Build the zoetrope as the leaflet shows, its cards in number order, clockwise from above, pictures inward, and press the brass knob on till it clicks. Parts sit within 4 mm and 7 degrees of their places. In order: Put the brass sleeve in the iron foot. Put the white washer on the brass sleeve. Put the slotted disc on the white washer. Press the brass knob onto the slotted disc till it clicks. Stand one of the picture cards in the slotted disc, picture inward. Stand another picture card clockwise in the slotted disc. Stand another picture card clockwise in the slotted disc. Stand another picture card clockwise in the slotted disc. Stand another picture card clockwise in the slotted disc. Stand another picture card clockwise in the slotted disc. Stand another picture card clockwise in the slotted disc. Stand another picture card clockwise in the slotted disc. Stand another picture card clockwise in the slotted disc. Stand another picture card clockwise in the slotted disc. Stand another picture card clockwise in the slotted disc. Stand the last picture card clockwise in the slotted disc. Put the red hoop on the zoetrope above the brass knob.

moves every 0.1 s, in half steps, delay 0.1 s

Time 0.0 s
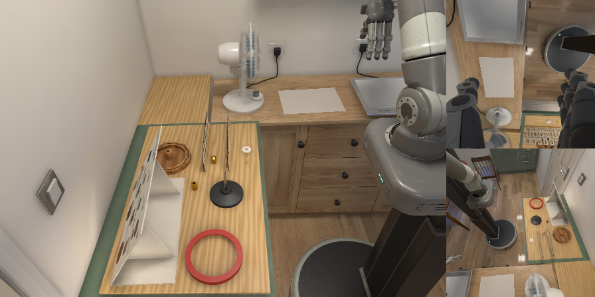C543 R641654561500600500498500400153t500408676i530590678m500590678r470590678e611549473

hold
B505500498
B518500495
B533500490
B544499487
B546499486
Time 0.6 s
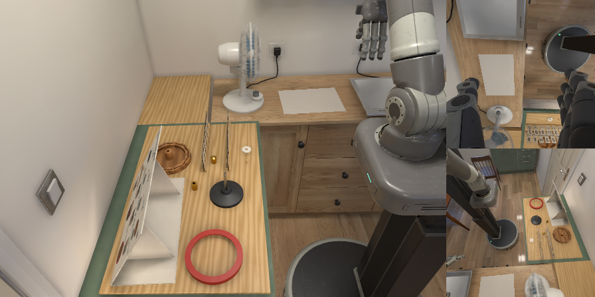C543 R634654561500600500496500400153t500408676i530590678m500590678r470590678e605549474

B538500489
B524500494
hold
hold
hold
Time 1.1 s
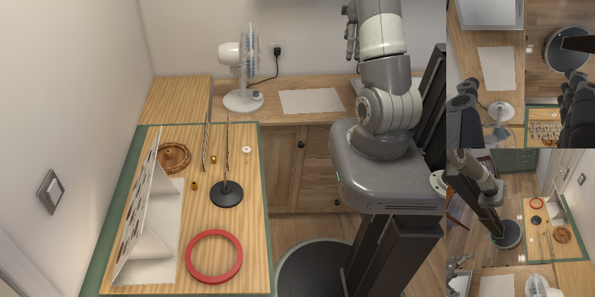C543 R624654561500600500493500400153t500408676i530590678m500590678r470590678e590549475

hold
hold
hold
hold
hold
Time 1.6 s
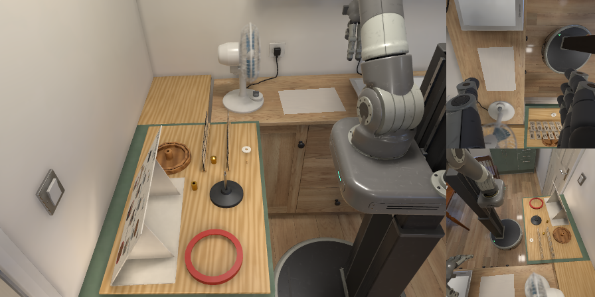C543 R624654561500600500493500400153t500408676i530590678m500590678r470590678e590549475

hold
Ri500502499r500502499
Ri500509496r500509496
Ri500517491r500517491
Ri500523488r500523488
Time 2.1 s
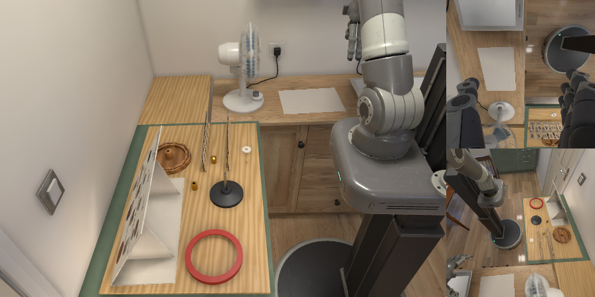C543 R624654561500600500493500400153t500408676i530595676m500590678r470595676e590549475

Ri500520488r500520488
Ri500516489r500516489
Ri500511491r500511491
Ri500510492r500510492
Ri500505496r500505496
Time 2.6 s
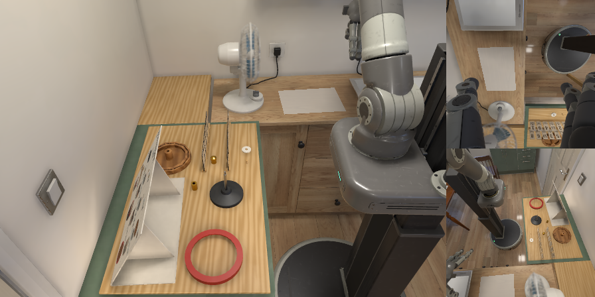C543 R624654561500600500493500400153t500407676i530621661m500590678r470621661e590549475

R494500494500496500500t500507500i500502498m500494500r500502498
R477498484500490500500t500512500i500501499m500488500r500501499
R455496469500480500500t500511500m500489500
R431494451500468500500t500510499m500490499
R414492440500460500500t500508499m500490499
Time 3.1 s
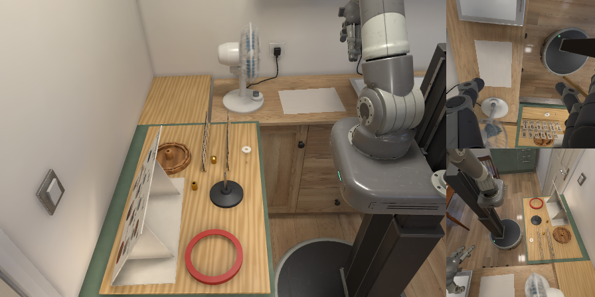C543 R618653557500600500505500400137t500418676i530624657m500578679r470624657e589546472

R402492432500456500500t500507500m500489500
R399492429499454499500t500506500m500488500
R398492428497452500500t500507500m500488500
R398490428499452501500t500507500m500488500
R398490428499452501500t500508500m500488500
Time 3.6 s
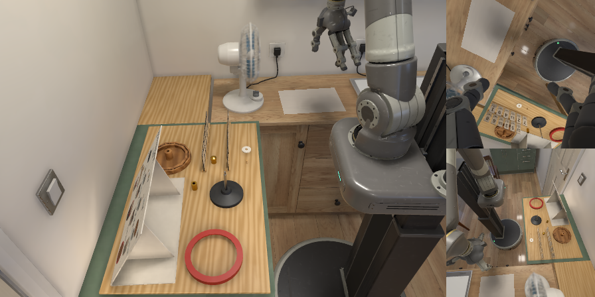C543 R590651538500600501547501412110t500429676i530625657m500561678r470625657e584535453

R398492428497454500500t500508499m500488500
R396494426497454500500t500509500m500488500
R398492428499452501500t500509500m500488500
R398490428499452501500t500510500m500488500
R398492428497452500500t500510500m500488500
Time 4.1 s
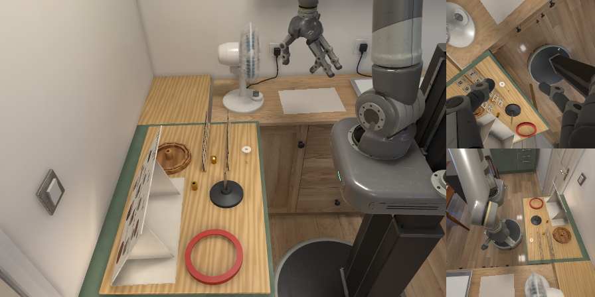C543 R562649517500600501581500442081t500439676i530625657m500544678r470625657e584529436

R396494429497452500500t500510500m500488500
R396492429499454501500t500510500m500490500
R398492428499454501500t500511500m500495500
R398492428499452501500t500512500m500497500
R396492429499452501500t500512500
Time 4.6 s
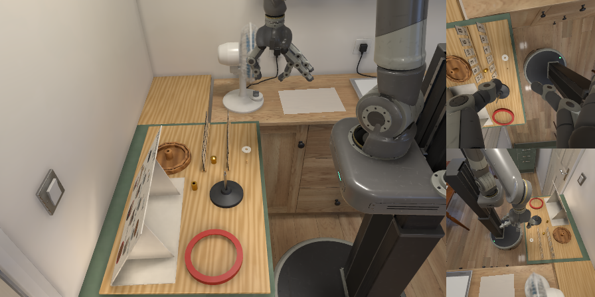C543 R534647497500600500599500484053t500454676i530625657m500530678r470625657e583527428

R396492429499452501500t500512500
R398492428499452501500t500503499m500496499
R398492428499452501500t500514496i500496504m500477492r500496504e473506508
R398492428499452501500t500505500i500500499m500499500r500500499e469508512
R399494429499454501500t500514497i500497502m500484495r500497502
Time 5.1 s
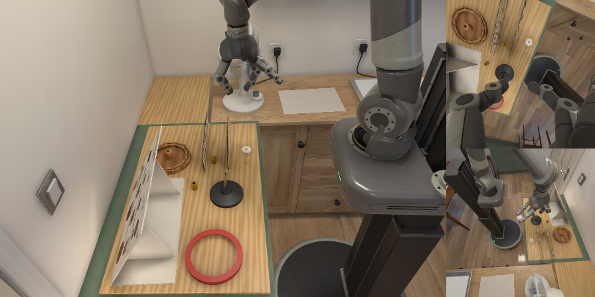C543 R505644477501600500595499530027t500468675i530623658m500518675r470623658e577528427

R398492428499454501500t500500502i500502498m500512504r500502498
R396492426499452501500
R396492429500452500500
R396494429500452500500
R398492428499452501500
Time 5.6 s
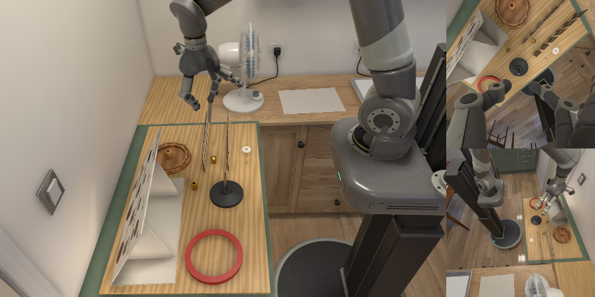C543 R477642458502600500572499569034t500470676i530625657m500527678r470625657e564532430

R398492428499452501500t500499500
R398492428499452501500
R396494429499452501500
R396494429499454501500e425550500
R401492430499456501500e425556498
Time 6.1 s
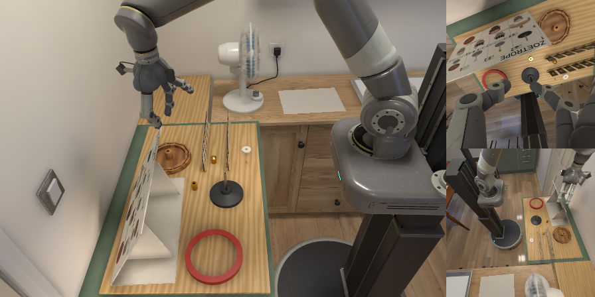C543 R448640438502600500533499594035t500469676i530625657m500528678r470625657e544542430

R409492436500458503500
R424494444500464503500
R442496459499472501500
R461498474499482501500
R483500489
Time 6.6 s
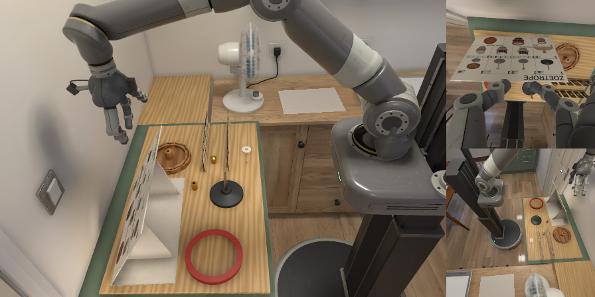C543 R428639422502600500500500600036t500469676i530625657m500528678r470625657e525557427

hold
hold
R501498501500500500500
R501500501
R514506508501496501500
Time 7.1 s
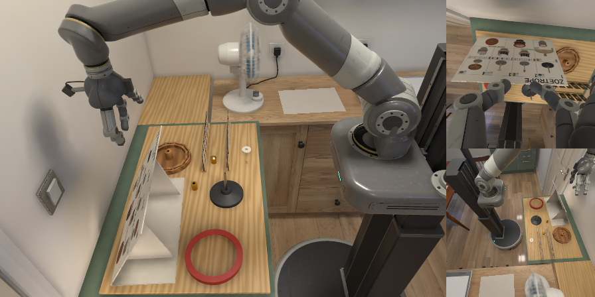C543 R426638422502600500499500600036t500469676i530625657m500528678r470625657e523559426

R532512519502490504500
R556518534500484508500
R576526545499478510500
R589530554500474511500
R596534558500472511500
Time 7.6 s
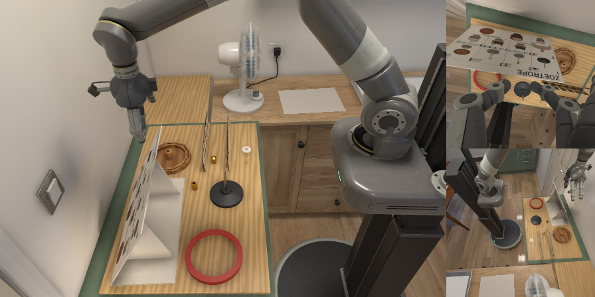C543 R440644430495600500484499599036t500469676i530625657m500528678r470625657e535549431

R599540558500470511500e588454529
R596548558497470511500
R589562557496472510500
R576576553497476509500
R553594543499484504500
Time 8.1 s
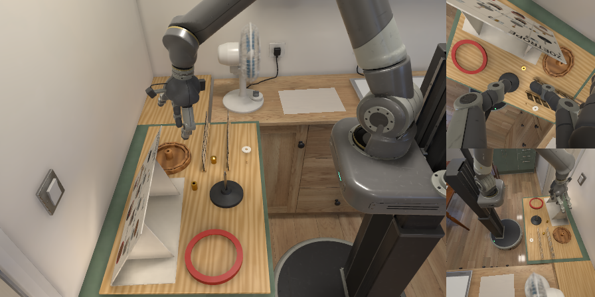C543 R465658446484599496458497591036t500469676i530625657m500528678r470625657e558537438

R530608532499494501500
R505616521
R488618510
R477614503
R476610502
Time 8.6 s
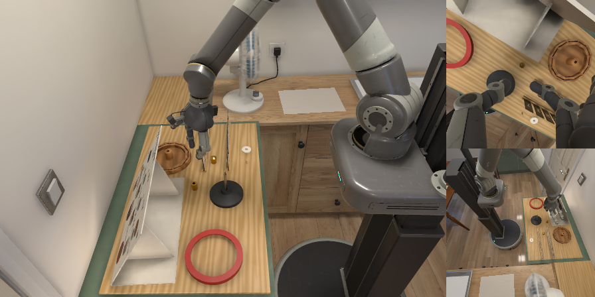C543 R469688452483598494453497588036t500469676i530625657m500528678r470625657e549546449

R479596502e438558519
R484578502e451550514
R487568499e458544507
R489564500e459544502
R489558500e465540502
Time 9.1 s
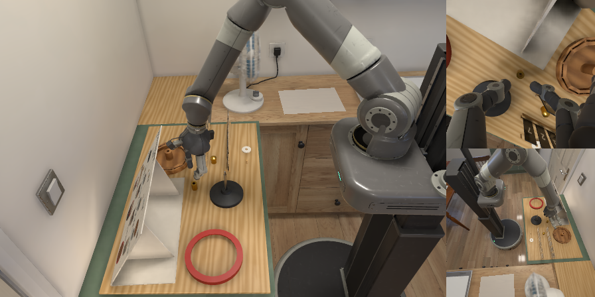C543 R464712452484598495453497588036t500469676i530625657m500528678r470625657e533561454

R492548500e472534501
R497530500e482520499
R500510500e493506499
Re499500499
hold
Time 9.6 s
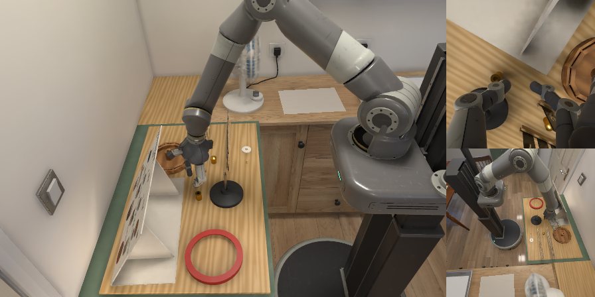C543 R463720453483598495454497589036t500469676i530625657m500528678r470625657e527569455

hold
R504498490501500499500
R509496476503498497500
R513496460503498494500
R517496450505498491500
R517500456504498493500
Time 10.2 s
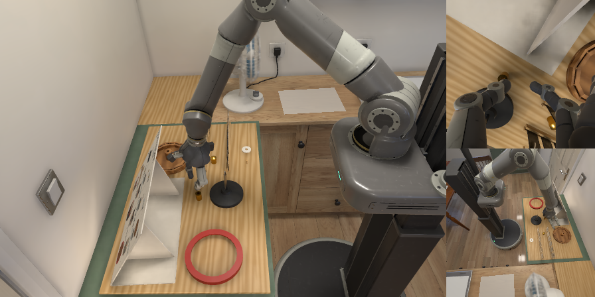C543 R465720448485599496453496588036t500469676i530625657m500528678r470625657e526567450

R512506467
R507506484501500499500
R503504494
hold
R500500500
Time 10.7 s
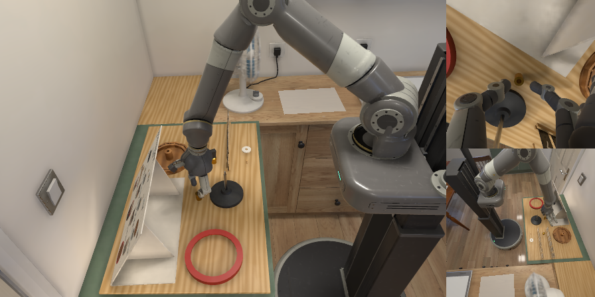C543 R468721441489599499452496588036t500469676i530625657m500528678r470625657e523565442

hold
R500506500
R500518500
R500526500499500499500
R500530500t500503500m500498500
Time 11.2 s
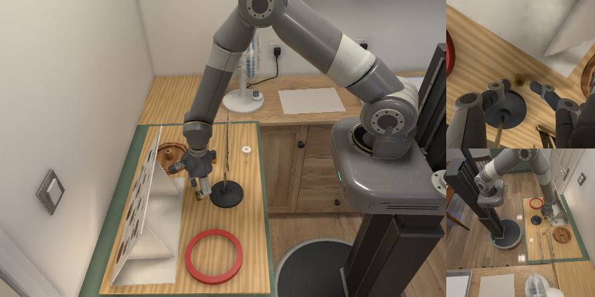C543 R468723441489599499452496588036t500469676i530625657m500528678r470625657e522567442

R500526500t500506500m500495500
R500518497
R501510499t500506500m500495500
Rt500506500m500495500
Rt500506500m500495500
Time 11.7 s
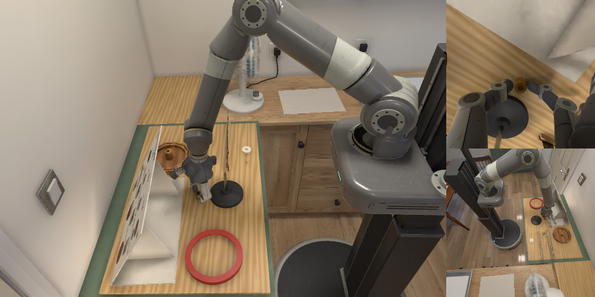C543 R468729440489599498452497588026t500475676i530625657m500523678r470625657e519571443

Rt500506500m500495500
Rt500501500m500495500
Rt500503498i500499501m500495498r500499501
Rt500508497i500494505m500489496r500494505
Rt500513495i500493506m500483493r500493506
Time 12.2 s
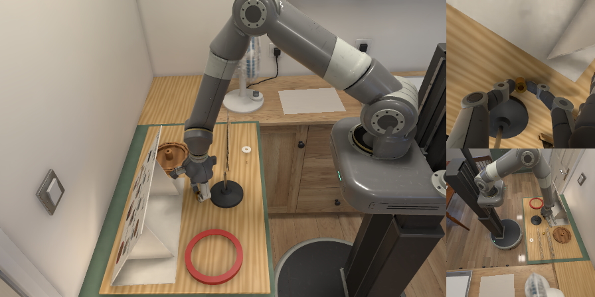C543 R468728440489599498452497588018t500478677i530625657m500519679r470625657e519571443

Ri500492506m500483493r500492506
Rt500512496i500492506m500482493r500492506
Ri500492506r500492506
R500498500i500492505r500492505
R500490500i500492505r500492505
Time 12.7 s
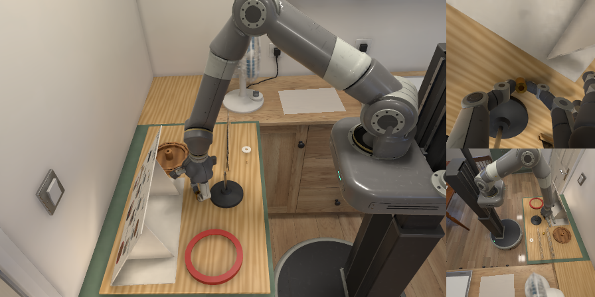C543 R468729440489599498452497588015t500480676i530614665m500518678r470614665e519571443

R500478500i500492505r500492505
R500458500i500492505r500492505
R500438500i500492505r500492505
R500418500i500492504r500492504e547446503
R503402500e558438503
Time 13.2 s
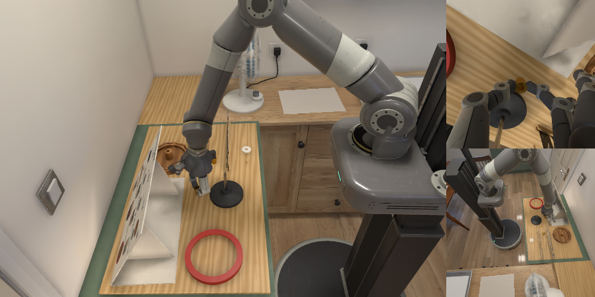C543 R468720440489599498452496588015t500480676i530602673m500518678r470602673e523565442

R513396501e566434500
R530398504i500497501r500497501
R557422507
R584452511
R589482511
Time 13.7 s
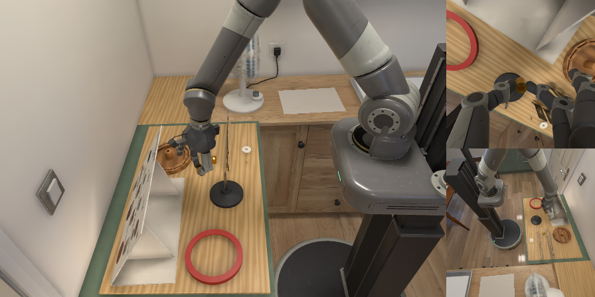C543 R474694441489599498452496588015t500480676i530595676m500518678r470595676e542547441

R579500509
R554514507
R531522505
R513518501
hold
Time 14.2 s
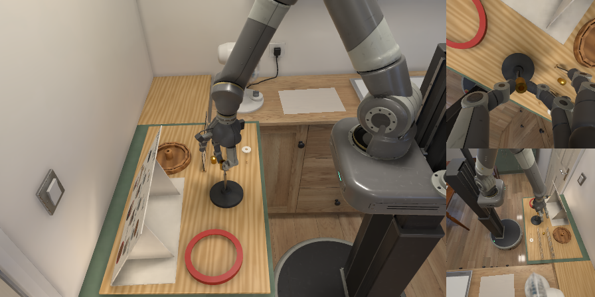C543 R492694444489599498452496588015t500480676i530595676m500518678r470595676e551541441

hold
R501510499
R501522499
R500528500
R500528500
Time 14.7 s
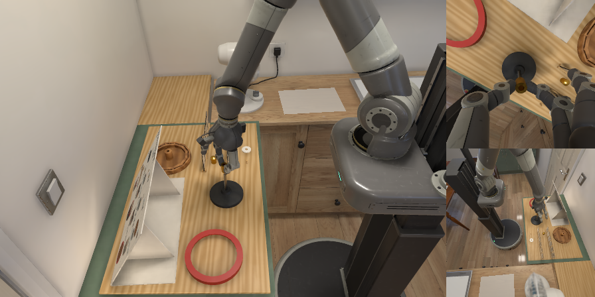C543 R493698443489599498452497588015t500480676i530594676m500518678r470595676e549543442

R500534500
R500542500
R500552500
R500556500
R500554500
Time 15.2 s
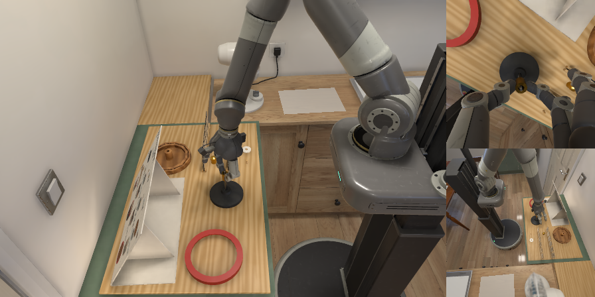C543 R493709443490599498452497588015t500480676i530594676m500518678r470595676e540549443

R500548500
R500536500
R501524501501500501500
R500512500
hold
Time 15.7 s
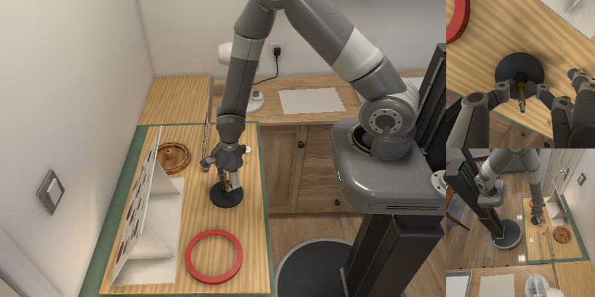C543 R493720443489599498452497588015t500480676i530594676m500518678r470594676e531557443

hold
hold
Rt500508498i500502499m500486495r500502499
Rt500491504i500510495m500507503r500510495
Rt500459508i500517491m500531506r500517491
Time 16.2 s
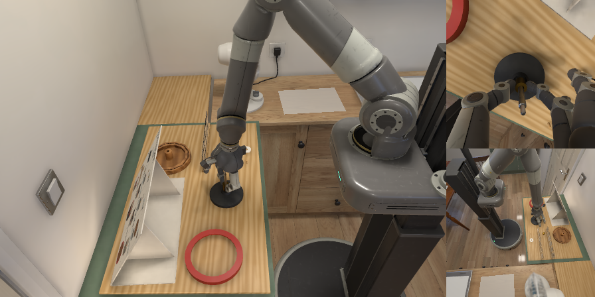C543 R493721443489599498452496588015t500480676i530595676m500518678r470595676e530558443

Rt500441504i500522487m500565502r500522487
Rt500437497i500517489m500563498r500517489
Rt500457492i500514489m500543494r500514489
Ri500509493m500519494r500509493
Rt500489495
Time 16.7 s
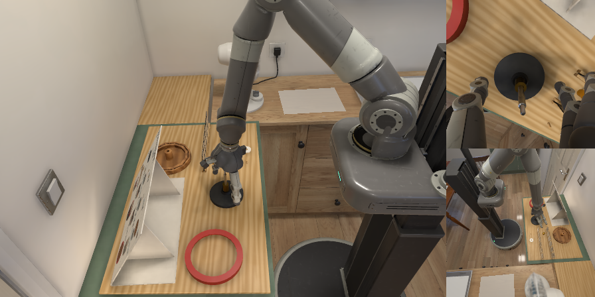C543 R493721443489599498452496588143t500418681i530619662m500583681r470619662e530558443

Rm500503499
R500488500t500506499m500492500
R500468500t500511499m500488500
R503440500m500489500
R501412501t500509499m500490499e574442504
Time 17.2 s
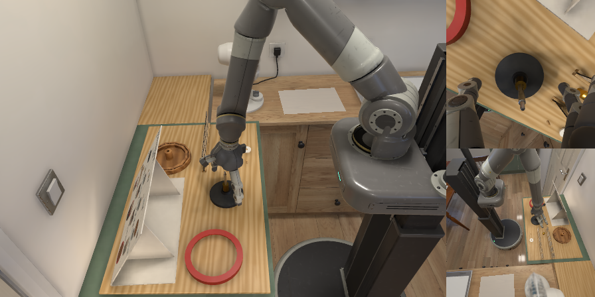C543 R493718443489599498452496588144t500415677i530625657m500582679r470625657e532555443

R503406508500504500500t500508500m500489500e581442505
R509424528500510497500t500507500m500489500
R517452543498520496500t500507500m500488500
R520478558498530496500t500507500m500489500
R523494563498536496500t500507500m500489500
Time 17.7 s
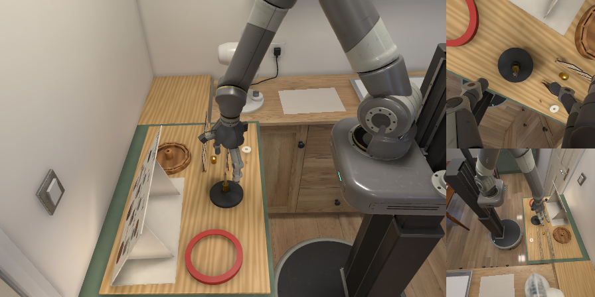C543 R495697449490599500459496591117t500426676i530625657m500566678r470625657e550542443

R523500563500538497500t500508500m500488500
R523500566501538496500t500508500m500488500
R523500566500538494500t500509500m500488497
R524500564498538496500t500509500m500488491
R524500564500536497500t500509499m500488485
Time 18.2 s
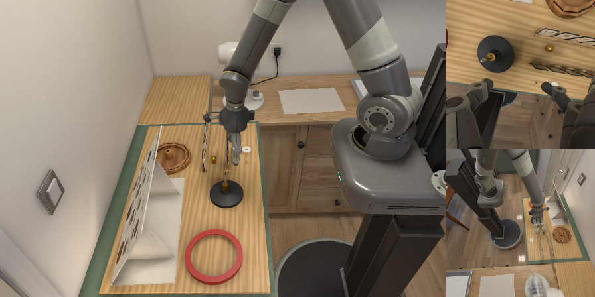C543 R501696466494600502494498600089t500436676i530625657m500549678r470625657e553543447

R524500564500536497500t500510499m500490485
R523500566498538496500t500509500m500497493
R521502565498538496500t500511495m500498496
R521504565498536496500t500512489e504512528
R524512562498536496500t500512486m500499498
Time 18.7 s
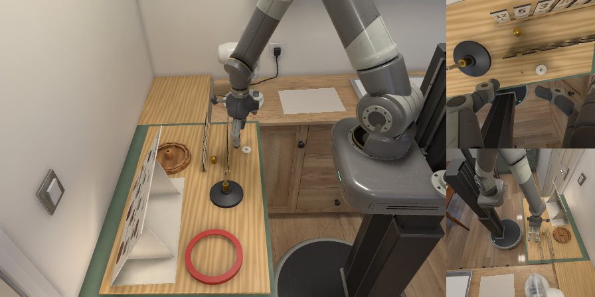C543 R508697484498600501529499596063t500449675i530625657m500535662r470625657e554545452

R523524557497536497500t500510489m500499499
R517538549499528499500t500505500i500498502m500495498r500498502
R514552541t500500499i500499500m500501500r500499500
R509560525t500500495m500501500
R506564514t500500499m500498500
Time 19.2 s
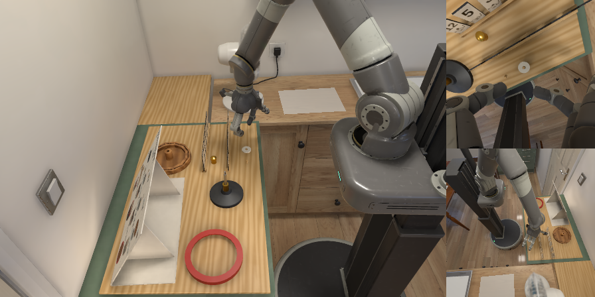C543 R513705499500600499554500584045t500463664i530624658m500532659r470624658e551552463

R503566506t500498500i500503497m500501500r500503497
R500568503t500499500m500499500
R500562500t500500498m500502501
R499552499t500501497m500502500
R499536499
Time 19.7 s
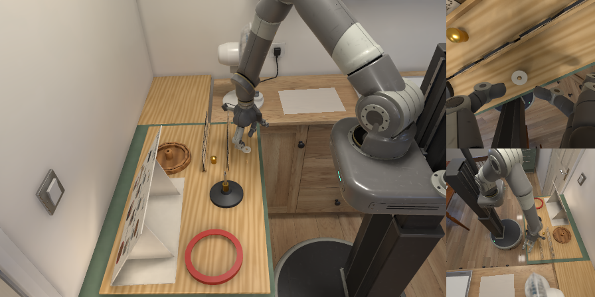C543 R514723501500600500553500585047t500463660i530620661m500533660r470620661e544565471

R501516499m500501500
hold
hold
hold
R500512500
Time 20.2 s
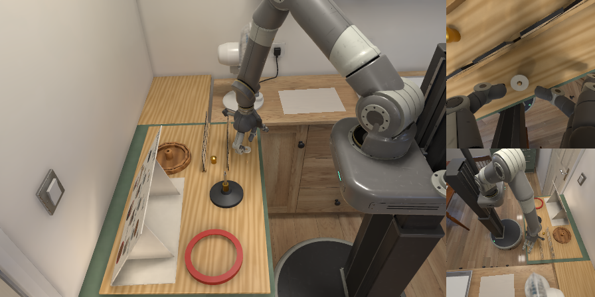C543 R514728501500600500553500585048t500463658i530620661m500534660r470620661e542568473

R499524499500502500500
R499524499
R500518500
R500510500
hold
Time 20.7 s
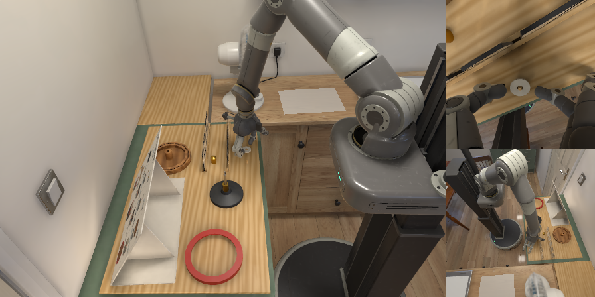C543 R514733501500600500554500584048t500463658i530620661m500534660r470620661e540572474

R501500499
Rt500503500m500496500
Rt500504500m500495500
Rm500495500
Rm500495500
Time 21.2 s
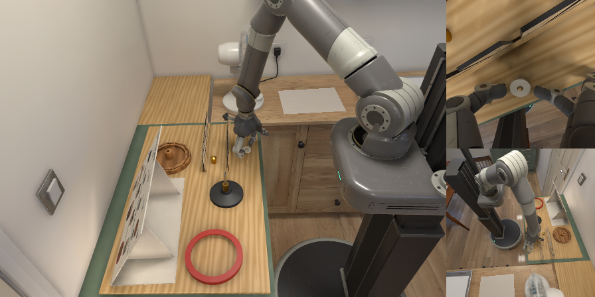C543 R514733500500600500554500584044t500465658i530620661m500532660r470620661e540572474

Rt500506500m500495500
Rm500495500
Rt500505500m500495500
Rt500504500m500495500
Rm500495500
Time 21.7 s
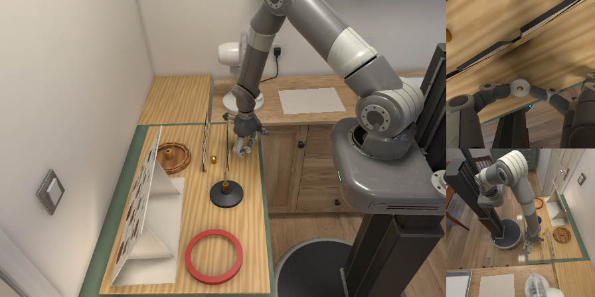C543 R514733500500600500554500584031t500471658i530620661m500525660r470620661e540572474

Rt500499499m500499499
Rt500501498i500503498m500496498r500503498
Rt500502498i500498501m500495498r500498501
Rt500503499i500495504r500495504
Ri500492506r500492506
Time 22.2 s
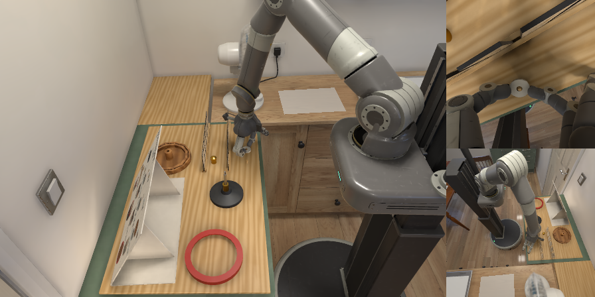C543 R514733500500600500554500584027t500472658i530620661m500522660r470620661e540572474

Rt500504499i500492506m500495498r500492506
Ri500492506r500492506
Ri500493505r500493505
R500498500
R500486500i500499501m500494498r500499501
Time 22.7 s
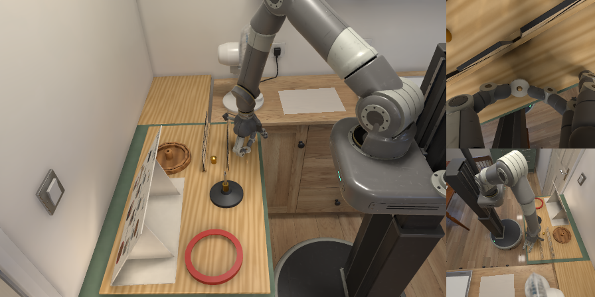C543 R514733500500600500554500584027t500472658i530610669m500522660r470610669e540572474

R500468500
R500440500
R500418500i500502498r500502498e536438474
R498398496e546428463
R494388486
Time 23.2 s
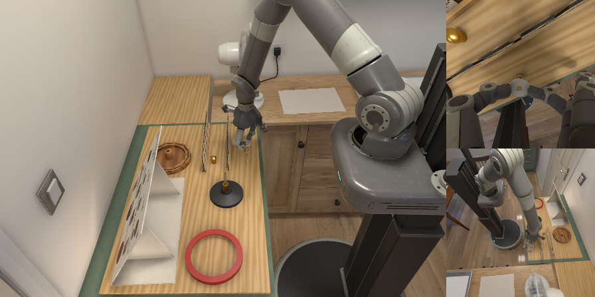C543 R514721501500600500554500584027t500472658i530609670m500522660r470609670e545563470

R483396457
R473418427
R464452405
R458482391
R455496382
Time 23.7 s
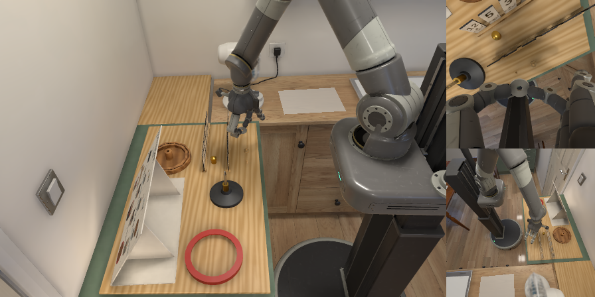C543 R509697486500600501554500584027t500472658i530605672m500522660r470605672e552546452

R456500381e477490445
R459500384
R460502391
R465506406
R473512427
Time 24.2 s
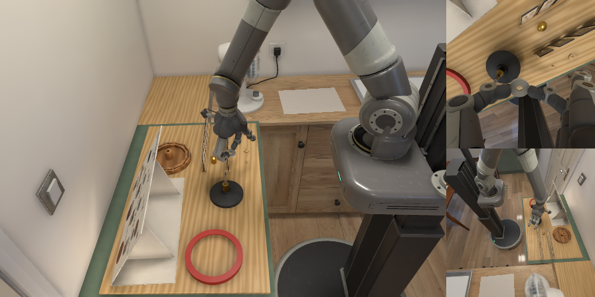C543 R497697455500600501554499584027t500472658i530605672m500522660r470605672e545543436

R483522457
R491528480
R497520494
hold
hold
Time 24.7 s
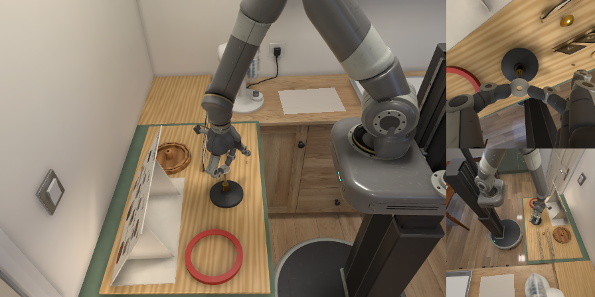C543 R493702444500600500554500584027t500472658i530605672m500522660r470605672e539546431

hold
R500510500
R500520500
R500526500
R500528500
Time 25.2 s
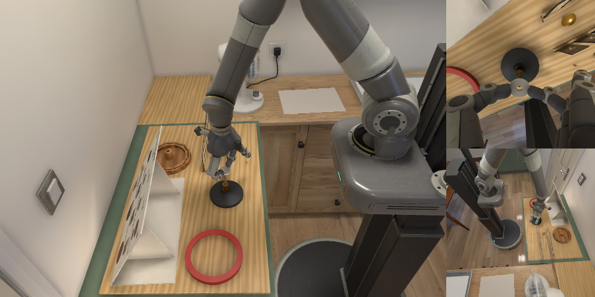C543 R493704444500600500554500584027t500472658i530605672m500522660r470605672e537547432

R503534500
R501540501
R500544500
R500542500
R500534500
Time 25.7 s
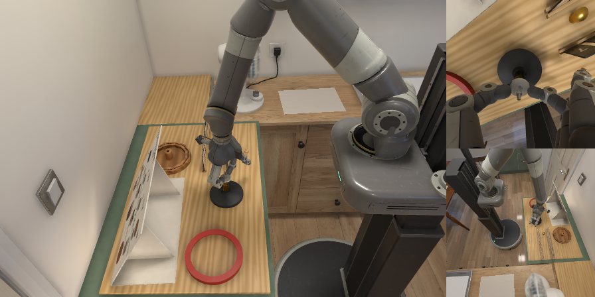C543 R493714444500600500554500584027t500472658i530605672m500522660r470605672e530554433

R500524500
R500512500
hold
hold
R500500500i500506496r500506496
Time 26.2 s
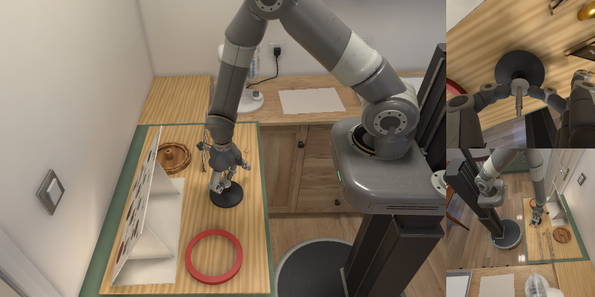C543 R493720444500600500554500584027t500472658i530605672m500522660r470605672e526558434

Rt500499504m500502506
Rt500478517i500512491m500525517r500512491
Rt500452521i500517487m500553520r500517487
Rt500443514m500562511
Ri500512490m500545501r500512490
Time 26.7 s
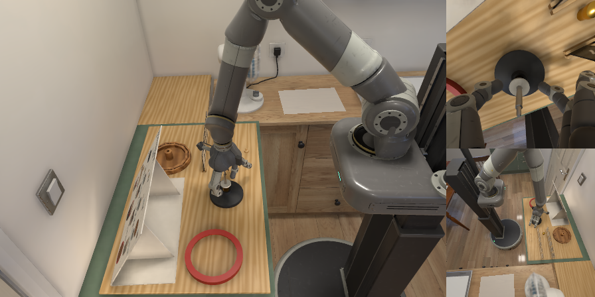C543 R493720444500600500554500584089t500444678i530615665m500557681r470615665e526558434

Rt500475497i500505496r500505496
Rt500489497i500504496m500508498r500504496
Rt500494498
R500496500t500501499m500497500
R500480500t500510499m500488500
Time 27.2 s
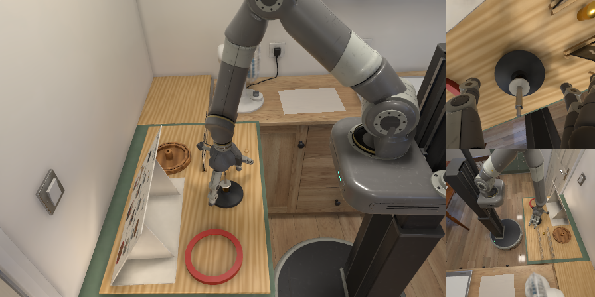C543 R493720444500600500554500584153t500409677i530624658m500590678r470624658e526558434

R500458500e530468498
R501428499t500510499m500490499e549450495
R500410503t500508499m500490499
R489416514500498500500t500507500m500489500
R475438529t500506500m500488500
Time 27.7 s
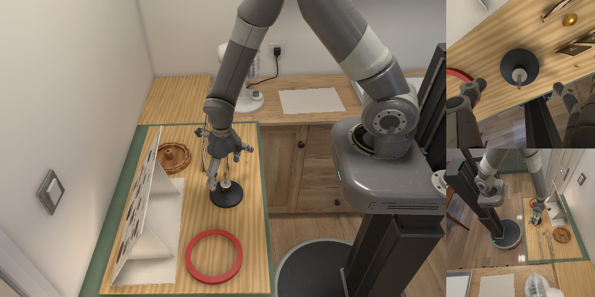C543 R493703444499600500554500584126t500423676i530625657m500572678r470625657e536548432

R464466543t500507500m500488500
R457490551500500497500t500507499m500488500
R456500555501498499500t500508499m500488500
R455500553t500508499m500488500
R457500553t500508500m500488500
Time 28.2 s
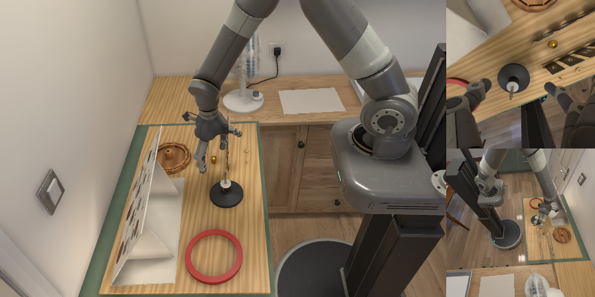C543 R482697457500600501553499585099t500433676i530625657m500555678r470625657e538548436

R457500553t500509500m500488500
R455500553501498499500t500510500m500488500
R455500553t500510500m500488500
R455500551t500510500m500490500
R455500551501500501500t500511500m500495500e482532527
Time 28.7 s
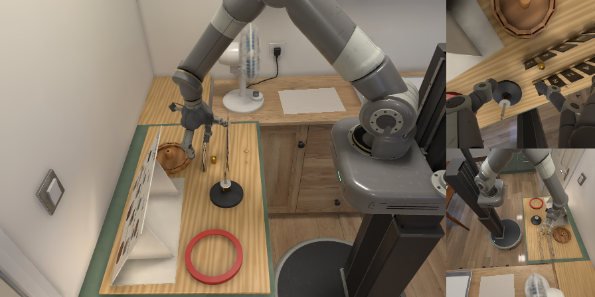C543 R470697471502600501552498586069t500445676i530625657m500538678r470625657e532555442

R450500549501498501500t500512500m500496500e481534526
R449500548503498500500t500512500m500498500e478536520
R447500544t500512500
R446500540t500501500i500499501m500496499r500499501
R443500537501498501500t500503499i500494505m500492498r500494505
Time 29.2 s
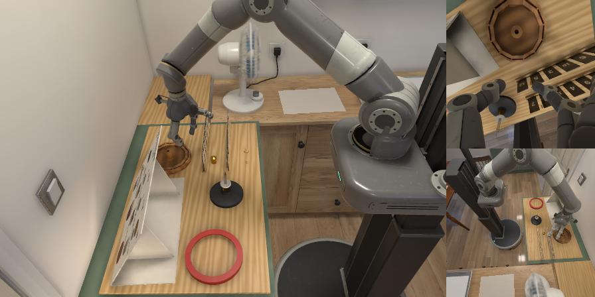C543 R456697484502600502551497586049t500461676i530625657m500532678r470625657e526566449

R440500531t500501500i500500501m500501500r500500501
R438506524t500505500i500499501m500498500r500499501
R438516521t500503500i500503498m500505501r500503498
R447534515503498500500t500501500m500500501
R458550512t500502500m500503500
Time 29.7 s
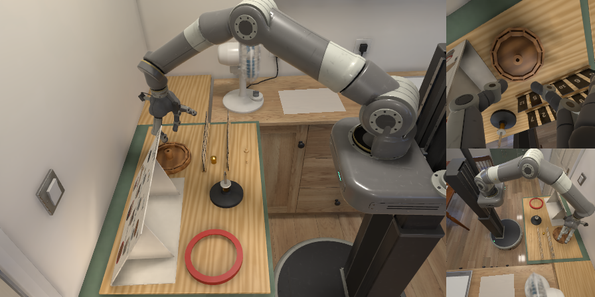C543 R440699492502600503550497586044t500463676i530624658m500530678r470624657e517581452

R473560508m500502500
R485564505
R493556502
R497544500
R500524500
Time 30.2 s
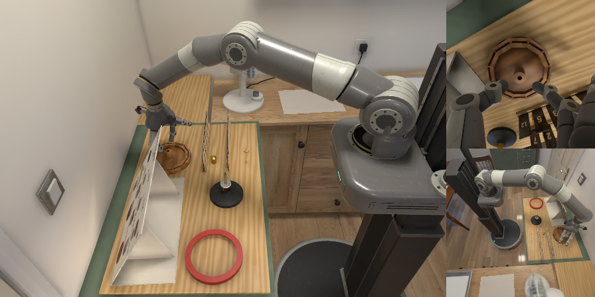C543 R434715494503600504549496587045t500465676i530625657m500533678r470625657e511598453

hold
hold
hold
hold
R500512500
R501522499
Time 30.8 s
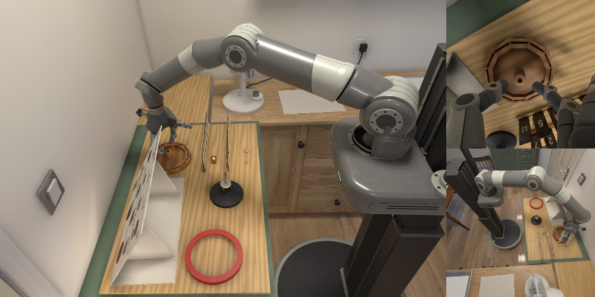C543 R434717494502600504549496587045t500465676i530625657m500533678r470625657e511600453

R501530499
R500530500499500501500t500504500m500496500
R501526501t500505500
R501518501m500496500
R500508500t500504500m500496500
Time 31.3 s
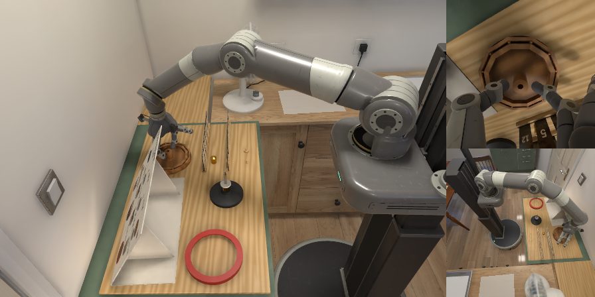C543 R434724494502600503549497587040t500467676i530625657m500530678r470625657e510604454

Rt500504500m500496500
Rt500504500m500496500
Rt500504500m500496500
Rt500504500m500496500
Rt500504500m500496500
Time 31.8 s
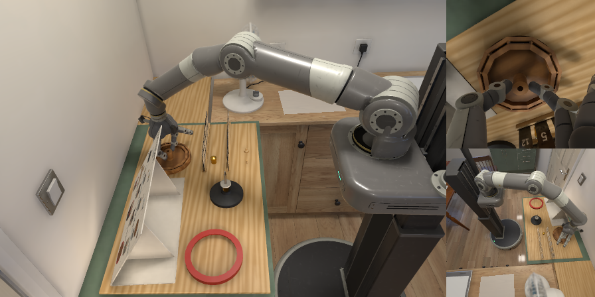C543 R434725494501600503549497587029t500473676i530625657m500525678r470625657e510605454

Rt500501500m500499500
Rt500506498i500498502m500490497r500498502
Rt500512495i500494505m500480492r500494505
Rt500516494i500491507m500474489r500492507
Rt500516494i500492507m500476490r500492507
Rt500516494i500492506m500475490r500492506
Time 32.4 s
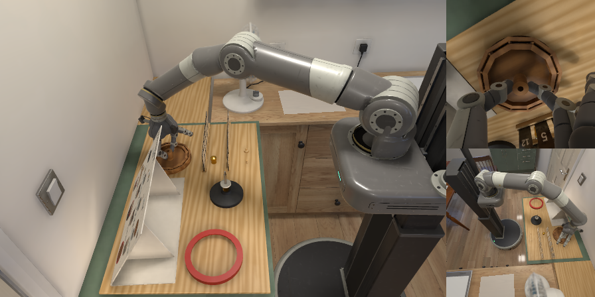C543 R434725494502600503549497587023t500476675i530618663m500521677r470619662e510605454

Ri500492506m500476490r500492506
Ri500492505r500493505
Ri500492505r500493505
Ri500493504r500495503
R500496500i500493504r500498501
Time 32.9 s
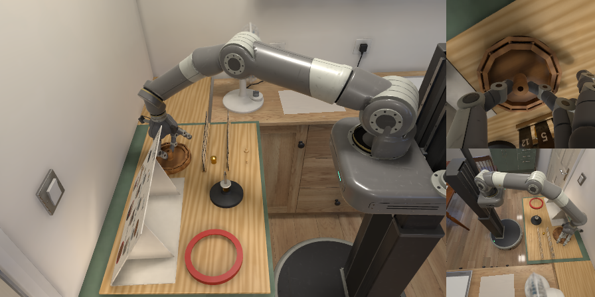C543 R434725494502600503549497587022t500476675i530607671m500521677r470608670e510605454

hold
Ri500495503r500498501
Ri500496502r500496502
hold
R500496500r500496502
R500482500i500498500r500496502
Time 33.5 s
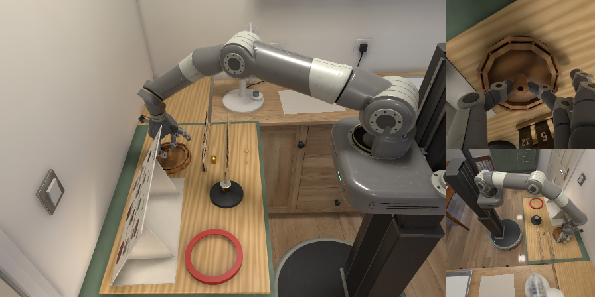C543 R434725494502600503549497587022t500476675i530598675m500521677r470603673e510605454

R500468500
R500454500i500498501r500496502
R501446499e510462498
R500432500e514456500
R504418498i500498500r500498501e515446495
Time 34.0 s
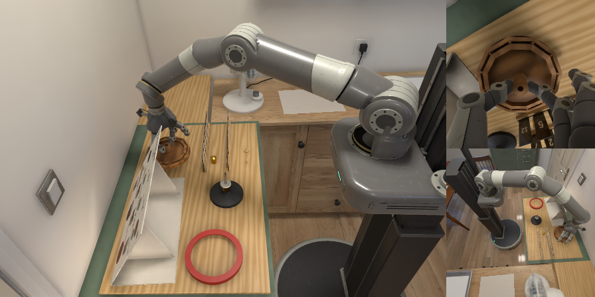C543 R434716494501600503549497587022t500476675i530596676m500521677r470598675e511598454

R513402495e521430492
R527396487
R552414475500494500500
R577440463500486497500
R595468452500482497500
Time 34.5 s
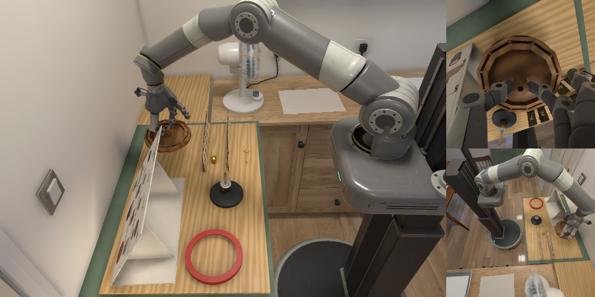C543 R440691491500600503548497588022t500476675i530594676m500521677r470597676e519576451

R601488447499480499500
R602498437499480499500
R599500428500480497500
R591500421500480497500e552442472
R584500414499480499500
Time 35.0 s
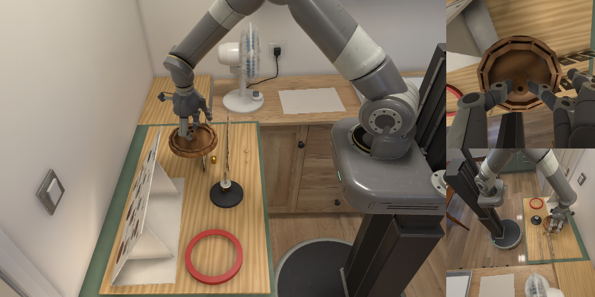C543 R467687475500600504531496595022t500476675i530594676m500521677r470597676e535553443

R578500409499480499500
R571500405500480497500
R560500411500482497500
R549504428499486499500
R533514454499492499500
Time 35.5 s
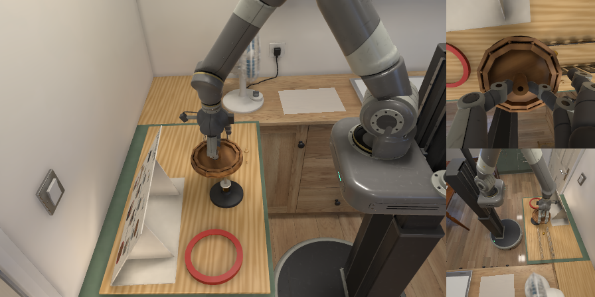C543 R488688450500600505512495599022t500476675i530594676m500521677r470597676e547541433

R519522474499496499500
R507516490
R500506497
hold
R500498500
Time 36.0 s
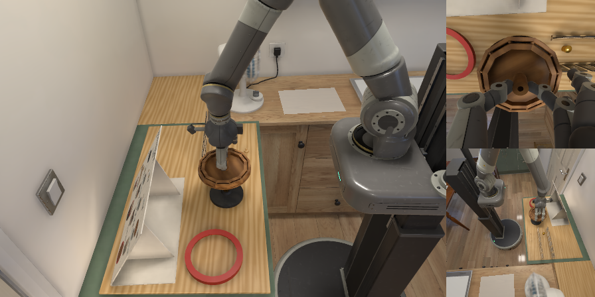C543 R493691443500600504508496600022t500476675i530594676m500521677r470597676e547540430

R500498500
R500508500500496500500
R500518500499492499500
R500524500499494499500
R500526500
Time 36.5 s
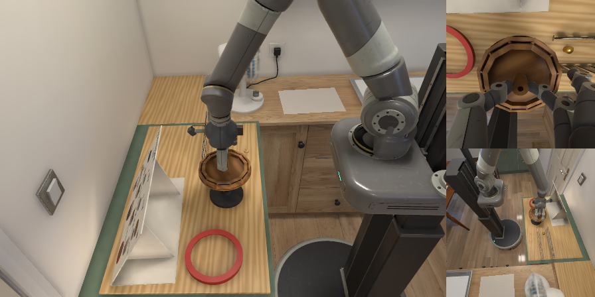C543 R493693443500600503505497600022t500476675i530594676m500521677r470597676e545541431

R500530500
R500534500
R501540501
R501542501
R501534499
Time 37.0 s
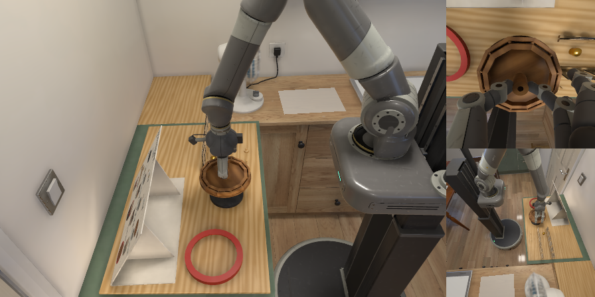C543 R493703443501600503504497600022t500476675i530594676m500521677r470597676e538547433

R501524499
R500512500
hold
hold
Rt500513496m500480493r500499500
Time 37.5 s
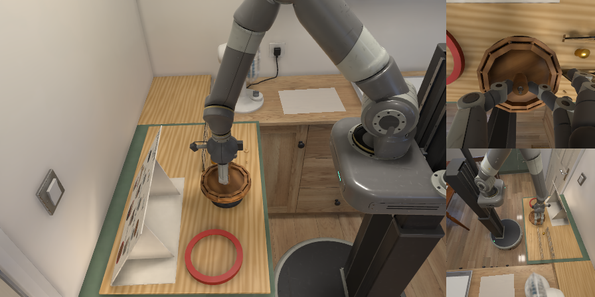C543 R493709443501600503504497600022t500476675i530594676m500521677r470597676e534550433

Rt500505499m500492498
Rt500499500m500501500r500501500
R500494500t500498500m500502500r500501500e507496504
R500474500t500497499m500503499e520484502
R500454506t500501499m500499499e534472499
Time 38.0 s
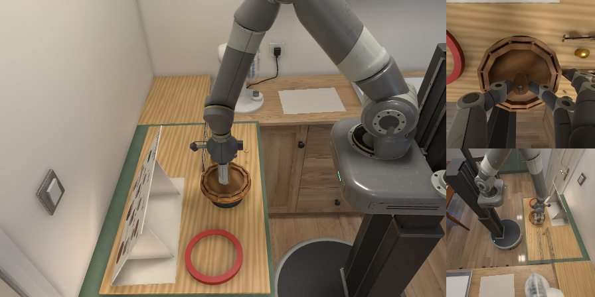C543 R493708443501600503504497600026t500474676i530594676m500523678r470597676e535550434

R492446534500500503500t500497500i500504498m500503500r500503498e540474513
R481450570502502504500t500497501i500516492m500504501r500514492e539482532
R471470600502504507500t500496501i500520489m500505501r500517490e524500548
R468492615500506508500i500517490r500516490
R466508620499506510500i500516489r500513490
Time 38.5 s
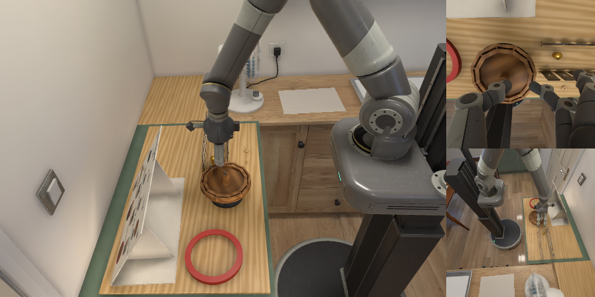C543 R489696457497600504506496600033t500471676i530607670m500527678r470608670e544545439

R468518615502504510500r500511491
R475538593502502507500t500499500i500509493r500509493
R482558563502502504500
R488574536r500502498
R495578517
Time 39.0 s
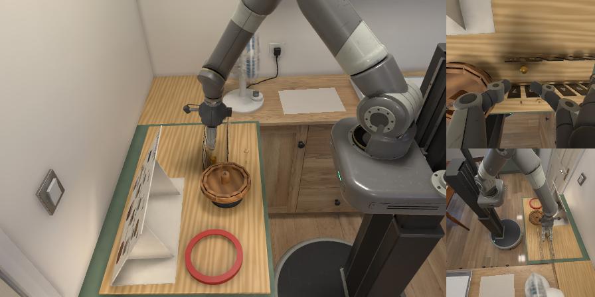C543 R481704484491600504510497599036t500469676i530623658m500528678r470624657e540556456

R499568504r500502498
R499550499r500504496
R500528497
hold
Rr500503497
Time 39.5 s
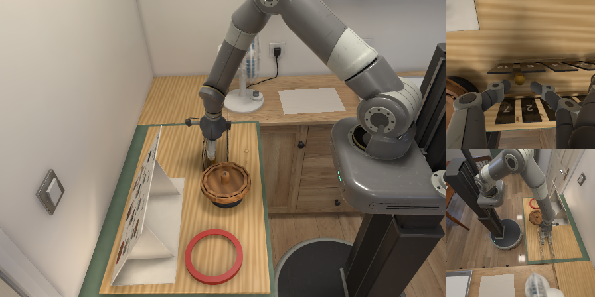C543 R480720486491599505510496599036t500469676i530624657m500528678r470622660e533567461

hold
R500502500
R500510500500500503500
R500520500r500503497
R501530499
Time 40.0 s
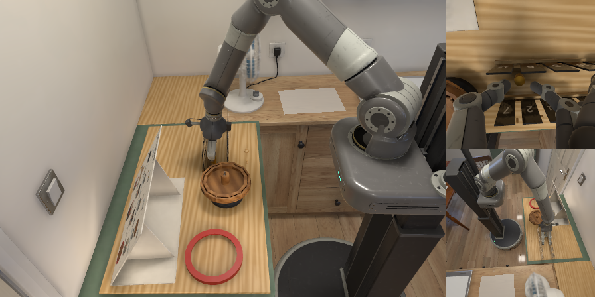C543 R480721486490599505510496599036t500469676i530624657m500528678r470621660e533567461

R500532500t500504500m500496500r500504496
R500526500t500505500m500495500
R500516500m500495500
R500506500t500505500m500495500
Rt500505500m500495500
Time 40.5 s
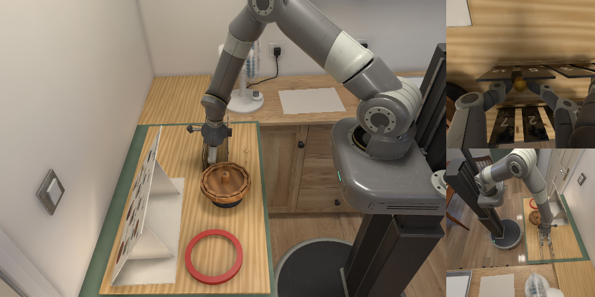C543 R480728486489599505510496599028t500473676i530624657m500524678r470620661e530572463

Rt500505500m500495500
Rt500501500m500499500
Rt500509497i500497502m500484494r500503498
Rt500520491i500493506m500469485r500499500
Rt500528487i500493506m500459477r500495504
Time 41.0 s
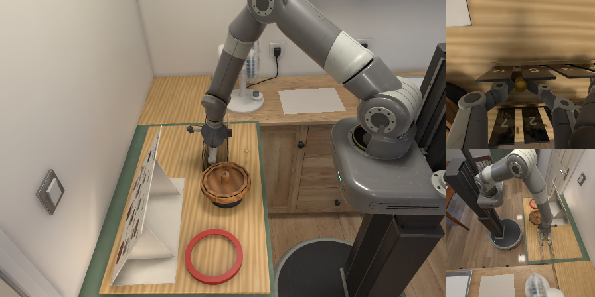C543 R480728486489599505510496599021t500476676i530622659m500520678r470621660e530572462

R500486500i500492506m500461478r500492506
R500468500i500492506m500460479r500492506
R500448500i500492506r500492506
R500434500i500492505m500460478r500492505e534454493
R500424500i500492505r500492505
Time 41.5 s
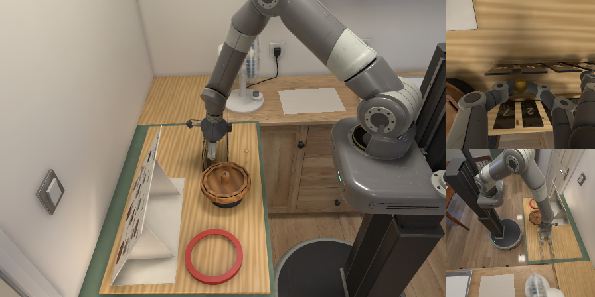C543 R480720486489599505510496599018t500478675i530611668m500519677r470611668e532568461

R501420501i500492505r500493504
R501422493i500492505r500493504
R505424483
R509430467i500497502r500495502
R516440449
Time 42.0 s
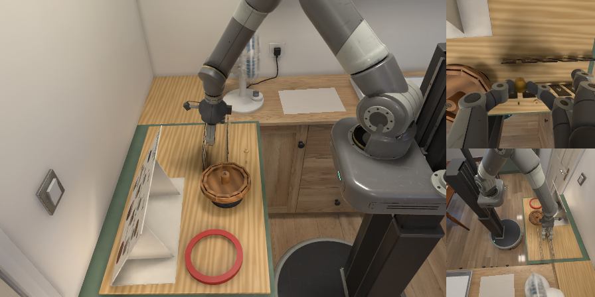C543 R481699484489599505510496599018t500478675i530600675m500519677r470601674e543553456

R522458422r500497501
R527478399i500501499r500496502
R531492389499498499500
R531498389
R529502403i500498500e507482452
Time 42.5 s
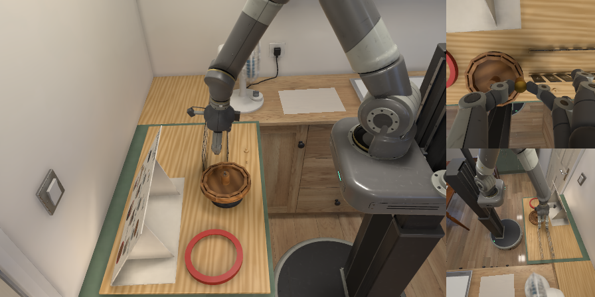C543 R488691459489599505509496600018t500478675i530600674m500519677r470595676e549542440

R525506422e505490463
R516516449i500496501e494500478
R508522472i500496502e484508490
R503516489e487506499
Re496502502
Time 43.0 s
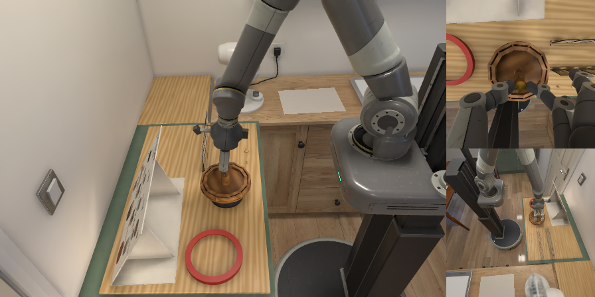C543 R493695443489599505509496600018t500478675i530596676m500519677r470594677e548540431

hold
hold
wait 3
R500500500
hold
hold
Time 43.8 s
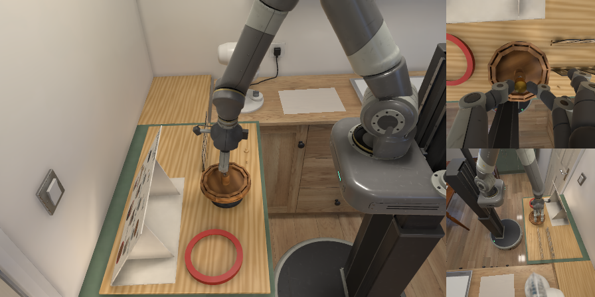C543 R493695443489599504509496600018t500478675i530595676m500519677r470594677e548540431

hold
R500510500
R500518500
R500520500
R500516500
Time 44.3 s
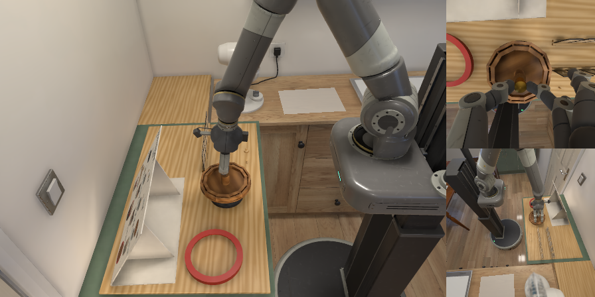C543 R493698443490599504509496600018t500478675i530595676m500519677r470594677e546541431

R501516499
R500514500
R500514500
R500516500
R500520500
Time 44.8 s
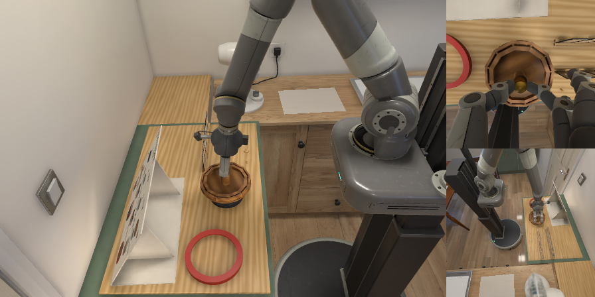C543 R493701443489599505509496600018t500478675i530595676m500519677r470594677e543543431

R501524501
R501526501
R501524501
hold
hold
R501512501500500497500t500513495m500478492
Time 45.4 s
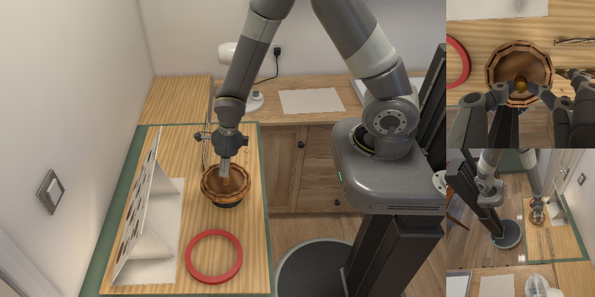C543 R493701443489599505509496600018t500479674i530595676m500520677r470594677e542544431

R501502501t500499500m500499500
R500500500t500499500m500501500
Rt500498500m500503500
R500500500t500497500m500503500
R500496500t500495500i500509496m500505500r500509496
R500484500t500494501i500517491m500505501r500517491
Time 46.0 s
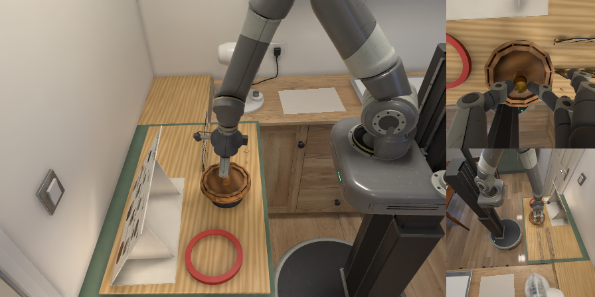C543 R493701443490599505509496600025t500475675i530595676m500523677r470594677e543543431

R501468501t500496501i500517490r500517490
R501452501i500516490r500515490
R502446507500498500500t500503500i500516487m500497500r500517487e548474502
R501456534501486499500t500504500m500495500e542484523
R502474565501472499500i500508493r500508493e528496543
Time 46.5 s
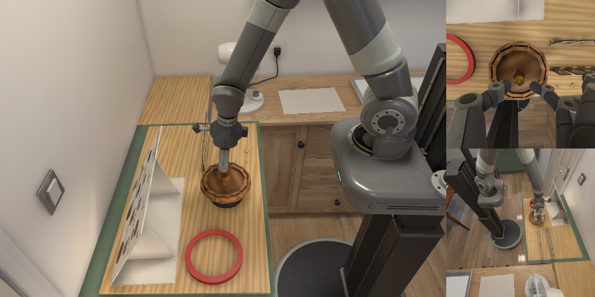C543 R493691444490599505508496600033t500471676i530617664m500527678r470617664e551538430

R501488589500458497500t500504500m500495500
R501498606501448496500t500504500m500495500
R504500614503442497500t500504500
R504500617503440497500t500504500
R506500619506440497500t500505499i500498502m500492497r500499501
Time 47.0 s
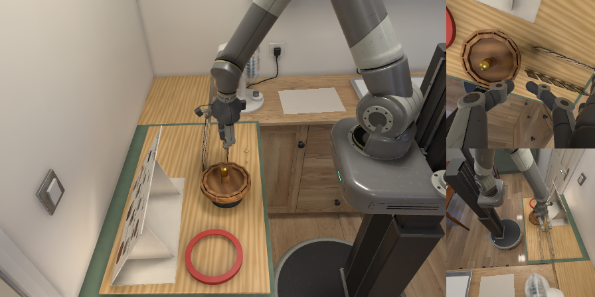C543 R493687468491600503467494594020t500476675i530625656m500520678r470624657e557540447

R504500617506440497500t500501500i500500501m500499500r500501500
R503500616504442498500t500506498i500498502m500489496r500498502e526536577
R503500619506442500500t500500501i500500499m500503502r500500499
R506500622506440500500
R504500617504440501500i500504497r500504496
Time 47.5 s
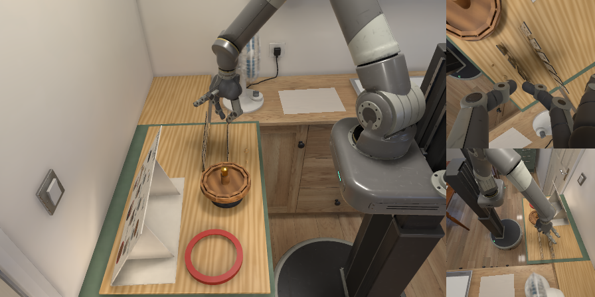C543 R495687501492600502422492562008t500481675i530622659m500512676r470622659e563549468

R504504617506440503500i500503497r500505496
R504508617506442503500i500505496
R504524600504450501500i500502498m500501500
R503544581504462501500i500501499r500501499
R500562552504478501500e498562542
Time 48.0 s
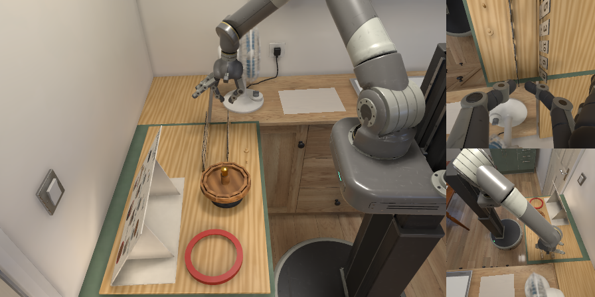C543 R496690532490600500401490512015t500479676i530625657m500518678r470625657e569565486

R499568530
R499562513
R499546504
R499526499
hold
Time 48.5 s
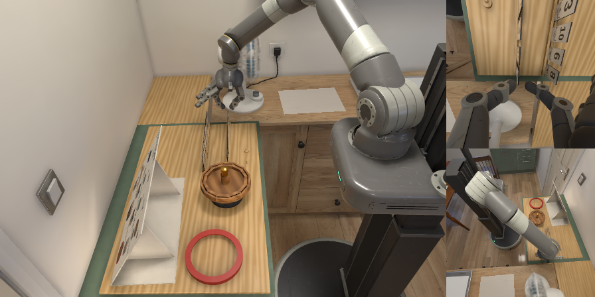C543 R496706541490599500401490502016t500479676i530624657m500518678r470625657e567578494

hold
hold
hold
R501516499
R501532499t500504500m500495500
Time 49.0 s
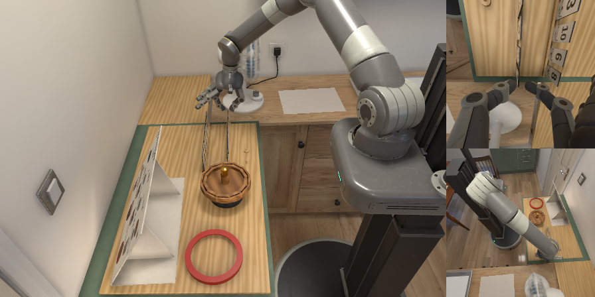C543 R496707541489599501401489502016t500479676i530625657m500518678r470625657e567578494

R501540499t500505500m500494500
R500534500t500505500
R501520499t500505500m500494500
Rt500505500m500494500
Rt500505500m500494500
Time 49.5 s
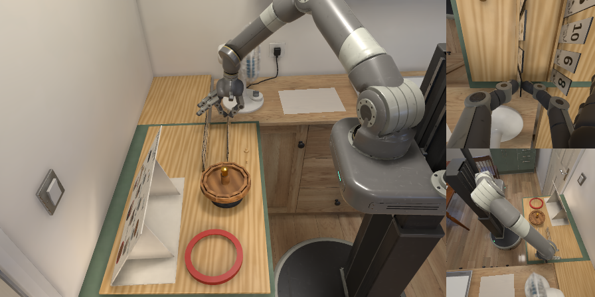C543 R496715540490599500401490502004t500485676i530625657m500512679r470625657e565583496

Rt500505500
Rt500503498i500499501m500494497r500499501
R500498500t500506497i500494505m500488494r500495504
R500486500t500509495i500493506m500484491r500493506
R500468500500502500500i500492506m500485493r500493506
R499446499497506500500t500510496i500492506m500485493r500492506
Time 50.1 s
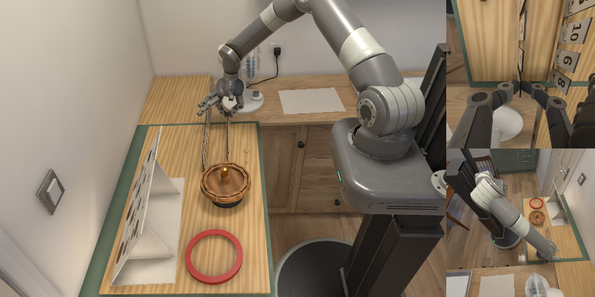C543 R496714541490599501401490502000t500487676i530620660m500508678r470621660e565582495

R499426499496508499500i500492506r500492506
R500404500496512499500i500492505r500492506e518450478
R500388497496516499500i500492505r500492505e519444471
R500384489496518499500i500492505r500492505e515440464
R492390473496518499500i500492505e512440459
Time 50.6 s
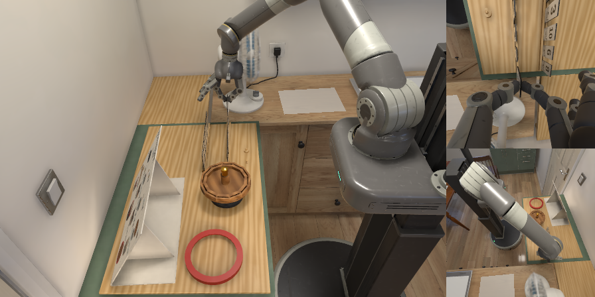C543 R496692540490599499401490512000t500488676i530608669m500508678r470610669e569570490

R486412445496518499500i500492505r500493504
R479438414493520499500i500492504
R476468394493518499500
R475490387496518499500
R474500385494518500500i500497501r500498501
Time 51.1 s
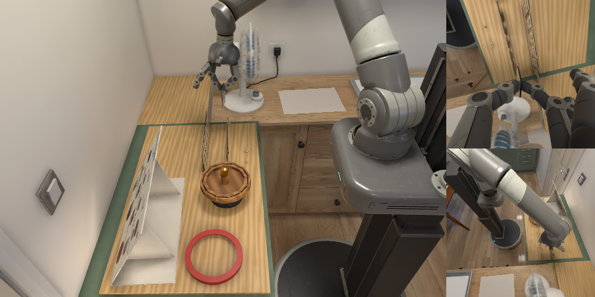C543 R492671523490599497405491530000t500488676i530597675m500508678r470601674e570554476

R474500382494518500500
R476500383494518500500e490474458
R474500385494516500500e491476461
R476500386494518500500e486478459
R474500385494518500500
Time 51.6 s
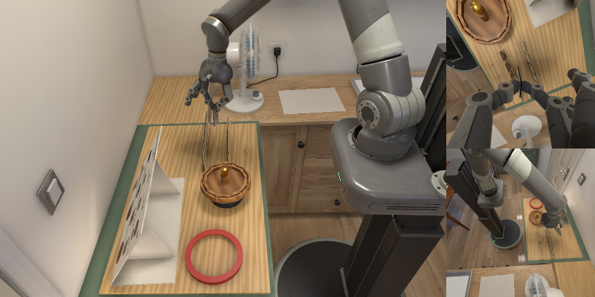C543 R485671491489599495412493546000t500488676i530594676m500508678r470599675e567545463

R476502386493516502500
R476508394494516503500
R481534421496512502500
R487560452
R492572476
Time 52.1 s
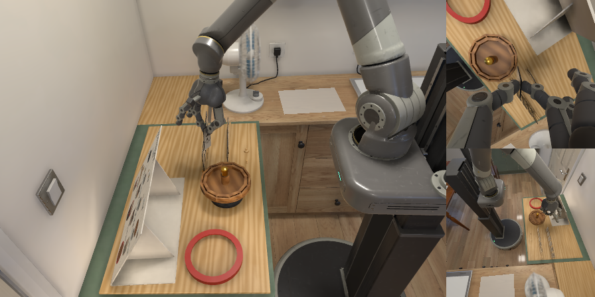C543 R479674462487599493420494559000t500488676i530594676m500508678r470599675e561541453

R497568489
R500552492
R500534494
R500516497
R500504500
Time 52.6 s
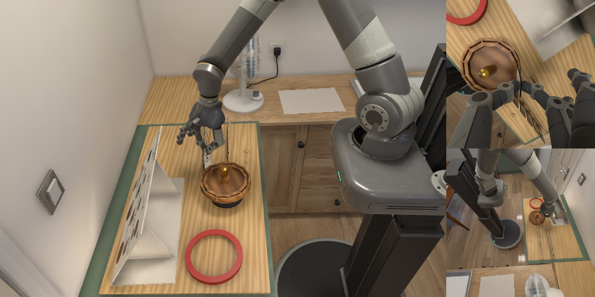C543 R478690458487599492420495559000t500488676i530594676m500508678r470599675e552548457

hold
R500500500
R500502500
R499508499501502499500
R497514497
R497516497
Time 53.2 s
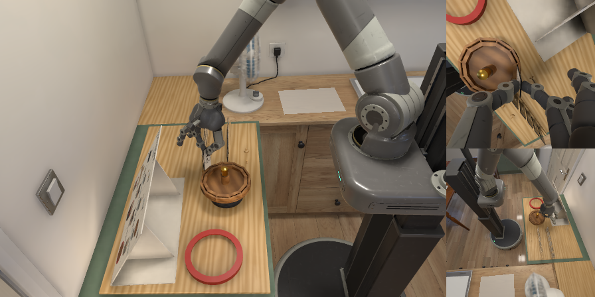C543 R478692458487599492420494560000t500488676i530594676m500508678r470599675e551549457

R500514497
R501510501
R501506501
R501504501
R501506501
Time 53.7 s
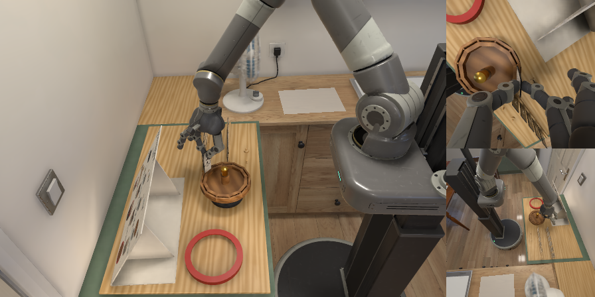C543 R477695458487599492420494560000t500488676i530594676m500508678r470599675e549550457

R500508497504500498500
R498510493511500497500
R497510486515500495500
R495510485515500495500e471496455
R497508489514500497500e476498461
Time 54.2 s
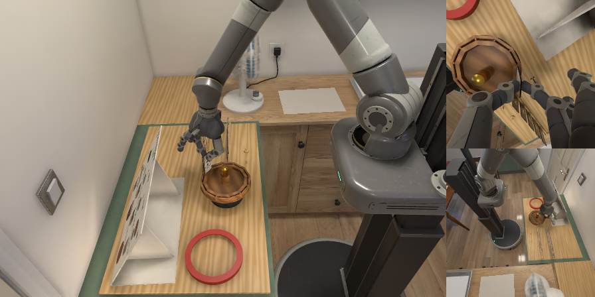C543 R477697456490599499420492560000t500488676i530594676m500508678r470599675e544550452

R498506493511500497500
hold
hold
hold
hold
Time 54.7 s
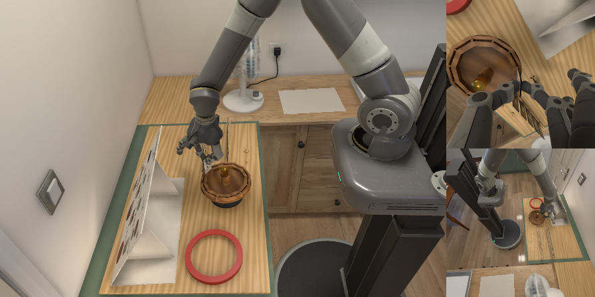C543 R477699455492599507420489559000t500488676i530594676m500508678r470599675e540550445

R499500499
Rt500507497m500489495r500499500
R500498500t500502499m500496499
Rt500499500m500501500r500501500
R500498500t500498500m500502500r500501500
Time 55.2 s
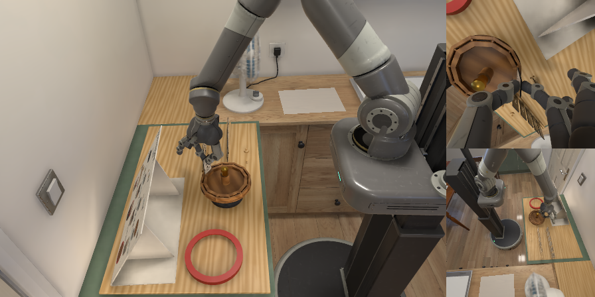C543 R477698455492599507420489559000t500488676i530594676m500509678r470598675e540550445

R500496500t500497500m500503500
R500482500t500496500m500504500
R501466501t500492500i500514493m500508500r500512492
R506454508500496500500t500495500i500517491r500519488
R512452522500490500500i500517490r500519487
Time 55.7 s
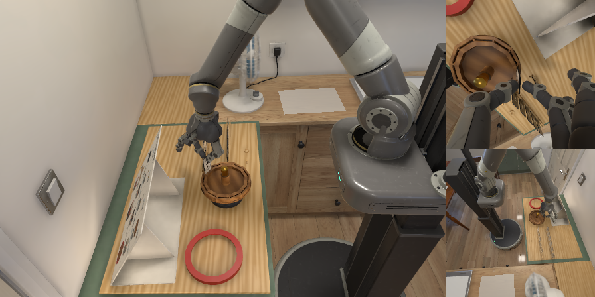C543 R477694455492599507420489559008t500483676i530597675m500514678r470601674e543548445

R528468554500474500500i500516489m500502500r500514489
R542488584500456500500i500514490
R551500601499446499500i500511492r500503497
R554506603499444499500i500506495
R548524595500450500500r500504497
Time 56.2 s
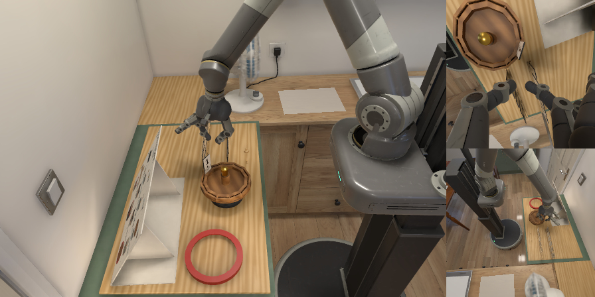C543 R485687471490599504406489532016t500480676i530623659m500519678r470617664e556545454

R540542580500460500500e530536576
R527560553500476500500i500502498
R516570532500492500500r500505496
R507564513r500505495
R502550504
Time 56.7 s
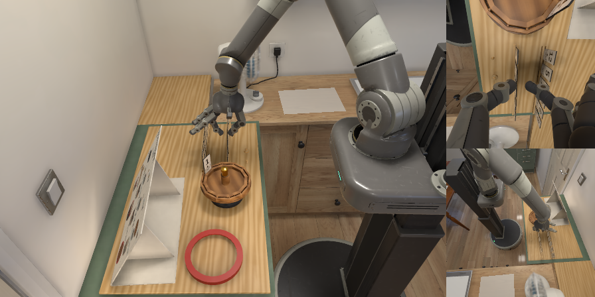C543 R495700490489599500401489502016t500480676i530623659m500519678r470620661e561554472

R501528501r500504496
hold
hold
hold
R499516501
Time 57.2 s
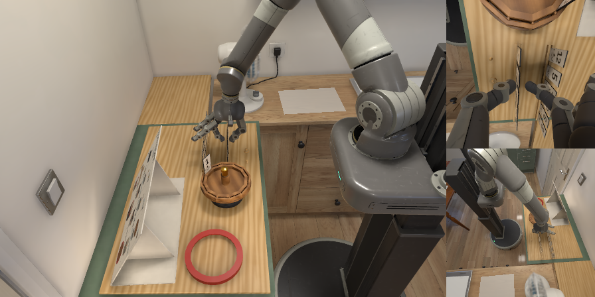C543 R495707490489599500401489502016t500480676i530623659m500519678r470621661e558558474

R499532501t500504500i500502498m500495500r500504496
R499536499t500505500m500494500
R500532500
R500518500t500505500m500494500
R500506500500498500500t500505500m500494500
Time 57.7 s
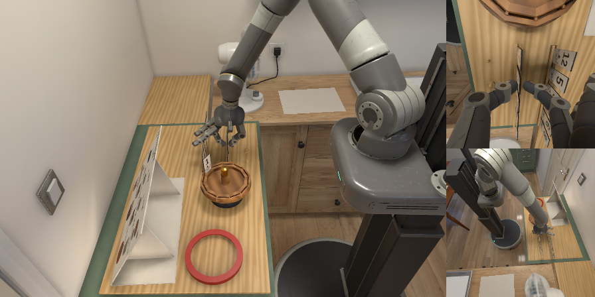C543 R495714491490599500401490503007t500483676i530622659m500514679r470620661e554562476

Rt500505500m500494500
R500498500t500505500
Rt500503499i500502498m500494497r500504496
R500498500t500506497i500499501m500488494r500501499
R500486500t500508495i500495504m500484491r500497503
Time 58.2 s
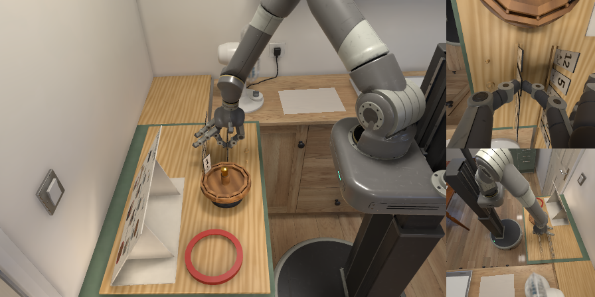C543 R495715491490599500401490502000t500487677i530622660m500510679r470620661e554563476

R500470500500502500500i500492506m500485492r500494505
R500450500499516499500t500510496i500491507m500484493r500493505
R501432499497532497500i500492506r500493505
R500410500494548497500i500492505m500485494
R500394497491558497500i500495503r500495503
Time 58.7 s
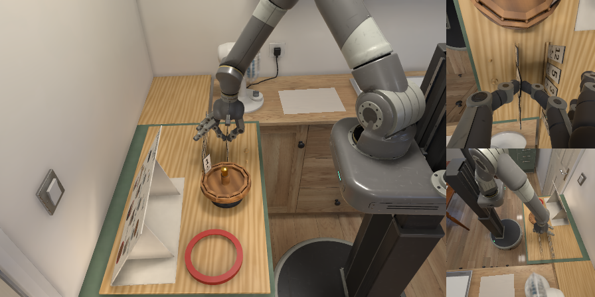C543 R495704491490600501401490514000t500488675i530612667m500509678r470611668e558556472

R498388493490564499500i500496502e541444448
R495392482490566499500i500494503m500484493r500496503e535448443
R488410455492566500500r500495503e521452434
R477434426490566502500i500494503r500496502
R474470406490564502500i500494503r500500499
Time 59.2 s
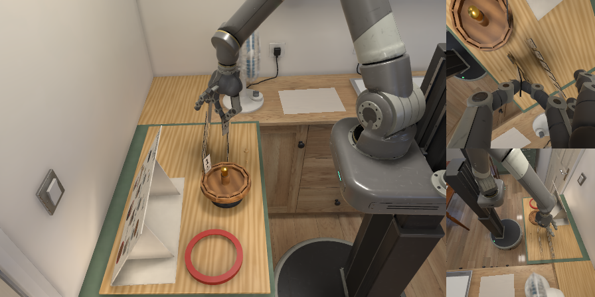C543 R494676486490600499427494568000t500488676i530603673m500509678r470606672e567541456

R475502404492558503500i500494503r500499500
R480538431496536502500i500495502r500497502
R485564461497514500500r500494503
R490572482499504501500
R494564492r500498501
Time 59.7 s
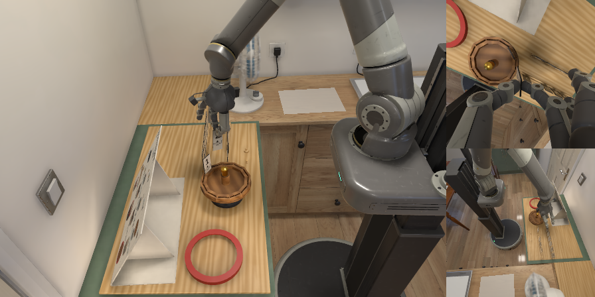C543 R488680465488599498461497592000t500488676i530595676m500509678r470601674e560539447

R497548492r500498501
R500532494500500500500
R499516499
hold
hold
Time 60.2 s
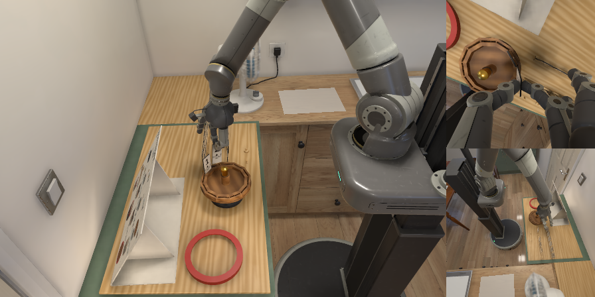C543 R487691464488599498462497592000t500488676i530595676m500509678r470597676e553544450

hold
R503500497503498503500
R503502494506498506500
R503504494
R500508497
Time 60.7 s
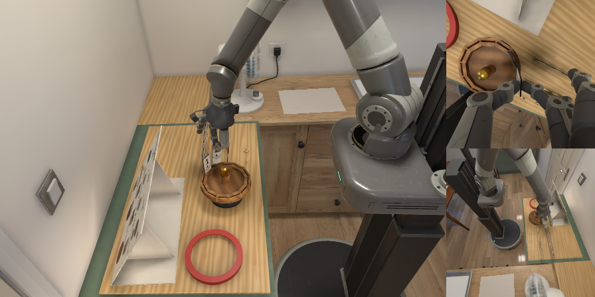C543 R487692463486599500461495592000t500488676i530595676m500509678r470597676e553543449

R500512500
R500512500
R501510499
R503506500
R503506503
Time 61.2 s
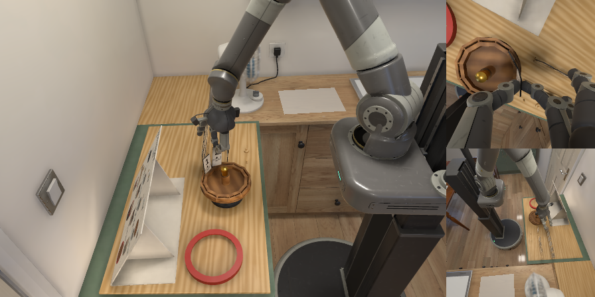C543 R487694463485599500461494592000t500488676i530595676m500509678r470597676e551544449

R501506501
R500508497503500497500
R496510493507500493500
R490510490511500488500
R488510489514500488500
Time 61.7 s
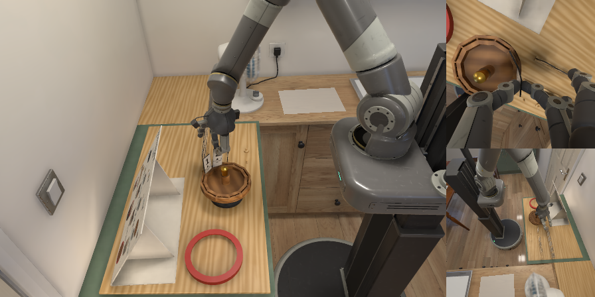C543 R487696463488599502461493592000t500488676i530595676m500509678r470597676e548545447

R490508490511500491500
R493504493507500493500
R496502499504500496500
hold
hold
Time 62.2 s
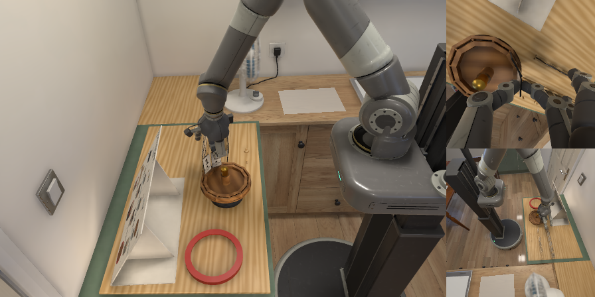C543 R485698461495599510460489591000t500488676i530595676m500509678r470597676e540547439

hold
hold
Rt500505498m500492497
R500498500t500499500m500499500
Rt500498500m500501500
R500496500t500497500m500503500
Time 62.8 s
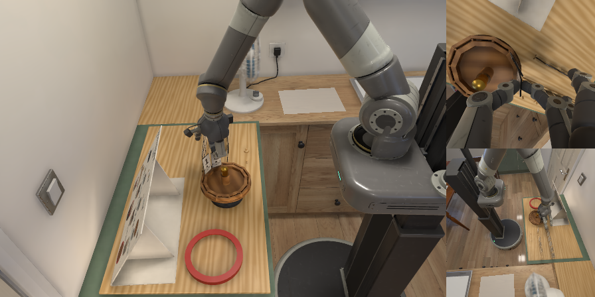C543 R485698461495599511460488591000t500487676i530595676m500510679r470597676e540547439

R501482499t500497500m500504500
R500468500500498500500t500492499i500509496m500509499r500508496
R497456509500496500500t500494500i500517491m500507499r500516490
R493452521500488500500t500496500i500517490r500517490
R486468547500464500500i500516489m500502500r500516489e528498540
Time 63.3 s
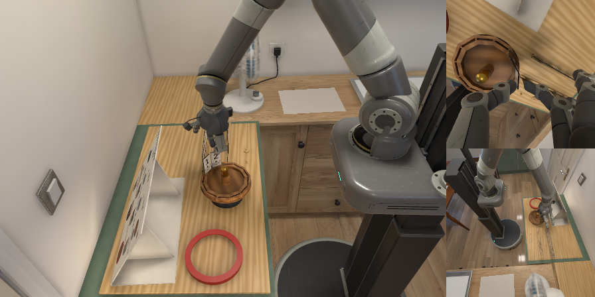C543 R484690462495599511457488590014t500480676i530606671m500517678r470606671e545544438

R478488573499440499500i500515489r500514490
R473498590499428499500r500510492
R471500594499426499500i500507494r500507494
R471502591500424500500
R473506590500424500500
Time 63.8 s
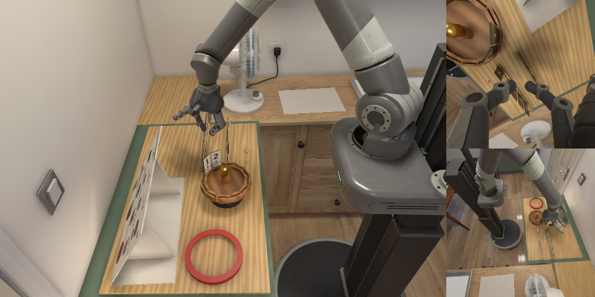C543 R478687483491599506414490550016t500480676i530623658m500518678r470624658e550548455

R474520583500432500500r500502498
R476538571500444500500i500501499r500503497
R483556553501464501500
R490566534501484501500
R495564517
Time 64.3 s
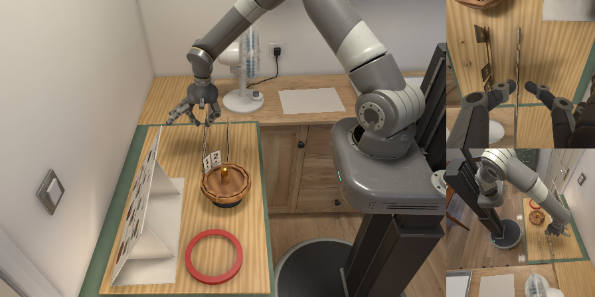C543 R472697502490600500401490502016t500480676i530624657m500518678r470622659e550563475

R497552506e488534519
R500532500e495520511
R500512500e497506503
Rr500504496
hold
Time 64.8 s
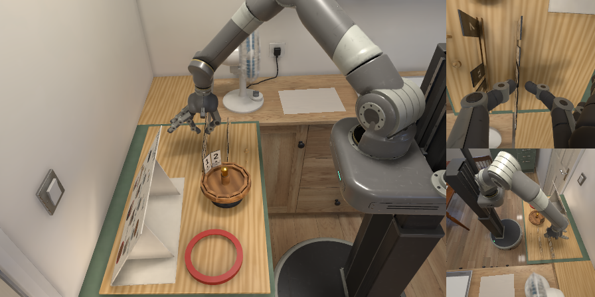C543 R471707504490599501401490502016t500480676i530625657m500518678r470622659e547571479

R501500499
R501510499
R501526499499502501500t500501500r500502498
R501536499t500505500m500495500
R503536500
R501526499t500505500r500503497
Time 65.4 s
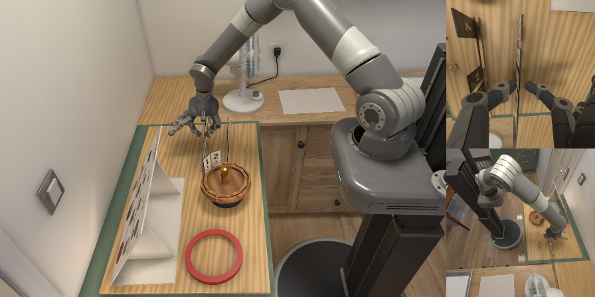C543 R471712504489599500401489503014t500481676i530625657m500518678r470621660e546574480

Rt500505500m500495500
R500500500t500505500m500495500
Rt500505500m500495500
Rt500505500m500495500
Rt500502499i500499501m500496498
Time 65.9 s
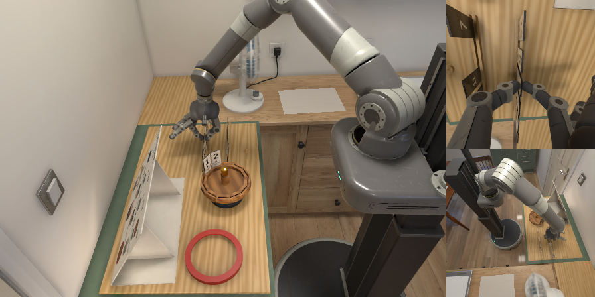C543 R472715504489599500401489503001t500487676i530625657m500511678r470620661e545576481

R500492500t500505497i500495504m500490495r500501499
R500476500t500508495i500493506m500485492r500496503
R500452500499512499500i500492506m500486493r500493505
R501428499497530497500t500509496i500492506m500486494r500493505
R500406497496550499500i500492506r500496503
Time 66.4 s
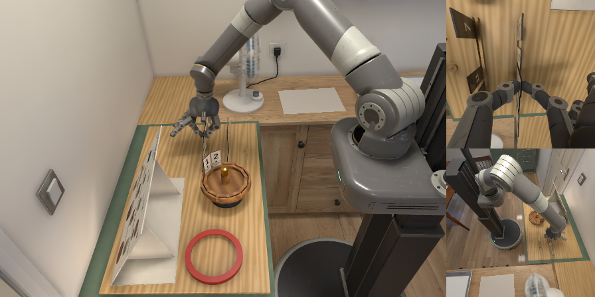C543 R472710504489599500401489506000t500488675i530619662m500509677r470614666e546572479

R499390499494564500500i500492505r500499500
R507384493493572499500i500492505r500501499
R516384480493574499500i500492505r500501499
R533406454493574499500i500492504e537428433
R552436428493574502500i500492504
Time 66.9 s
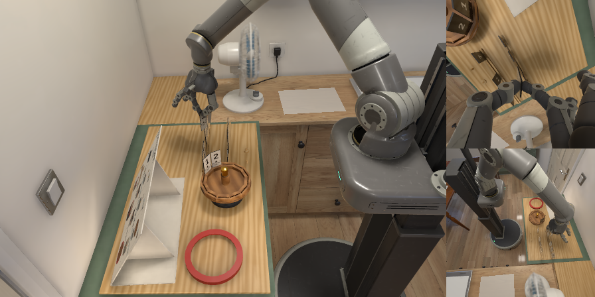C543 R473680502490599501422491562000t500488675i530607669m500509677r470604673e552554465

R566468411493572502500i500493504
R571488402493572502500
R573500401494572503500i500496503r500504497
R573502403494572503500i500496502
R557520419496558502500
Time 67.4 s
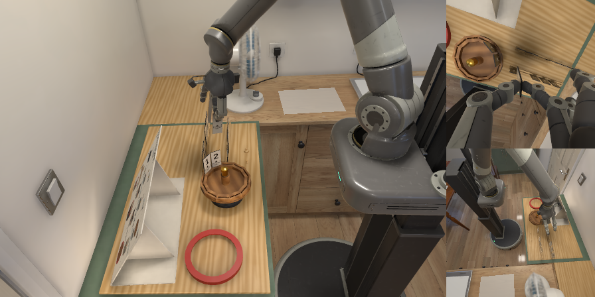C543 R490671478488599503481494598000t500488675i530598675m500509677r470603673e564536443

R534550444497536500500
R509572470497516500500
R494576489
R493562496500500500500
R494544497
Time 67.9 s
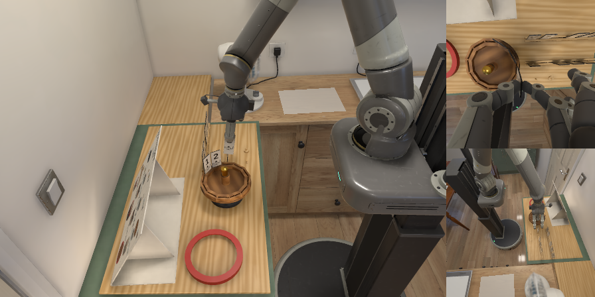C543 R498685464488599505512497599000t500488675i530595676m500509677r470602674e560536438

R497524497
hold
hold
R500500500
hold
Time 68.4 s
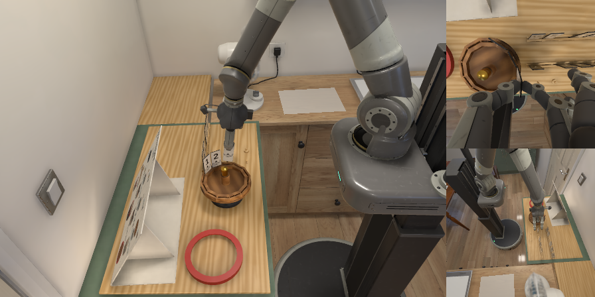C543 R498691464488599505512496599000t500488675i530595676m500509677r470602674e555539440

hold
R500506497501502501500
R501512496506502503500
R500516497
R499514499
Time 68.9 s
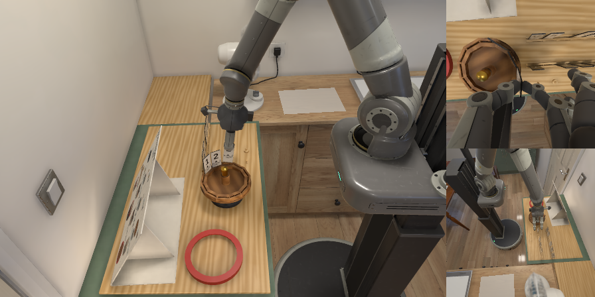C543 R498693464487599507512495599000t500488675i530595676m500509677r470602674e553540439

R500510500
R503508500
R504506498
R503506500
R497508500501500496500
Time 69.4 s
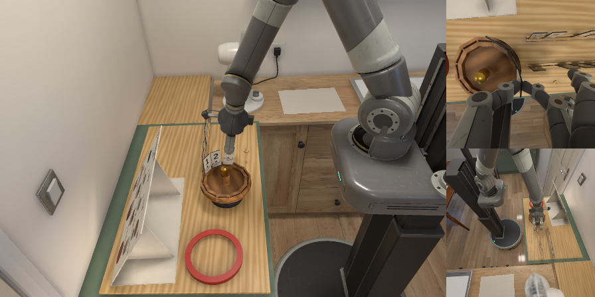C543 R498696463487599507512494599000t500488675i530595676m500509677r470602674e551541439

R491510497503500489500e476512494
R487510496504500484500e469516489
R486510498504500484500e463516484
R487508496504500487500
R491506497504500490500
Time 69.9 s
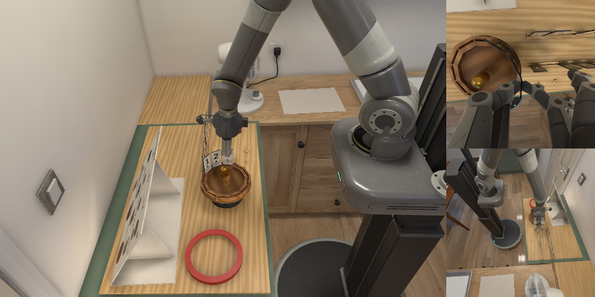C543 R496698463497599510512491599000t500488675i530595676m500509677r470602674e544544437

hold
hold
R500500500500498500500
R494500500500492500500
R489498500500484500500
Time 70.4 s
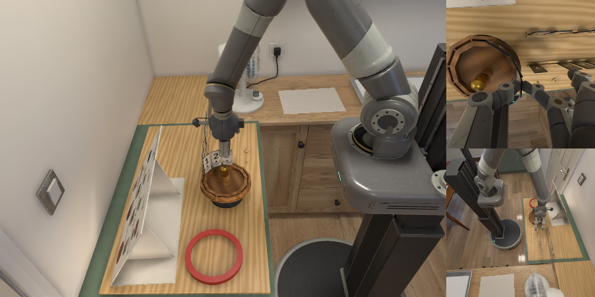C543 R495699463501599511511489599000t500488675i530595676m500509677r470602674e541545435

R482498499500472500500
R473498499500460500500
R466500495500450500500
R462500491500444500500
R461500485500440500500
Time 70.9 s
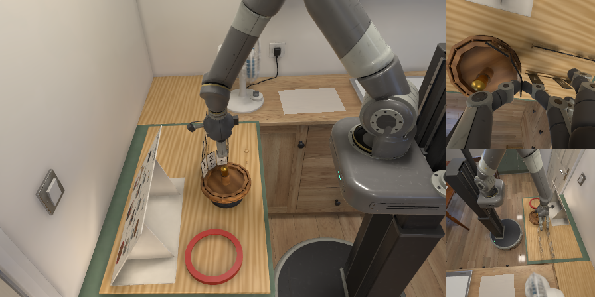C543 R488698462498599511480489597000t500488675i530595676m500509677r470602674e541547438

R464500483500438500500
R466500478499438501500
R468498475499442501500
R475500477500450500500
R482500478500458500500e503508520
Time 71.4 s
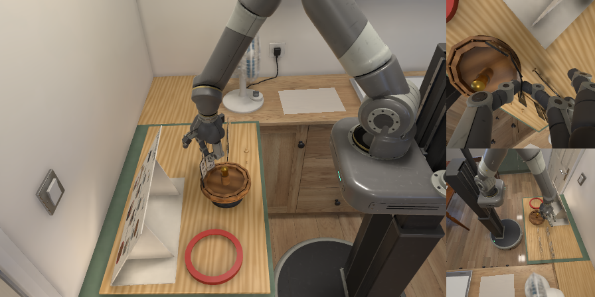C543 R479698457492599508430489571000t500488675i530595676m500509678r470602674e540549443

R488502483500472500500
R494502492500484500500
hold
R499500499499498501500
hold
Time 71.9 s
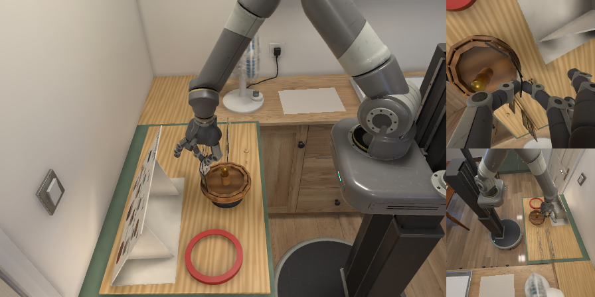C543 R476699453491599507415489551000t500488675i530595676m500509677r470602674e540550446

hold
hold
Rt500507498m500489496r500505497
R500498500t500502499m500496498r500502499
Rt500499500m500501500r500501500
R500496500t500498500m500502500r500499500
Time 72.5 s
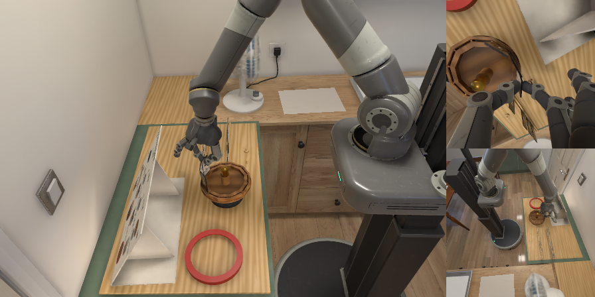C543 R476698453490599506415489551000t500488676i530595676m500510678r470603674e541550446

R500482500t500497500m500503500
R501466501t500496500m500504500r500498501
R504454510t500493500i500514493m500506500r500510494
R509452522500496500500i500520489r500516489
R517468555499486499500t500496500i500522486m500504500r500517488
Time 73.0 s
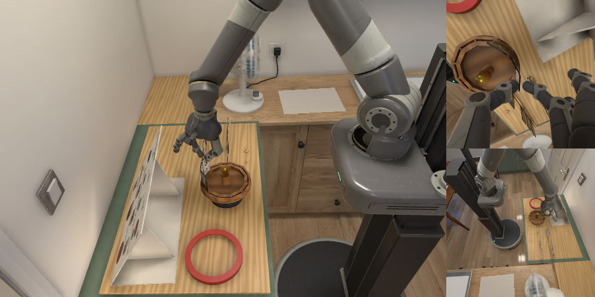C543 R476692454490599506415488551008t500484676i530597675m500515678r470603673e545547445

R526488586499478499500i500516489r500513490
R532500608499474499500i500511491r500510492
R537500615500472500500i500507494
R538500616500470500500
R537500615500470500500i500505496r500502498e546524571
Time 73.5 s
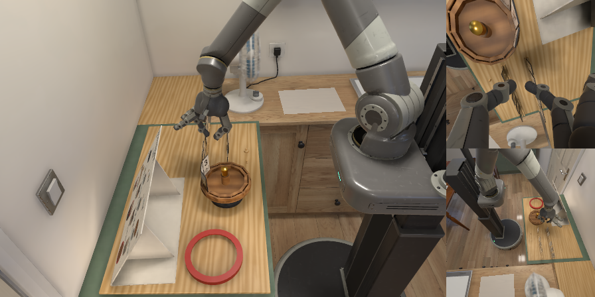C543 R483687477490599504406489533016t500480676i530621661m500518678r470623659e556547458

R535504617500470500500i500505496e544528570
R535508614500472500500e538534564
R532526597501476499500i500503497r500502498e527540559
R526544580501482499500r500503497
R515562553500490500500
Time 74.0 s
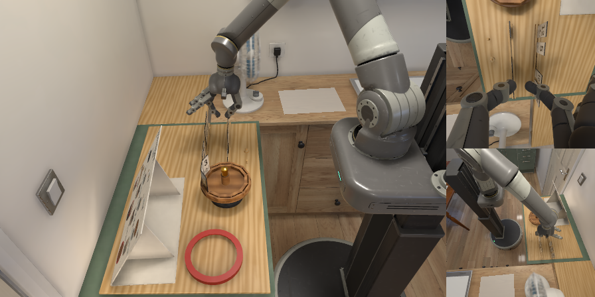C543 R493690507490599500401490507016t500480676i530624658m500518678r470622659e567555476

R509570531501496501500
R505562513
R500546503
R499524499
hold
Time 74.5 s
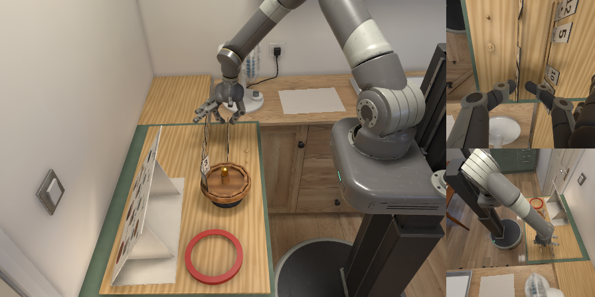C543 R495706516489599500401489502016t500480676i530625657m500518678r470622659e564566485

hold
hold
R501516501
R501532501t500504500m500496500r500502498
R501538499m500495500
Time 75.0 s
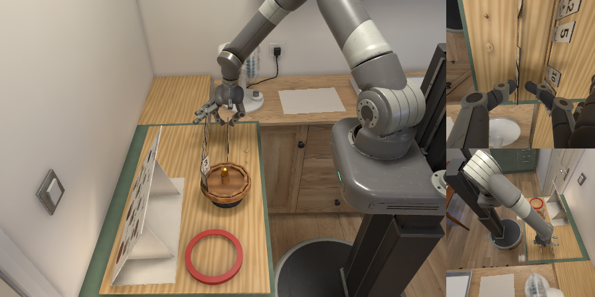C543 R495708516489599500401489502016t500480676i530625657m500518678r470622659e563567486

R501532499t500504500
R501518499500500500500t500504500m500495500r500503497
R500506500t500504500m500495500
Rt500504500m500495500
Rt500504500m500495500
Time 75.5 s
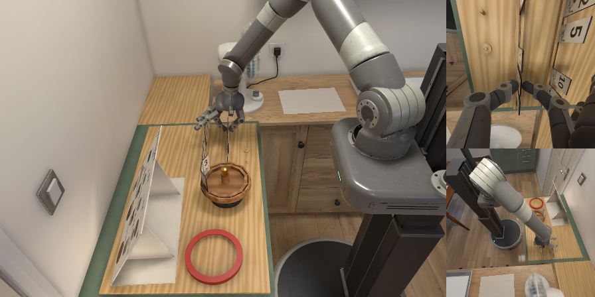C543 R496715516489599500401489502004t500485676i530625657m500512678r470621660e561572487

Rt500499500m500499500
R501498499t500503498i500498502m500494497r500503497
R500484500t500506497i500493506m500489494r500499501
R500466500500502500500t500510496m500486493r500495504
R500440500499512499500i500492506r500493506
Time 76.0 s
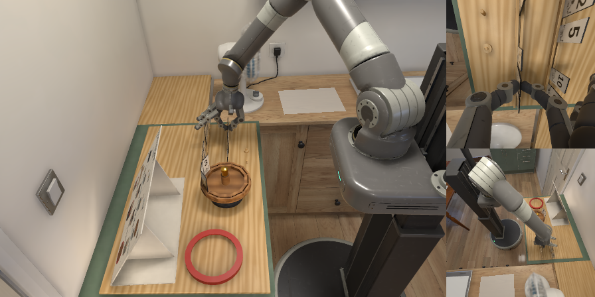C543 R496713516489599500401489502000t500487675i530621660m500508677r470619662e562571487

R500416500496526499500i500492506r500492506
R499396499494536497500t500508497i500492506r500493505
R498384496491542497500i500492505r500495503e526440456
R495382479491546497500i500492505r500498501e524440448
R493392458491548497500i500492505
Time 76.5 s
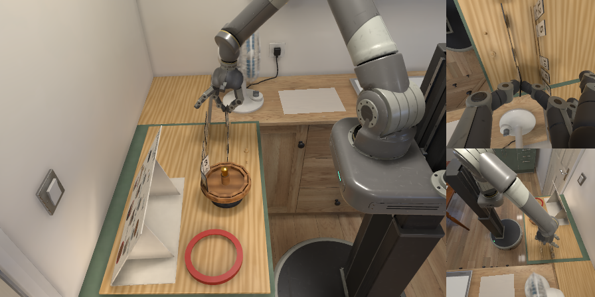C543 R495687515490600499406491532000t500487675i530609669m500508677r470606672e567557478

R485422423492546500500i500492505
R480456396492546500500i500492505
R480482382492546500500
R479496380492546500500
R479500377492546503500
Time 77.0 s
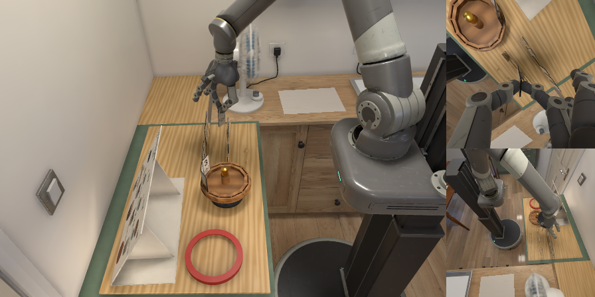C543 R491672490489599496429495570000t500487675i530599675m500508677r470603673e568542459

R480506382493544504500e492478451
R484530407494530503500
R486556440496516502500
R488572469497508500500
R491572483
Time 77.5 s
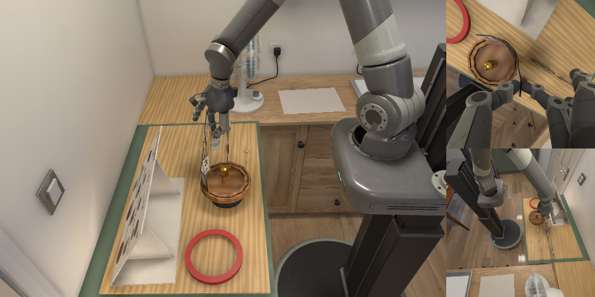C543 R486680465486599496453497588000t500487675i530598675m500508677r470603673e562539449

R496556490
R497538494
R499518499
hold
hold
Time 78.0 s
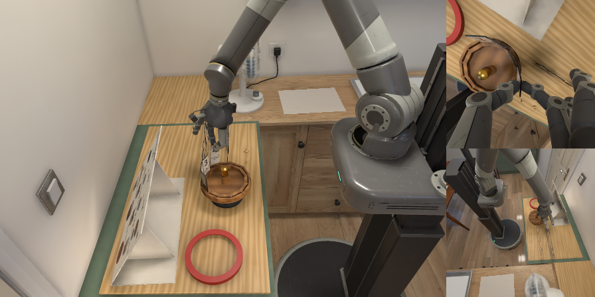C543 R485692463486599495453498588000t500487675i530598675m500508677r470603673e554545453

R500500500
hold
R500504497503500500500
R498508496
R498512496503498500500
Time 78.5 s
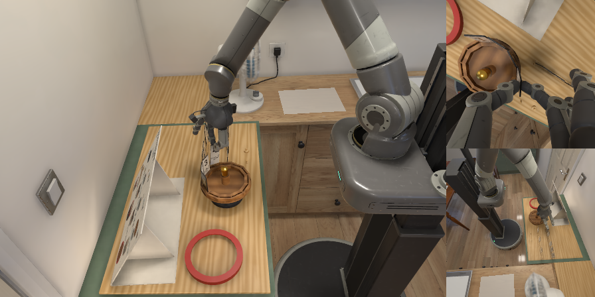C543 R485692463486599496453496588000t500487675i530598675m500508677r470603673e553545453

R500514497
R501510499
R503506500
R503506503
R501506501
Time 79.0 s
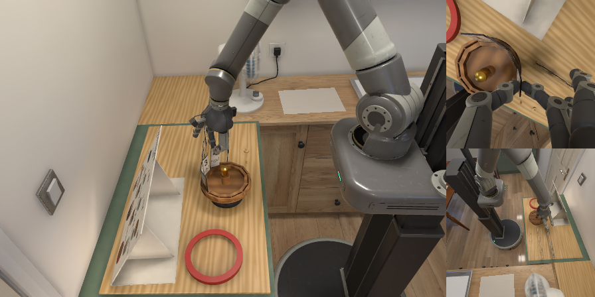C543 R485695463486599497452496588000t500487675i530598675m500508677r470603673e551546453

R498508496504500496500
R496510493508500494500
R491510489511500491500
R490508488512500490500
R491508492512500490500
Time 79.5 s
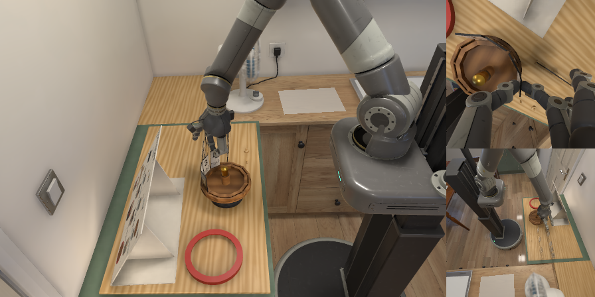C543 R484697461491600503452493587000t500487675i530598675m500508677r470603673e546547448

R494506494510500493500
R497502497
hold
R500500500
hold
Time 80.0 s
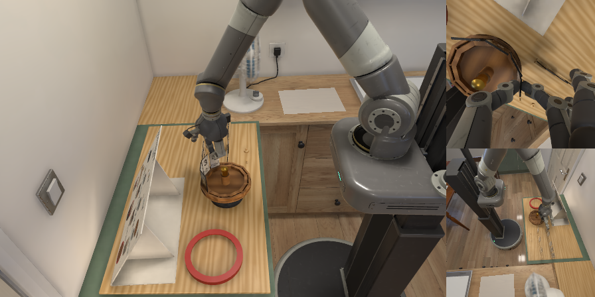C543 R483698461495600508452490587000t500487675i530598675m500508677r470603673e541548442

hold
hold
hold
Rt500506497m500491496r500504498
R500498500t500502499m500497499r500501499
Rt500499500m500501500r500501500
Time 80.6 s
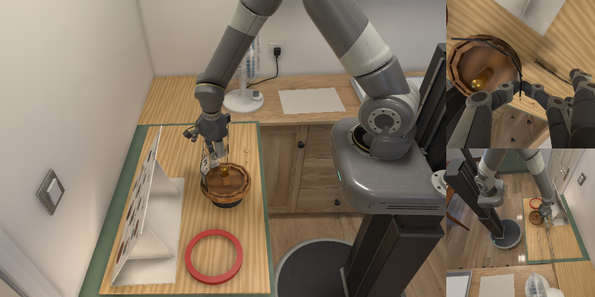C543 R483698460495600508452490587000t500487675i530598675m500509677r470603673e541548442

R500496500t500498500m500502500r500499501
R500484500t500496500m500503500
R500468500t500495500m500504500
R500456506500498500500t500494500i500513492m500507500r500510493
R496454516500492500500i500519487r500511492
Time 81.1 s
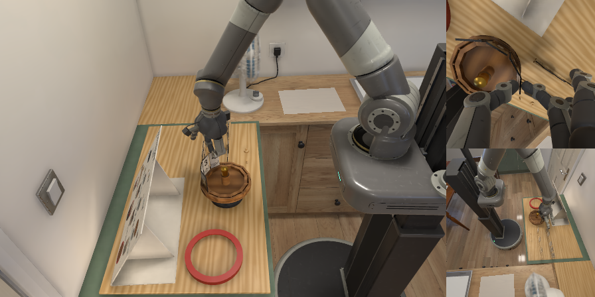C543 R483695460495600509452490587005t500484675i530598675m500512678r470604673e543546441

R487468534500468500500i500519487r500516488
R479486551501444499500i500515489r500512491
R475498564500430500500i500510493r500510492
R473500571500422500500i500506495r500506495e518530580
R474506574500420500500
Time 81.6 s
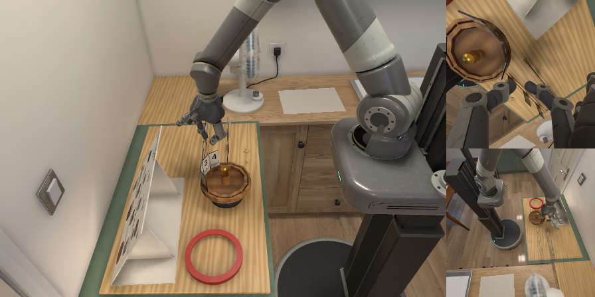C543 R479688471492599507423490563015t500480675i530622660m500518678r470622660e549546449

R473516571499424501500i500502498
R476532560499436501500i500503497r500501499
R481544549501454501500
R488558533501476501500i500505496
R492564520
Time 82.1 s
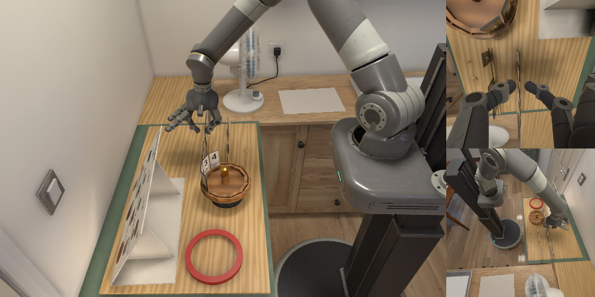C543 R472694488490599500401490505015t500479675i530621660m500518678r470624658e550559469

R496558510i500504496r500502498
R499542501i500501499
R500522500
hold
hold
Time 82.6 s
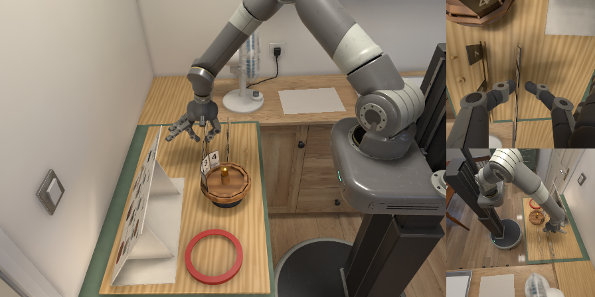C543 R471707491490599500401490502015t500479675i530625657m500518678r470623659e545567474

Rr500503497
R499502499
R499516499
R500530500t500503500m500497500r500502498
R501534499t500504500m500496500
R501532499m500496500
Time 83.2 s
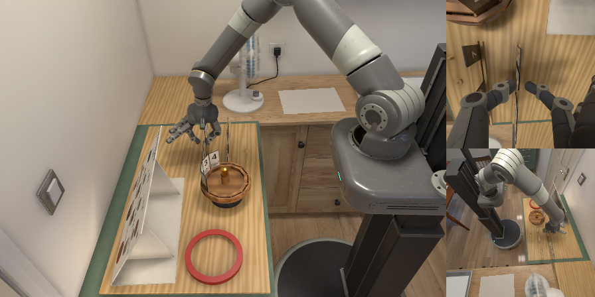C543 R471710491489599500401489502015t500480675i530625657m500518678r470622659e543569474

R500520500t500504500m500496500
Rt500504500m500496500
Rm500496500
Rt500504500m500496500
Rm500496500
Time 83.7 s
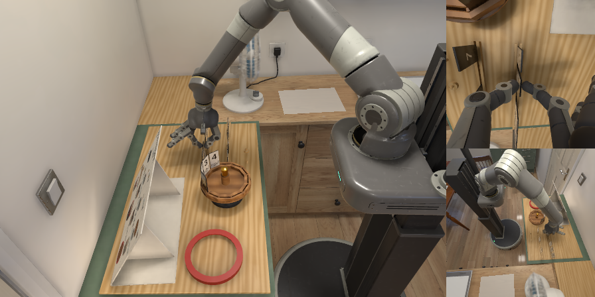C543 R471715491489599500401489502003t500485675i530625657m500512678r470622660e542572475

R501498499t500501500m500499500
R501484499t500502499i500498501m500495498r500502498
R500466500500504500500t500505497i500494505m500490495r500499501
R500440500499524499500t500508496i500493506m500486493r500495504e519464485
R500416500496546499500i500492506r500492506
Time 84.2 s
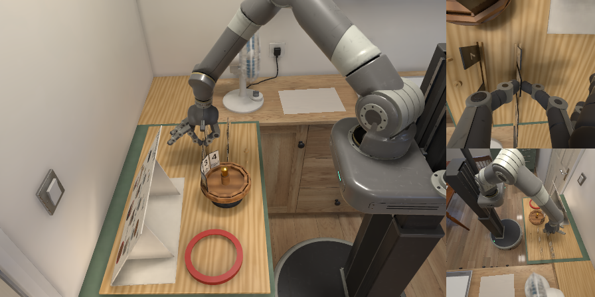C543 R471710491489599501401489505000t500487675i530621659m500509677r470620661e543569474

R500396500493564499500t500508497i500492506r500491507
R501384496493576499500i500492506r500492506
R514382486493582499500i500492505r500492505
R532390470492584500500i500492505r500496502
R557420446492584503500i500492505r500498501
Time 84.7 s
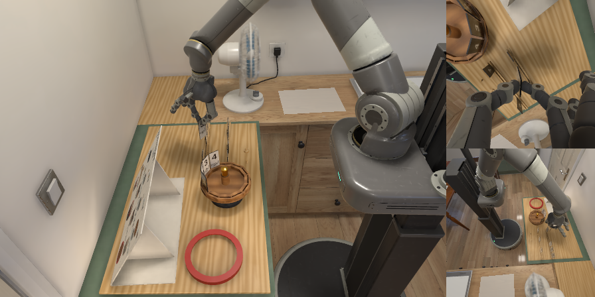C543 R473680489490599502426492567000t500488675i530609668m500509677r470608670e551552461

R577454427492582503500i500492505r500495503
R587482417492582503500i500492505r500493504
R586502419494578503500i500493504r500494503
R563532436496556502500
R536558457497532500500r500497501
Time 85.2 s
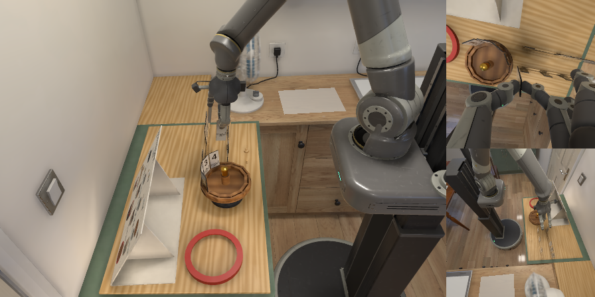C543 R494672469487599504493495600000t500488675i530599675m500509677r470601674e565534438

R511574477497516500500r500496502e464520521
R496574490e454528531
R493558496i500499500r500496502e458526524
R496538496e471518513
R499518499e486508506
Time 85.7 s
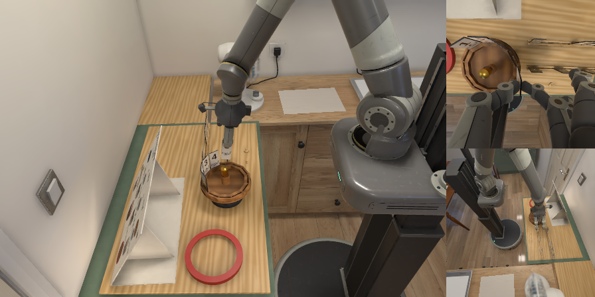C543 R496690464488599504504497600000t500488675i530597676m500509677r470596676e556539441

Ri500498500e496502502
R500500500
hold
hold
R501506499503498500500
R500510497504498501500
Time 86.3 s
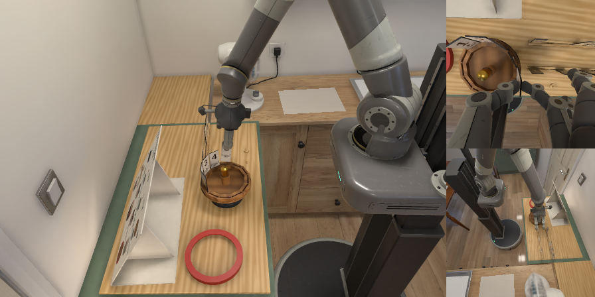C543 R496691464488599504503496600000t500488675i530594676m500509677r470595676e554540442

R498514496504500501500
R500514497
R501510501
R501506501
R503504500
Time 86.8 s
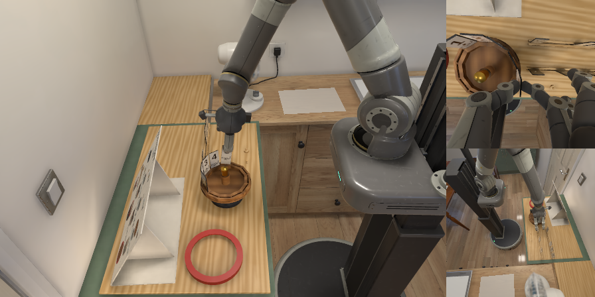C543 R496695464487599506503494600000t500488675i530594676m500509677r470595676e551541441

R503506497
R497508497501500496500
R491510497503500491500
R487510496505500486500
R487510496507500484500
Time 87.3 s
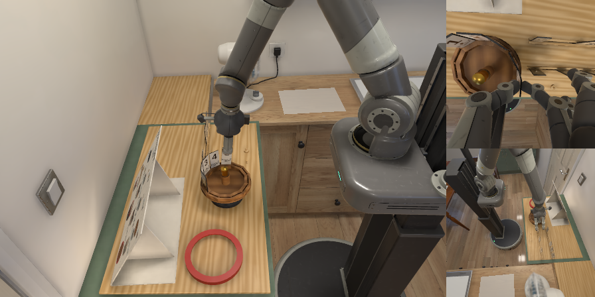C543 R495697463492599508502493600000t500488675i530594676m500509677r470595676e548542440

R489508497507500487500
R491506497504500490500
hold
hold
R500500500
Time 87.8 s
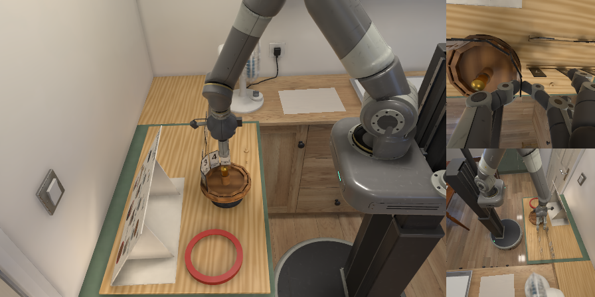C543 R493698463501599511502489599000t500488675i530594676m500509677r470595676e541546435

hold
hold
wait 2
R500500500t500504499m500494498
R500498500t500501500m500499500
Rt500498500m500501500
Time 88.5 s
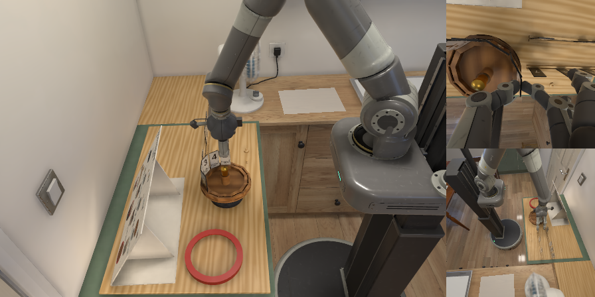C543 R493698463501599511501489599000t500488675i530594676m500509677r470595676e541546435

R500496500t500497500m500503500
R500482500t500496499m500503499
R499466501500498500500t500494500i500509496m500507500r500508496
R497454511500494500500i500519490r500517491
R492452528500484500500t500496501i500518490r500521487
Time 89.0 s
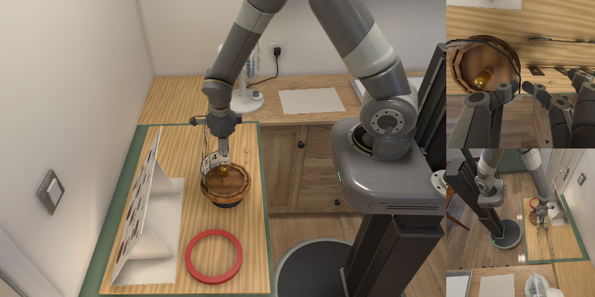C543 R493694463500599511501489599007t500484675i530596675m500513677r470596676e544543434

R480468561500460500500i500516490r500519486
R471490591499436499500i500513490m500501500r500513489e515516572
R469500605499426499500i500511492r500509493e512528589
R469500605500424500500i500508494m500501500r500505496e513532587
R469500603500424500500r500503498
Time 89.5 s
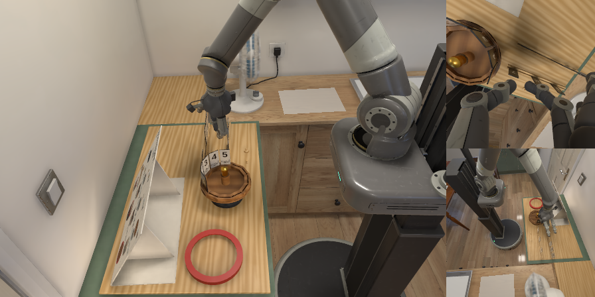C543 R487688481496599510459489590015t500480676i530621660m500518678r470622659e549545447

R469500603500426500500
R467500604499426501500r500503497
R467502604499424501500r500501499e529564600
R469508603500426503500r500501499e532578602
R471524597501432501500r500502498e513584585
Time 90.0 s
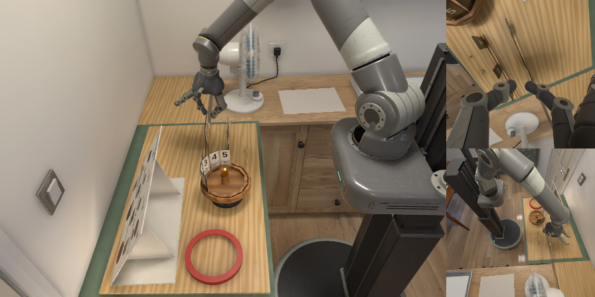C543 R478688509491600504409490541016t500480676i530624657m500518678r470624658e554558472

R474544580501444501500e493584562
R480564553501468501500
R489572531
R496562513
R499546501
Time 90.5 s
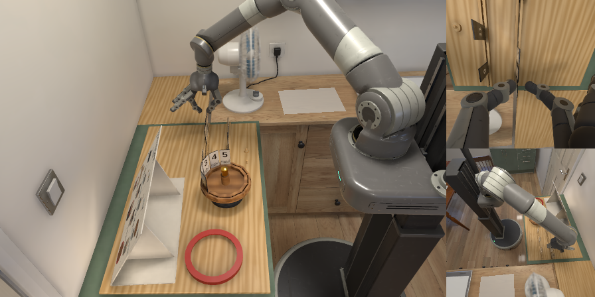C543 R472701528490600500400490501016t500480676i530624657m500519678r470623658e553580488

R500522497
R500506497
hold
hold
R500516500
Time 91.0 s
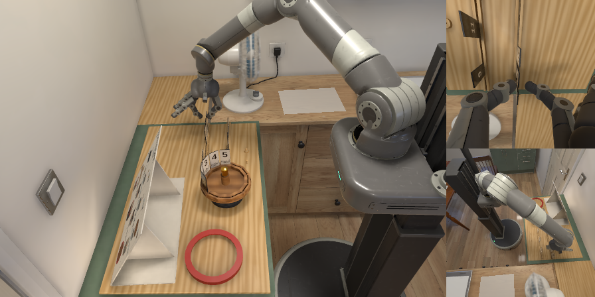C543 R472707529490599500401490502016t500480676i530624657m500519678r470623659e551583489

R500532500t500504500m500496500r500502498
R500538500
R500532500t500505500m500496500
R501518499t500505500m500495500r500502498
R500506500t500504500
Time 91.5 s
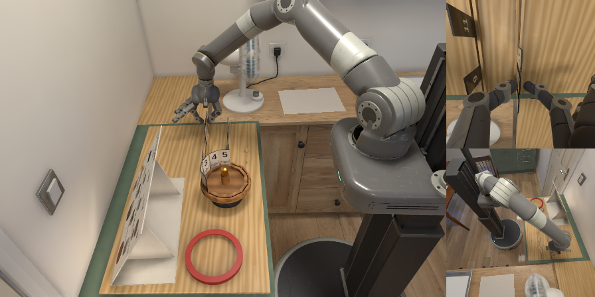C543 R472714529490599500401490502009t500483676i530624657m500515678r470622659e550587490

Rt500505500m500495500
Rt500505500m500495500
Rt500502500m500499500
R501498499t500502499i500499500m500495498r500502498
R501484499t500505497i500496503m500489495r500499501
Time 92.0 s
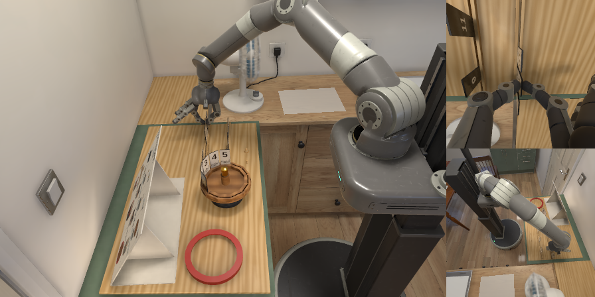C543 R472715529490599501401490502000t500488676i530624657m500511679r470622660e550588490

R500466500500504500500t500508496i500493506m500485493r500494504
R500440500497520500500i500492506r500492506
R500418500496538499500t500509496i500492506m500486494r500492506
R500396500496554499500i500492506r500492505e509438470
R501382496496564499500i500492505r500492505e512430462
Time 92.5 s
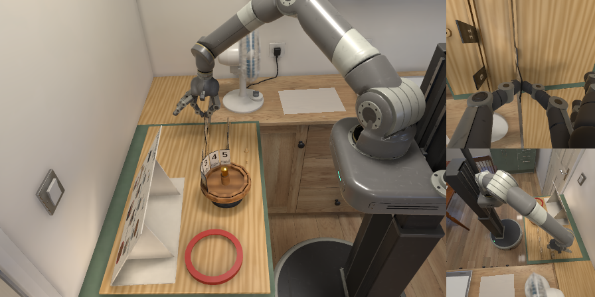C543 R472703529490599501402490517000t500488675i530615664m500510678r470614666e551580487

R509380481496568499500i500492505r500492505e514422450
R520392461494568500500i500492505r500492505
R535420431494568500500i500492505r500492505
R549454408494568500500i500492505
R555480393494570500500i500492504r500496502
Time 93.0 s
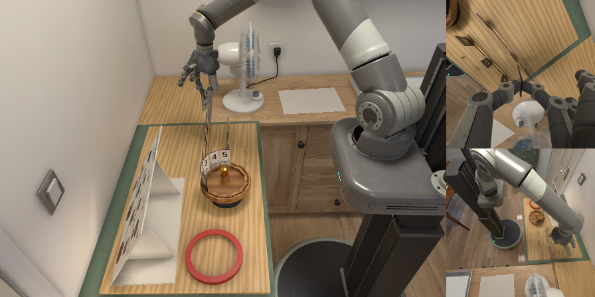C543 R476674520490599503431491572000t500489675i530604672m500510678r470602673e557557472

R558494390494570500500
R560500391496568502500
R557502391497568503500i500497501r500499500
R558500390496568504500
R558500390494568503500r500498501e533460424
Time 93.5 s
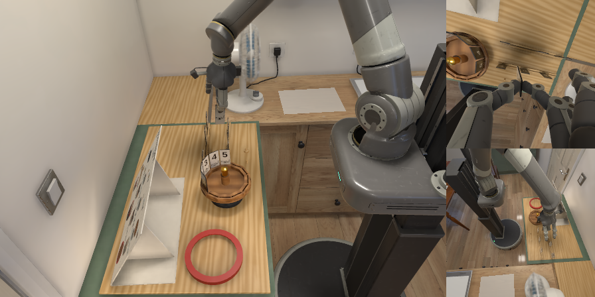C543 R492671491491599506491493599000t500489675i530596676m500509678r470598675e564538449

R557500394497568503500r500497501e534466427
R553504398497564503500
R539528418499548501500
R520556447499528501500
R501572476497514500500
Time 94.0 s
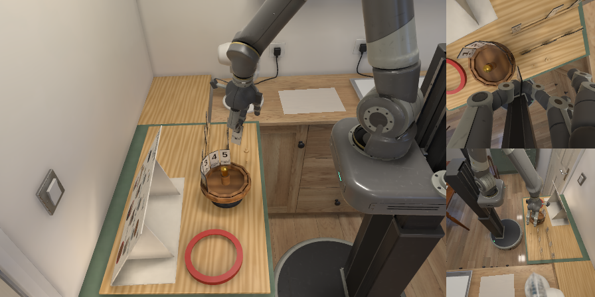C543 R507674463491599510548495588000t500489675i530594676m500509678r470594677e571530430

R491574495
R493560499
R494540500
R497518500
hold
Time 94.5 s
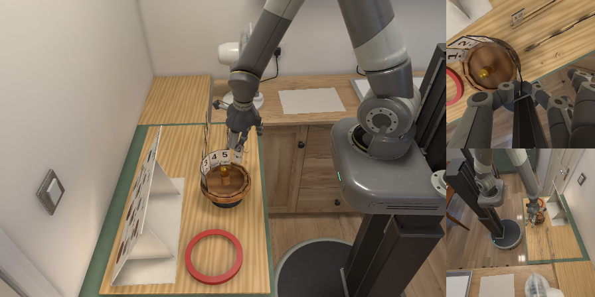C543 R506690460492599509553496585000t500489675i530594676m500509678r470594677e558536436

R500500500
hold
hold
R499506499503500500500
R498512496506498500500
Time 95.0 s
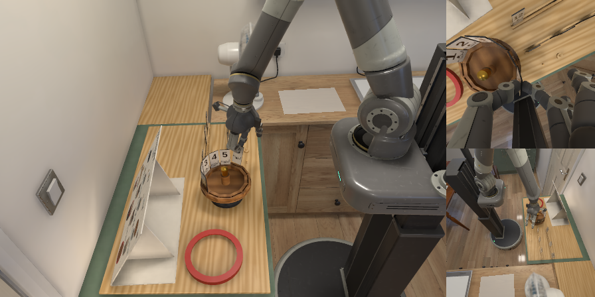C543 R506691460492599510553496585000t500489675i530594676m500509678r470594677e557537436

R498514496
R499514499501500499500
R500510500
R501506499
R503506497
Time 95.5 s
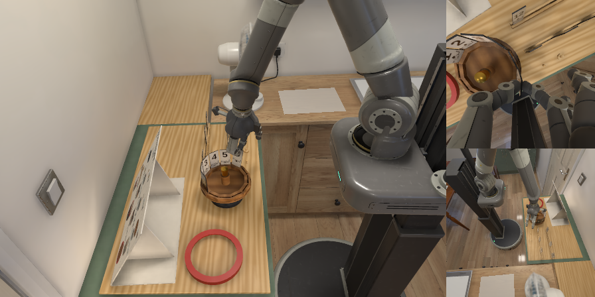C543 R505695459492599512552494585000t500489675i530594676m500509678r470594676e553538434

R503506500
R499508501501500496500
R493508502500500492500
R487510502497500486500
R486510503497500483500e475520523
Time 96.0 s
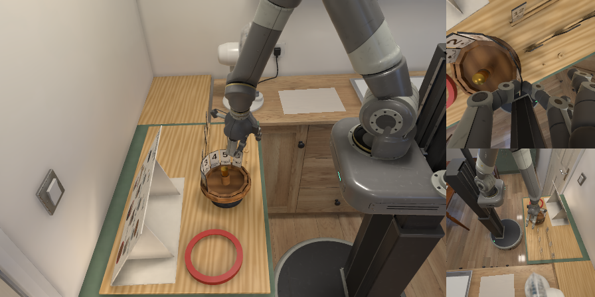C543 R505697459497599512552492585000t500489675i530594676m500510678r470594676e550540434

R486510503497500486500e478520520
R490506502498500490500
R496502499500500494500
hold
R500502500
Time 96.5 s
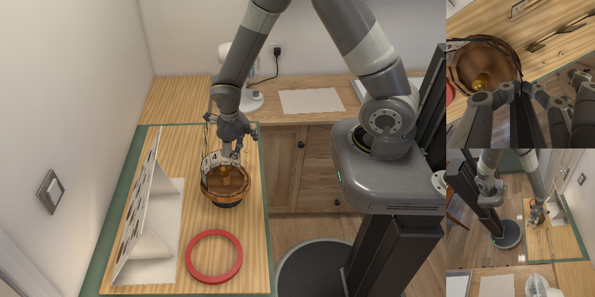C543 R502698460507599510551488585000t500489675i530594676m500510678r470594676e545544438

hold
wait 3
R500500500t500505498m500492497
Rt500501500m500498500
R500500500t500499500m500501500
R500496500t500497500m500502500
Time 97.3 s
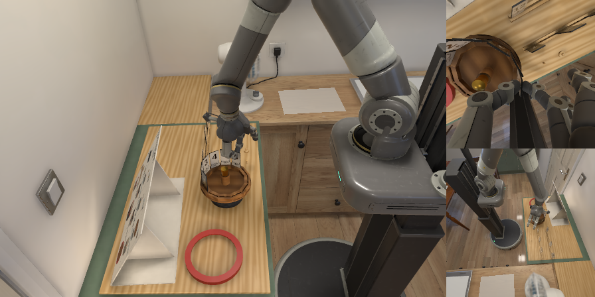C543 R502698460507599510551488585000t500488676i530594676m500510678r470594676e545544438

R500484500t500496499m500503499
R501468501t500493500i500506497m500506500r500506497
R500456506499498499500i500516492m500506500r500516491
R496454510499490499500i500517491r500517491
R493468513500466500500t500497500i500516490r500516490
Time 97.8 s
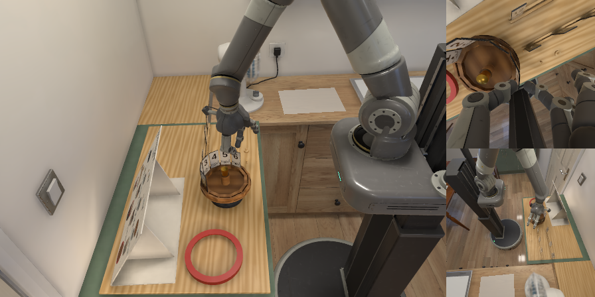C543 R502691460507599510550488586012t500482675i530604672m500517678r470603672e549541437

R493486516500442500500t500498500i500515489r500514490
R492494520500426500500i500513490r500513490
R491498521499420501500
R491500524499418501500r500506496e521502536
R492500523500416500500i500502498e521504542
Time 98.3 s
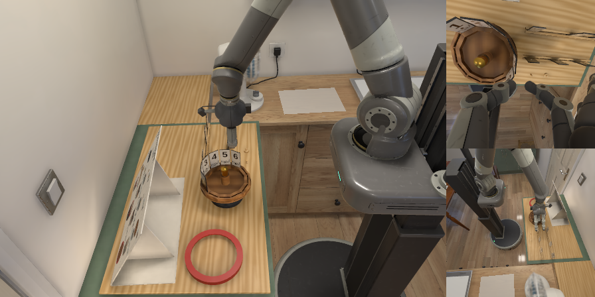C543 R500687465499599511490489599016t500479676i530623658m500518678r470623658e555539440

R491500524500416500500e521506542
R491502524500418500500e522510543
R492504523500418500500r500502498
R492508523499418499500
R491512521499418499500
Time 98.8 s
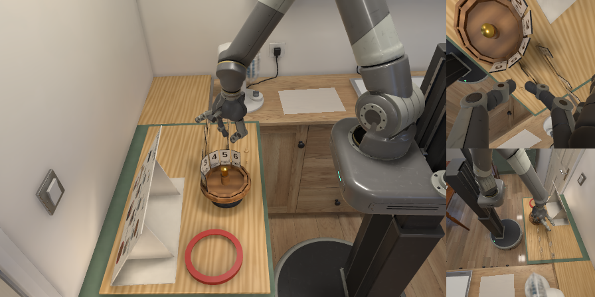C543 R497688472492599508422489562016t500479676i530624657m500518678r470623659e561541451

R492516520499420501500
R493522519499430501500
R495532517500444500500
R492552514500470500500
R492566512500492500500e468542536
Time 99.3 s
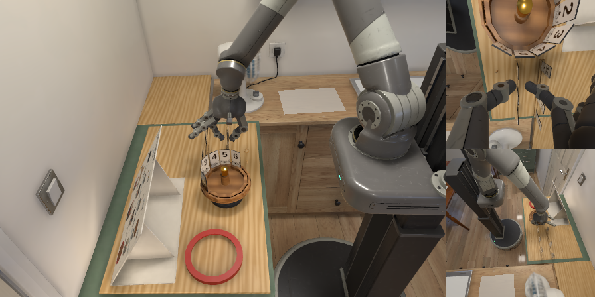C543 R495695477489599501401489503016t500479676i530625657m500518678r470623659e564548466

R497562506
R500544503
R501522499
hold
hold
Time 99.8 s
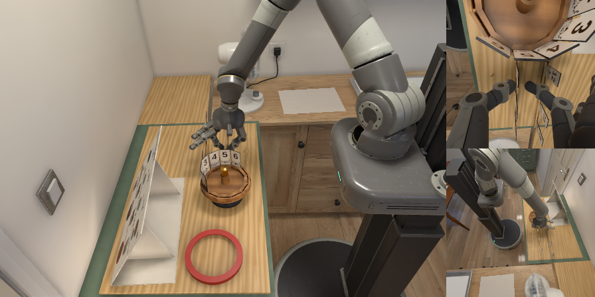C543 R494707478490599500401490502016t500479676i530625657m500518678r470623659e557557472

hold
R500516500500498500500
R500532500t500503500m500496500r500502498
R501538501t500504500m500495500
R501532501t500504500m500495500
R501518499t500504500m500495500
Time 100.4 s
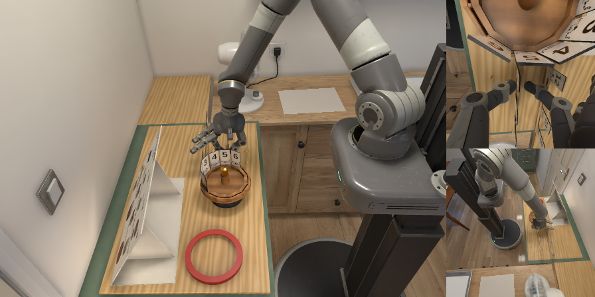C543 R495713478490599500401490502012t500481676i530625657m500516678r470622659e554560474

Rt500504500m500495500
R500500500t500504500m500495500
Rt500504500m500495500
Rt500501500m500499500
R500498500t500502499i500499501m500494497r500502498
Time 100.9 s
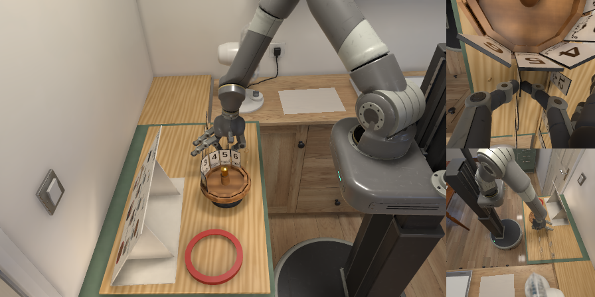C543 R495715478490599500401490502001t500486676i530625657m500510679r470622659e552561474

R500486500t500506497i500493506m500489494r500498501
R500468500500504500500t500509496m500485493r500494505
R500454500500524500500i500492506r500492506
R501446499497546500500i500492506r500494505
R500436497496566499500i500492506r500495503
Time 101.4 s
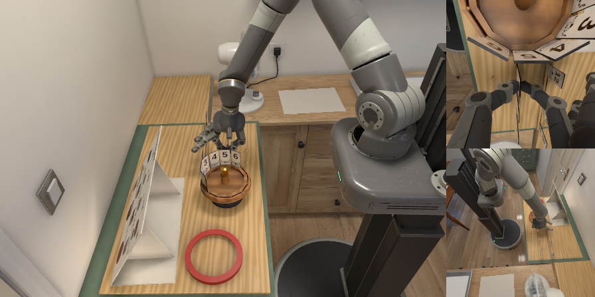C543 R495709478490599501401489509000t500487675i530618662m500508677r470614666e555557471

R500428500496580499500i500492505r500498501e520452453
R499424499494586500500i500492505r500498501
R500426497494586500500i500492505r500494503
R503428494494586500500i500492505r500494504
R507428490496586502500i500492505r500494504
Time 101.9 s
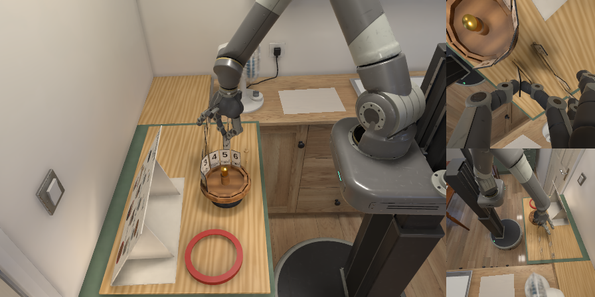C543 R495689478491600504434491574000t500487675i530606670m500508677r470608670e560544457

R516434477497586503500i500493504m500487494r500494503
R526444464497584503500r500498501
R533460451496586504500
R537474444497586503500r500499500
R540488444497582503500e528480447
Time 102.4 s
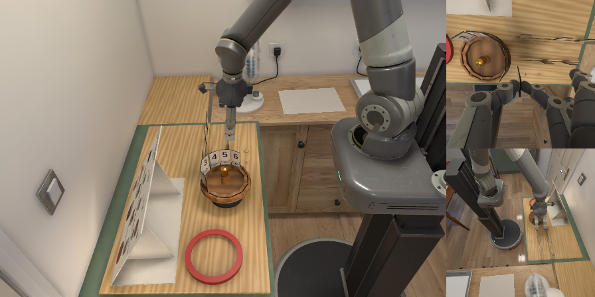C543 R500673470493599507511494599000t500487675i530598676m500508677r470601674e568533438

R540496444499580504500e527484457
R538502445500578503500r500497501e522488460
R535502445500576503500
R530518454500562503500r500496501
R519546468501542501500
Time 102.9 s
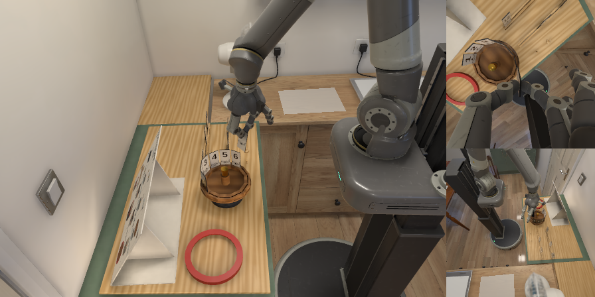C543 R511672455496599511577496564000t500487675i530597676m500508677r470597675e575528424

R508568483500522500500
R496574496500508500500
R494564503500502500500
R494546503
R497526503
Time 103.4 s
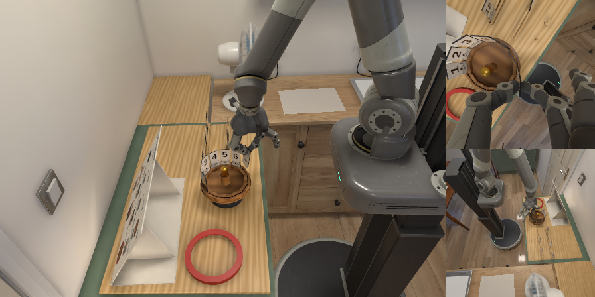C543 R513688451498599512588496547000t500487675i530597676m500508677r470594676e561533429

R499510501
hold
hold
R499504499
R499508499503502500500
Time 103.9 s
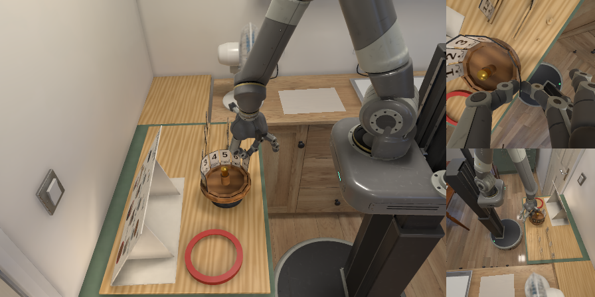C543 R512691451497599512588497547000t500487675i530597676m500508677r470594676e558535430

R499512499
R499512499501500499500
R501510499
R501508499
R501506499
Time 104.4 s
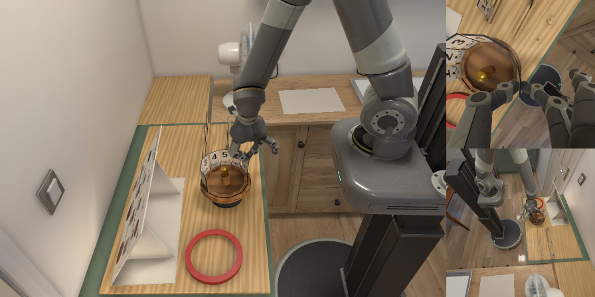C543 R512694451498599514588495546000t500487675i530597676m500508677r470594676e554536429

R501504499
R499508501497500497500
R494510506494500492500
R490510510491500489500
R488510510488500489500e489520550
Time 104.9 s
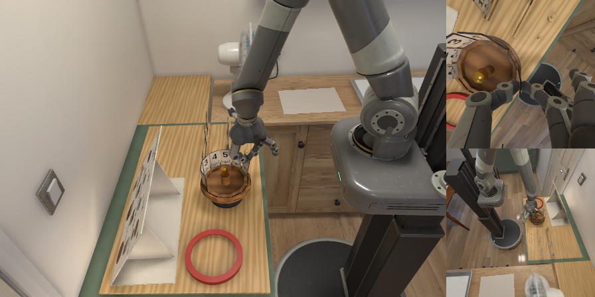C543 R512696451501599512588494546000t500487675i530597676m500508677r470594676e552538431

R490508507488500489500
R494506506491500492500
R496504502
hold
hold
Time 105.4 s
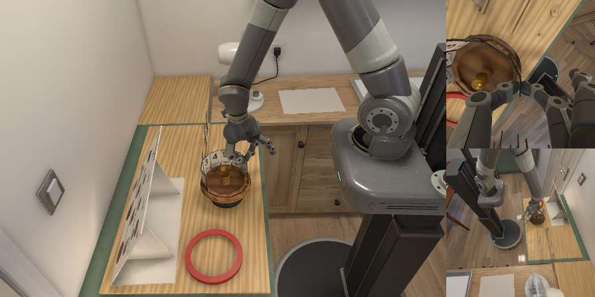C543 R510698453509600504588490547000t500487675i530597676m500508677r470594676e549542440

hold
hold
hold
hold
hold
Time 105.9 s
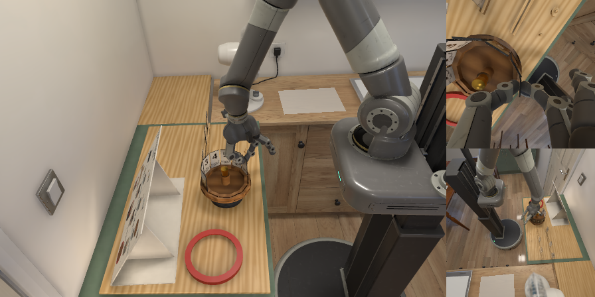C543 R510698452509600504588490547000t500487675i530597676m500508677r470594676e549542440

hold
hold
Rm500488495
R500498500t500504499m500494498
Rt500499500m500501500
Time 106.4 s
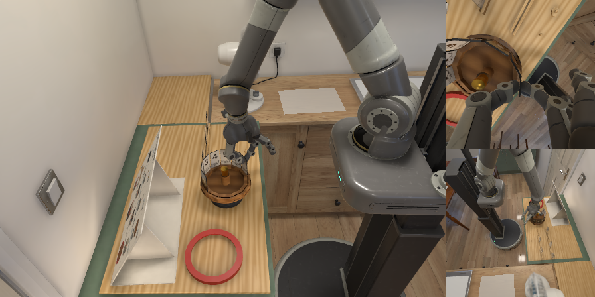C543 R510698452509600504588490547000t500487675i530597676m500508677r470594676e549542440

R500498500t500498500m500501500
R500496500t500497500m500503500
R500482500t500496500m500503500
R500466503t500494500i500509495m500508500r500510495
R497454511500494500500t500496500i500516491r500516491
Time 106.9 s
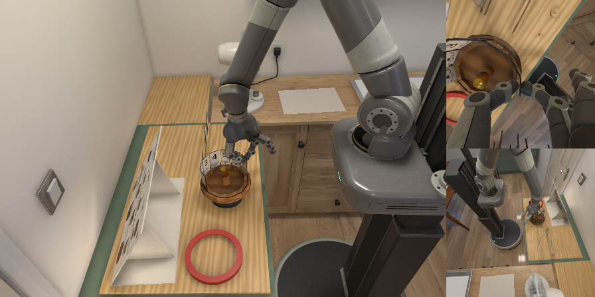C543 R510696452509600504588490547004t500484675i530597676m500511678r470594676e551541439

R489454526500482500500i500516490r500522488
R476470552500456500500i500514490m500503500r500516490
R467490579500432497500r500512492
R461500593501418499500t500499500i500508494r500508493e497522558
R460502597500414500500r500507494
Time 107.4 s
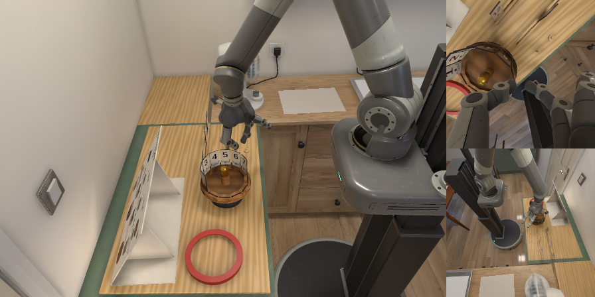C543 R505687463508599507569490572015t500480675i530612667m500518678r470617663e556539442

R461500596500414500500i500507494
R460500594501414501500i500505496
R460500592501416501500i500505496
R464500590501420501500
R465500589500422503500i500505495e522540570
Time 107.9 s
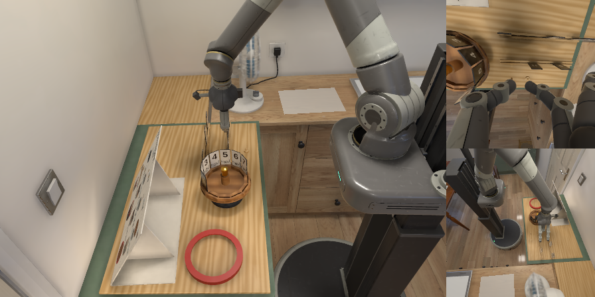C543 R494687490501599510494490599016t500479676i530620661m500518678r470624657e557547459

R464500587500422503500i500503497e527548579
R465500586501424501500e523552574
R465500583501428501500
R467500579500430500500
R467500576500430500500
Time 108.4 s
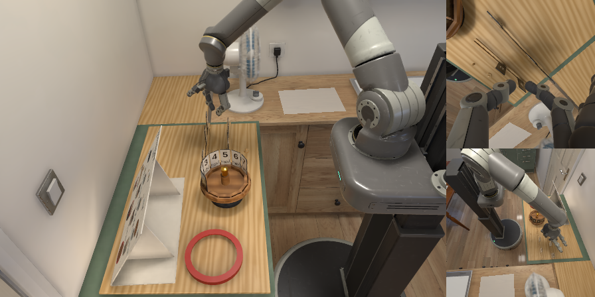C543 R484687514493599507430490570016t500479676i530624657m500518678r470624657e562560479

R467504576501430501500
R469512576501434501500e498572548
R469528573501436501500e488582544
R473546563501448501500
R480564544501472501500
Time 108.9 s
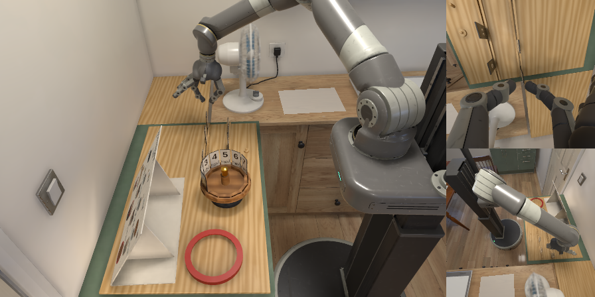C543 R475690534490600501401490514016t500479676i530624657m500518678r470624657e561579492

R488570524
R496560510
R497542503
R499520499
hold
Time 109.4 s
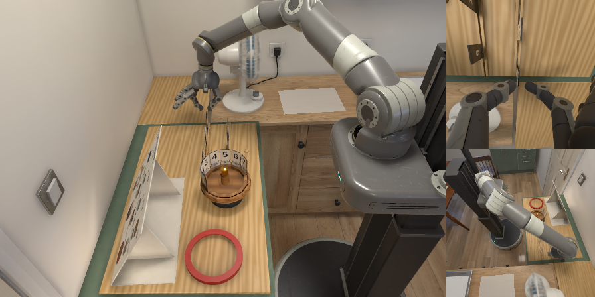C543 R472706541490599500401490501016t500479676i530624657m500518678r470624657e556594496

hold
hold
hold
R500516500
R501532501t500503500m500496500
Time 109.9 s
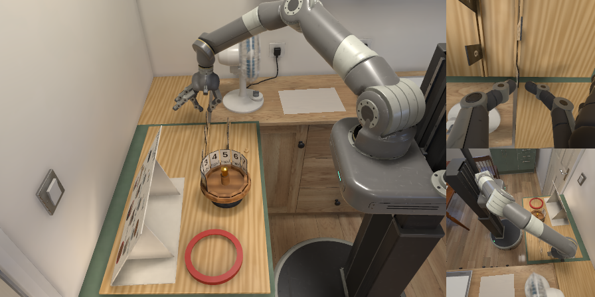C543 R472707541489599501401489502016t500479676i530625657m500518678r470624657e556594496

R503538500t500504500m500495500
R501532501
R500518500t500504500m500495500
Rt500504500m500495500
Rt500504500m500495500
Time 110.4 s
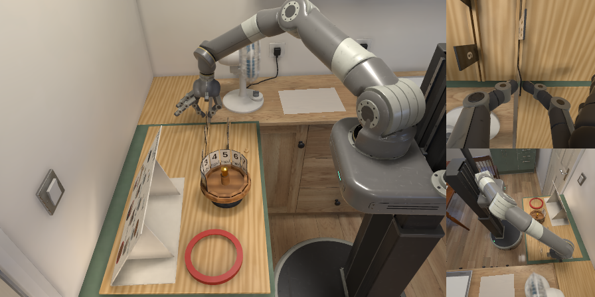C543 R472715541490599501401489502006t500483675i530625657m500513678r470624657e554599497

R501500499499500499500t500504500m500495500
Rt500504500m500496500
R500498500t500501499m500497498
R500486500t500504498i500496504m500491496r500496503
R500468500499504501500t500507497i500493506m500486493r500493506
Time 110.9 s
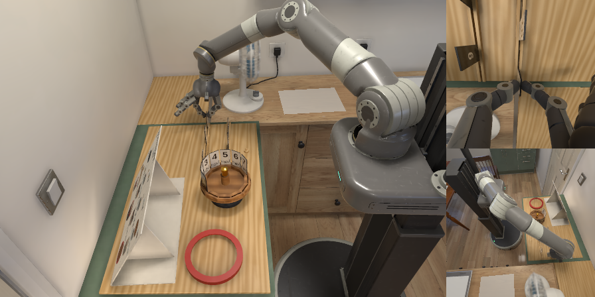C543 R472714541490600500400490502000t500486676i530625657m500510678r470624657e554599497

R500444500499520501500t500508496i500493506m500486493r500492506e511464494
R500422500500540500500t500509496i500492506m500486493r500492506e508450488
R500400500499558499500i500492506m500486494r500492506
R501388496496570499500t500508497i500492506r500492505
R505382486496576499500i500492505r500492505
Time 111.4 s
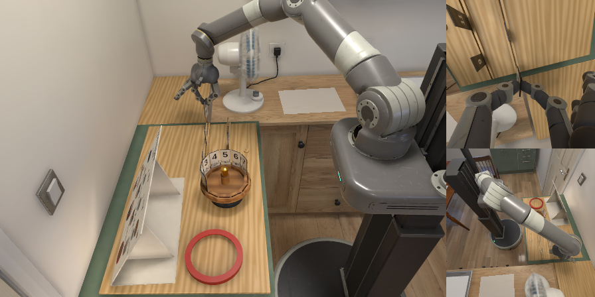C543 R472694541490599502407490536000t500487675i530614666m500508678r470613666e556587494

R512390470496576499500i500492505r500492505
R523416441496574502500i500492505r500492505e524410451
R532444414496572502500i500492505r500492504e530410446
R540472400497572500500r500491504e515410426
R541490396497574500500r500493504e506416418
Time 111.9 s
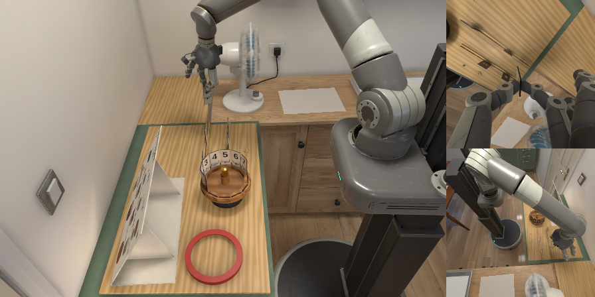C543 R478671527492599506454491588000t500487675i530602673m500508678r470601673e561563481

R541500390496574502500
R544500390496574502500
R547500390497576503500
R545500389497576503500
R544500387499576501500
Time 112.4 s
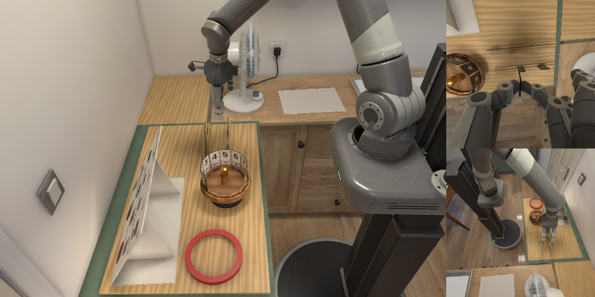C543 R491671496494599509524493597000t500487675i530600675m500508678r470595676e564543458

R542500389499576501500e514462422
R543500391500576503500e518468429
R544500393500574503500
R541500393499574501500
R541500393499574501500
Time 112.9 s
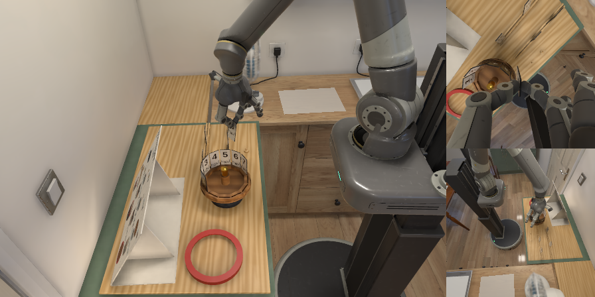C543 R503671466498599512582495557000t500487675i530600675m500508678r470595677e568532436

R541500396501572501500
R541502396501572501500
R532506417500556500500
R515512459499528499500
R503518489499510499500
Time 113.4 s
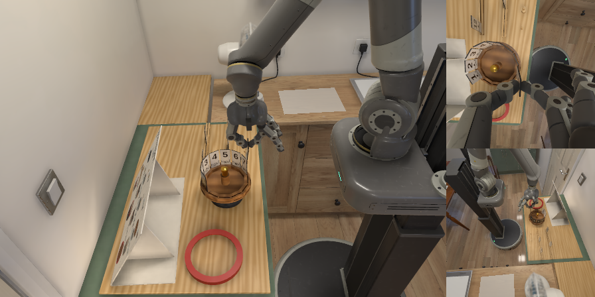C543 R513672441504599513600496501000t500487675i530600675m500508678r470595677e574528421

R501522496499504499500
R501520493499504499500e480506489
R501518493500504500500e478504476
R501518493e478504476
R503520494500504500500e478504479
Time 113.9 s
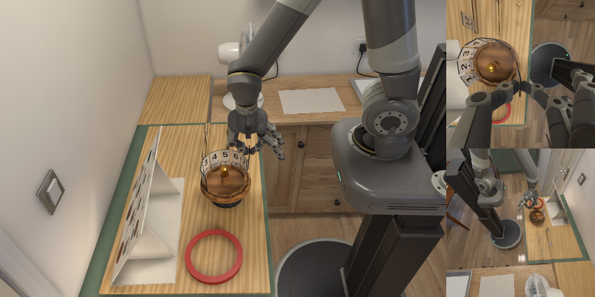C543 R514677439505599512600496496000t500487675i530600675m500508678r470595677e569530420

R500534500e461512485
R497556506e440522490
R496558507e438524490
R497542506e453520488
R500520503
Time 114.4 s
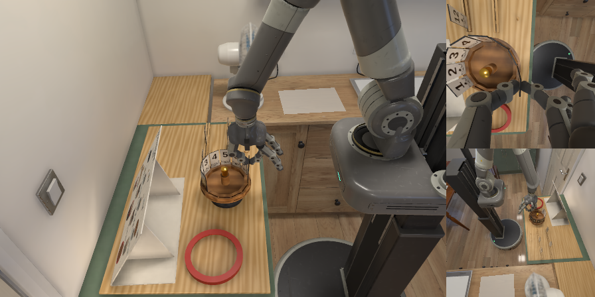C543 R513689439506599512600495495000t500487675i530600675m500508678r470595677e556534416

R501506501
hold
R500500500
hold
R499504499501500499500
R499508499504500498500
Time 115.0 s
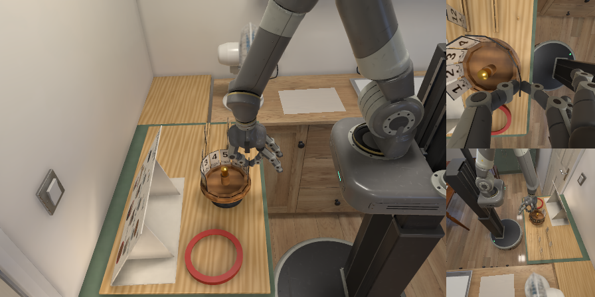C543 R513691440505599512600495495000t500487675i530600675m500508678r470595677e553535415

R499512499e483508481
R500514500501500499500e483510483
R500512500e486508489
R500508500e490506490
R500504497e493502490
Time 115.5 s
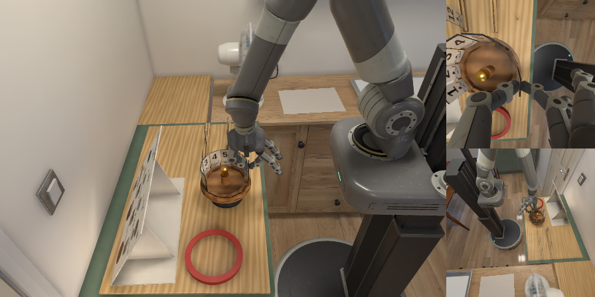C543 R513694439506599514600494495000t500487675i530600675m500508678r470595677e549537411

R500504494e494504492
R499506501497500500500e492506503
R499510507491500497500e488508519
R499510513487500496500e484510532
R496510516486500495500e484510540
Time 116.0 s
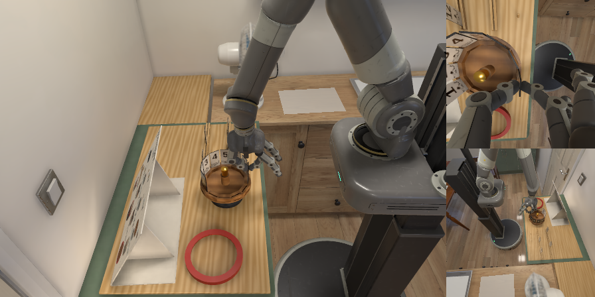C543 R513696439507599511600493495000t500487675i530600675m500508678r470595677e547539412

R495508511486500495500e487510540
R497508509487500496500e491510536
R497504506492500500500e495504523
hold
hold
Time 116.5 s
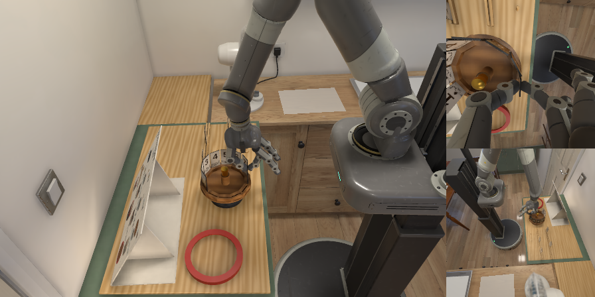C543 R512698442511599500599489496000t500487675i530600675m500508678r470595677e543541420

R500500500
hold
hold
hold
hold
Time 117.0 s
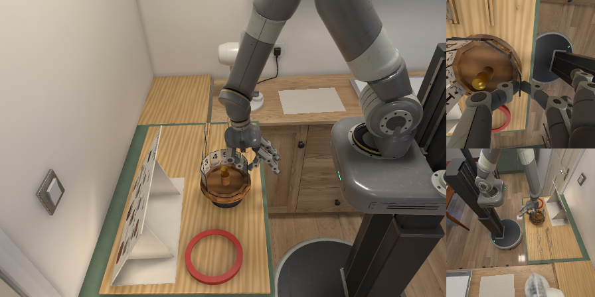C543 R512698442510599500599490496000t500487675i530600675m500508678r470595677e543541421

hold
hold
Rt500505498m500492496
R500498500t500501500m500499500
Rt500499500m500501500
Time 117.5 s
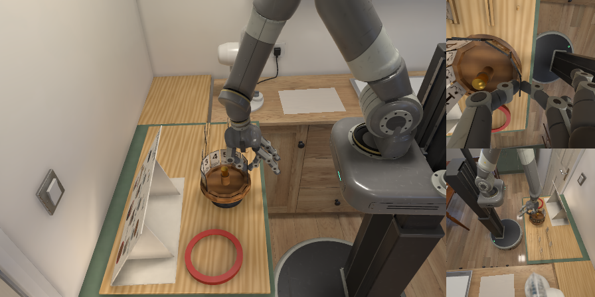C543 R512698442510599500599490496000t500487675i530600675m500508678r470595677e543541421

R501496501t500497500m500502500
R501482501t500496500m500503500
R499466501501498499500t500493500i500505497m500508500r500505497
R499456507501494499500i500514491m500508500r500517491
R496456518500486500500t500497500i500515491r500520488
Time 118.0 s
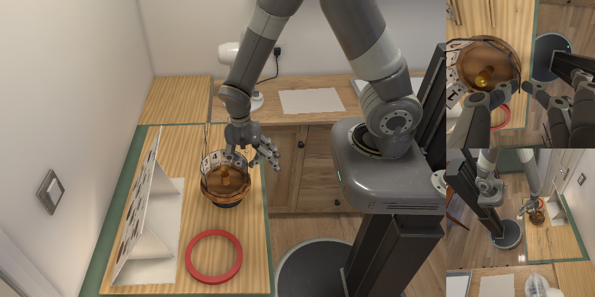C543 R512694443511599500599489496006t500483675i530600674m500512678r470596676e547539419

R493472540499460499500i500515490r500520487
R489488561499436499500i500513490r500514489
R485498571500422500500r500510492
R485500574501416501500i500506495
R488500574500416500500r500504496e504508545
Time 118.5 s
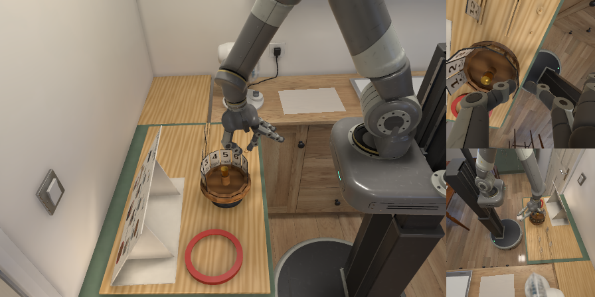C543 R509687455510599504591489540016t500480676i530621660m500518678r470621661e551537424

R486500575500416500500e508508549
R486500578501414501500i500501498e508508549
R488500577501414501500i500501499r500504496e510508551
R486500575500416500500r500503497
R486500575500416500500
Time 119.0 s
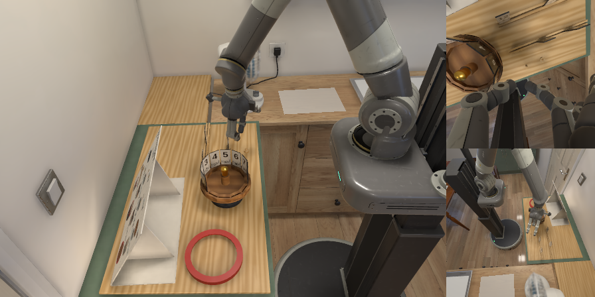C543 R506687476504599510533489594016t500480676i530624658m500519678r470621660e553539437

R486498578501414501500
R488498577501416501500r500503497
R488500577500416500500
R488500574500418500500r500503497
R486500575500418500500r500503497
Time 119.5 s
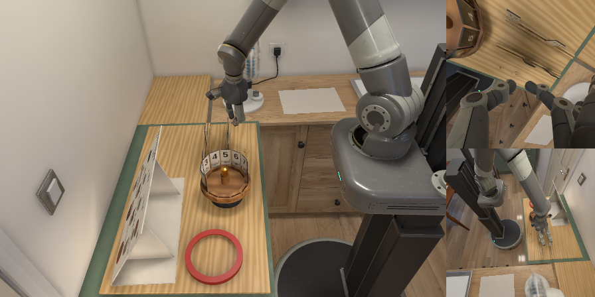C543 R502687497496599510455489589016t500480676i530625657m500519678r470619662e558543454

R488500574500420500500r500503497e536534575
R486504572499420501500r500506494
R488510574500420503500
R489522567501428501500
R489534558501440501500
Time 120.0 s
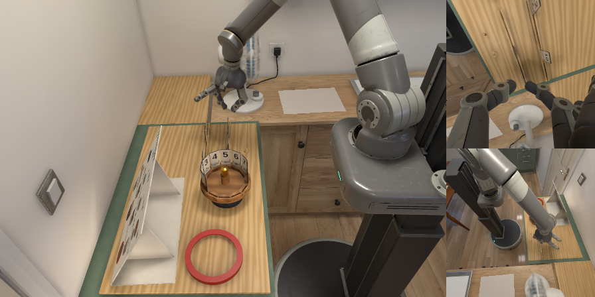C543 R498688517490599503406490532016t500480676i530625657m500519678r470618663e567554475

R491552544500462500500
R495568531
R495564517501498501500
R497552506
R500530500
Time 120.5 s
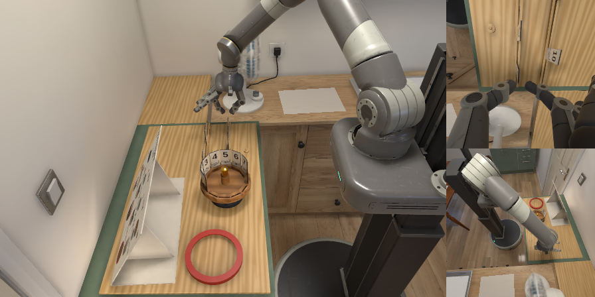C543 R496703528490599499401490502016t500480676i530625657m500519678r470619662e565569487

hold
hold
R500500497
hold
hold
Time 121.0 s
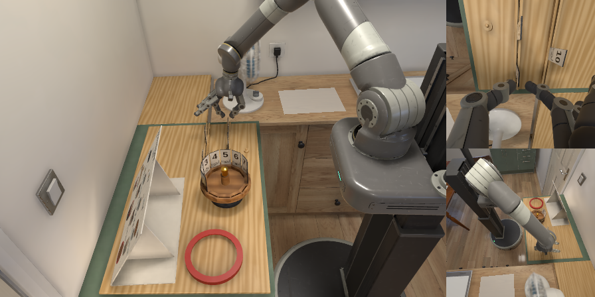C543 R496707528489599500401489502016t500480676i530625657m500519678r470619662e564571488

hold
hold
R501516499
R501534499t500504500m500495500
R500540500501498499500
R500532500t500504500m500495500
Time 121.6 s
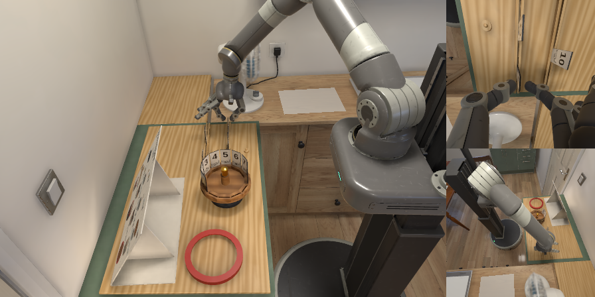C543 R496712528489599500401489502013t500481676i530625657m500517678r470619662e563573489

R501520499t500504500m500494500
R500506500500500500500t500504500m500495500
Rt500504501m500494500
Rt500504501m500495500
Rt500501500m500498499
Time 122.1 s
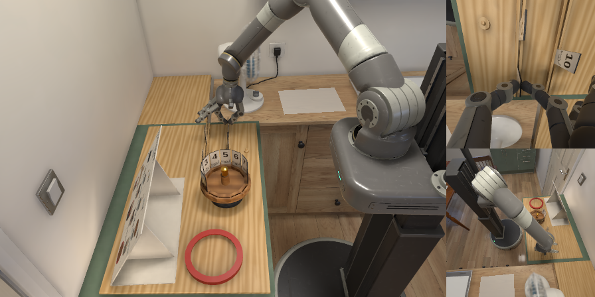C543 R496715528490599500401490502001t500486676i530625657m500510679r470619662e561576490

R500498500t500503498i500498502m500493497r500504496
R500486500t500507496i500494505m500487494r500501500
R500466500500498500500t500509495i500493506m500485492r500496503
R500440500500482500500i500492506m500486493r500494505e527474495
R501420499499464499500t500509496i500492506m500485493r500492506
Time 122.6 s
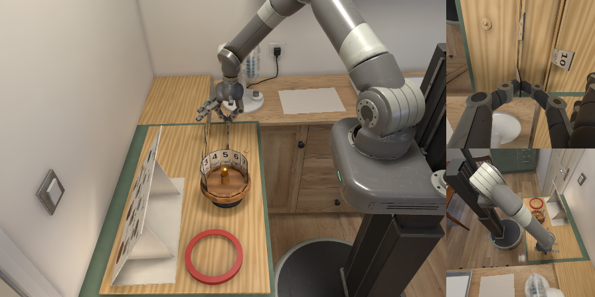C543 R496710528490599500401490499000t500487675i530619662m500508678r470617664e562574489

R501398501497448497500i500492506m500486494r500492505
R500386497496438496500i500492505r500494504
R501382484496432496500i500492505r500494504
R502388466496430496500i500492505r500493504
R507414432496432496500i500492505r500495503
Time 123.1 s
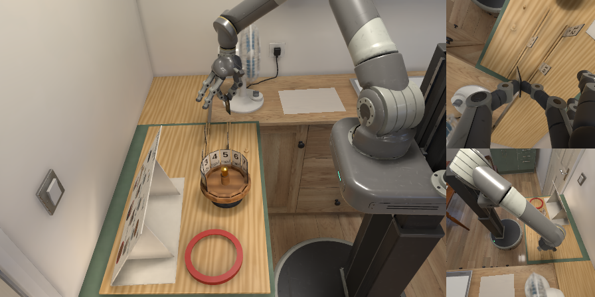C543 R496681526494600494415492447000t500487675i530607670m500508678r470607671e572563485

R510446402496432496500i500492505e522456466
R511476384498430496500i500494503r500497501e516462468
R513494379498432496500e509468467
R512500377498432496500e502470466
R514500375500432494500i500498501r500496502e496472466
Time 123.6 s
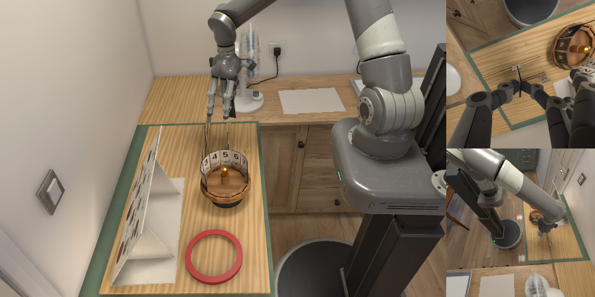C543 R499671498502600492464493407000t500487675i530598675m500508678r470600674e577551476

R514500375500432494500
R512500377500432494500i500497501r500495502
R514500378500432494500
R514500375501432496500
R514500375500432497500e486484468
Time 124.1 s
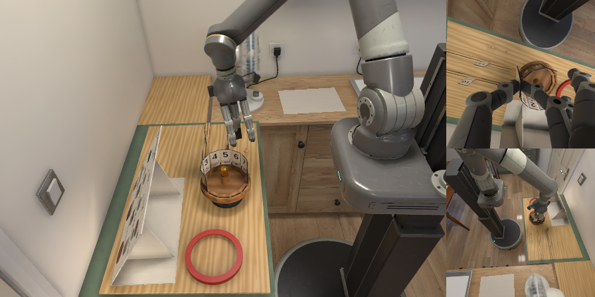C543 R503671464511599498529495404000t500487675i530595676m500508678r470595676e575543465

R514500378500432497500e485488472
R514500381503434497500e479490469
R514506384503438497500e472494471
R512532415501454499500e460508490
R509558453499474499500
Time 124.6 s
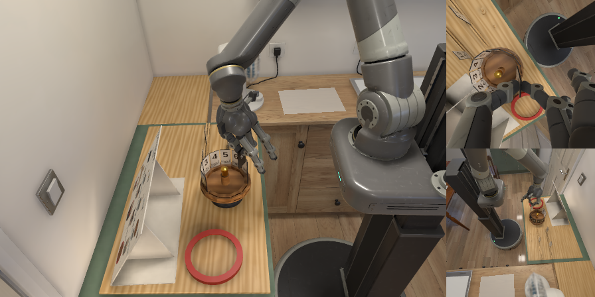C543 R507672432512599508579496439000t500487675i530595676m500508678r470594676e570540455

R504572487497490500500
R502572504
R502556507
R502536504
R500516503500500500500
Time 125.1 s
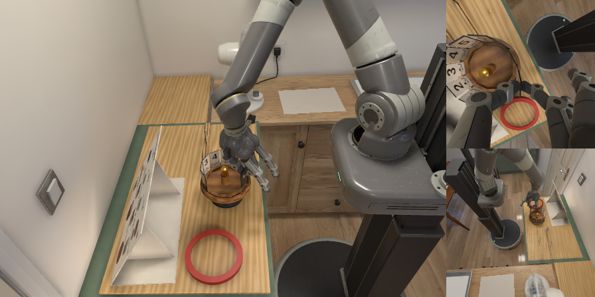C543 R508690429511599508583495445000t500487675i530595676m500508678r470594676e556547460

R500504503
hold
R500500500
hold
R501506501
R501512501500500497500
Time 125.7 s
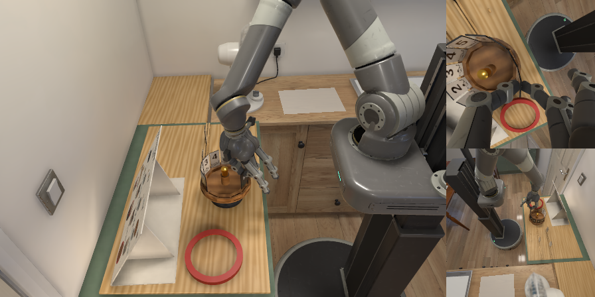C543 R508691429511599508583495445000t500487675i530595676m500508678r470594676e555549460

R501514501
R499514501
R500510500
R500506497
R499506499
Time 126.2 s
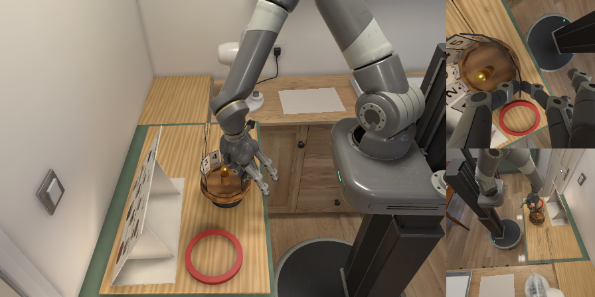C543 R508695430513599508583494445000t500487675i530595676m500508678r470594676e552551461

R499506499
R500506503494500500500
R502508507490500502500
R503510514486500503500
R505510515483500503500
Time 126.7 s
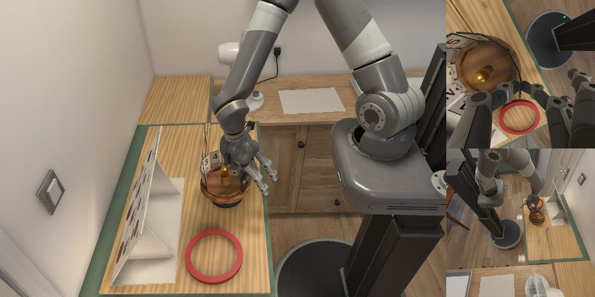C543 R508697430512599503583492445000t500487675i530595676m500508678r470594676e552553464

R503508511485500505500
R502506507490500504500
R502504504
hold
hold
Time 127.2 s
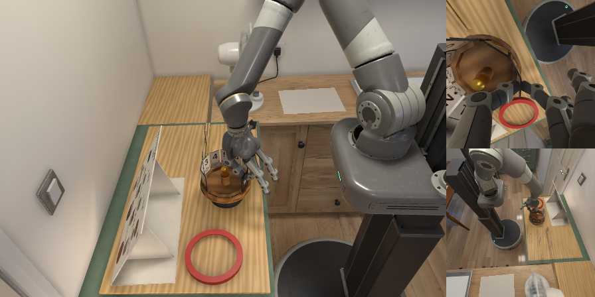C543 R509698432509599494584489446000t500487675i530595676m500508678r470594676e558555471

R500500500
R500500500499500499500t500507498m500489496
Rt500502499m500496499
R500498500t500499500m500501500
Rt500498500m500502500
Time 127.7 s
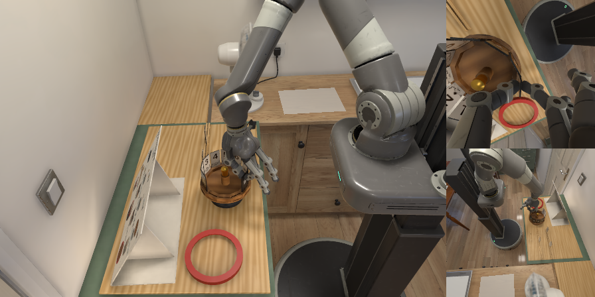C543 R509698432510599493583488446000t500487676i530595676m500509678r470594676e558556472

R500496500t500497499m500503499
R500482500t500496500m500504500
R500466503500502500500t500493500i500515492m500508500r500514492
R497454509500506500500t500495500i500517491r500520489
R491454521500516500500i500520488r500520488e538480498
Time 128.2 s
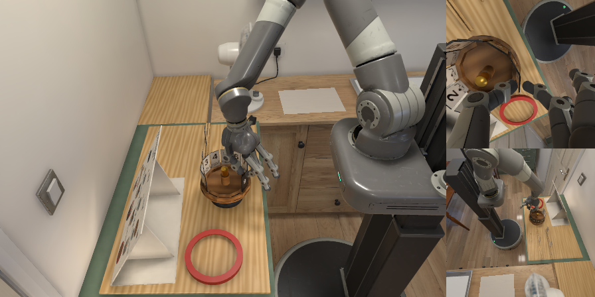C543 R509693433510599493583488445011t500481675i530601673m500515678r470600673e561553471

R479470549500542500500i500516489r500514490e533492509
R468490574500566500500t500500501i500513490r500512491
R461500590500580500500
R458500593500586500500i500505496
R458500593501586501500r500502498
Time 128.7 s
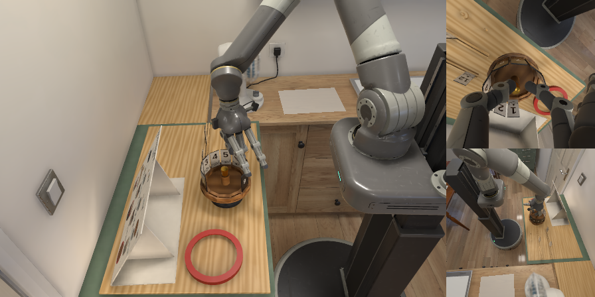C543 R501688450505599489543488410016t500479676i530623659m500518678r470623658e568551473

R460500594501586501500
R460500594501586501500
R460500594501586501500i500501499e493512510
R460500592503586500500e488514510
R460500592501586499500e480514506
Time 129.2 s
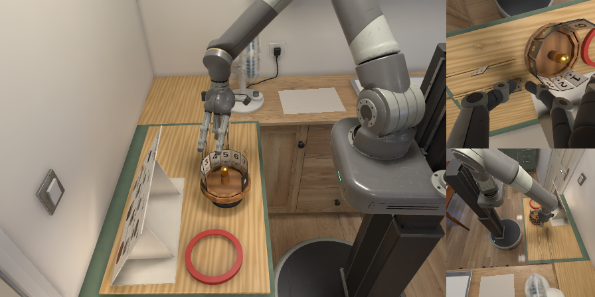C543 R490688476496599489462489408016t500479676i530624658m500518678r470624657e568554476

R458500593501586501500e476514502
R457500592501586501500e472516501
R460500592503586500500e466520501
R460508589503584500500
R462524577501574501500
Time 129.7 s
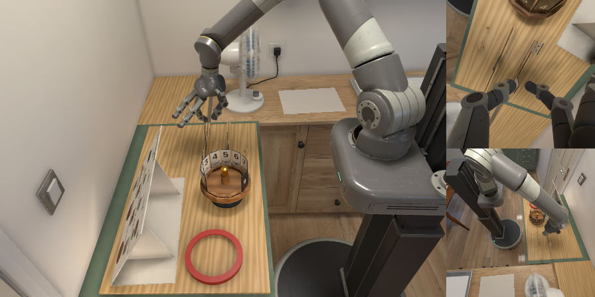C543 R478688502491599496406490467016t500479676i530623658m500518678r470624657e561560477

R469540564501558501500
R479560546501532501500
R487570529
R495564514503500500500
R497548503
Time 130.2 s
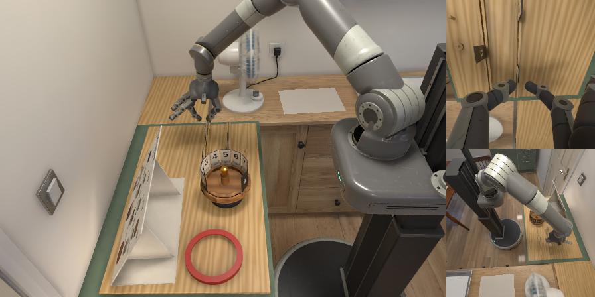C543 R472702516490599500401490502016t500479676i530623658m500518678r470624657e550572481

R499526499
hold
R501500499
hold
R500502500
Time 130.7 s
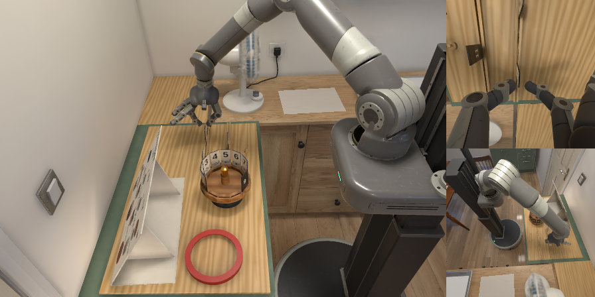C543 R472707516490599501401490502016t500479676i530623658m500518678r470624657e548576483

R500516500
R500530500t500505500m500495500
R501536499499500501500t500506500
R501534499m500494500
R500520500t500506500m500494500
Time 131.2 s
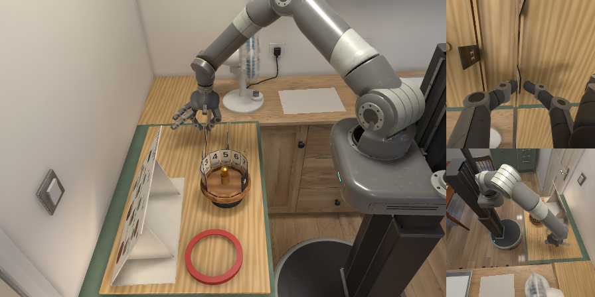C543 R472713516489599500401489502008t500483676i530623658m500515678r470624657e547579484

Rt500506500m500494500
Rt500506500m500494500
Rt500503499i500501499m500496498
Rt500505497i500498501m500490495r500495504
R500498500t500508495i500494505m500485492r500493506
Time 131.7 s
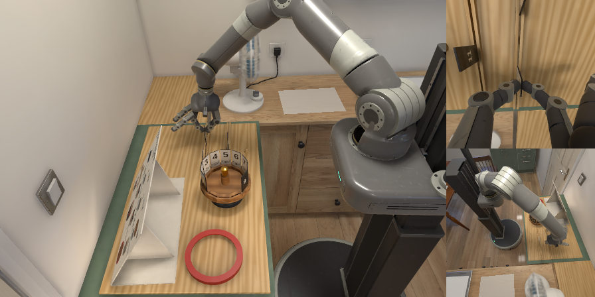C543 R472715516489599500401489502000t500488677i530623659m500510679r470624657e546581484

R501486499t500509495i500492507r500492506
R501468499500496500500t500510496i500493505m500485494r500492506
R500444500499486499500i500494504r500492506
R500424500499472499500i500495503r500492505
R499402501497458497500i500493504r500492505
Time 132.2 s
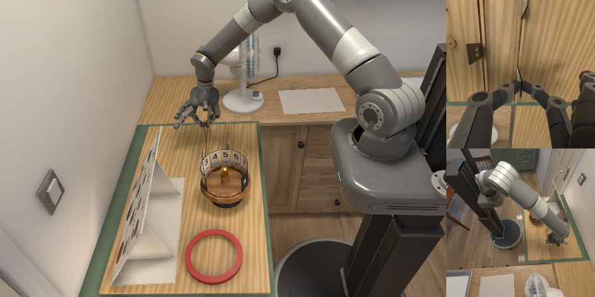C543 R472706516489599499401489494000t500488676i530611668m500509678r470613666e548577483

R501386499497450497500i500492505r500492505e537462496
R504382487497446497500i500492504m500485493r500492505e535460492
R508390472496446496500i500493504r500492504
R514414439496446496500r500492504
R523444409497446494500i500495502r500493504
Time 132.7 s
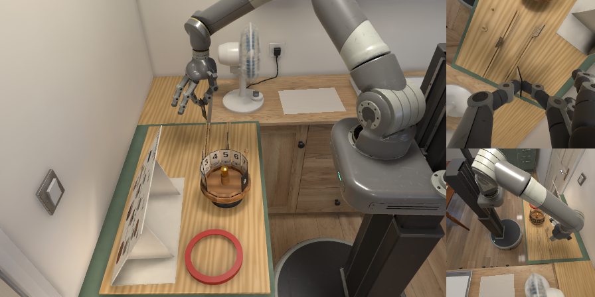C543 R473676512493600493415491449000t500488676i530600674m500509678r470601673e558565481

R530472390497444494500
R531490383497444494500
R531500383498446496500i500498501r500498501e512468473
R530502382498446496500e509472473
R531502380500446494500e504474470
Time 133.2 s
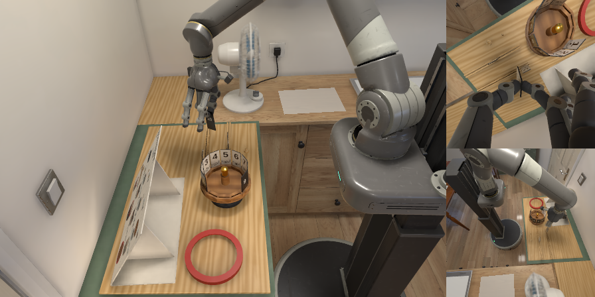C543 R481671481502600491452493413000t500488676i530595676m500509678r470595676e563553471

R531500380500444494500
R530500382500446494500
R531500383500446494500
R531500383500446494500
R531500383500446494500
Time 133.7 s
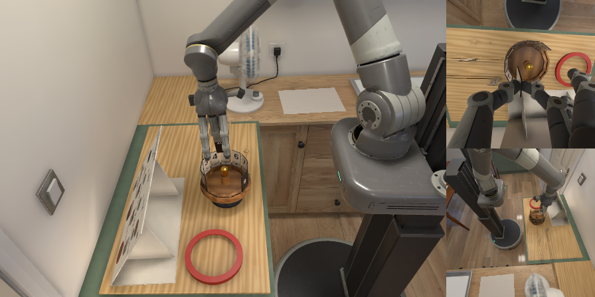C543 R490671449510599495502495400000t500488676i530595676m500509678r470595677e563545462

R531500383501446496500e485490469
R528506392500450497500
R525534424500466497500
R519560460499482499500
R511572488
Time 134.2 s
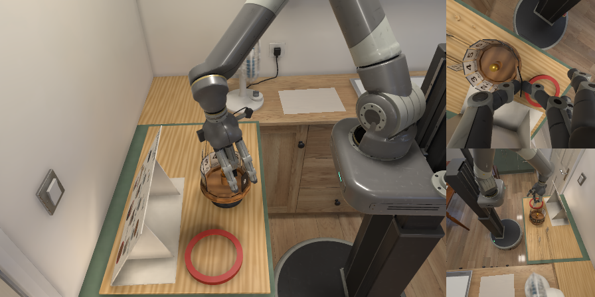C543 R498676423514599502543496410000t500488676i530595676m500509678r470595677e558543454

R507570504500498500500
R506554506
R503534503
R502516504
hold
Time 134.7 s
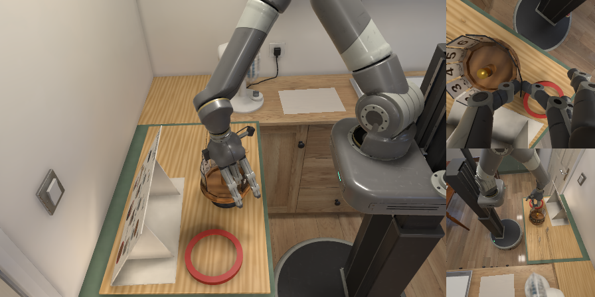C543 R499691423514599502545496411000t500488676i530595677m500509678r470595677e548550457

R500500500
hold
hold
R499506501496502499500
R497512503494504497500
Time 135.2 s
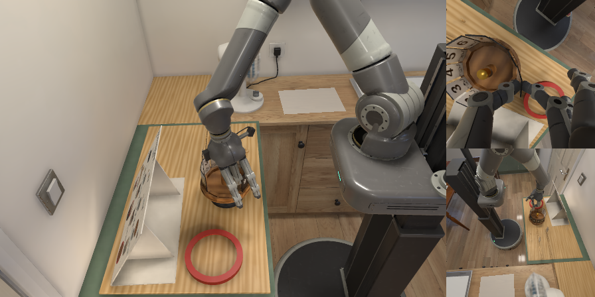C543 R499691423514599502544496410000t500488676i530595677m500509678r470595677e548551457

R497514506
R499512504
R501510499
R500508497
R497506500
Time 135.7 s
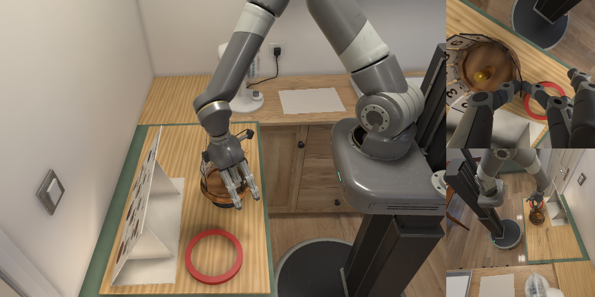C543 R499694423515599500543493410000t500488676i530595677m500509678r470595677e546554459

R497506500499500501500
R501508501496500504500
R506508506492500506500
R510510510489500509500
R510510510489500512500
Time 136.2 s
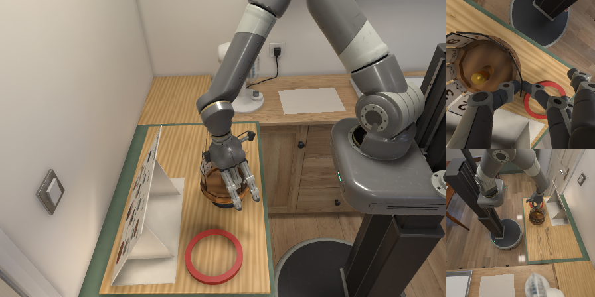C543 R499697424512599495543491410000t500488676i530595677m500509678r470595677e547555461

R509508508490500510500
R506504506492500509500
R503504503
hold
hold
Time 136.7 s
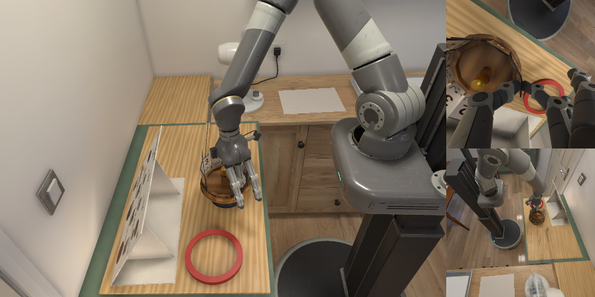C543 R501698426505599489544488411000t500488676i530595677m500509678r470595677e553555467

hold
hold
hold
R501500501
hold
hold
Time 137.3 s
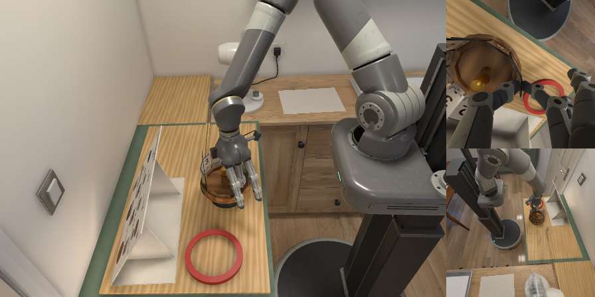C543 R501698426505599489544488411000t500488676i530595677m500509678r470595677e553555467

hold
Rt500505498m500493497
R500498500t500499500m500499500
Rt500498500m500501500
R500496500t500497500m500502500
R500484500t500497500m500504500
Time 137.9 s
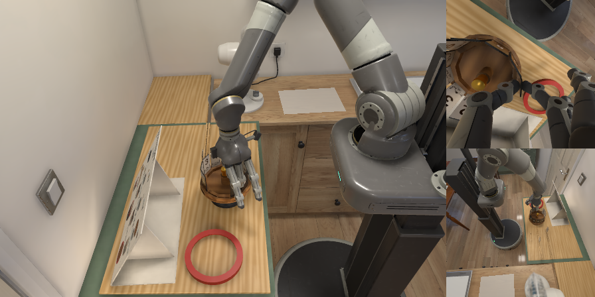C543 R501698426505599489544488411001t500486676i530595677m500511679r470595677e553554467

R500468503t500492500i500509496m500508500r500509496
R500454508500504500500t500494500i500517491r500517491e535482503
R500452520499512499500i500523486r500521487e541480503
R498468548500534500500i500519487r500519487e542482502
R495488575500558500500r500513490e538488506
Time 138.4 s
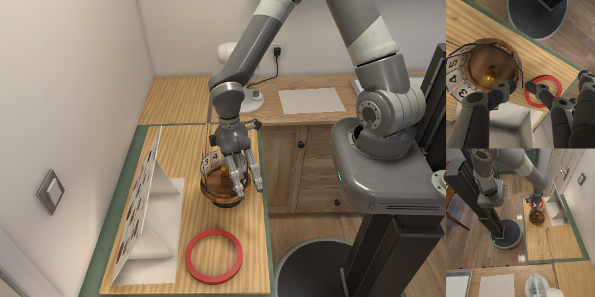C543 R501688429504599488537488408015t500480676i530613666m500518679r470612667e560550466

R494498591500572500500i500508493r500509493
R493500601500580500500r500505496
R494500602501582499500r500503497
R494500602501582499500i500502498
R494500602501582499500r500502498
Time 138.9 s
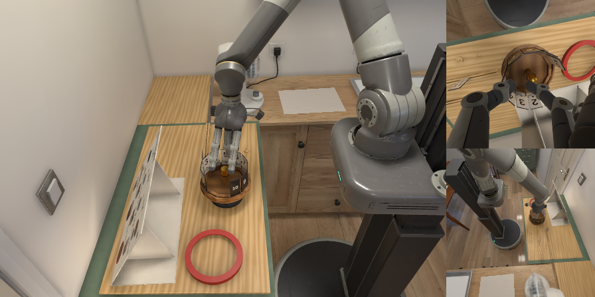C543 R499687455496599489466488407016t500480676i530624658m500519679r470623659e569547468

R493500603503582500500r500505496
R493500601503580500500r500505496
R493500601501580501500r500503497
R493504601500582500500e493510510
R493512598501580499500e485516513
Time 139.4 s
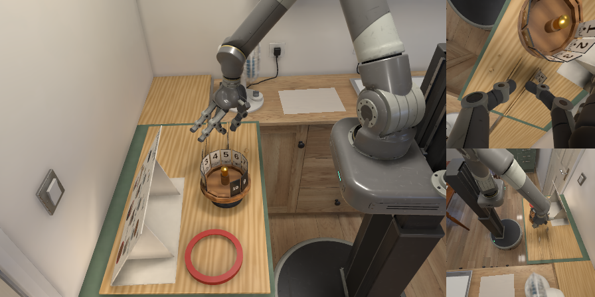C543 R497688484490599495410488458016t500480676i530624657m500519679r470624658e570547468

R494528582501564499500e474524516
R495544564501546499500r500503497e469530521
R497560544503524500500
R499568527501506501500
R499560510501500501500
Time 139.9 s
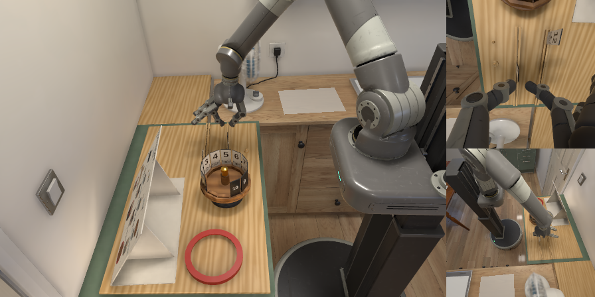C543 R496699502490599500401490502016t500480676i530624657m500519679r470622659e564555474

R499544501
R499524499r500504496
hold
hold
hold
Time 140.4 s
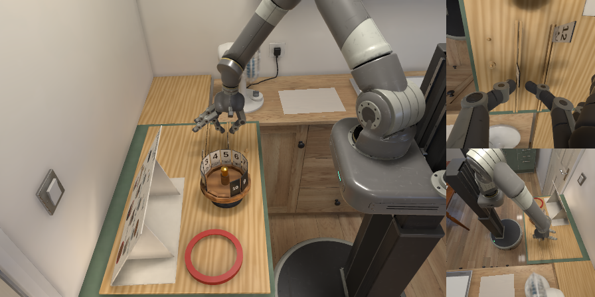C543 R495707503489599500401489502016t500480676i530624657m500519679r470622659e560561478

hold
hold
R501516499
R500532497t500505500m500495500r500503498
R499538499m500494500
R497532500t500506500m500494500
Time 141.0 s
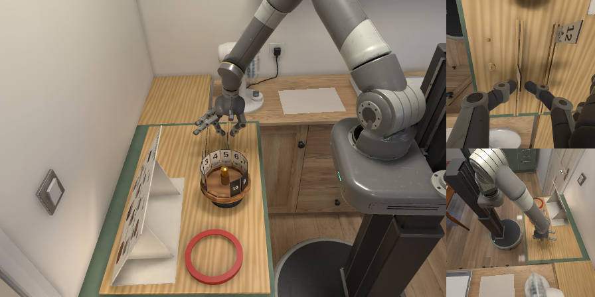C543 R495712503489599500401489502013t500481676i530624657m500517679r470623658e558563479

R499518499t500506500m500494500
Rt500505500m500494500
R500500500t500505500m500494500
Rt500502499m500496498
Rt500505497i500496504m500491495r500496504
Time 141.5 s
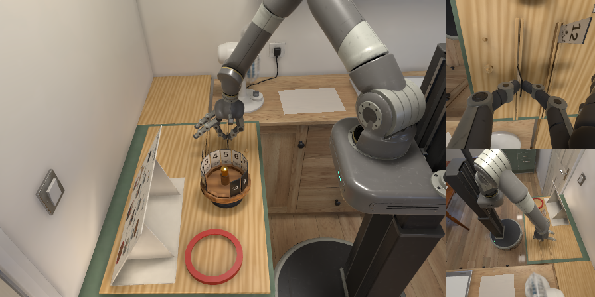C543 R495715503489599500401489502000t500487676i530624657m500510679r470625657e556566480

R500498500t500509495i500493506m500485492r500493506
R500486500i500493506r500493506
R501468499500498500500t500509496i500492506r500492506
R500446500499488499500i500492506r500492506
R500426500497478497500i500492506r500492506
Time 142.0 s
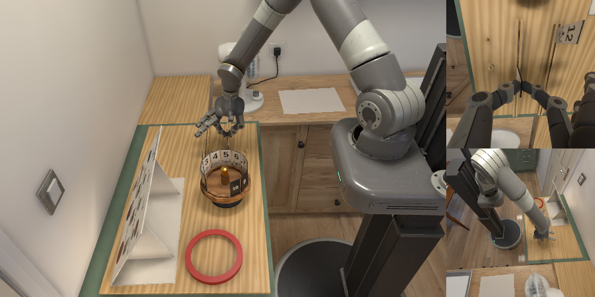C543 R495710503489599500401489500000t500488675i530616664m500509678r470616664e557564479

R499404501497466497500i500492505r500492505
R500390500497458497500i500492505r500492505
R498384490497456497500i500492505r500492505
R496390472496454496500i500492505r500492505e540462475
R493412441496454496500
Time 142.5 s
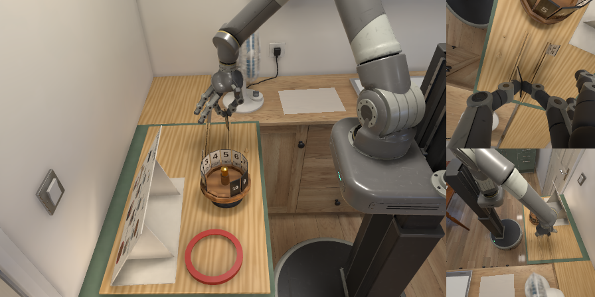C543 R495682501492600495406491466000t500488675i530604672m500509678r470604672e569552474

R488438414496456496500
R485468391497456494500
R484490383497454494500
R484500380497454494500
R486500384498456496500
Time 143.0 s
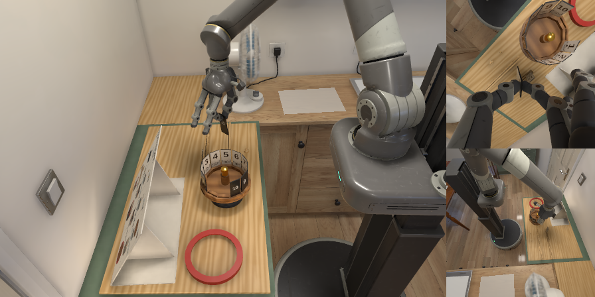C543 R492671475500600491429494430000t500488675i530600675m500509678r470600675e571545465

R487500383498456496500e474496481
R486500382498454496500e470502485
R484500383498456496500
R486500382498456496500
R487502383500456494500
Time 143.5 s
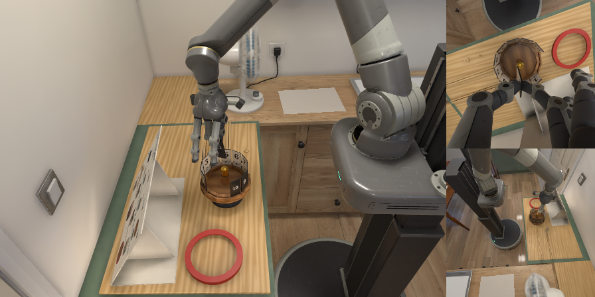C543 R488671443507599492465495407000t500488675i530600675m500509678r470600675e563543458

R487508391501458496500
R494534425500472497500
R503562459499488499500
R508572488499496501500
R508568500e471532522
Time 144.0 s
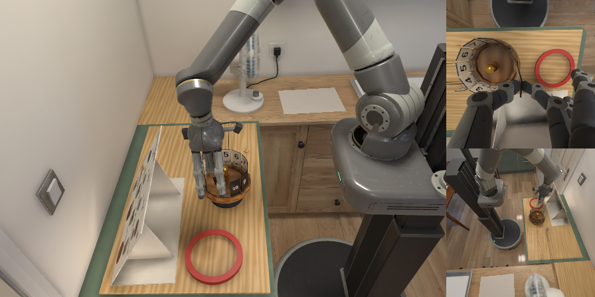C543 R487681422512599496490497401000t500488675i530600675m500509678r470600675e550548454

R509552503e478528520
R504534504e485518510
R503516503e494506503
Re499502501
hold
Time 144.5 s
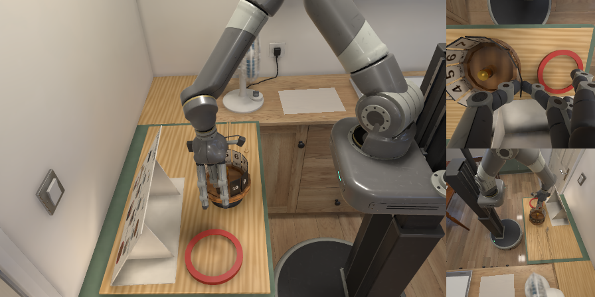C543 R488691423512599495491496400000t500488675i530600675m500509678r470600675e544554457

hold
R497504503494500497500
R494506506491500495500
R496508507494500497500
R500508503
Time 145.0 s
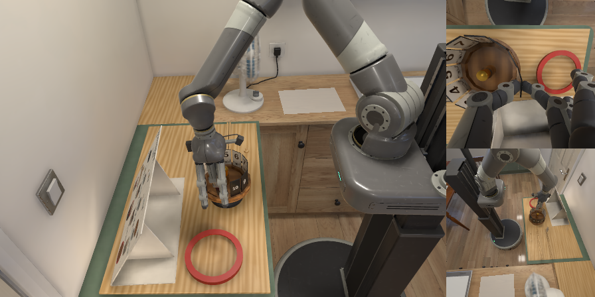C543 R488692423514599492491493401000t500488675i530600675m500509678r470600675e544556460

R503510497
R501512499
R499510501
R499508501
R499506501
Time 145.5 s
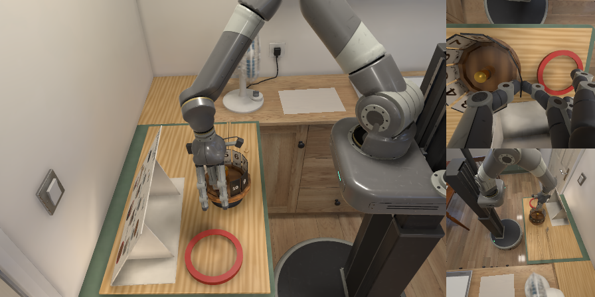C543 R488695423513599491491493401000t500488675i530600675m500509678r470600675e542557461

R499506501
R501508501499500504500
R507510501496500510500
R513508504496500516500
R516508504496500516500
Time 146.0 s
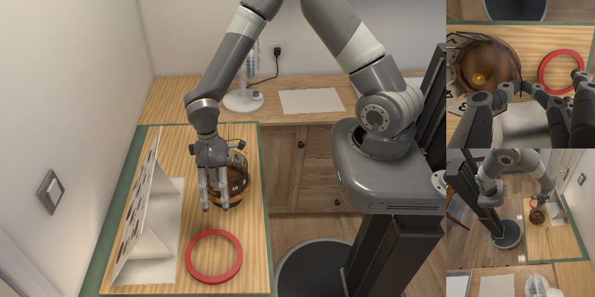C543 R489697424509599490491491401000t500488675i530600675m500509678r470600675e543558462

R514508502496502513500
R509506503496500510500
hold
R501502499500500503500
hold
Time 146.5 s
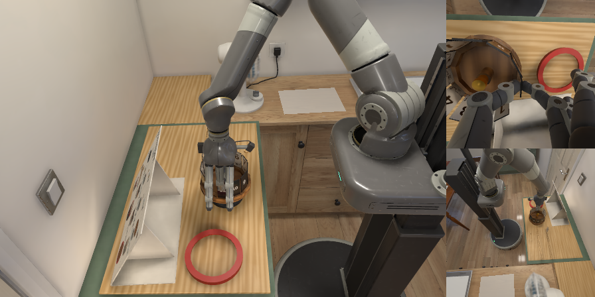C543 R491698424499599487492487401000t500488675i530600675m500509678r470600675e548555464

R500500500
hold
hold
hold
hold
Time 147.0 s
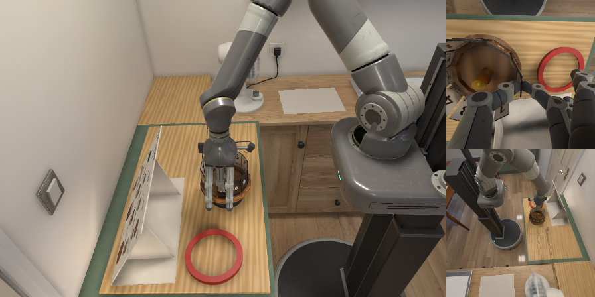C543 R491698424499599487492487401000t500488675i530600675m500509678r470600675e548555463

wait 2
Rt500506498m500490496
R500498500t500502499m500497499
Rt500499500m500501500
R500496500t500498500m500502500
R500482500t500496500m500503500
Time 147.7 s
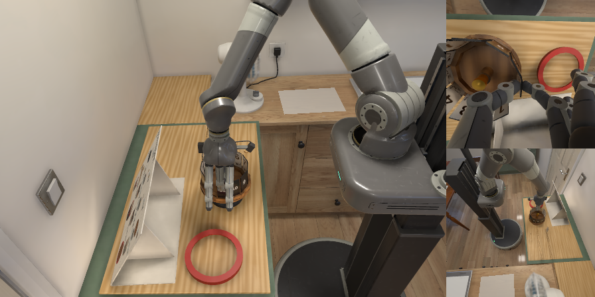C543 R491698424499599487492487401000t500488675i530600675m500510678r470600675e548555463

R500466500t500495500i500502499m500505500r500502499
R499454507500504500500t500493500i500513492m500507500r500513492
R493454521500514500500t500495500i500519488r500518488
R481468549499538499500i500518488r500518488
R474488574500562497500i500511491r500512491
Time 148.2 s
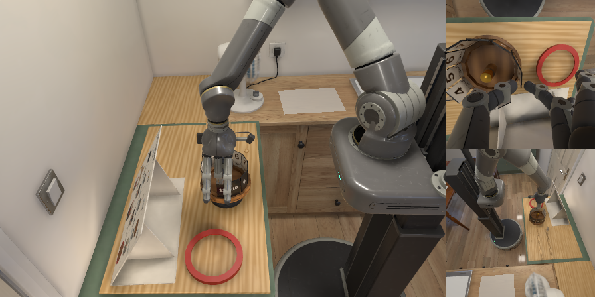C543 R490689426498599488487488402013t500481676i530610669m500517678r470610669e555550462

R468498591501576499500i500508493r500508493
R464500596503582500500i500505496r500505495
R464500599503586500500i500508493
R464500599501586499500i500505496r500503498
R464504599500584500500i500502498e486512503
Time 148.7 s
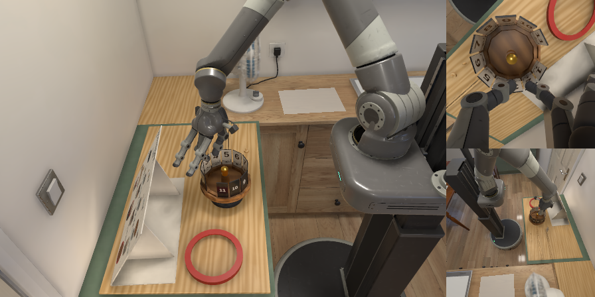C543 R481687450492599492426489434016t500480676i530622659m500519678r470623658e556549462

R466510597503582500500e479516505
R471526583503570500500i500501499
R475542567503554500500i500503497
R481560546501530501500
R489570529
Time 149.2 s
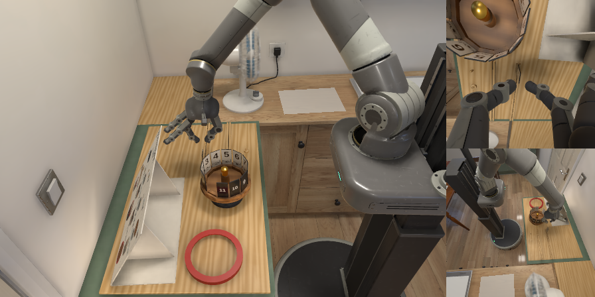C543 R473693475490599499401490498016t500480676i530622659m500519678r470625657e549555464

R496564513
R499548501
R500524497
hold
R501500499
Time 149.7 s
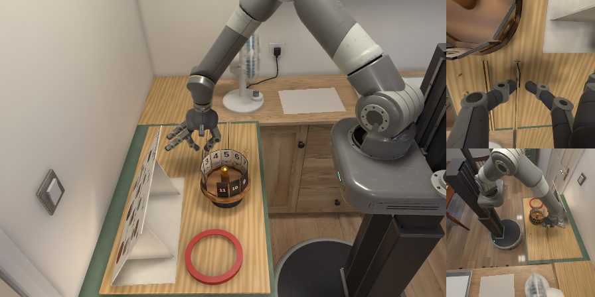C543 R471707479489599500401489502016t500480676i530622659m500519678r470625657e542563468

hold
hold
hold
R500516500
R500532500500500497500t500503501i500503498m500495500
R499538501t500504501m500494500
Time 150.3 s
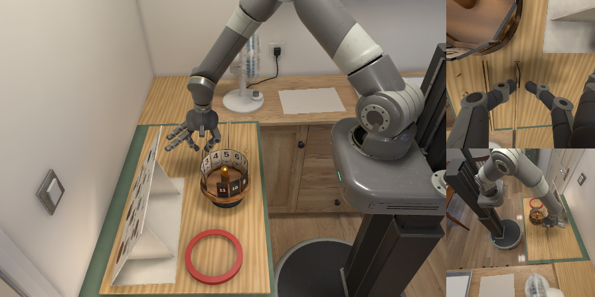C543 R471708479489599500401489502016t500480676i530622659m500519678r470625657e542564468

R497530500t500505500
R500518500t500506500m500494500
R500506500t500506500m500494500
Rt500505500m500494500
Rt500501499m500498499
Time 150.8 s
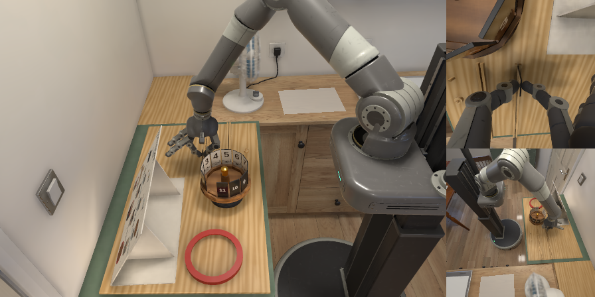C543 R471715479490600500400490502002t500486676i530624657m500511679r470625657e538569469

Rt500504498i500498502m500493496r500499501
R500496500t500507496i500493506m500488493r500495505
R500484500t500509496m500485493r500492506
R500468500t500509496i500492506r500492507
R500442500i500492506r500492506
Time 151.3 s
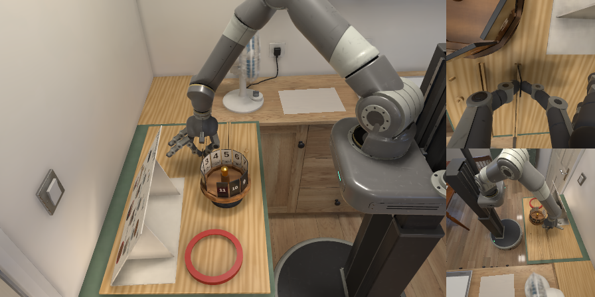C543 R471714479490600500400490502000t500488675i530620661m500509677r470620661e539568469

R500420500i500492506r500492506
R500398500i500492505r500492506
R501386499i500492505r500497502e553442479
R504380498i500492505e557444475
R514382497i500492505e557444469
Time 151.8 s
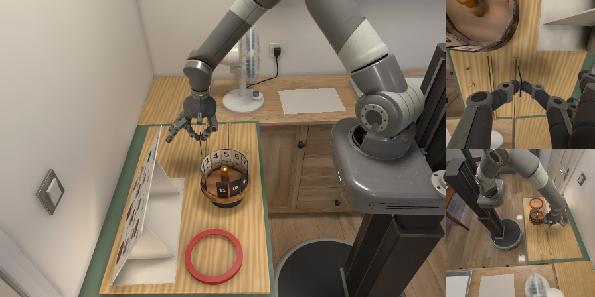C543 R471690479490599501401490502000t500488675i530608669m500509677r470608671e549554464

R542396488499490499500i500492505r500499501
R572418480497480497500i500493503r500497502
R598452472496470496500
R609480466493462496500m500487494r500499500
R605496451493458493500i500498501
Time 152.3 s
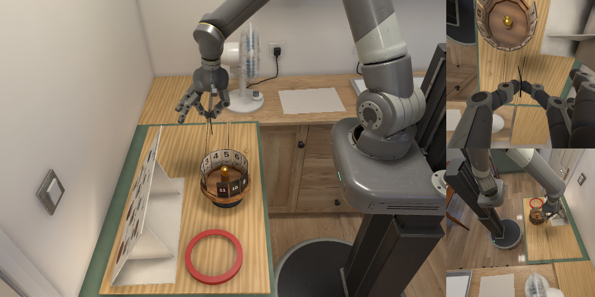C543 R486666474491600498401491488000t500488675i530597675m500509677r470606671e569539453

R589500433493458493500i500498501r500499500
R536502410494458494500r500496502
R479502397496460493500r500494503
R438502400496460490500e451522525
R419502409496458493500r500495502
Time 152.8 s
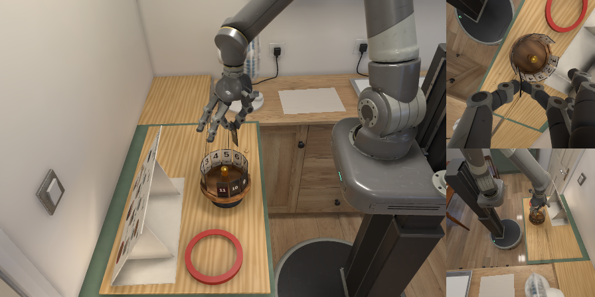C543 R500665454497600491413493452000t500488675i530595676m500509677r470602673e576533445

R413502414496458493500
R414504416497460494500r500496502
R426518427497466497500
R448534445497476497500
R480558472499488499500
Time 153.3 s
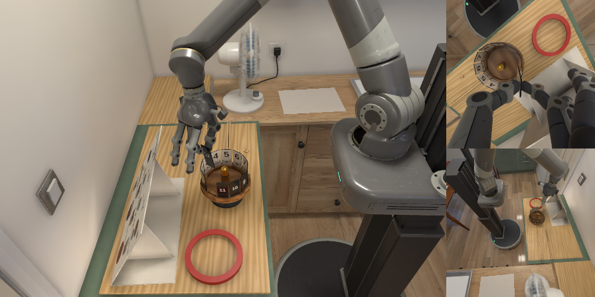C543 R478667431507599490436497423000t500488675i530595676m500509677r470596676e555544452

R503578494
R514582505
R513572507500500503500
R510554504
R506536500
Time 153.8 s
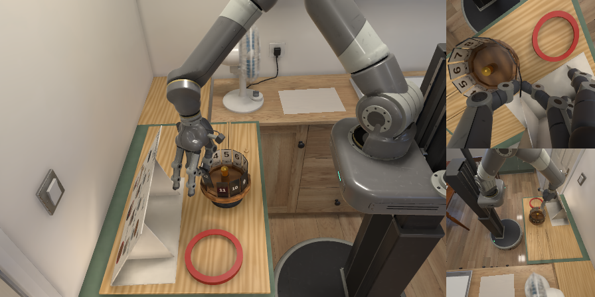C543 R477686428509599490441497419000t500488675i530595676m500509677r470596676e543553456

R503518500
hold
R501500501
hold
hold
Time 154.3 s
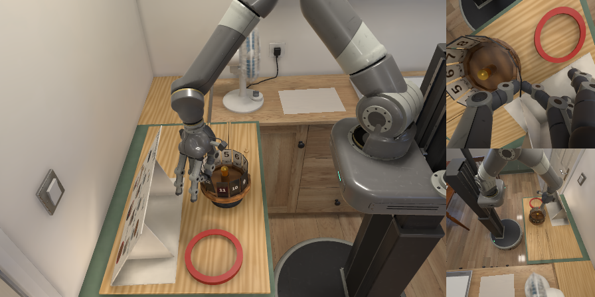C543 R478691428508599490441497419000t500488675i530595676m500509677r470595676e541555456

R501504501497500500500
R503510503496500502500e503510520
R503514503497500500500
R504514501
R500510500
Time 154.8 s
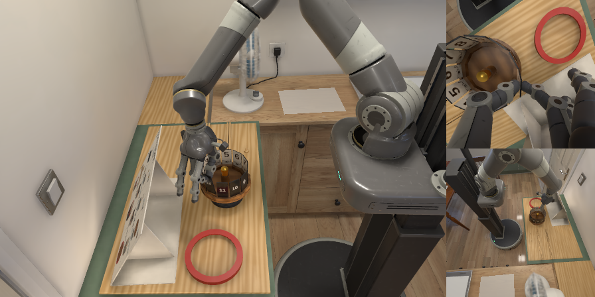C543 R479693428508599488441495419000t500488675i530595676m500509677r470595676e541557459

R499506501
R497504503
R499506501
R503508500500500506500
R508510497503500511500
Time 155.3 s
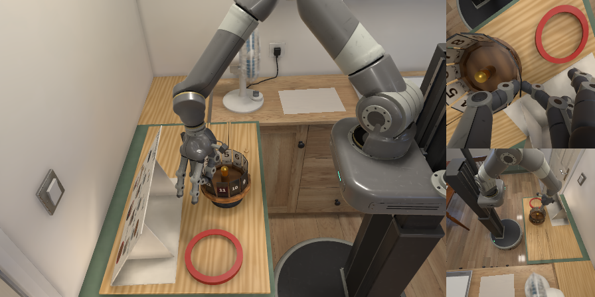C543 R478695429508599488441495419000t500488675i530595676m500509677r470595676e540558460

R514510497505500515500
R514508494505500515500
R513506495503500514500
R508506497502500510500
R504504498502500504500
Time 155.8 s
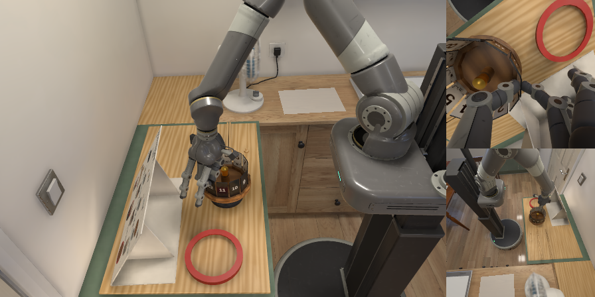C543 R481698428495599491442490419000t500488675i530595676m500509677r470595676e544553456

hold
hold
hold
hold
hold
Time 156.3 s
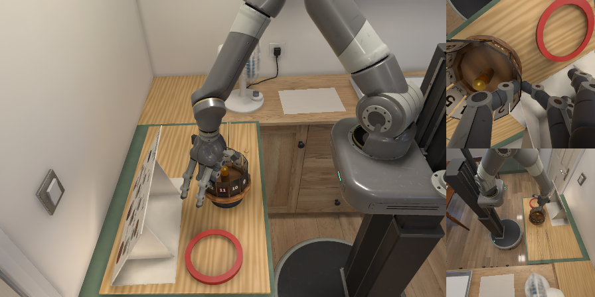C543 R481698428494599492442490419000t500488675i530595676m500509677r470595676e544553455

hold
hold
hold
Rm500488495r500499500
R501498501t500504498m500494498
Rt500499500m500501500r500501500
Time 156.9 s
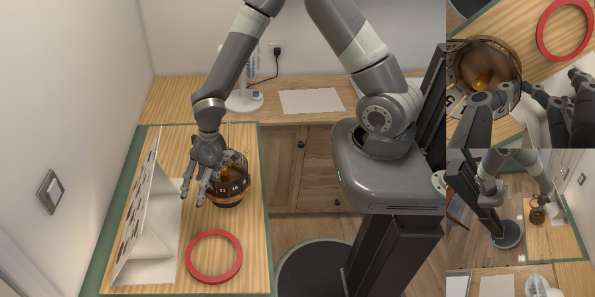C543 R481698428494599492442490419000t500488675i530595676m500509678r470595676e544553455

R500498500t500498500m500501500r500501500
R499494499t500497500m500503500
R499478499t500496500m500503500
R500460494t500494500i500510495m500507500r500509495
R503448467i500517491r500516491
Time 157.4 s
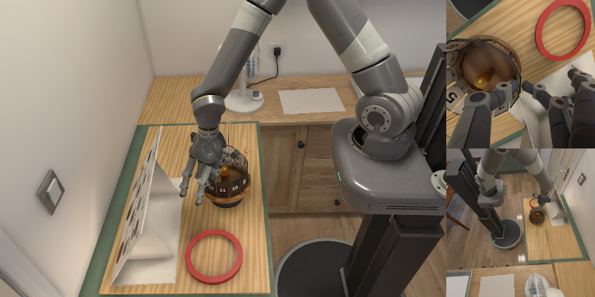C543 R481695427494599492442490419005t500484676i530595676m500512678r470596676e545551455

R501448435501500499500i500517490m500505500r500517490
R502468402504500496500i500516489r500516489
R503490384506502494500t500499500i500514489r500514490
R503500378506502497500i500511492r500511491e460500435
R503504381506502497500i500507495r500507494
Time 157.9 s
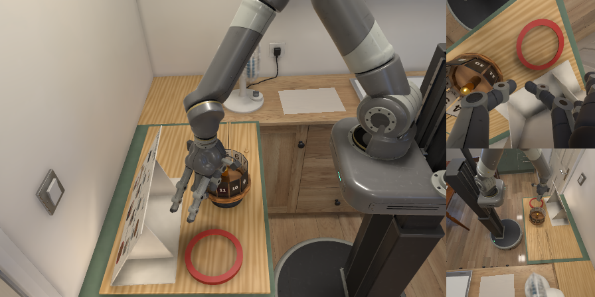C543 R482686404496600495441494419015t500480676i530619661m500518678r470619661e545545443

R503516392i500503497
R501532409503500497500i500501499
R501554446r500501499
R501570476
R500578494i500504496
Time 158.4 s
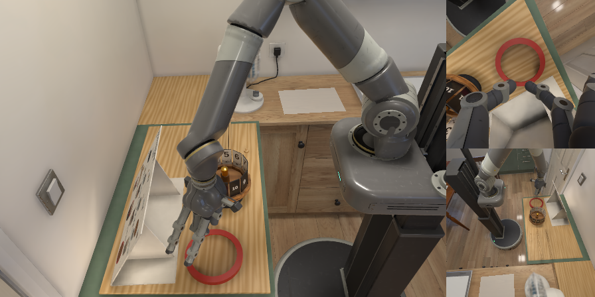C543 R483695381499600499440498420016t500480676i530622660m500518678r470624657e532550427

R500580500
R500580500
R500576500i500504496e459548485
R501564501i500503497
R501548501
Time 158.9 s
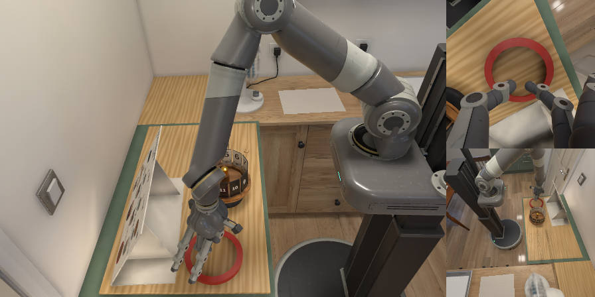C543 R483717381499600498440498420016t500480676i530622660m500518678r470624657e519563423

R500524500
hold
hold
Ri500503497
hold
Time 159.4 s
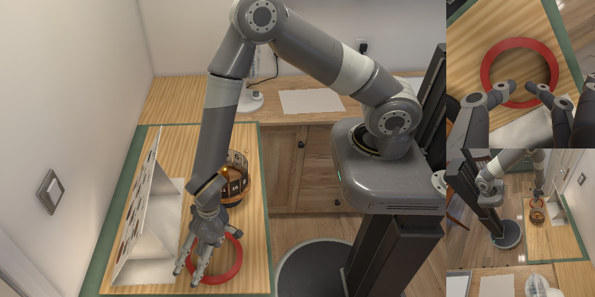C543 R483722381498600498440497420016t500480676i530621661m500518678r470624657e516567421

hold
R499498499i500503497
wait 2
Ri500503497
hold
Rt500494502m500505502
Rt500469506i500503497m500530505r500499501
Rt500434500i500507494m500567499r500496502
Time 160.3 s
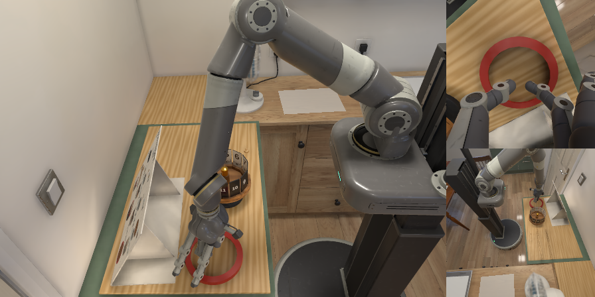C543 R482721381498600498440497420020t500477677i530617663m500521679r470624657e516567421

Rt500417486i500504495m500586484r500495503
Rt500425475i500506494m500571478r500495502
Rt500452476m500542480
Rm500518489
Rt500490493m500507495
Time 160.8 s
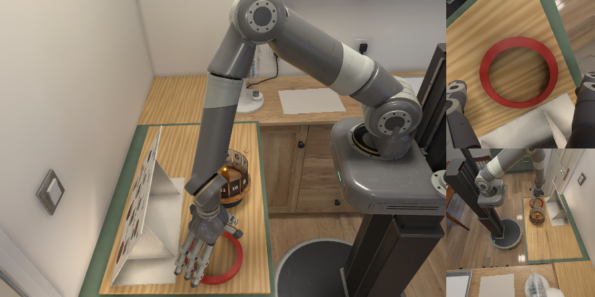C543 R482721381498600498440497420153t500387661i530618663m500614663r470618661e516567421

Rt500495496
hold
Rt500498497
Rt500500499
hold
hold
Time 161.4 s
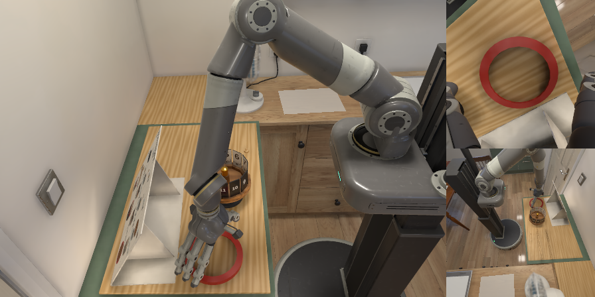C543 R482721381498600498440497420153t500381656i530618663m500618660r470617661e516567421

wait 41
R500502500t500500501i500497500m500499501r500499501
R500512500t500504505i500492502m500494503r500494503
R500526503
R500536503t500506506i500499499m500495503r500495503
R500538503t500508506i500498501m500495503r500495503
R500530500t500509507i500494505m500495504r500495504
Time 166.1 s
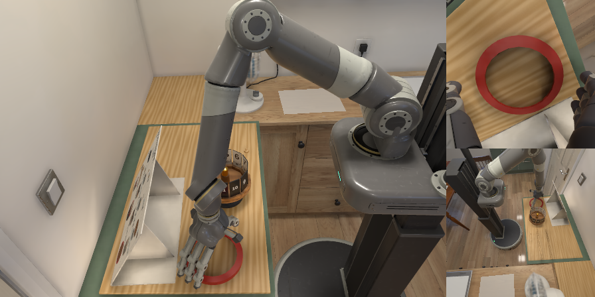C543 R482728381499600498440498420153t500385661i530611665m500612663r470611664e514571419

R500520500t500508506i500497502m500496503r500495504
R499510501t500506505i500493505m500495504r500496504
Rt500506505i500493505m500494505r500495504
Rt500507504r500494504
Rt500509505i500494504m500494504r500493504
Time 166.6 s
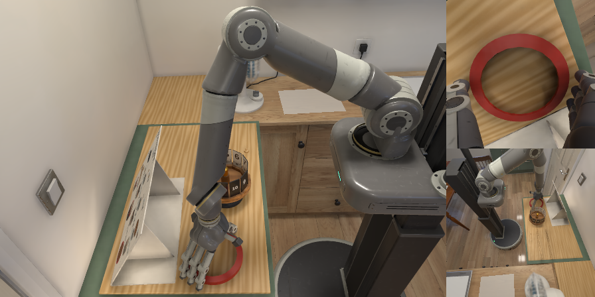C543 R482731382498600498440497420153t500394668i530603671m500605669r470604670e512574417

Rt500510506i500493504m500493504r500494504
Rt500499500i500493504m500493504r500495503
Ri500494504r500496503
Ri500499500m500499500r500495503
Rt500499499m500501500r500495503
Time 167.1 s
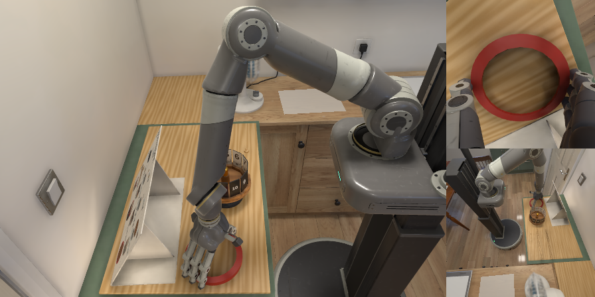C543 R482731381498600498440497420153t500398671i530595676m500599674r470597675e512574417

Rm500501499r500494503
Rr500495502
Rt500508504i500499501m500497501r500498501
Rt500512506i500496502m500495502r500496501
Rt500516507i500494503m500494503r500494502
R500498497t500514506m500494503r500492503
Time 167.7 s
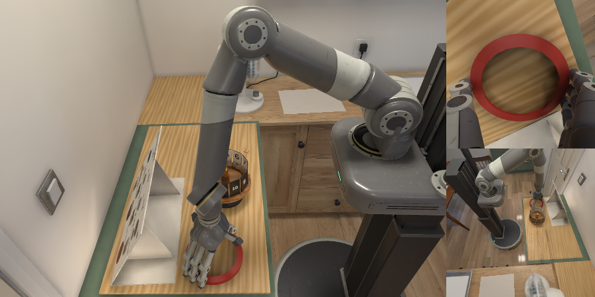C543 R482731382498600498440497420153t500400672i530595676m500598673r470593676e512574417

R500486497t500512506
R500470500i500494502m500493503
R499454501t500511505
R500444500
R500430500
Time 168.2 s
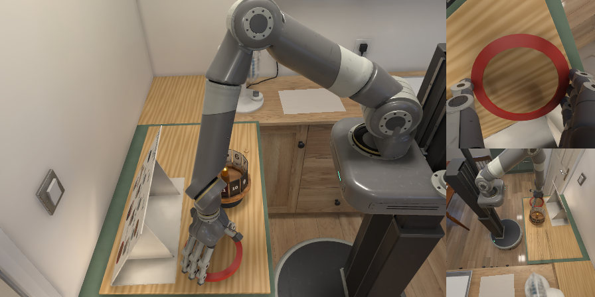C543 R482724382498600498440497420153t500401672i530594676m500598674r470593676e514570419

R500414500
R500396503
R502384510e566436541
R505388535
R510406565
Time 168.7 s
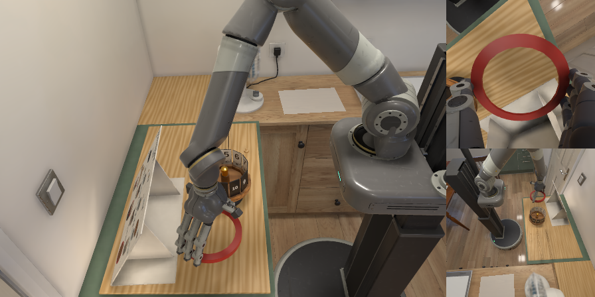C543 R482697383498600498441497420153t500401672i530594676m500598674r470593676e528554427

R515440594
R518472614t500511505r500491504
R520492624
R519500625
R520502624
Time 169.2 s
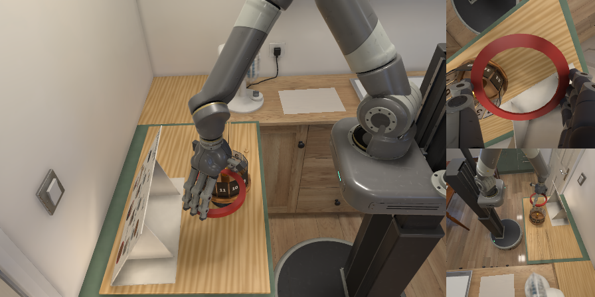C543 R487686411498600498441497420153t500401672i530594676m500598674r470593677e547543440

R520500621e541500553
R518502608
R515506592
R509516561t500510505i500494503
R504522531
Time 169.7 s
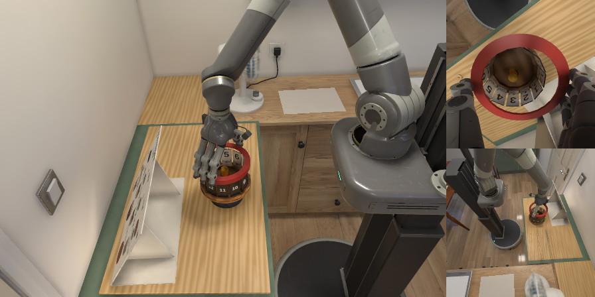C543 R492687440498600497440497420153t500401672i530594676m500598674r470593677e557543453

R502516510
hold
R501500499
hold
hold
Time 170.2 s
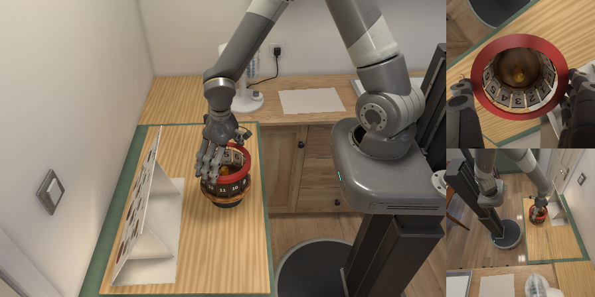C543 R492690443498600498440497420153t500400672i530593676m500597674r470592677e556545455

R500508503
R502516504501500501500
R502520504
R501518501
R501516499
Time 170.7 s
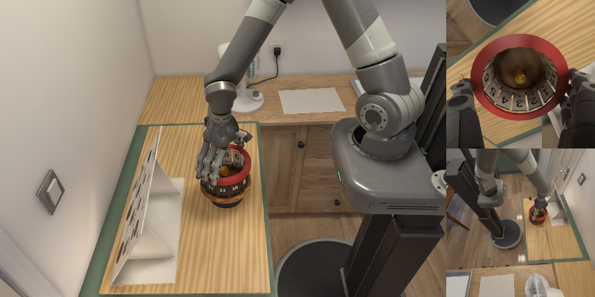C543 R492693444498600498441498420153t500400672i530593676m500597674r470592677e554546456

R500514500
R500508500
R499504499
R500502500500496500500
R500502500500490500500
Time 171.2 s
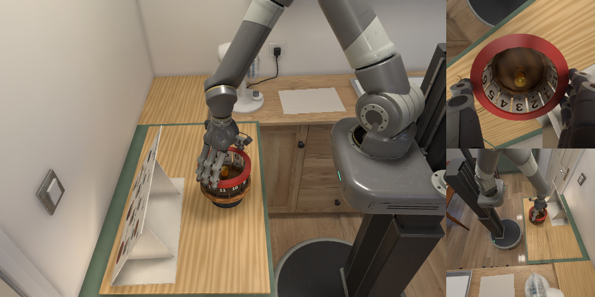C543 R492696443498600499441498419153t500400672i530593676m500597674r470592677e552548456

R500502500500488500500
R500500500500492500500t500510505i500496502
R500502500500496500500
R500502500
hold
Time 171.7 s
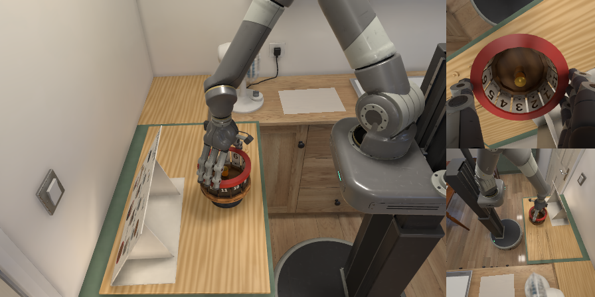C543 R492696443498600498447498416153t500400672i530593677m500597674r470592677e552548457

hold
R500500500t500507503i500496501m500496502r500494502
Rt500502502i500499501m500499501r500498501
R500500500t500499500i500501500m500501500r500501500
R500496500t500498499i500503499m500502498r500503499
R500482500t500498498i500504498m500504497r500504498
R500466500t500496497i500505497m500505496r500504497
R501446501t500490492i500512491m500513491r500513490
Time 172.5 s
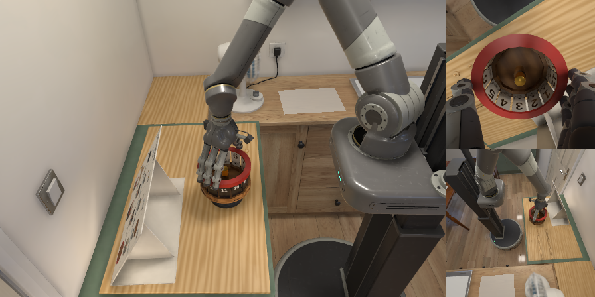C543 R492694443498600498446498416153t500398671i530596676m500598673r470595676e554547457

R500432500t500492494m500509493r500512491
R500426500t500495496m500505497
R500428500
R500444500m500499501e534480485
R499460499e522490491
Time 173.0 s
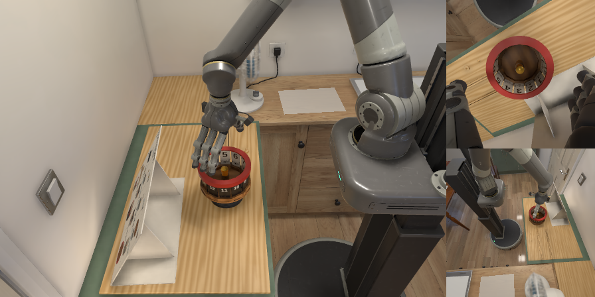C543 R492676443498600499447498416153t500390665i530607667m500609666r470607667e565538450

R500480500
R500494500
hold
hold
hold
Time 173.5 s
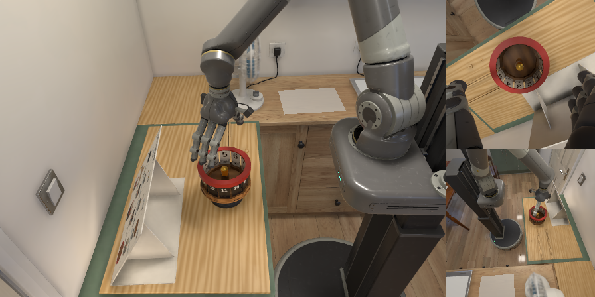C543 R492671443498600499447498416153t500390665i530608667m500608667r470608667e568537449

hold
hold
hold
hold
hold
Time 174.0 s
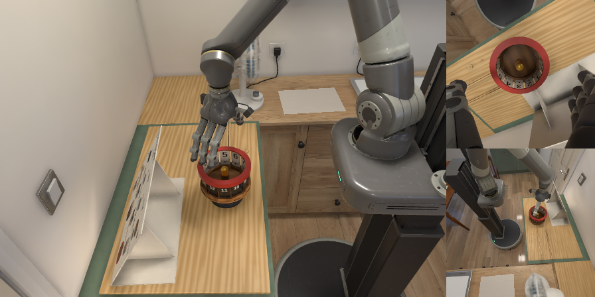C543 R492671443498600498447498416153t500390665i530608667m500608667r470608667e568537449

hold
hold
hold
hold
hold
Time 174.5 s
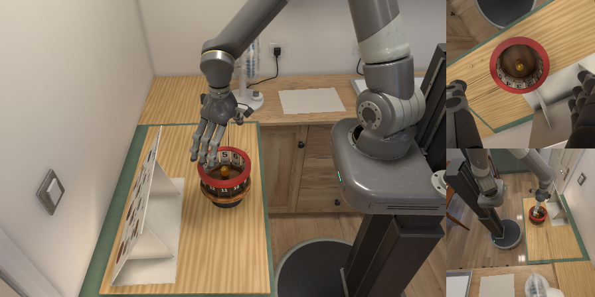C543 R492671443498600498447498416153t500390665i530608667m500608667r470608667e568537449

done
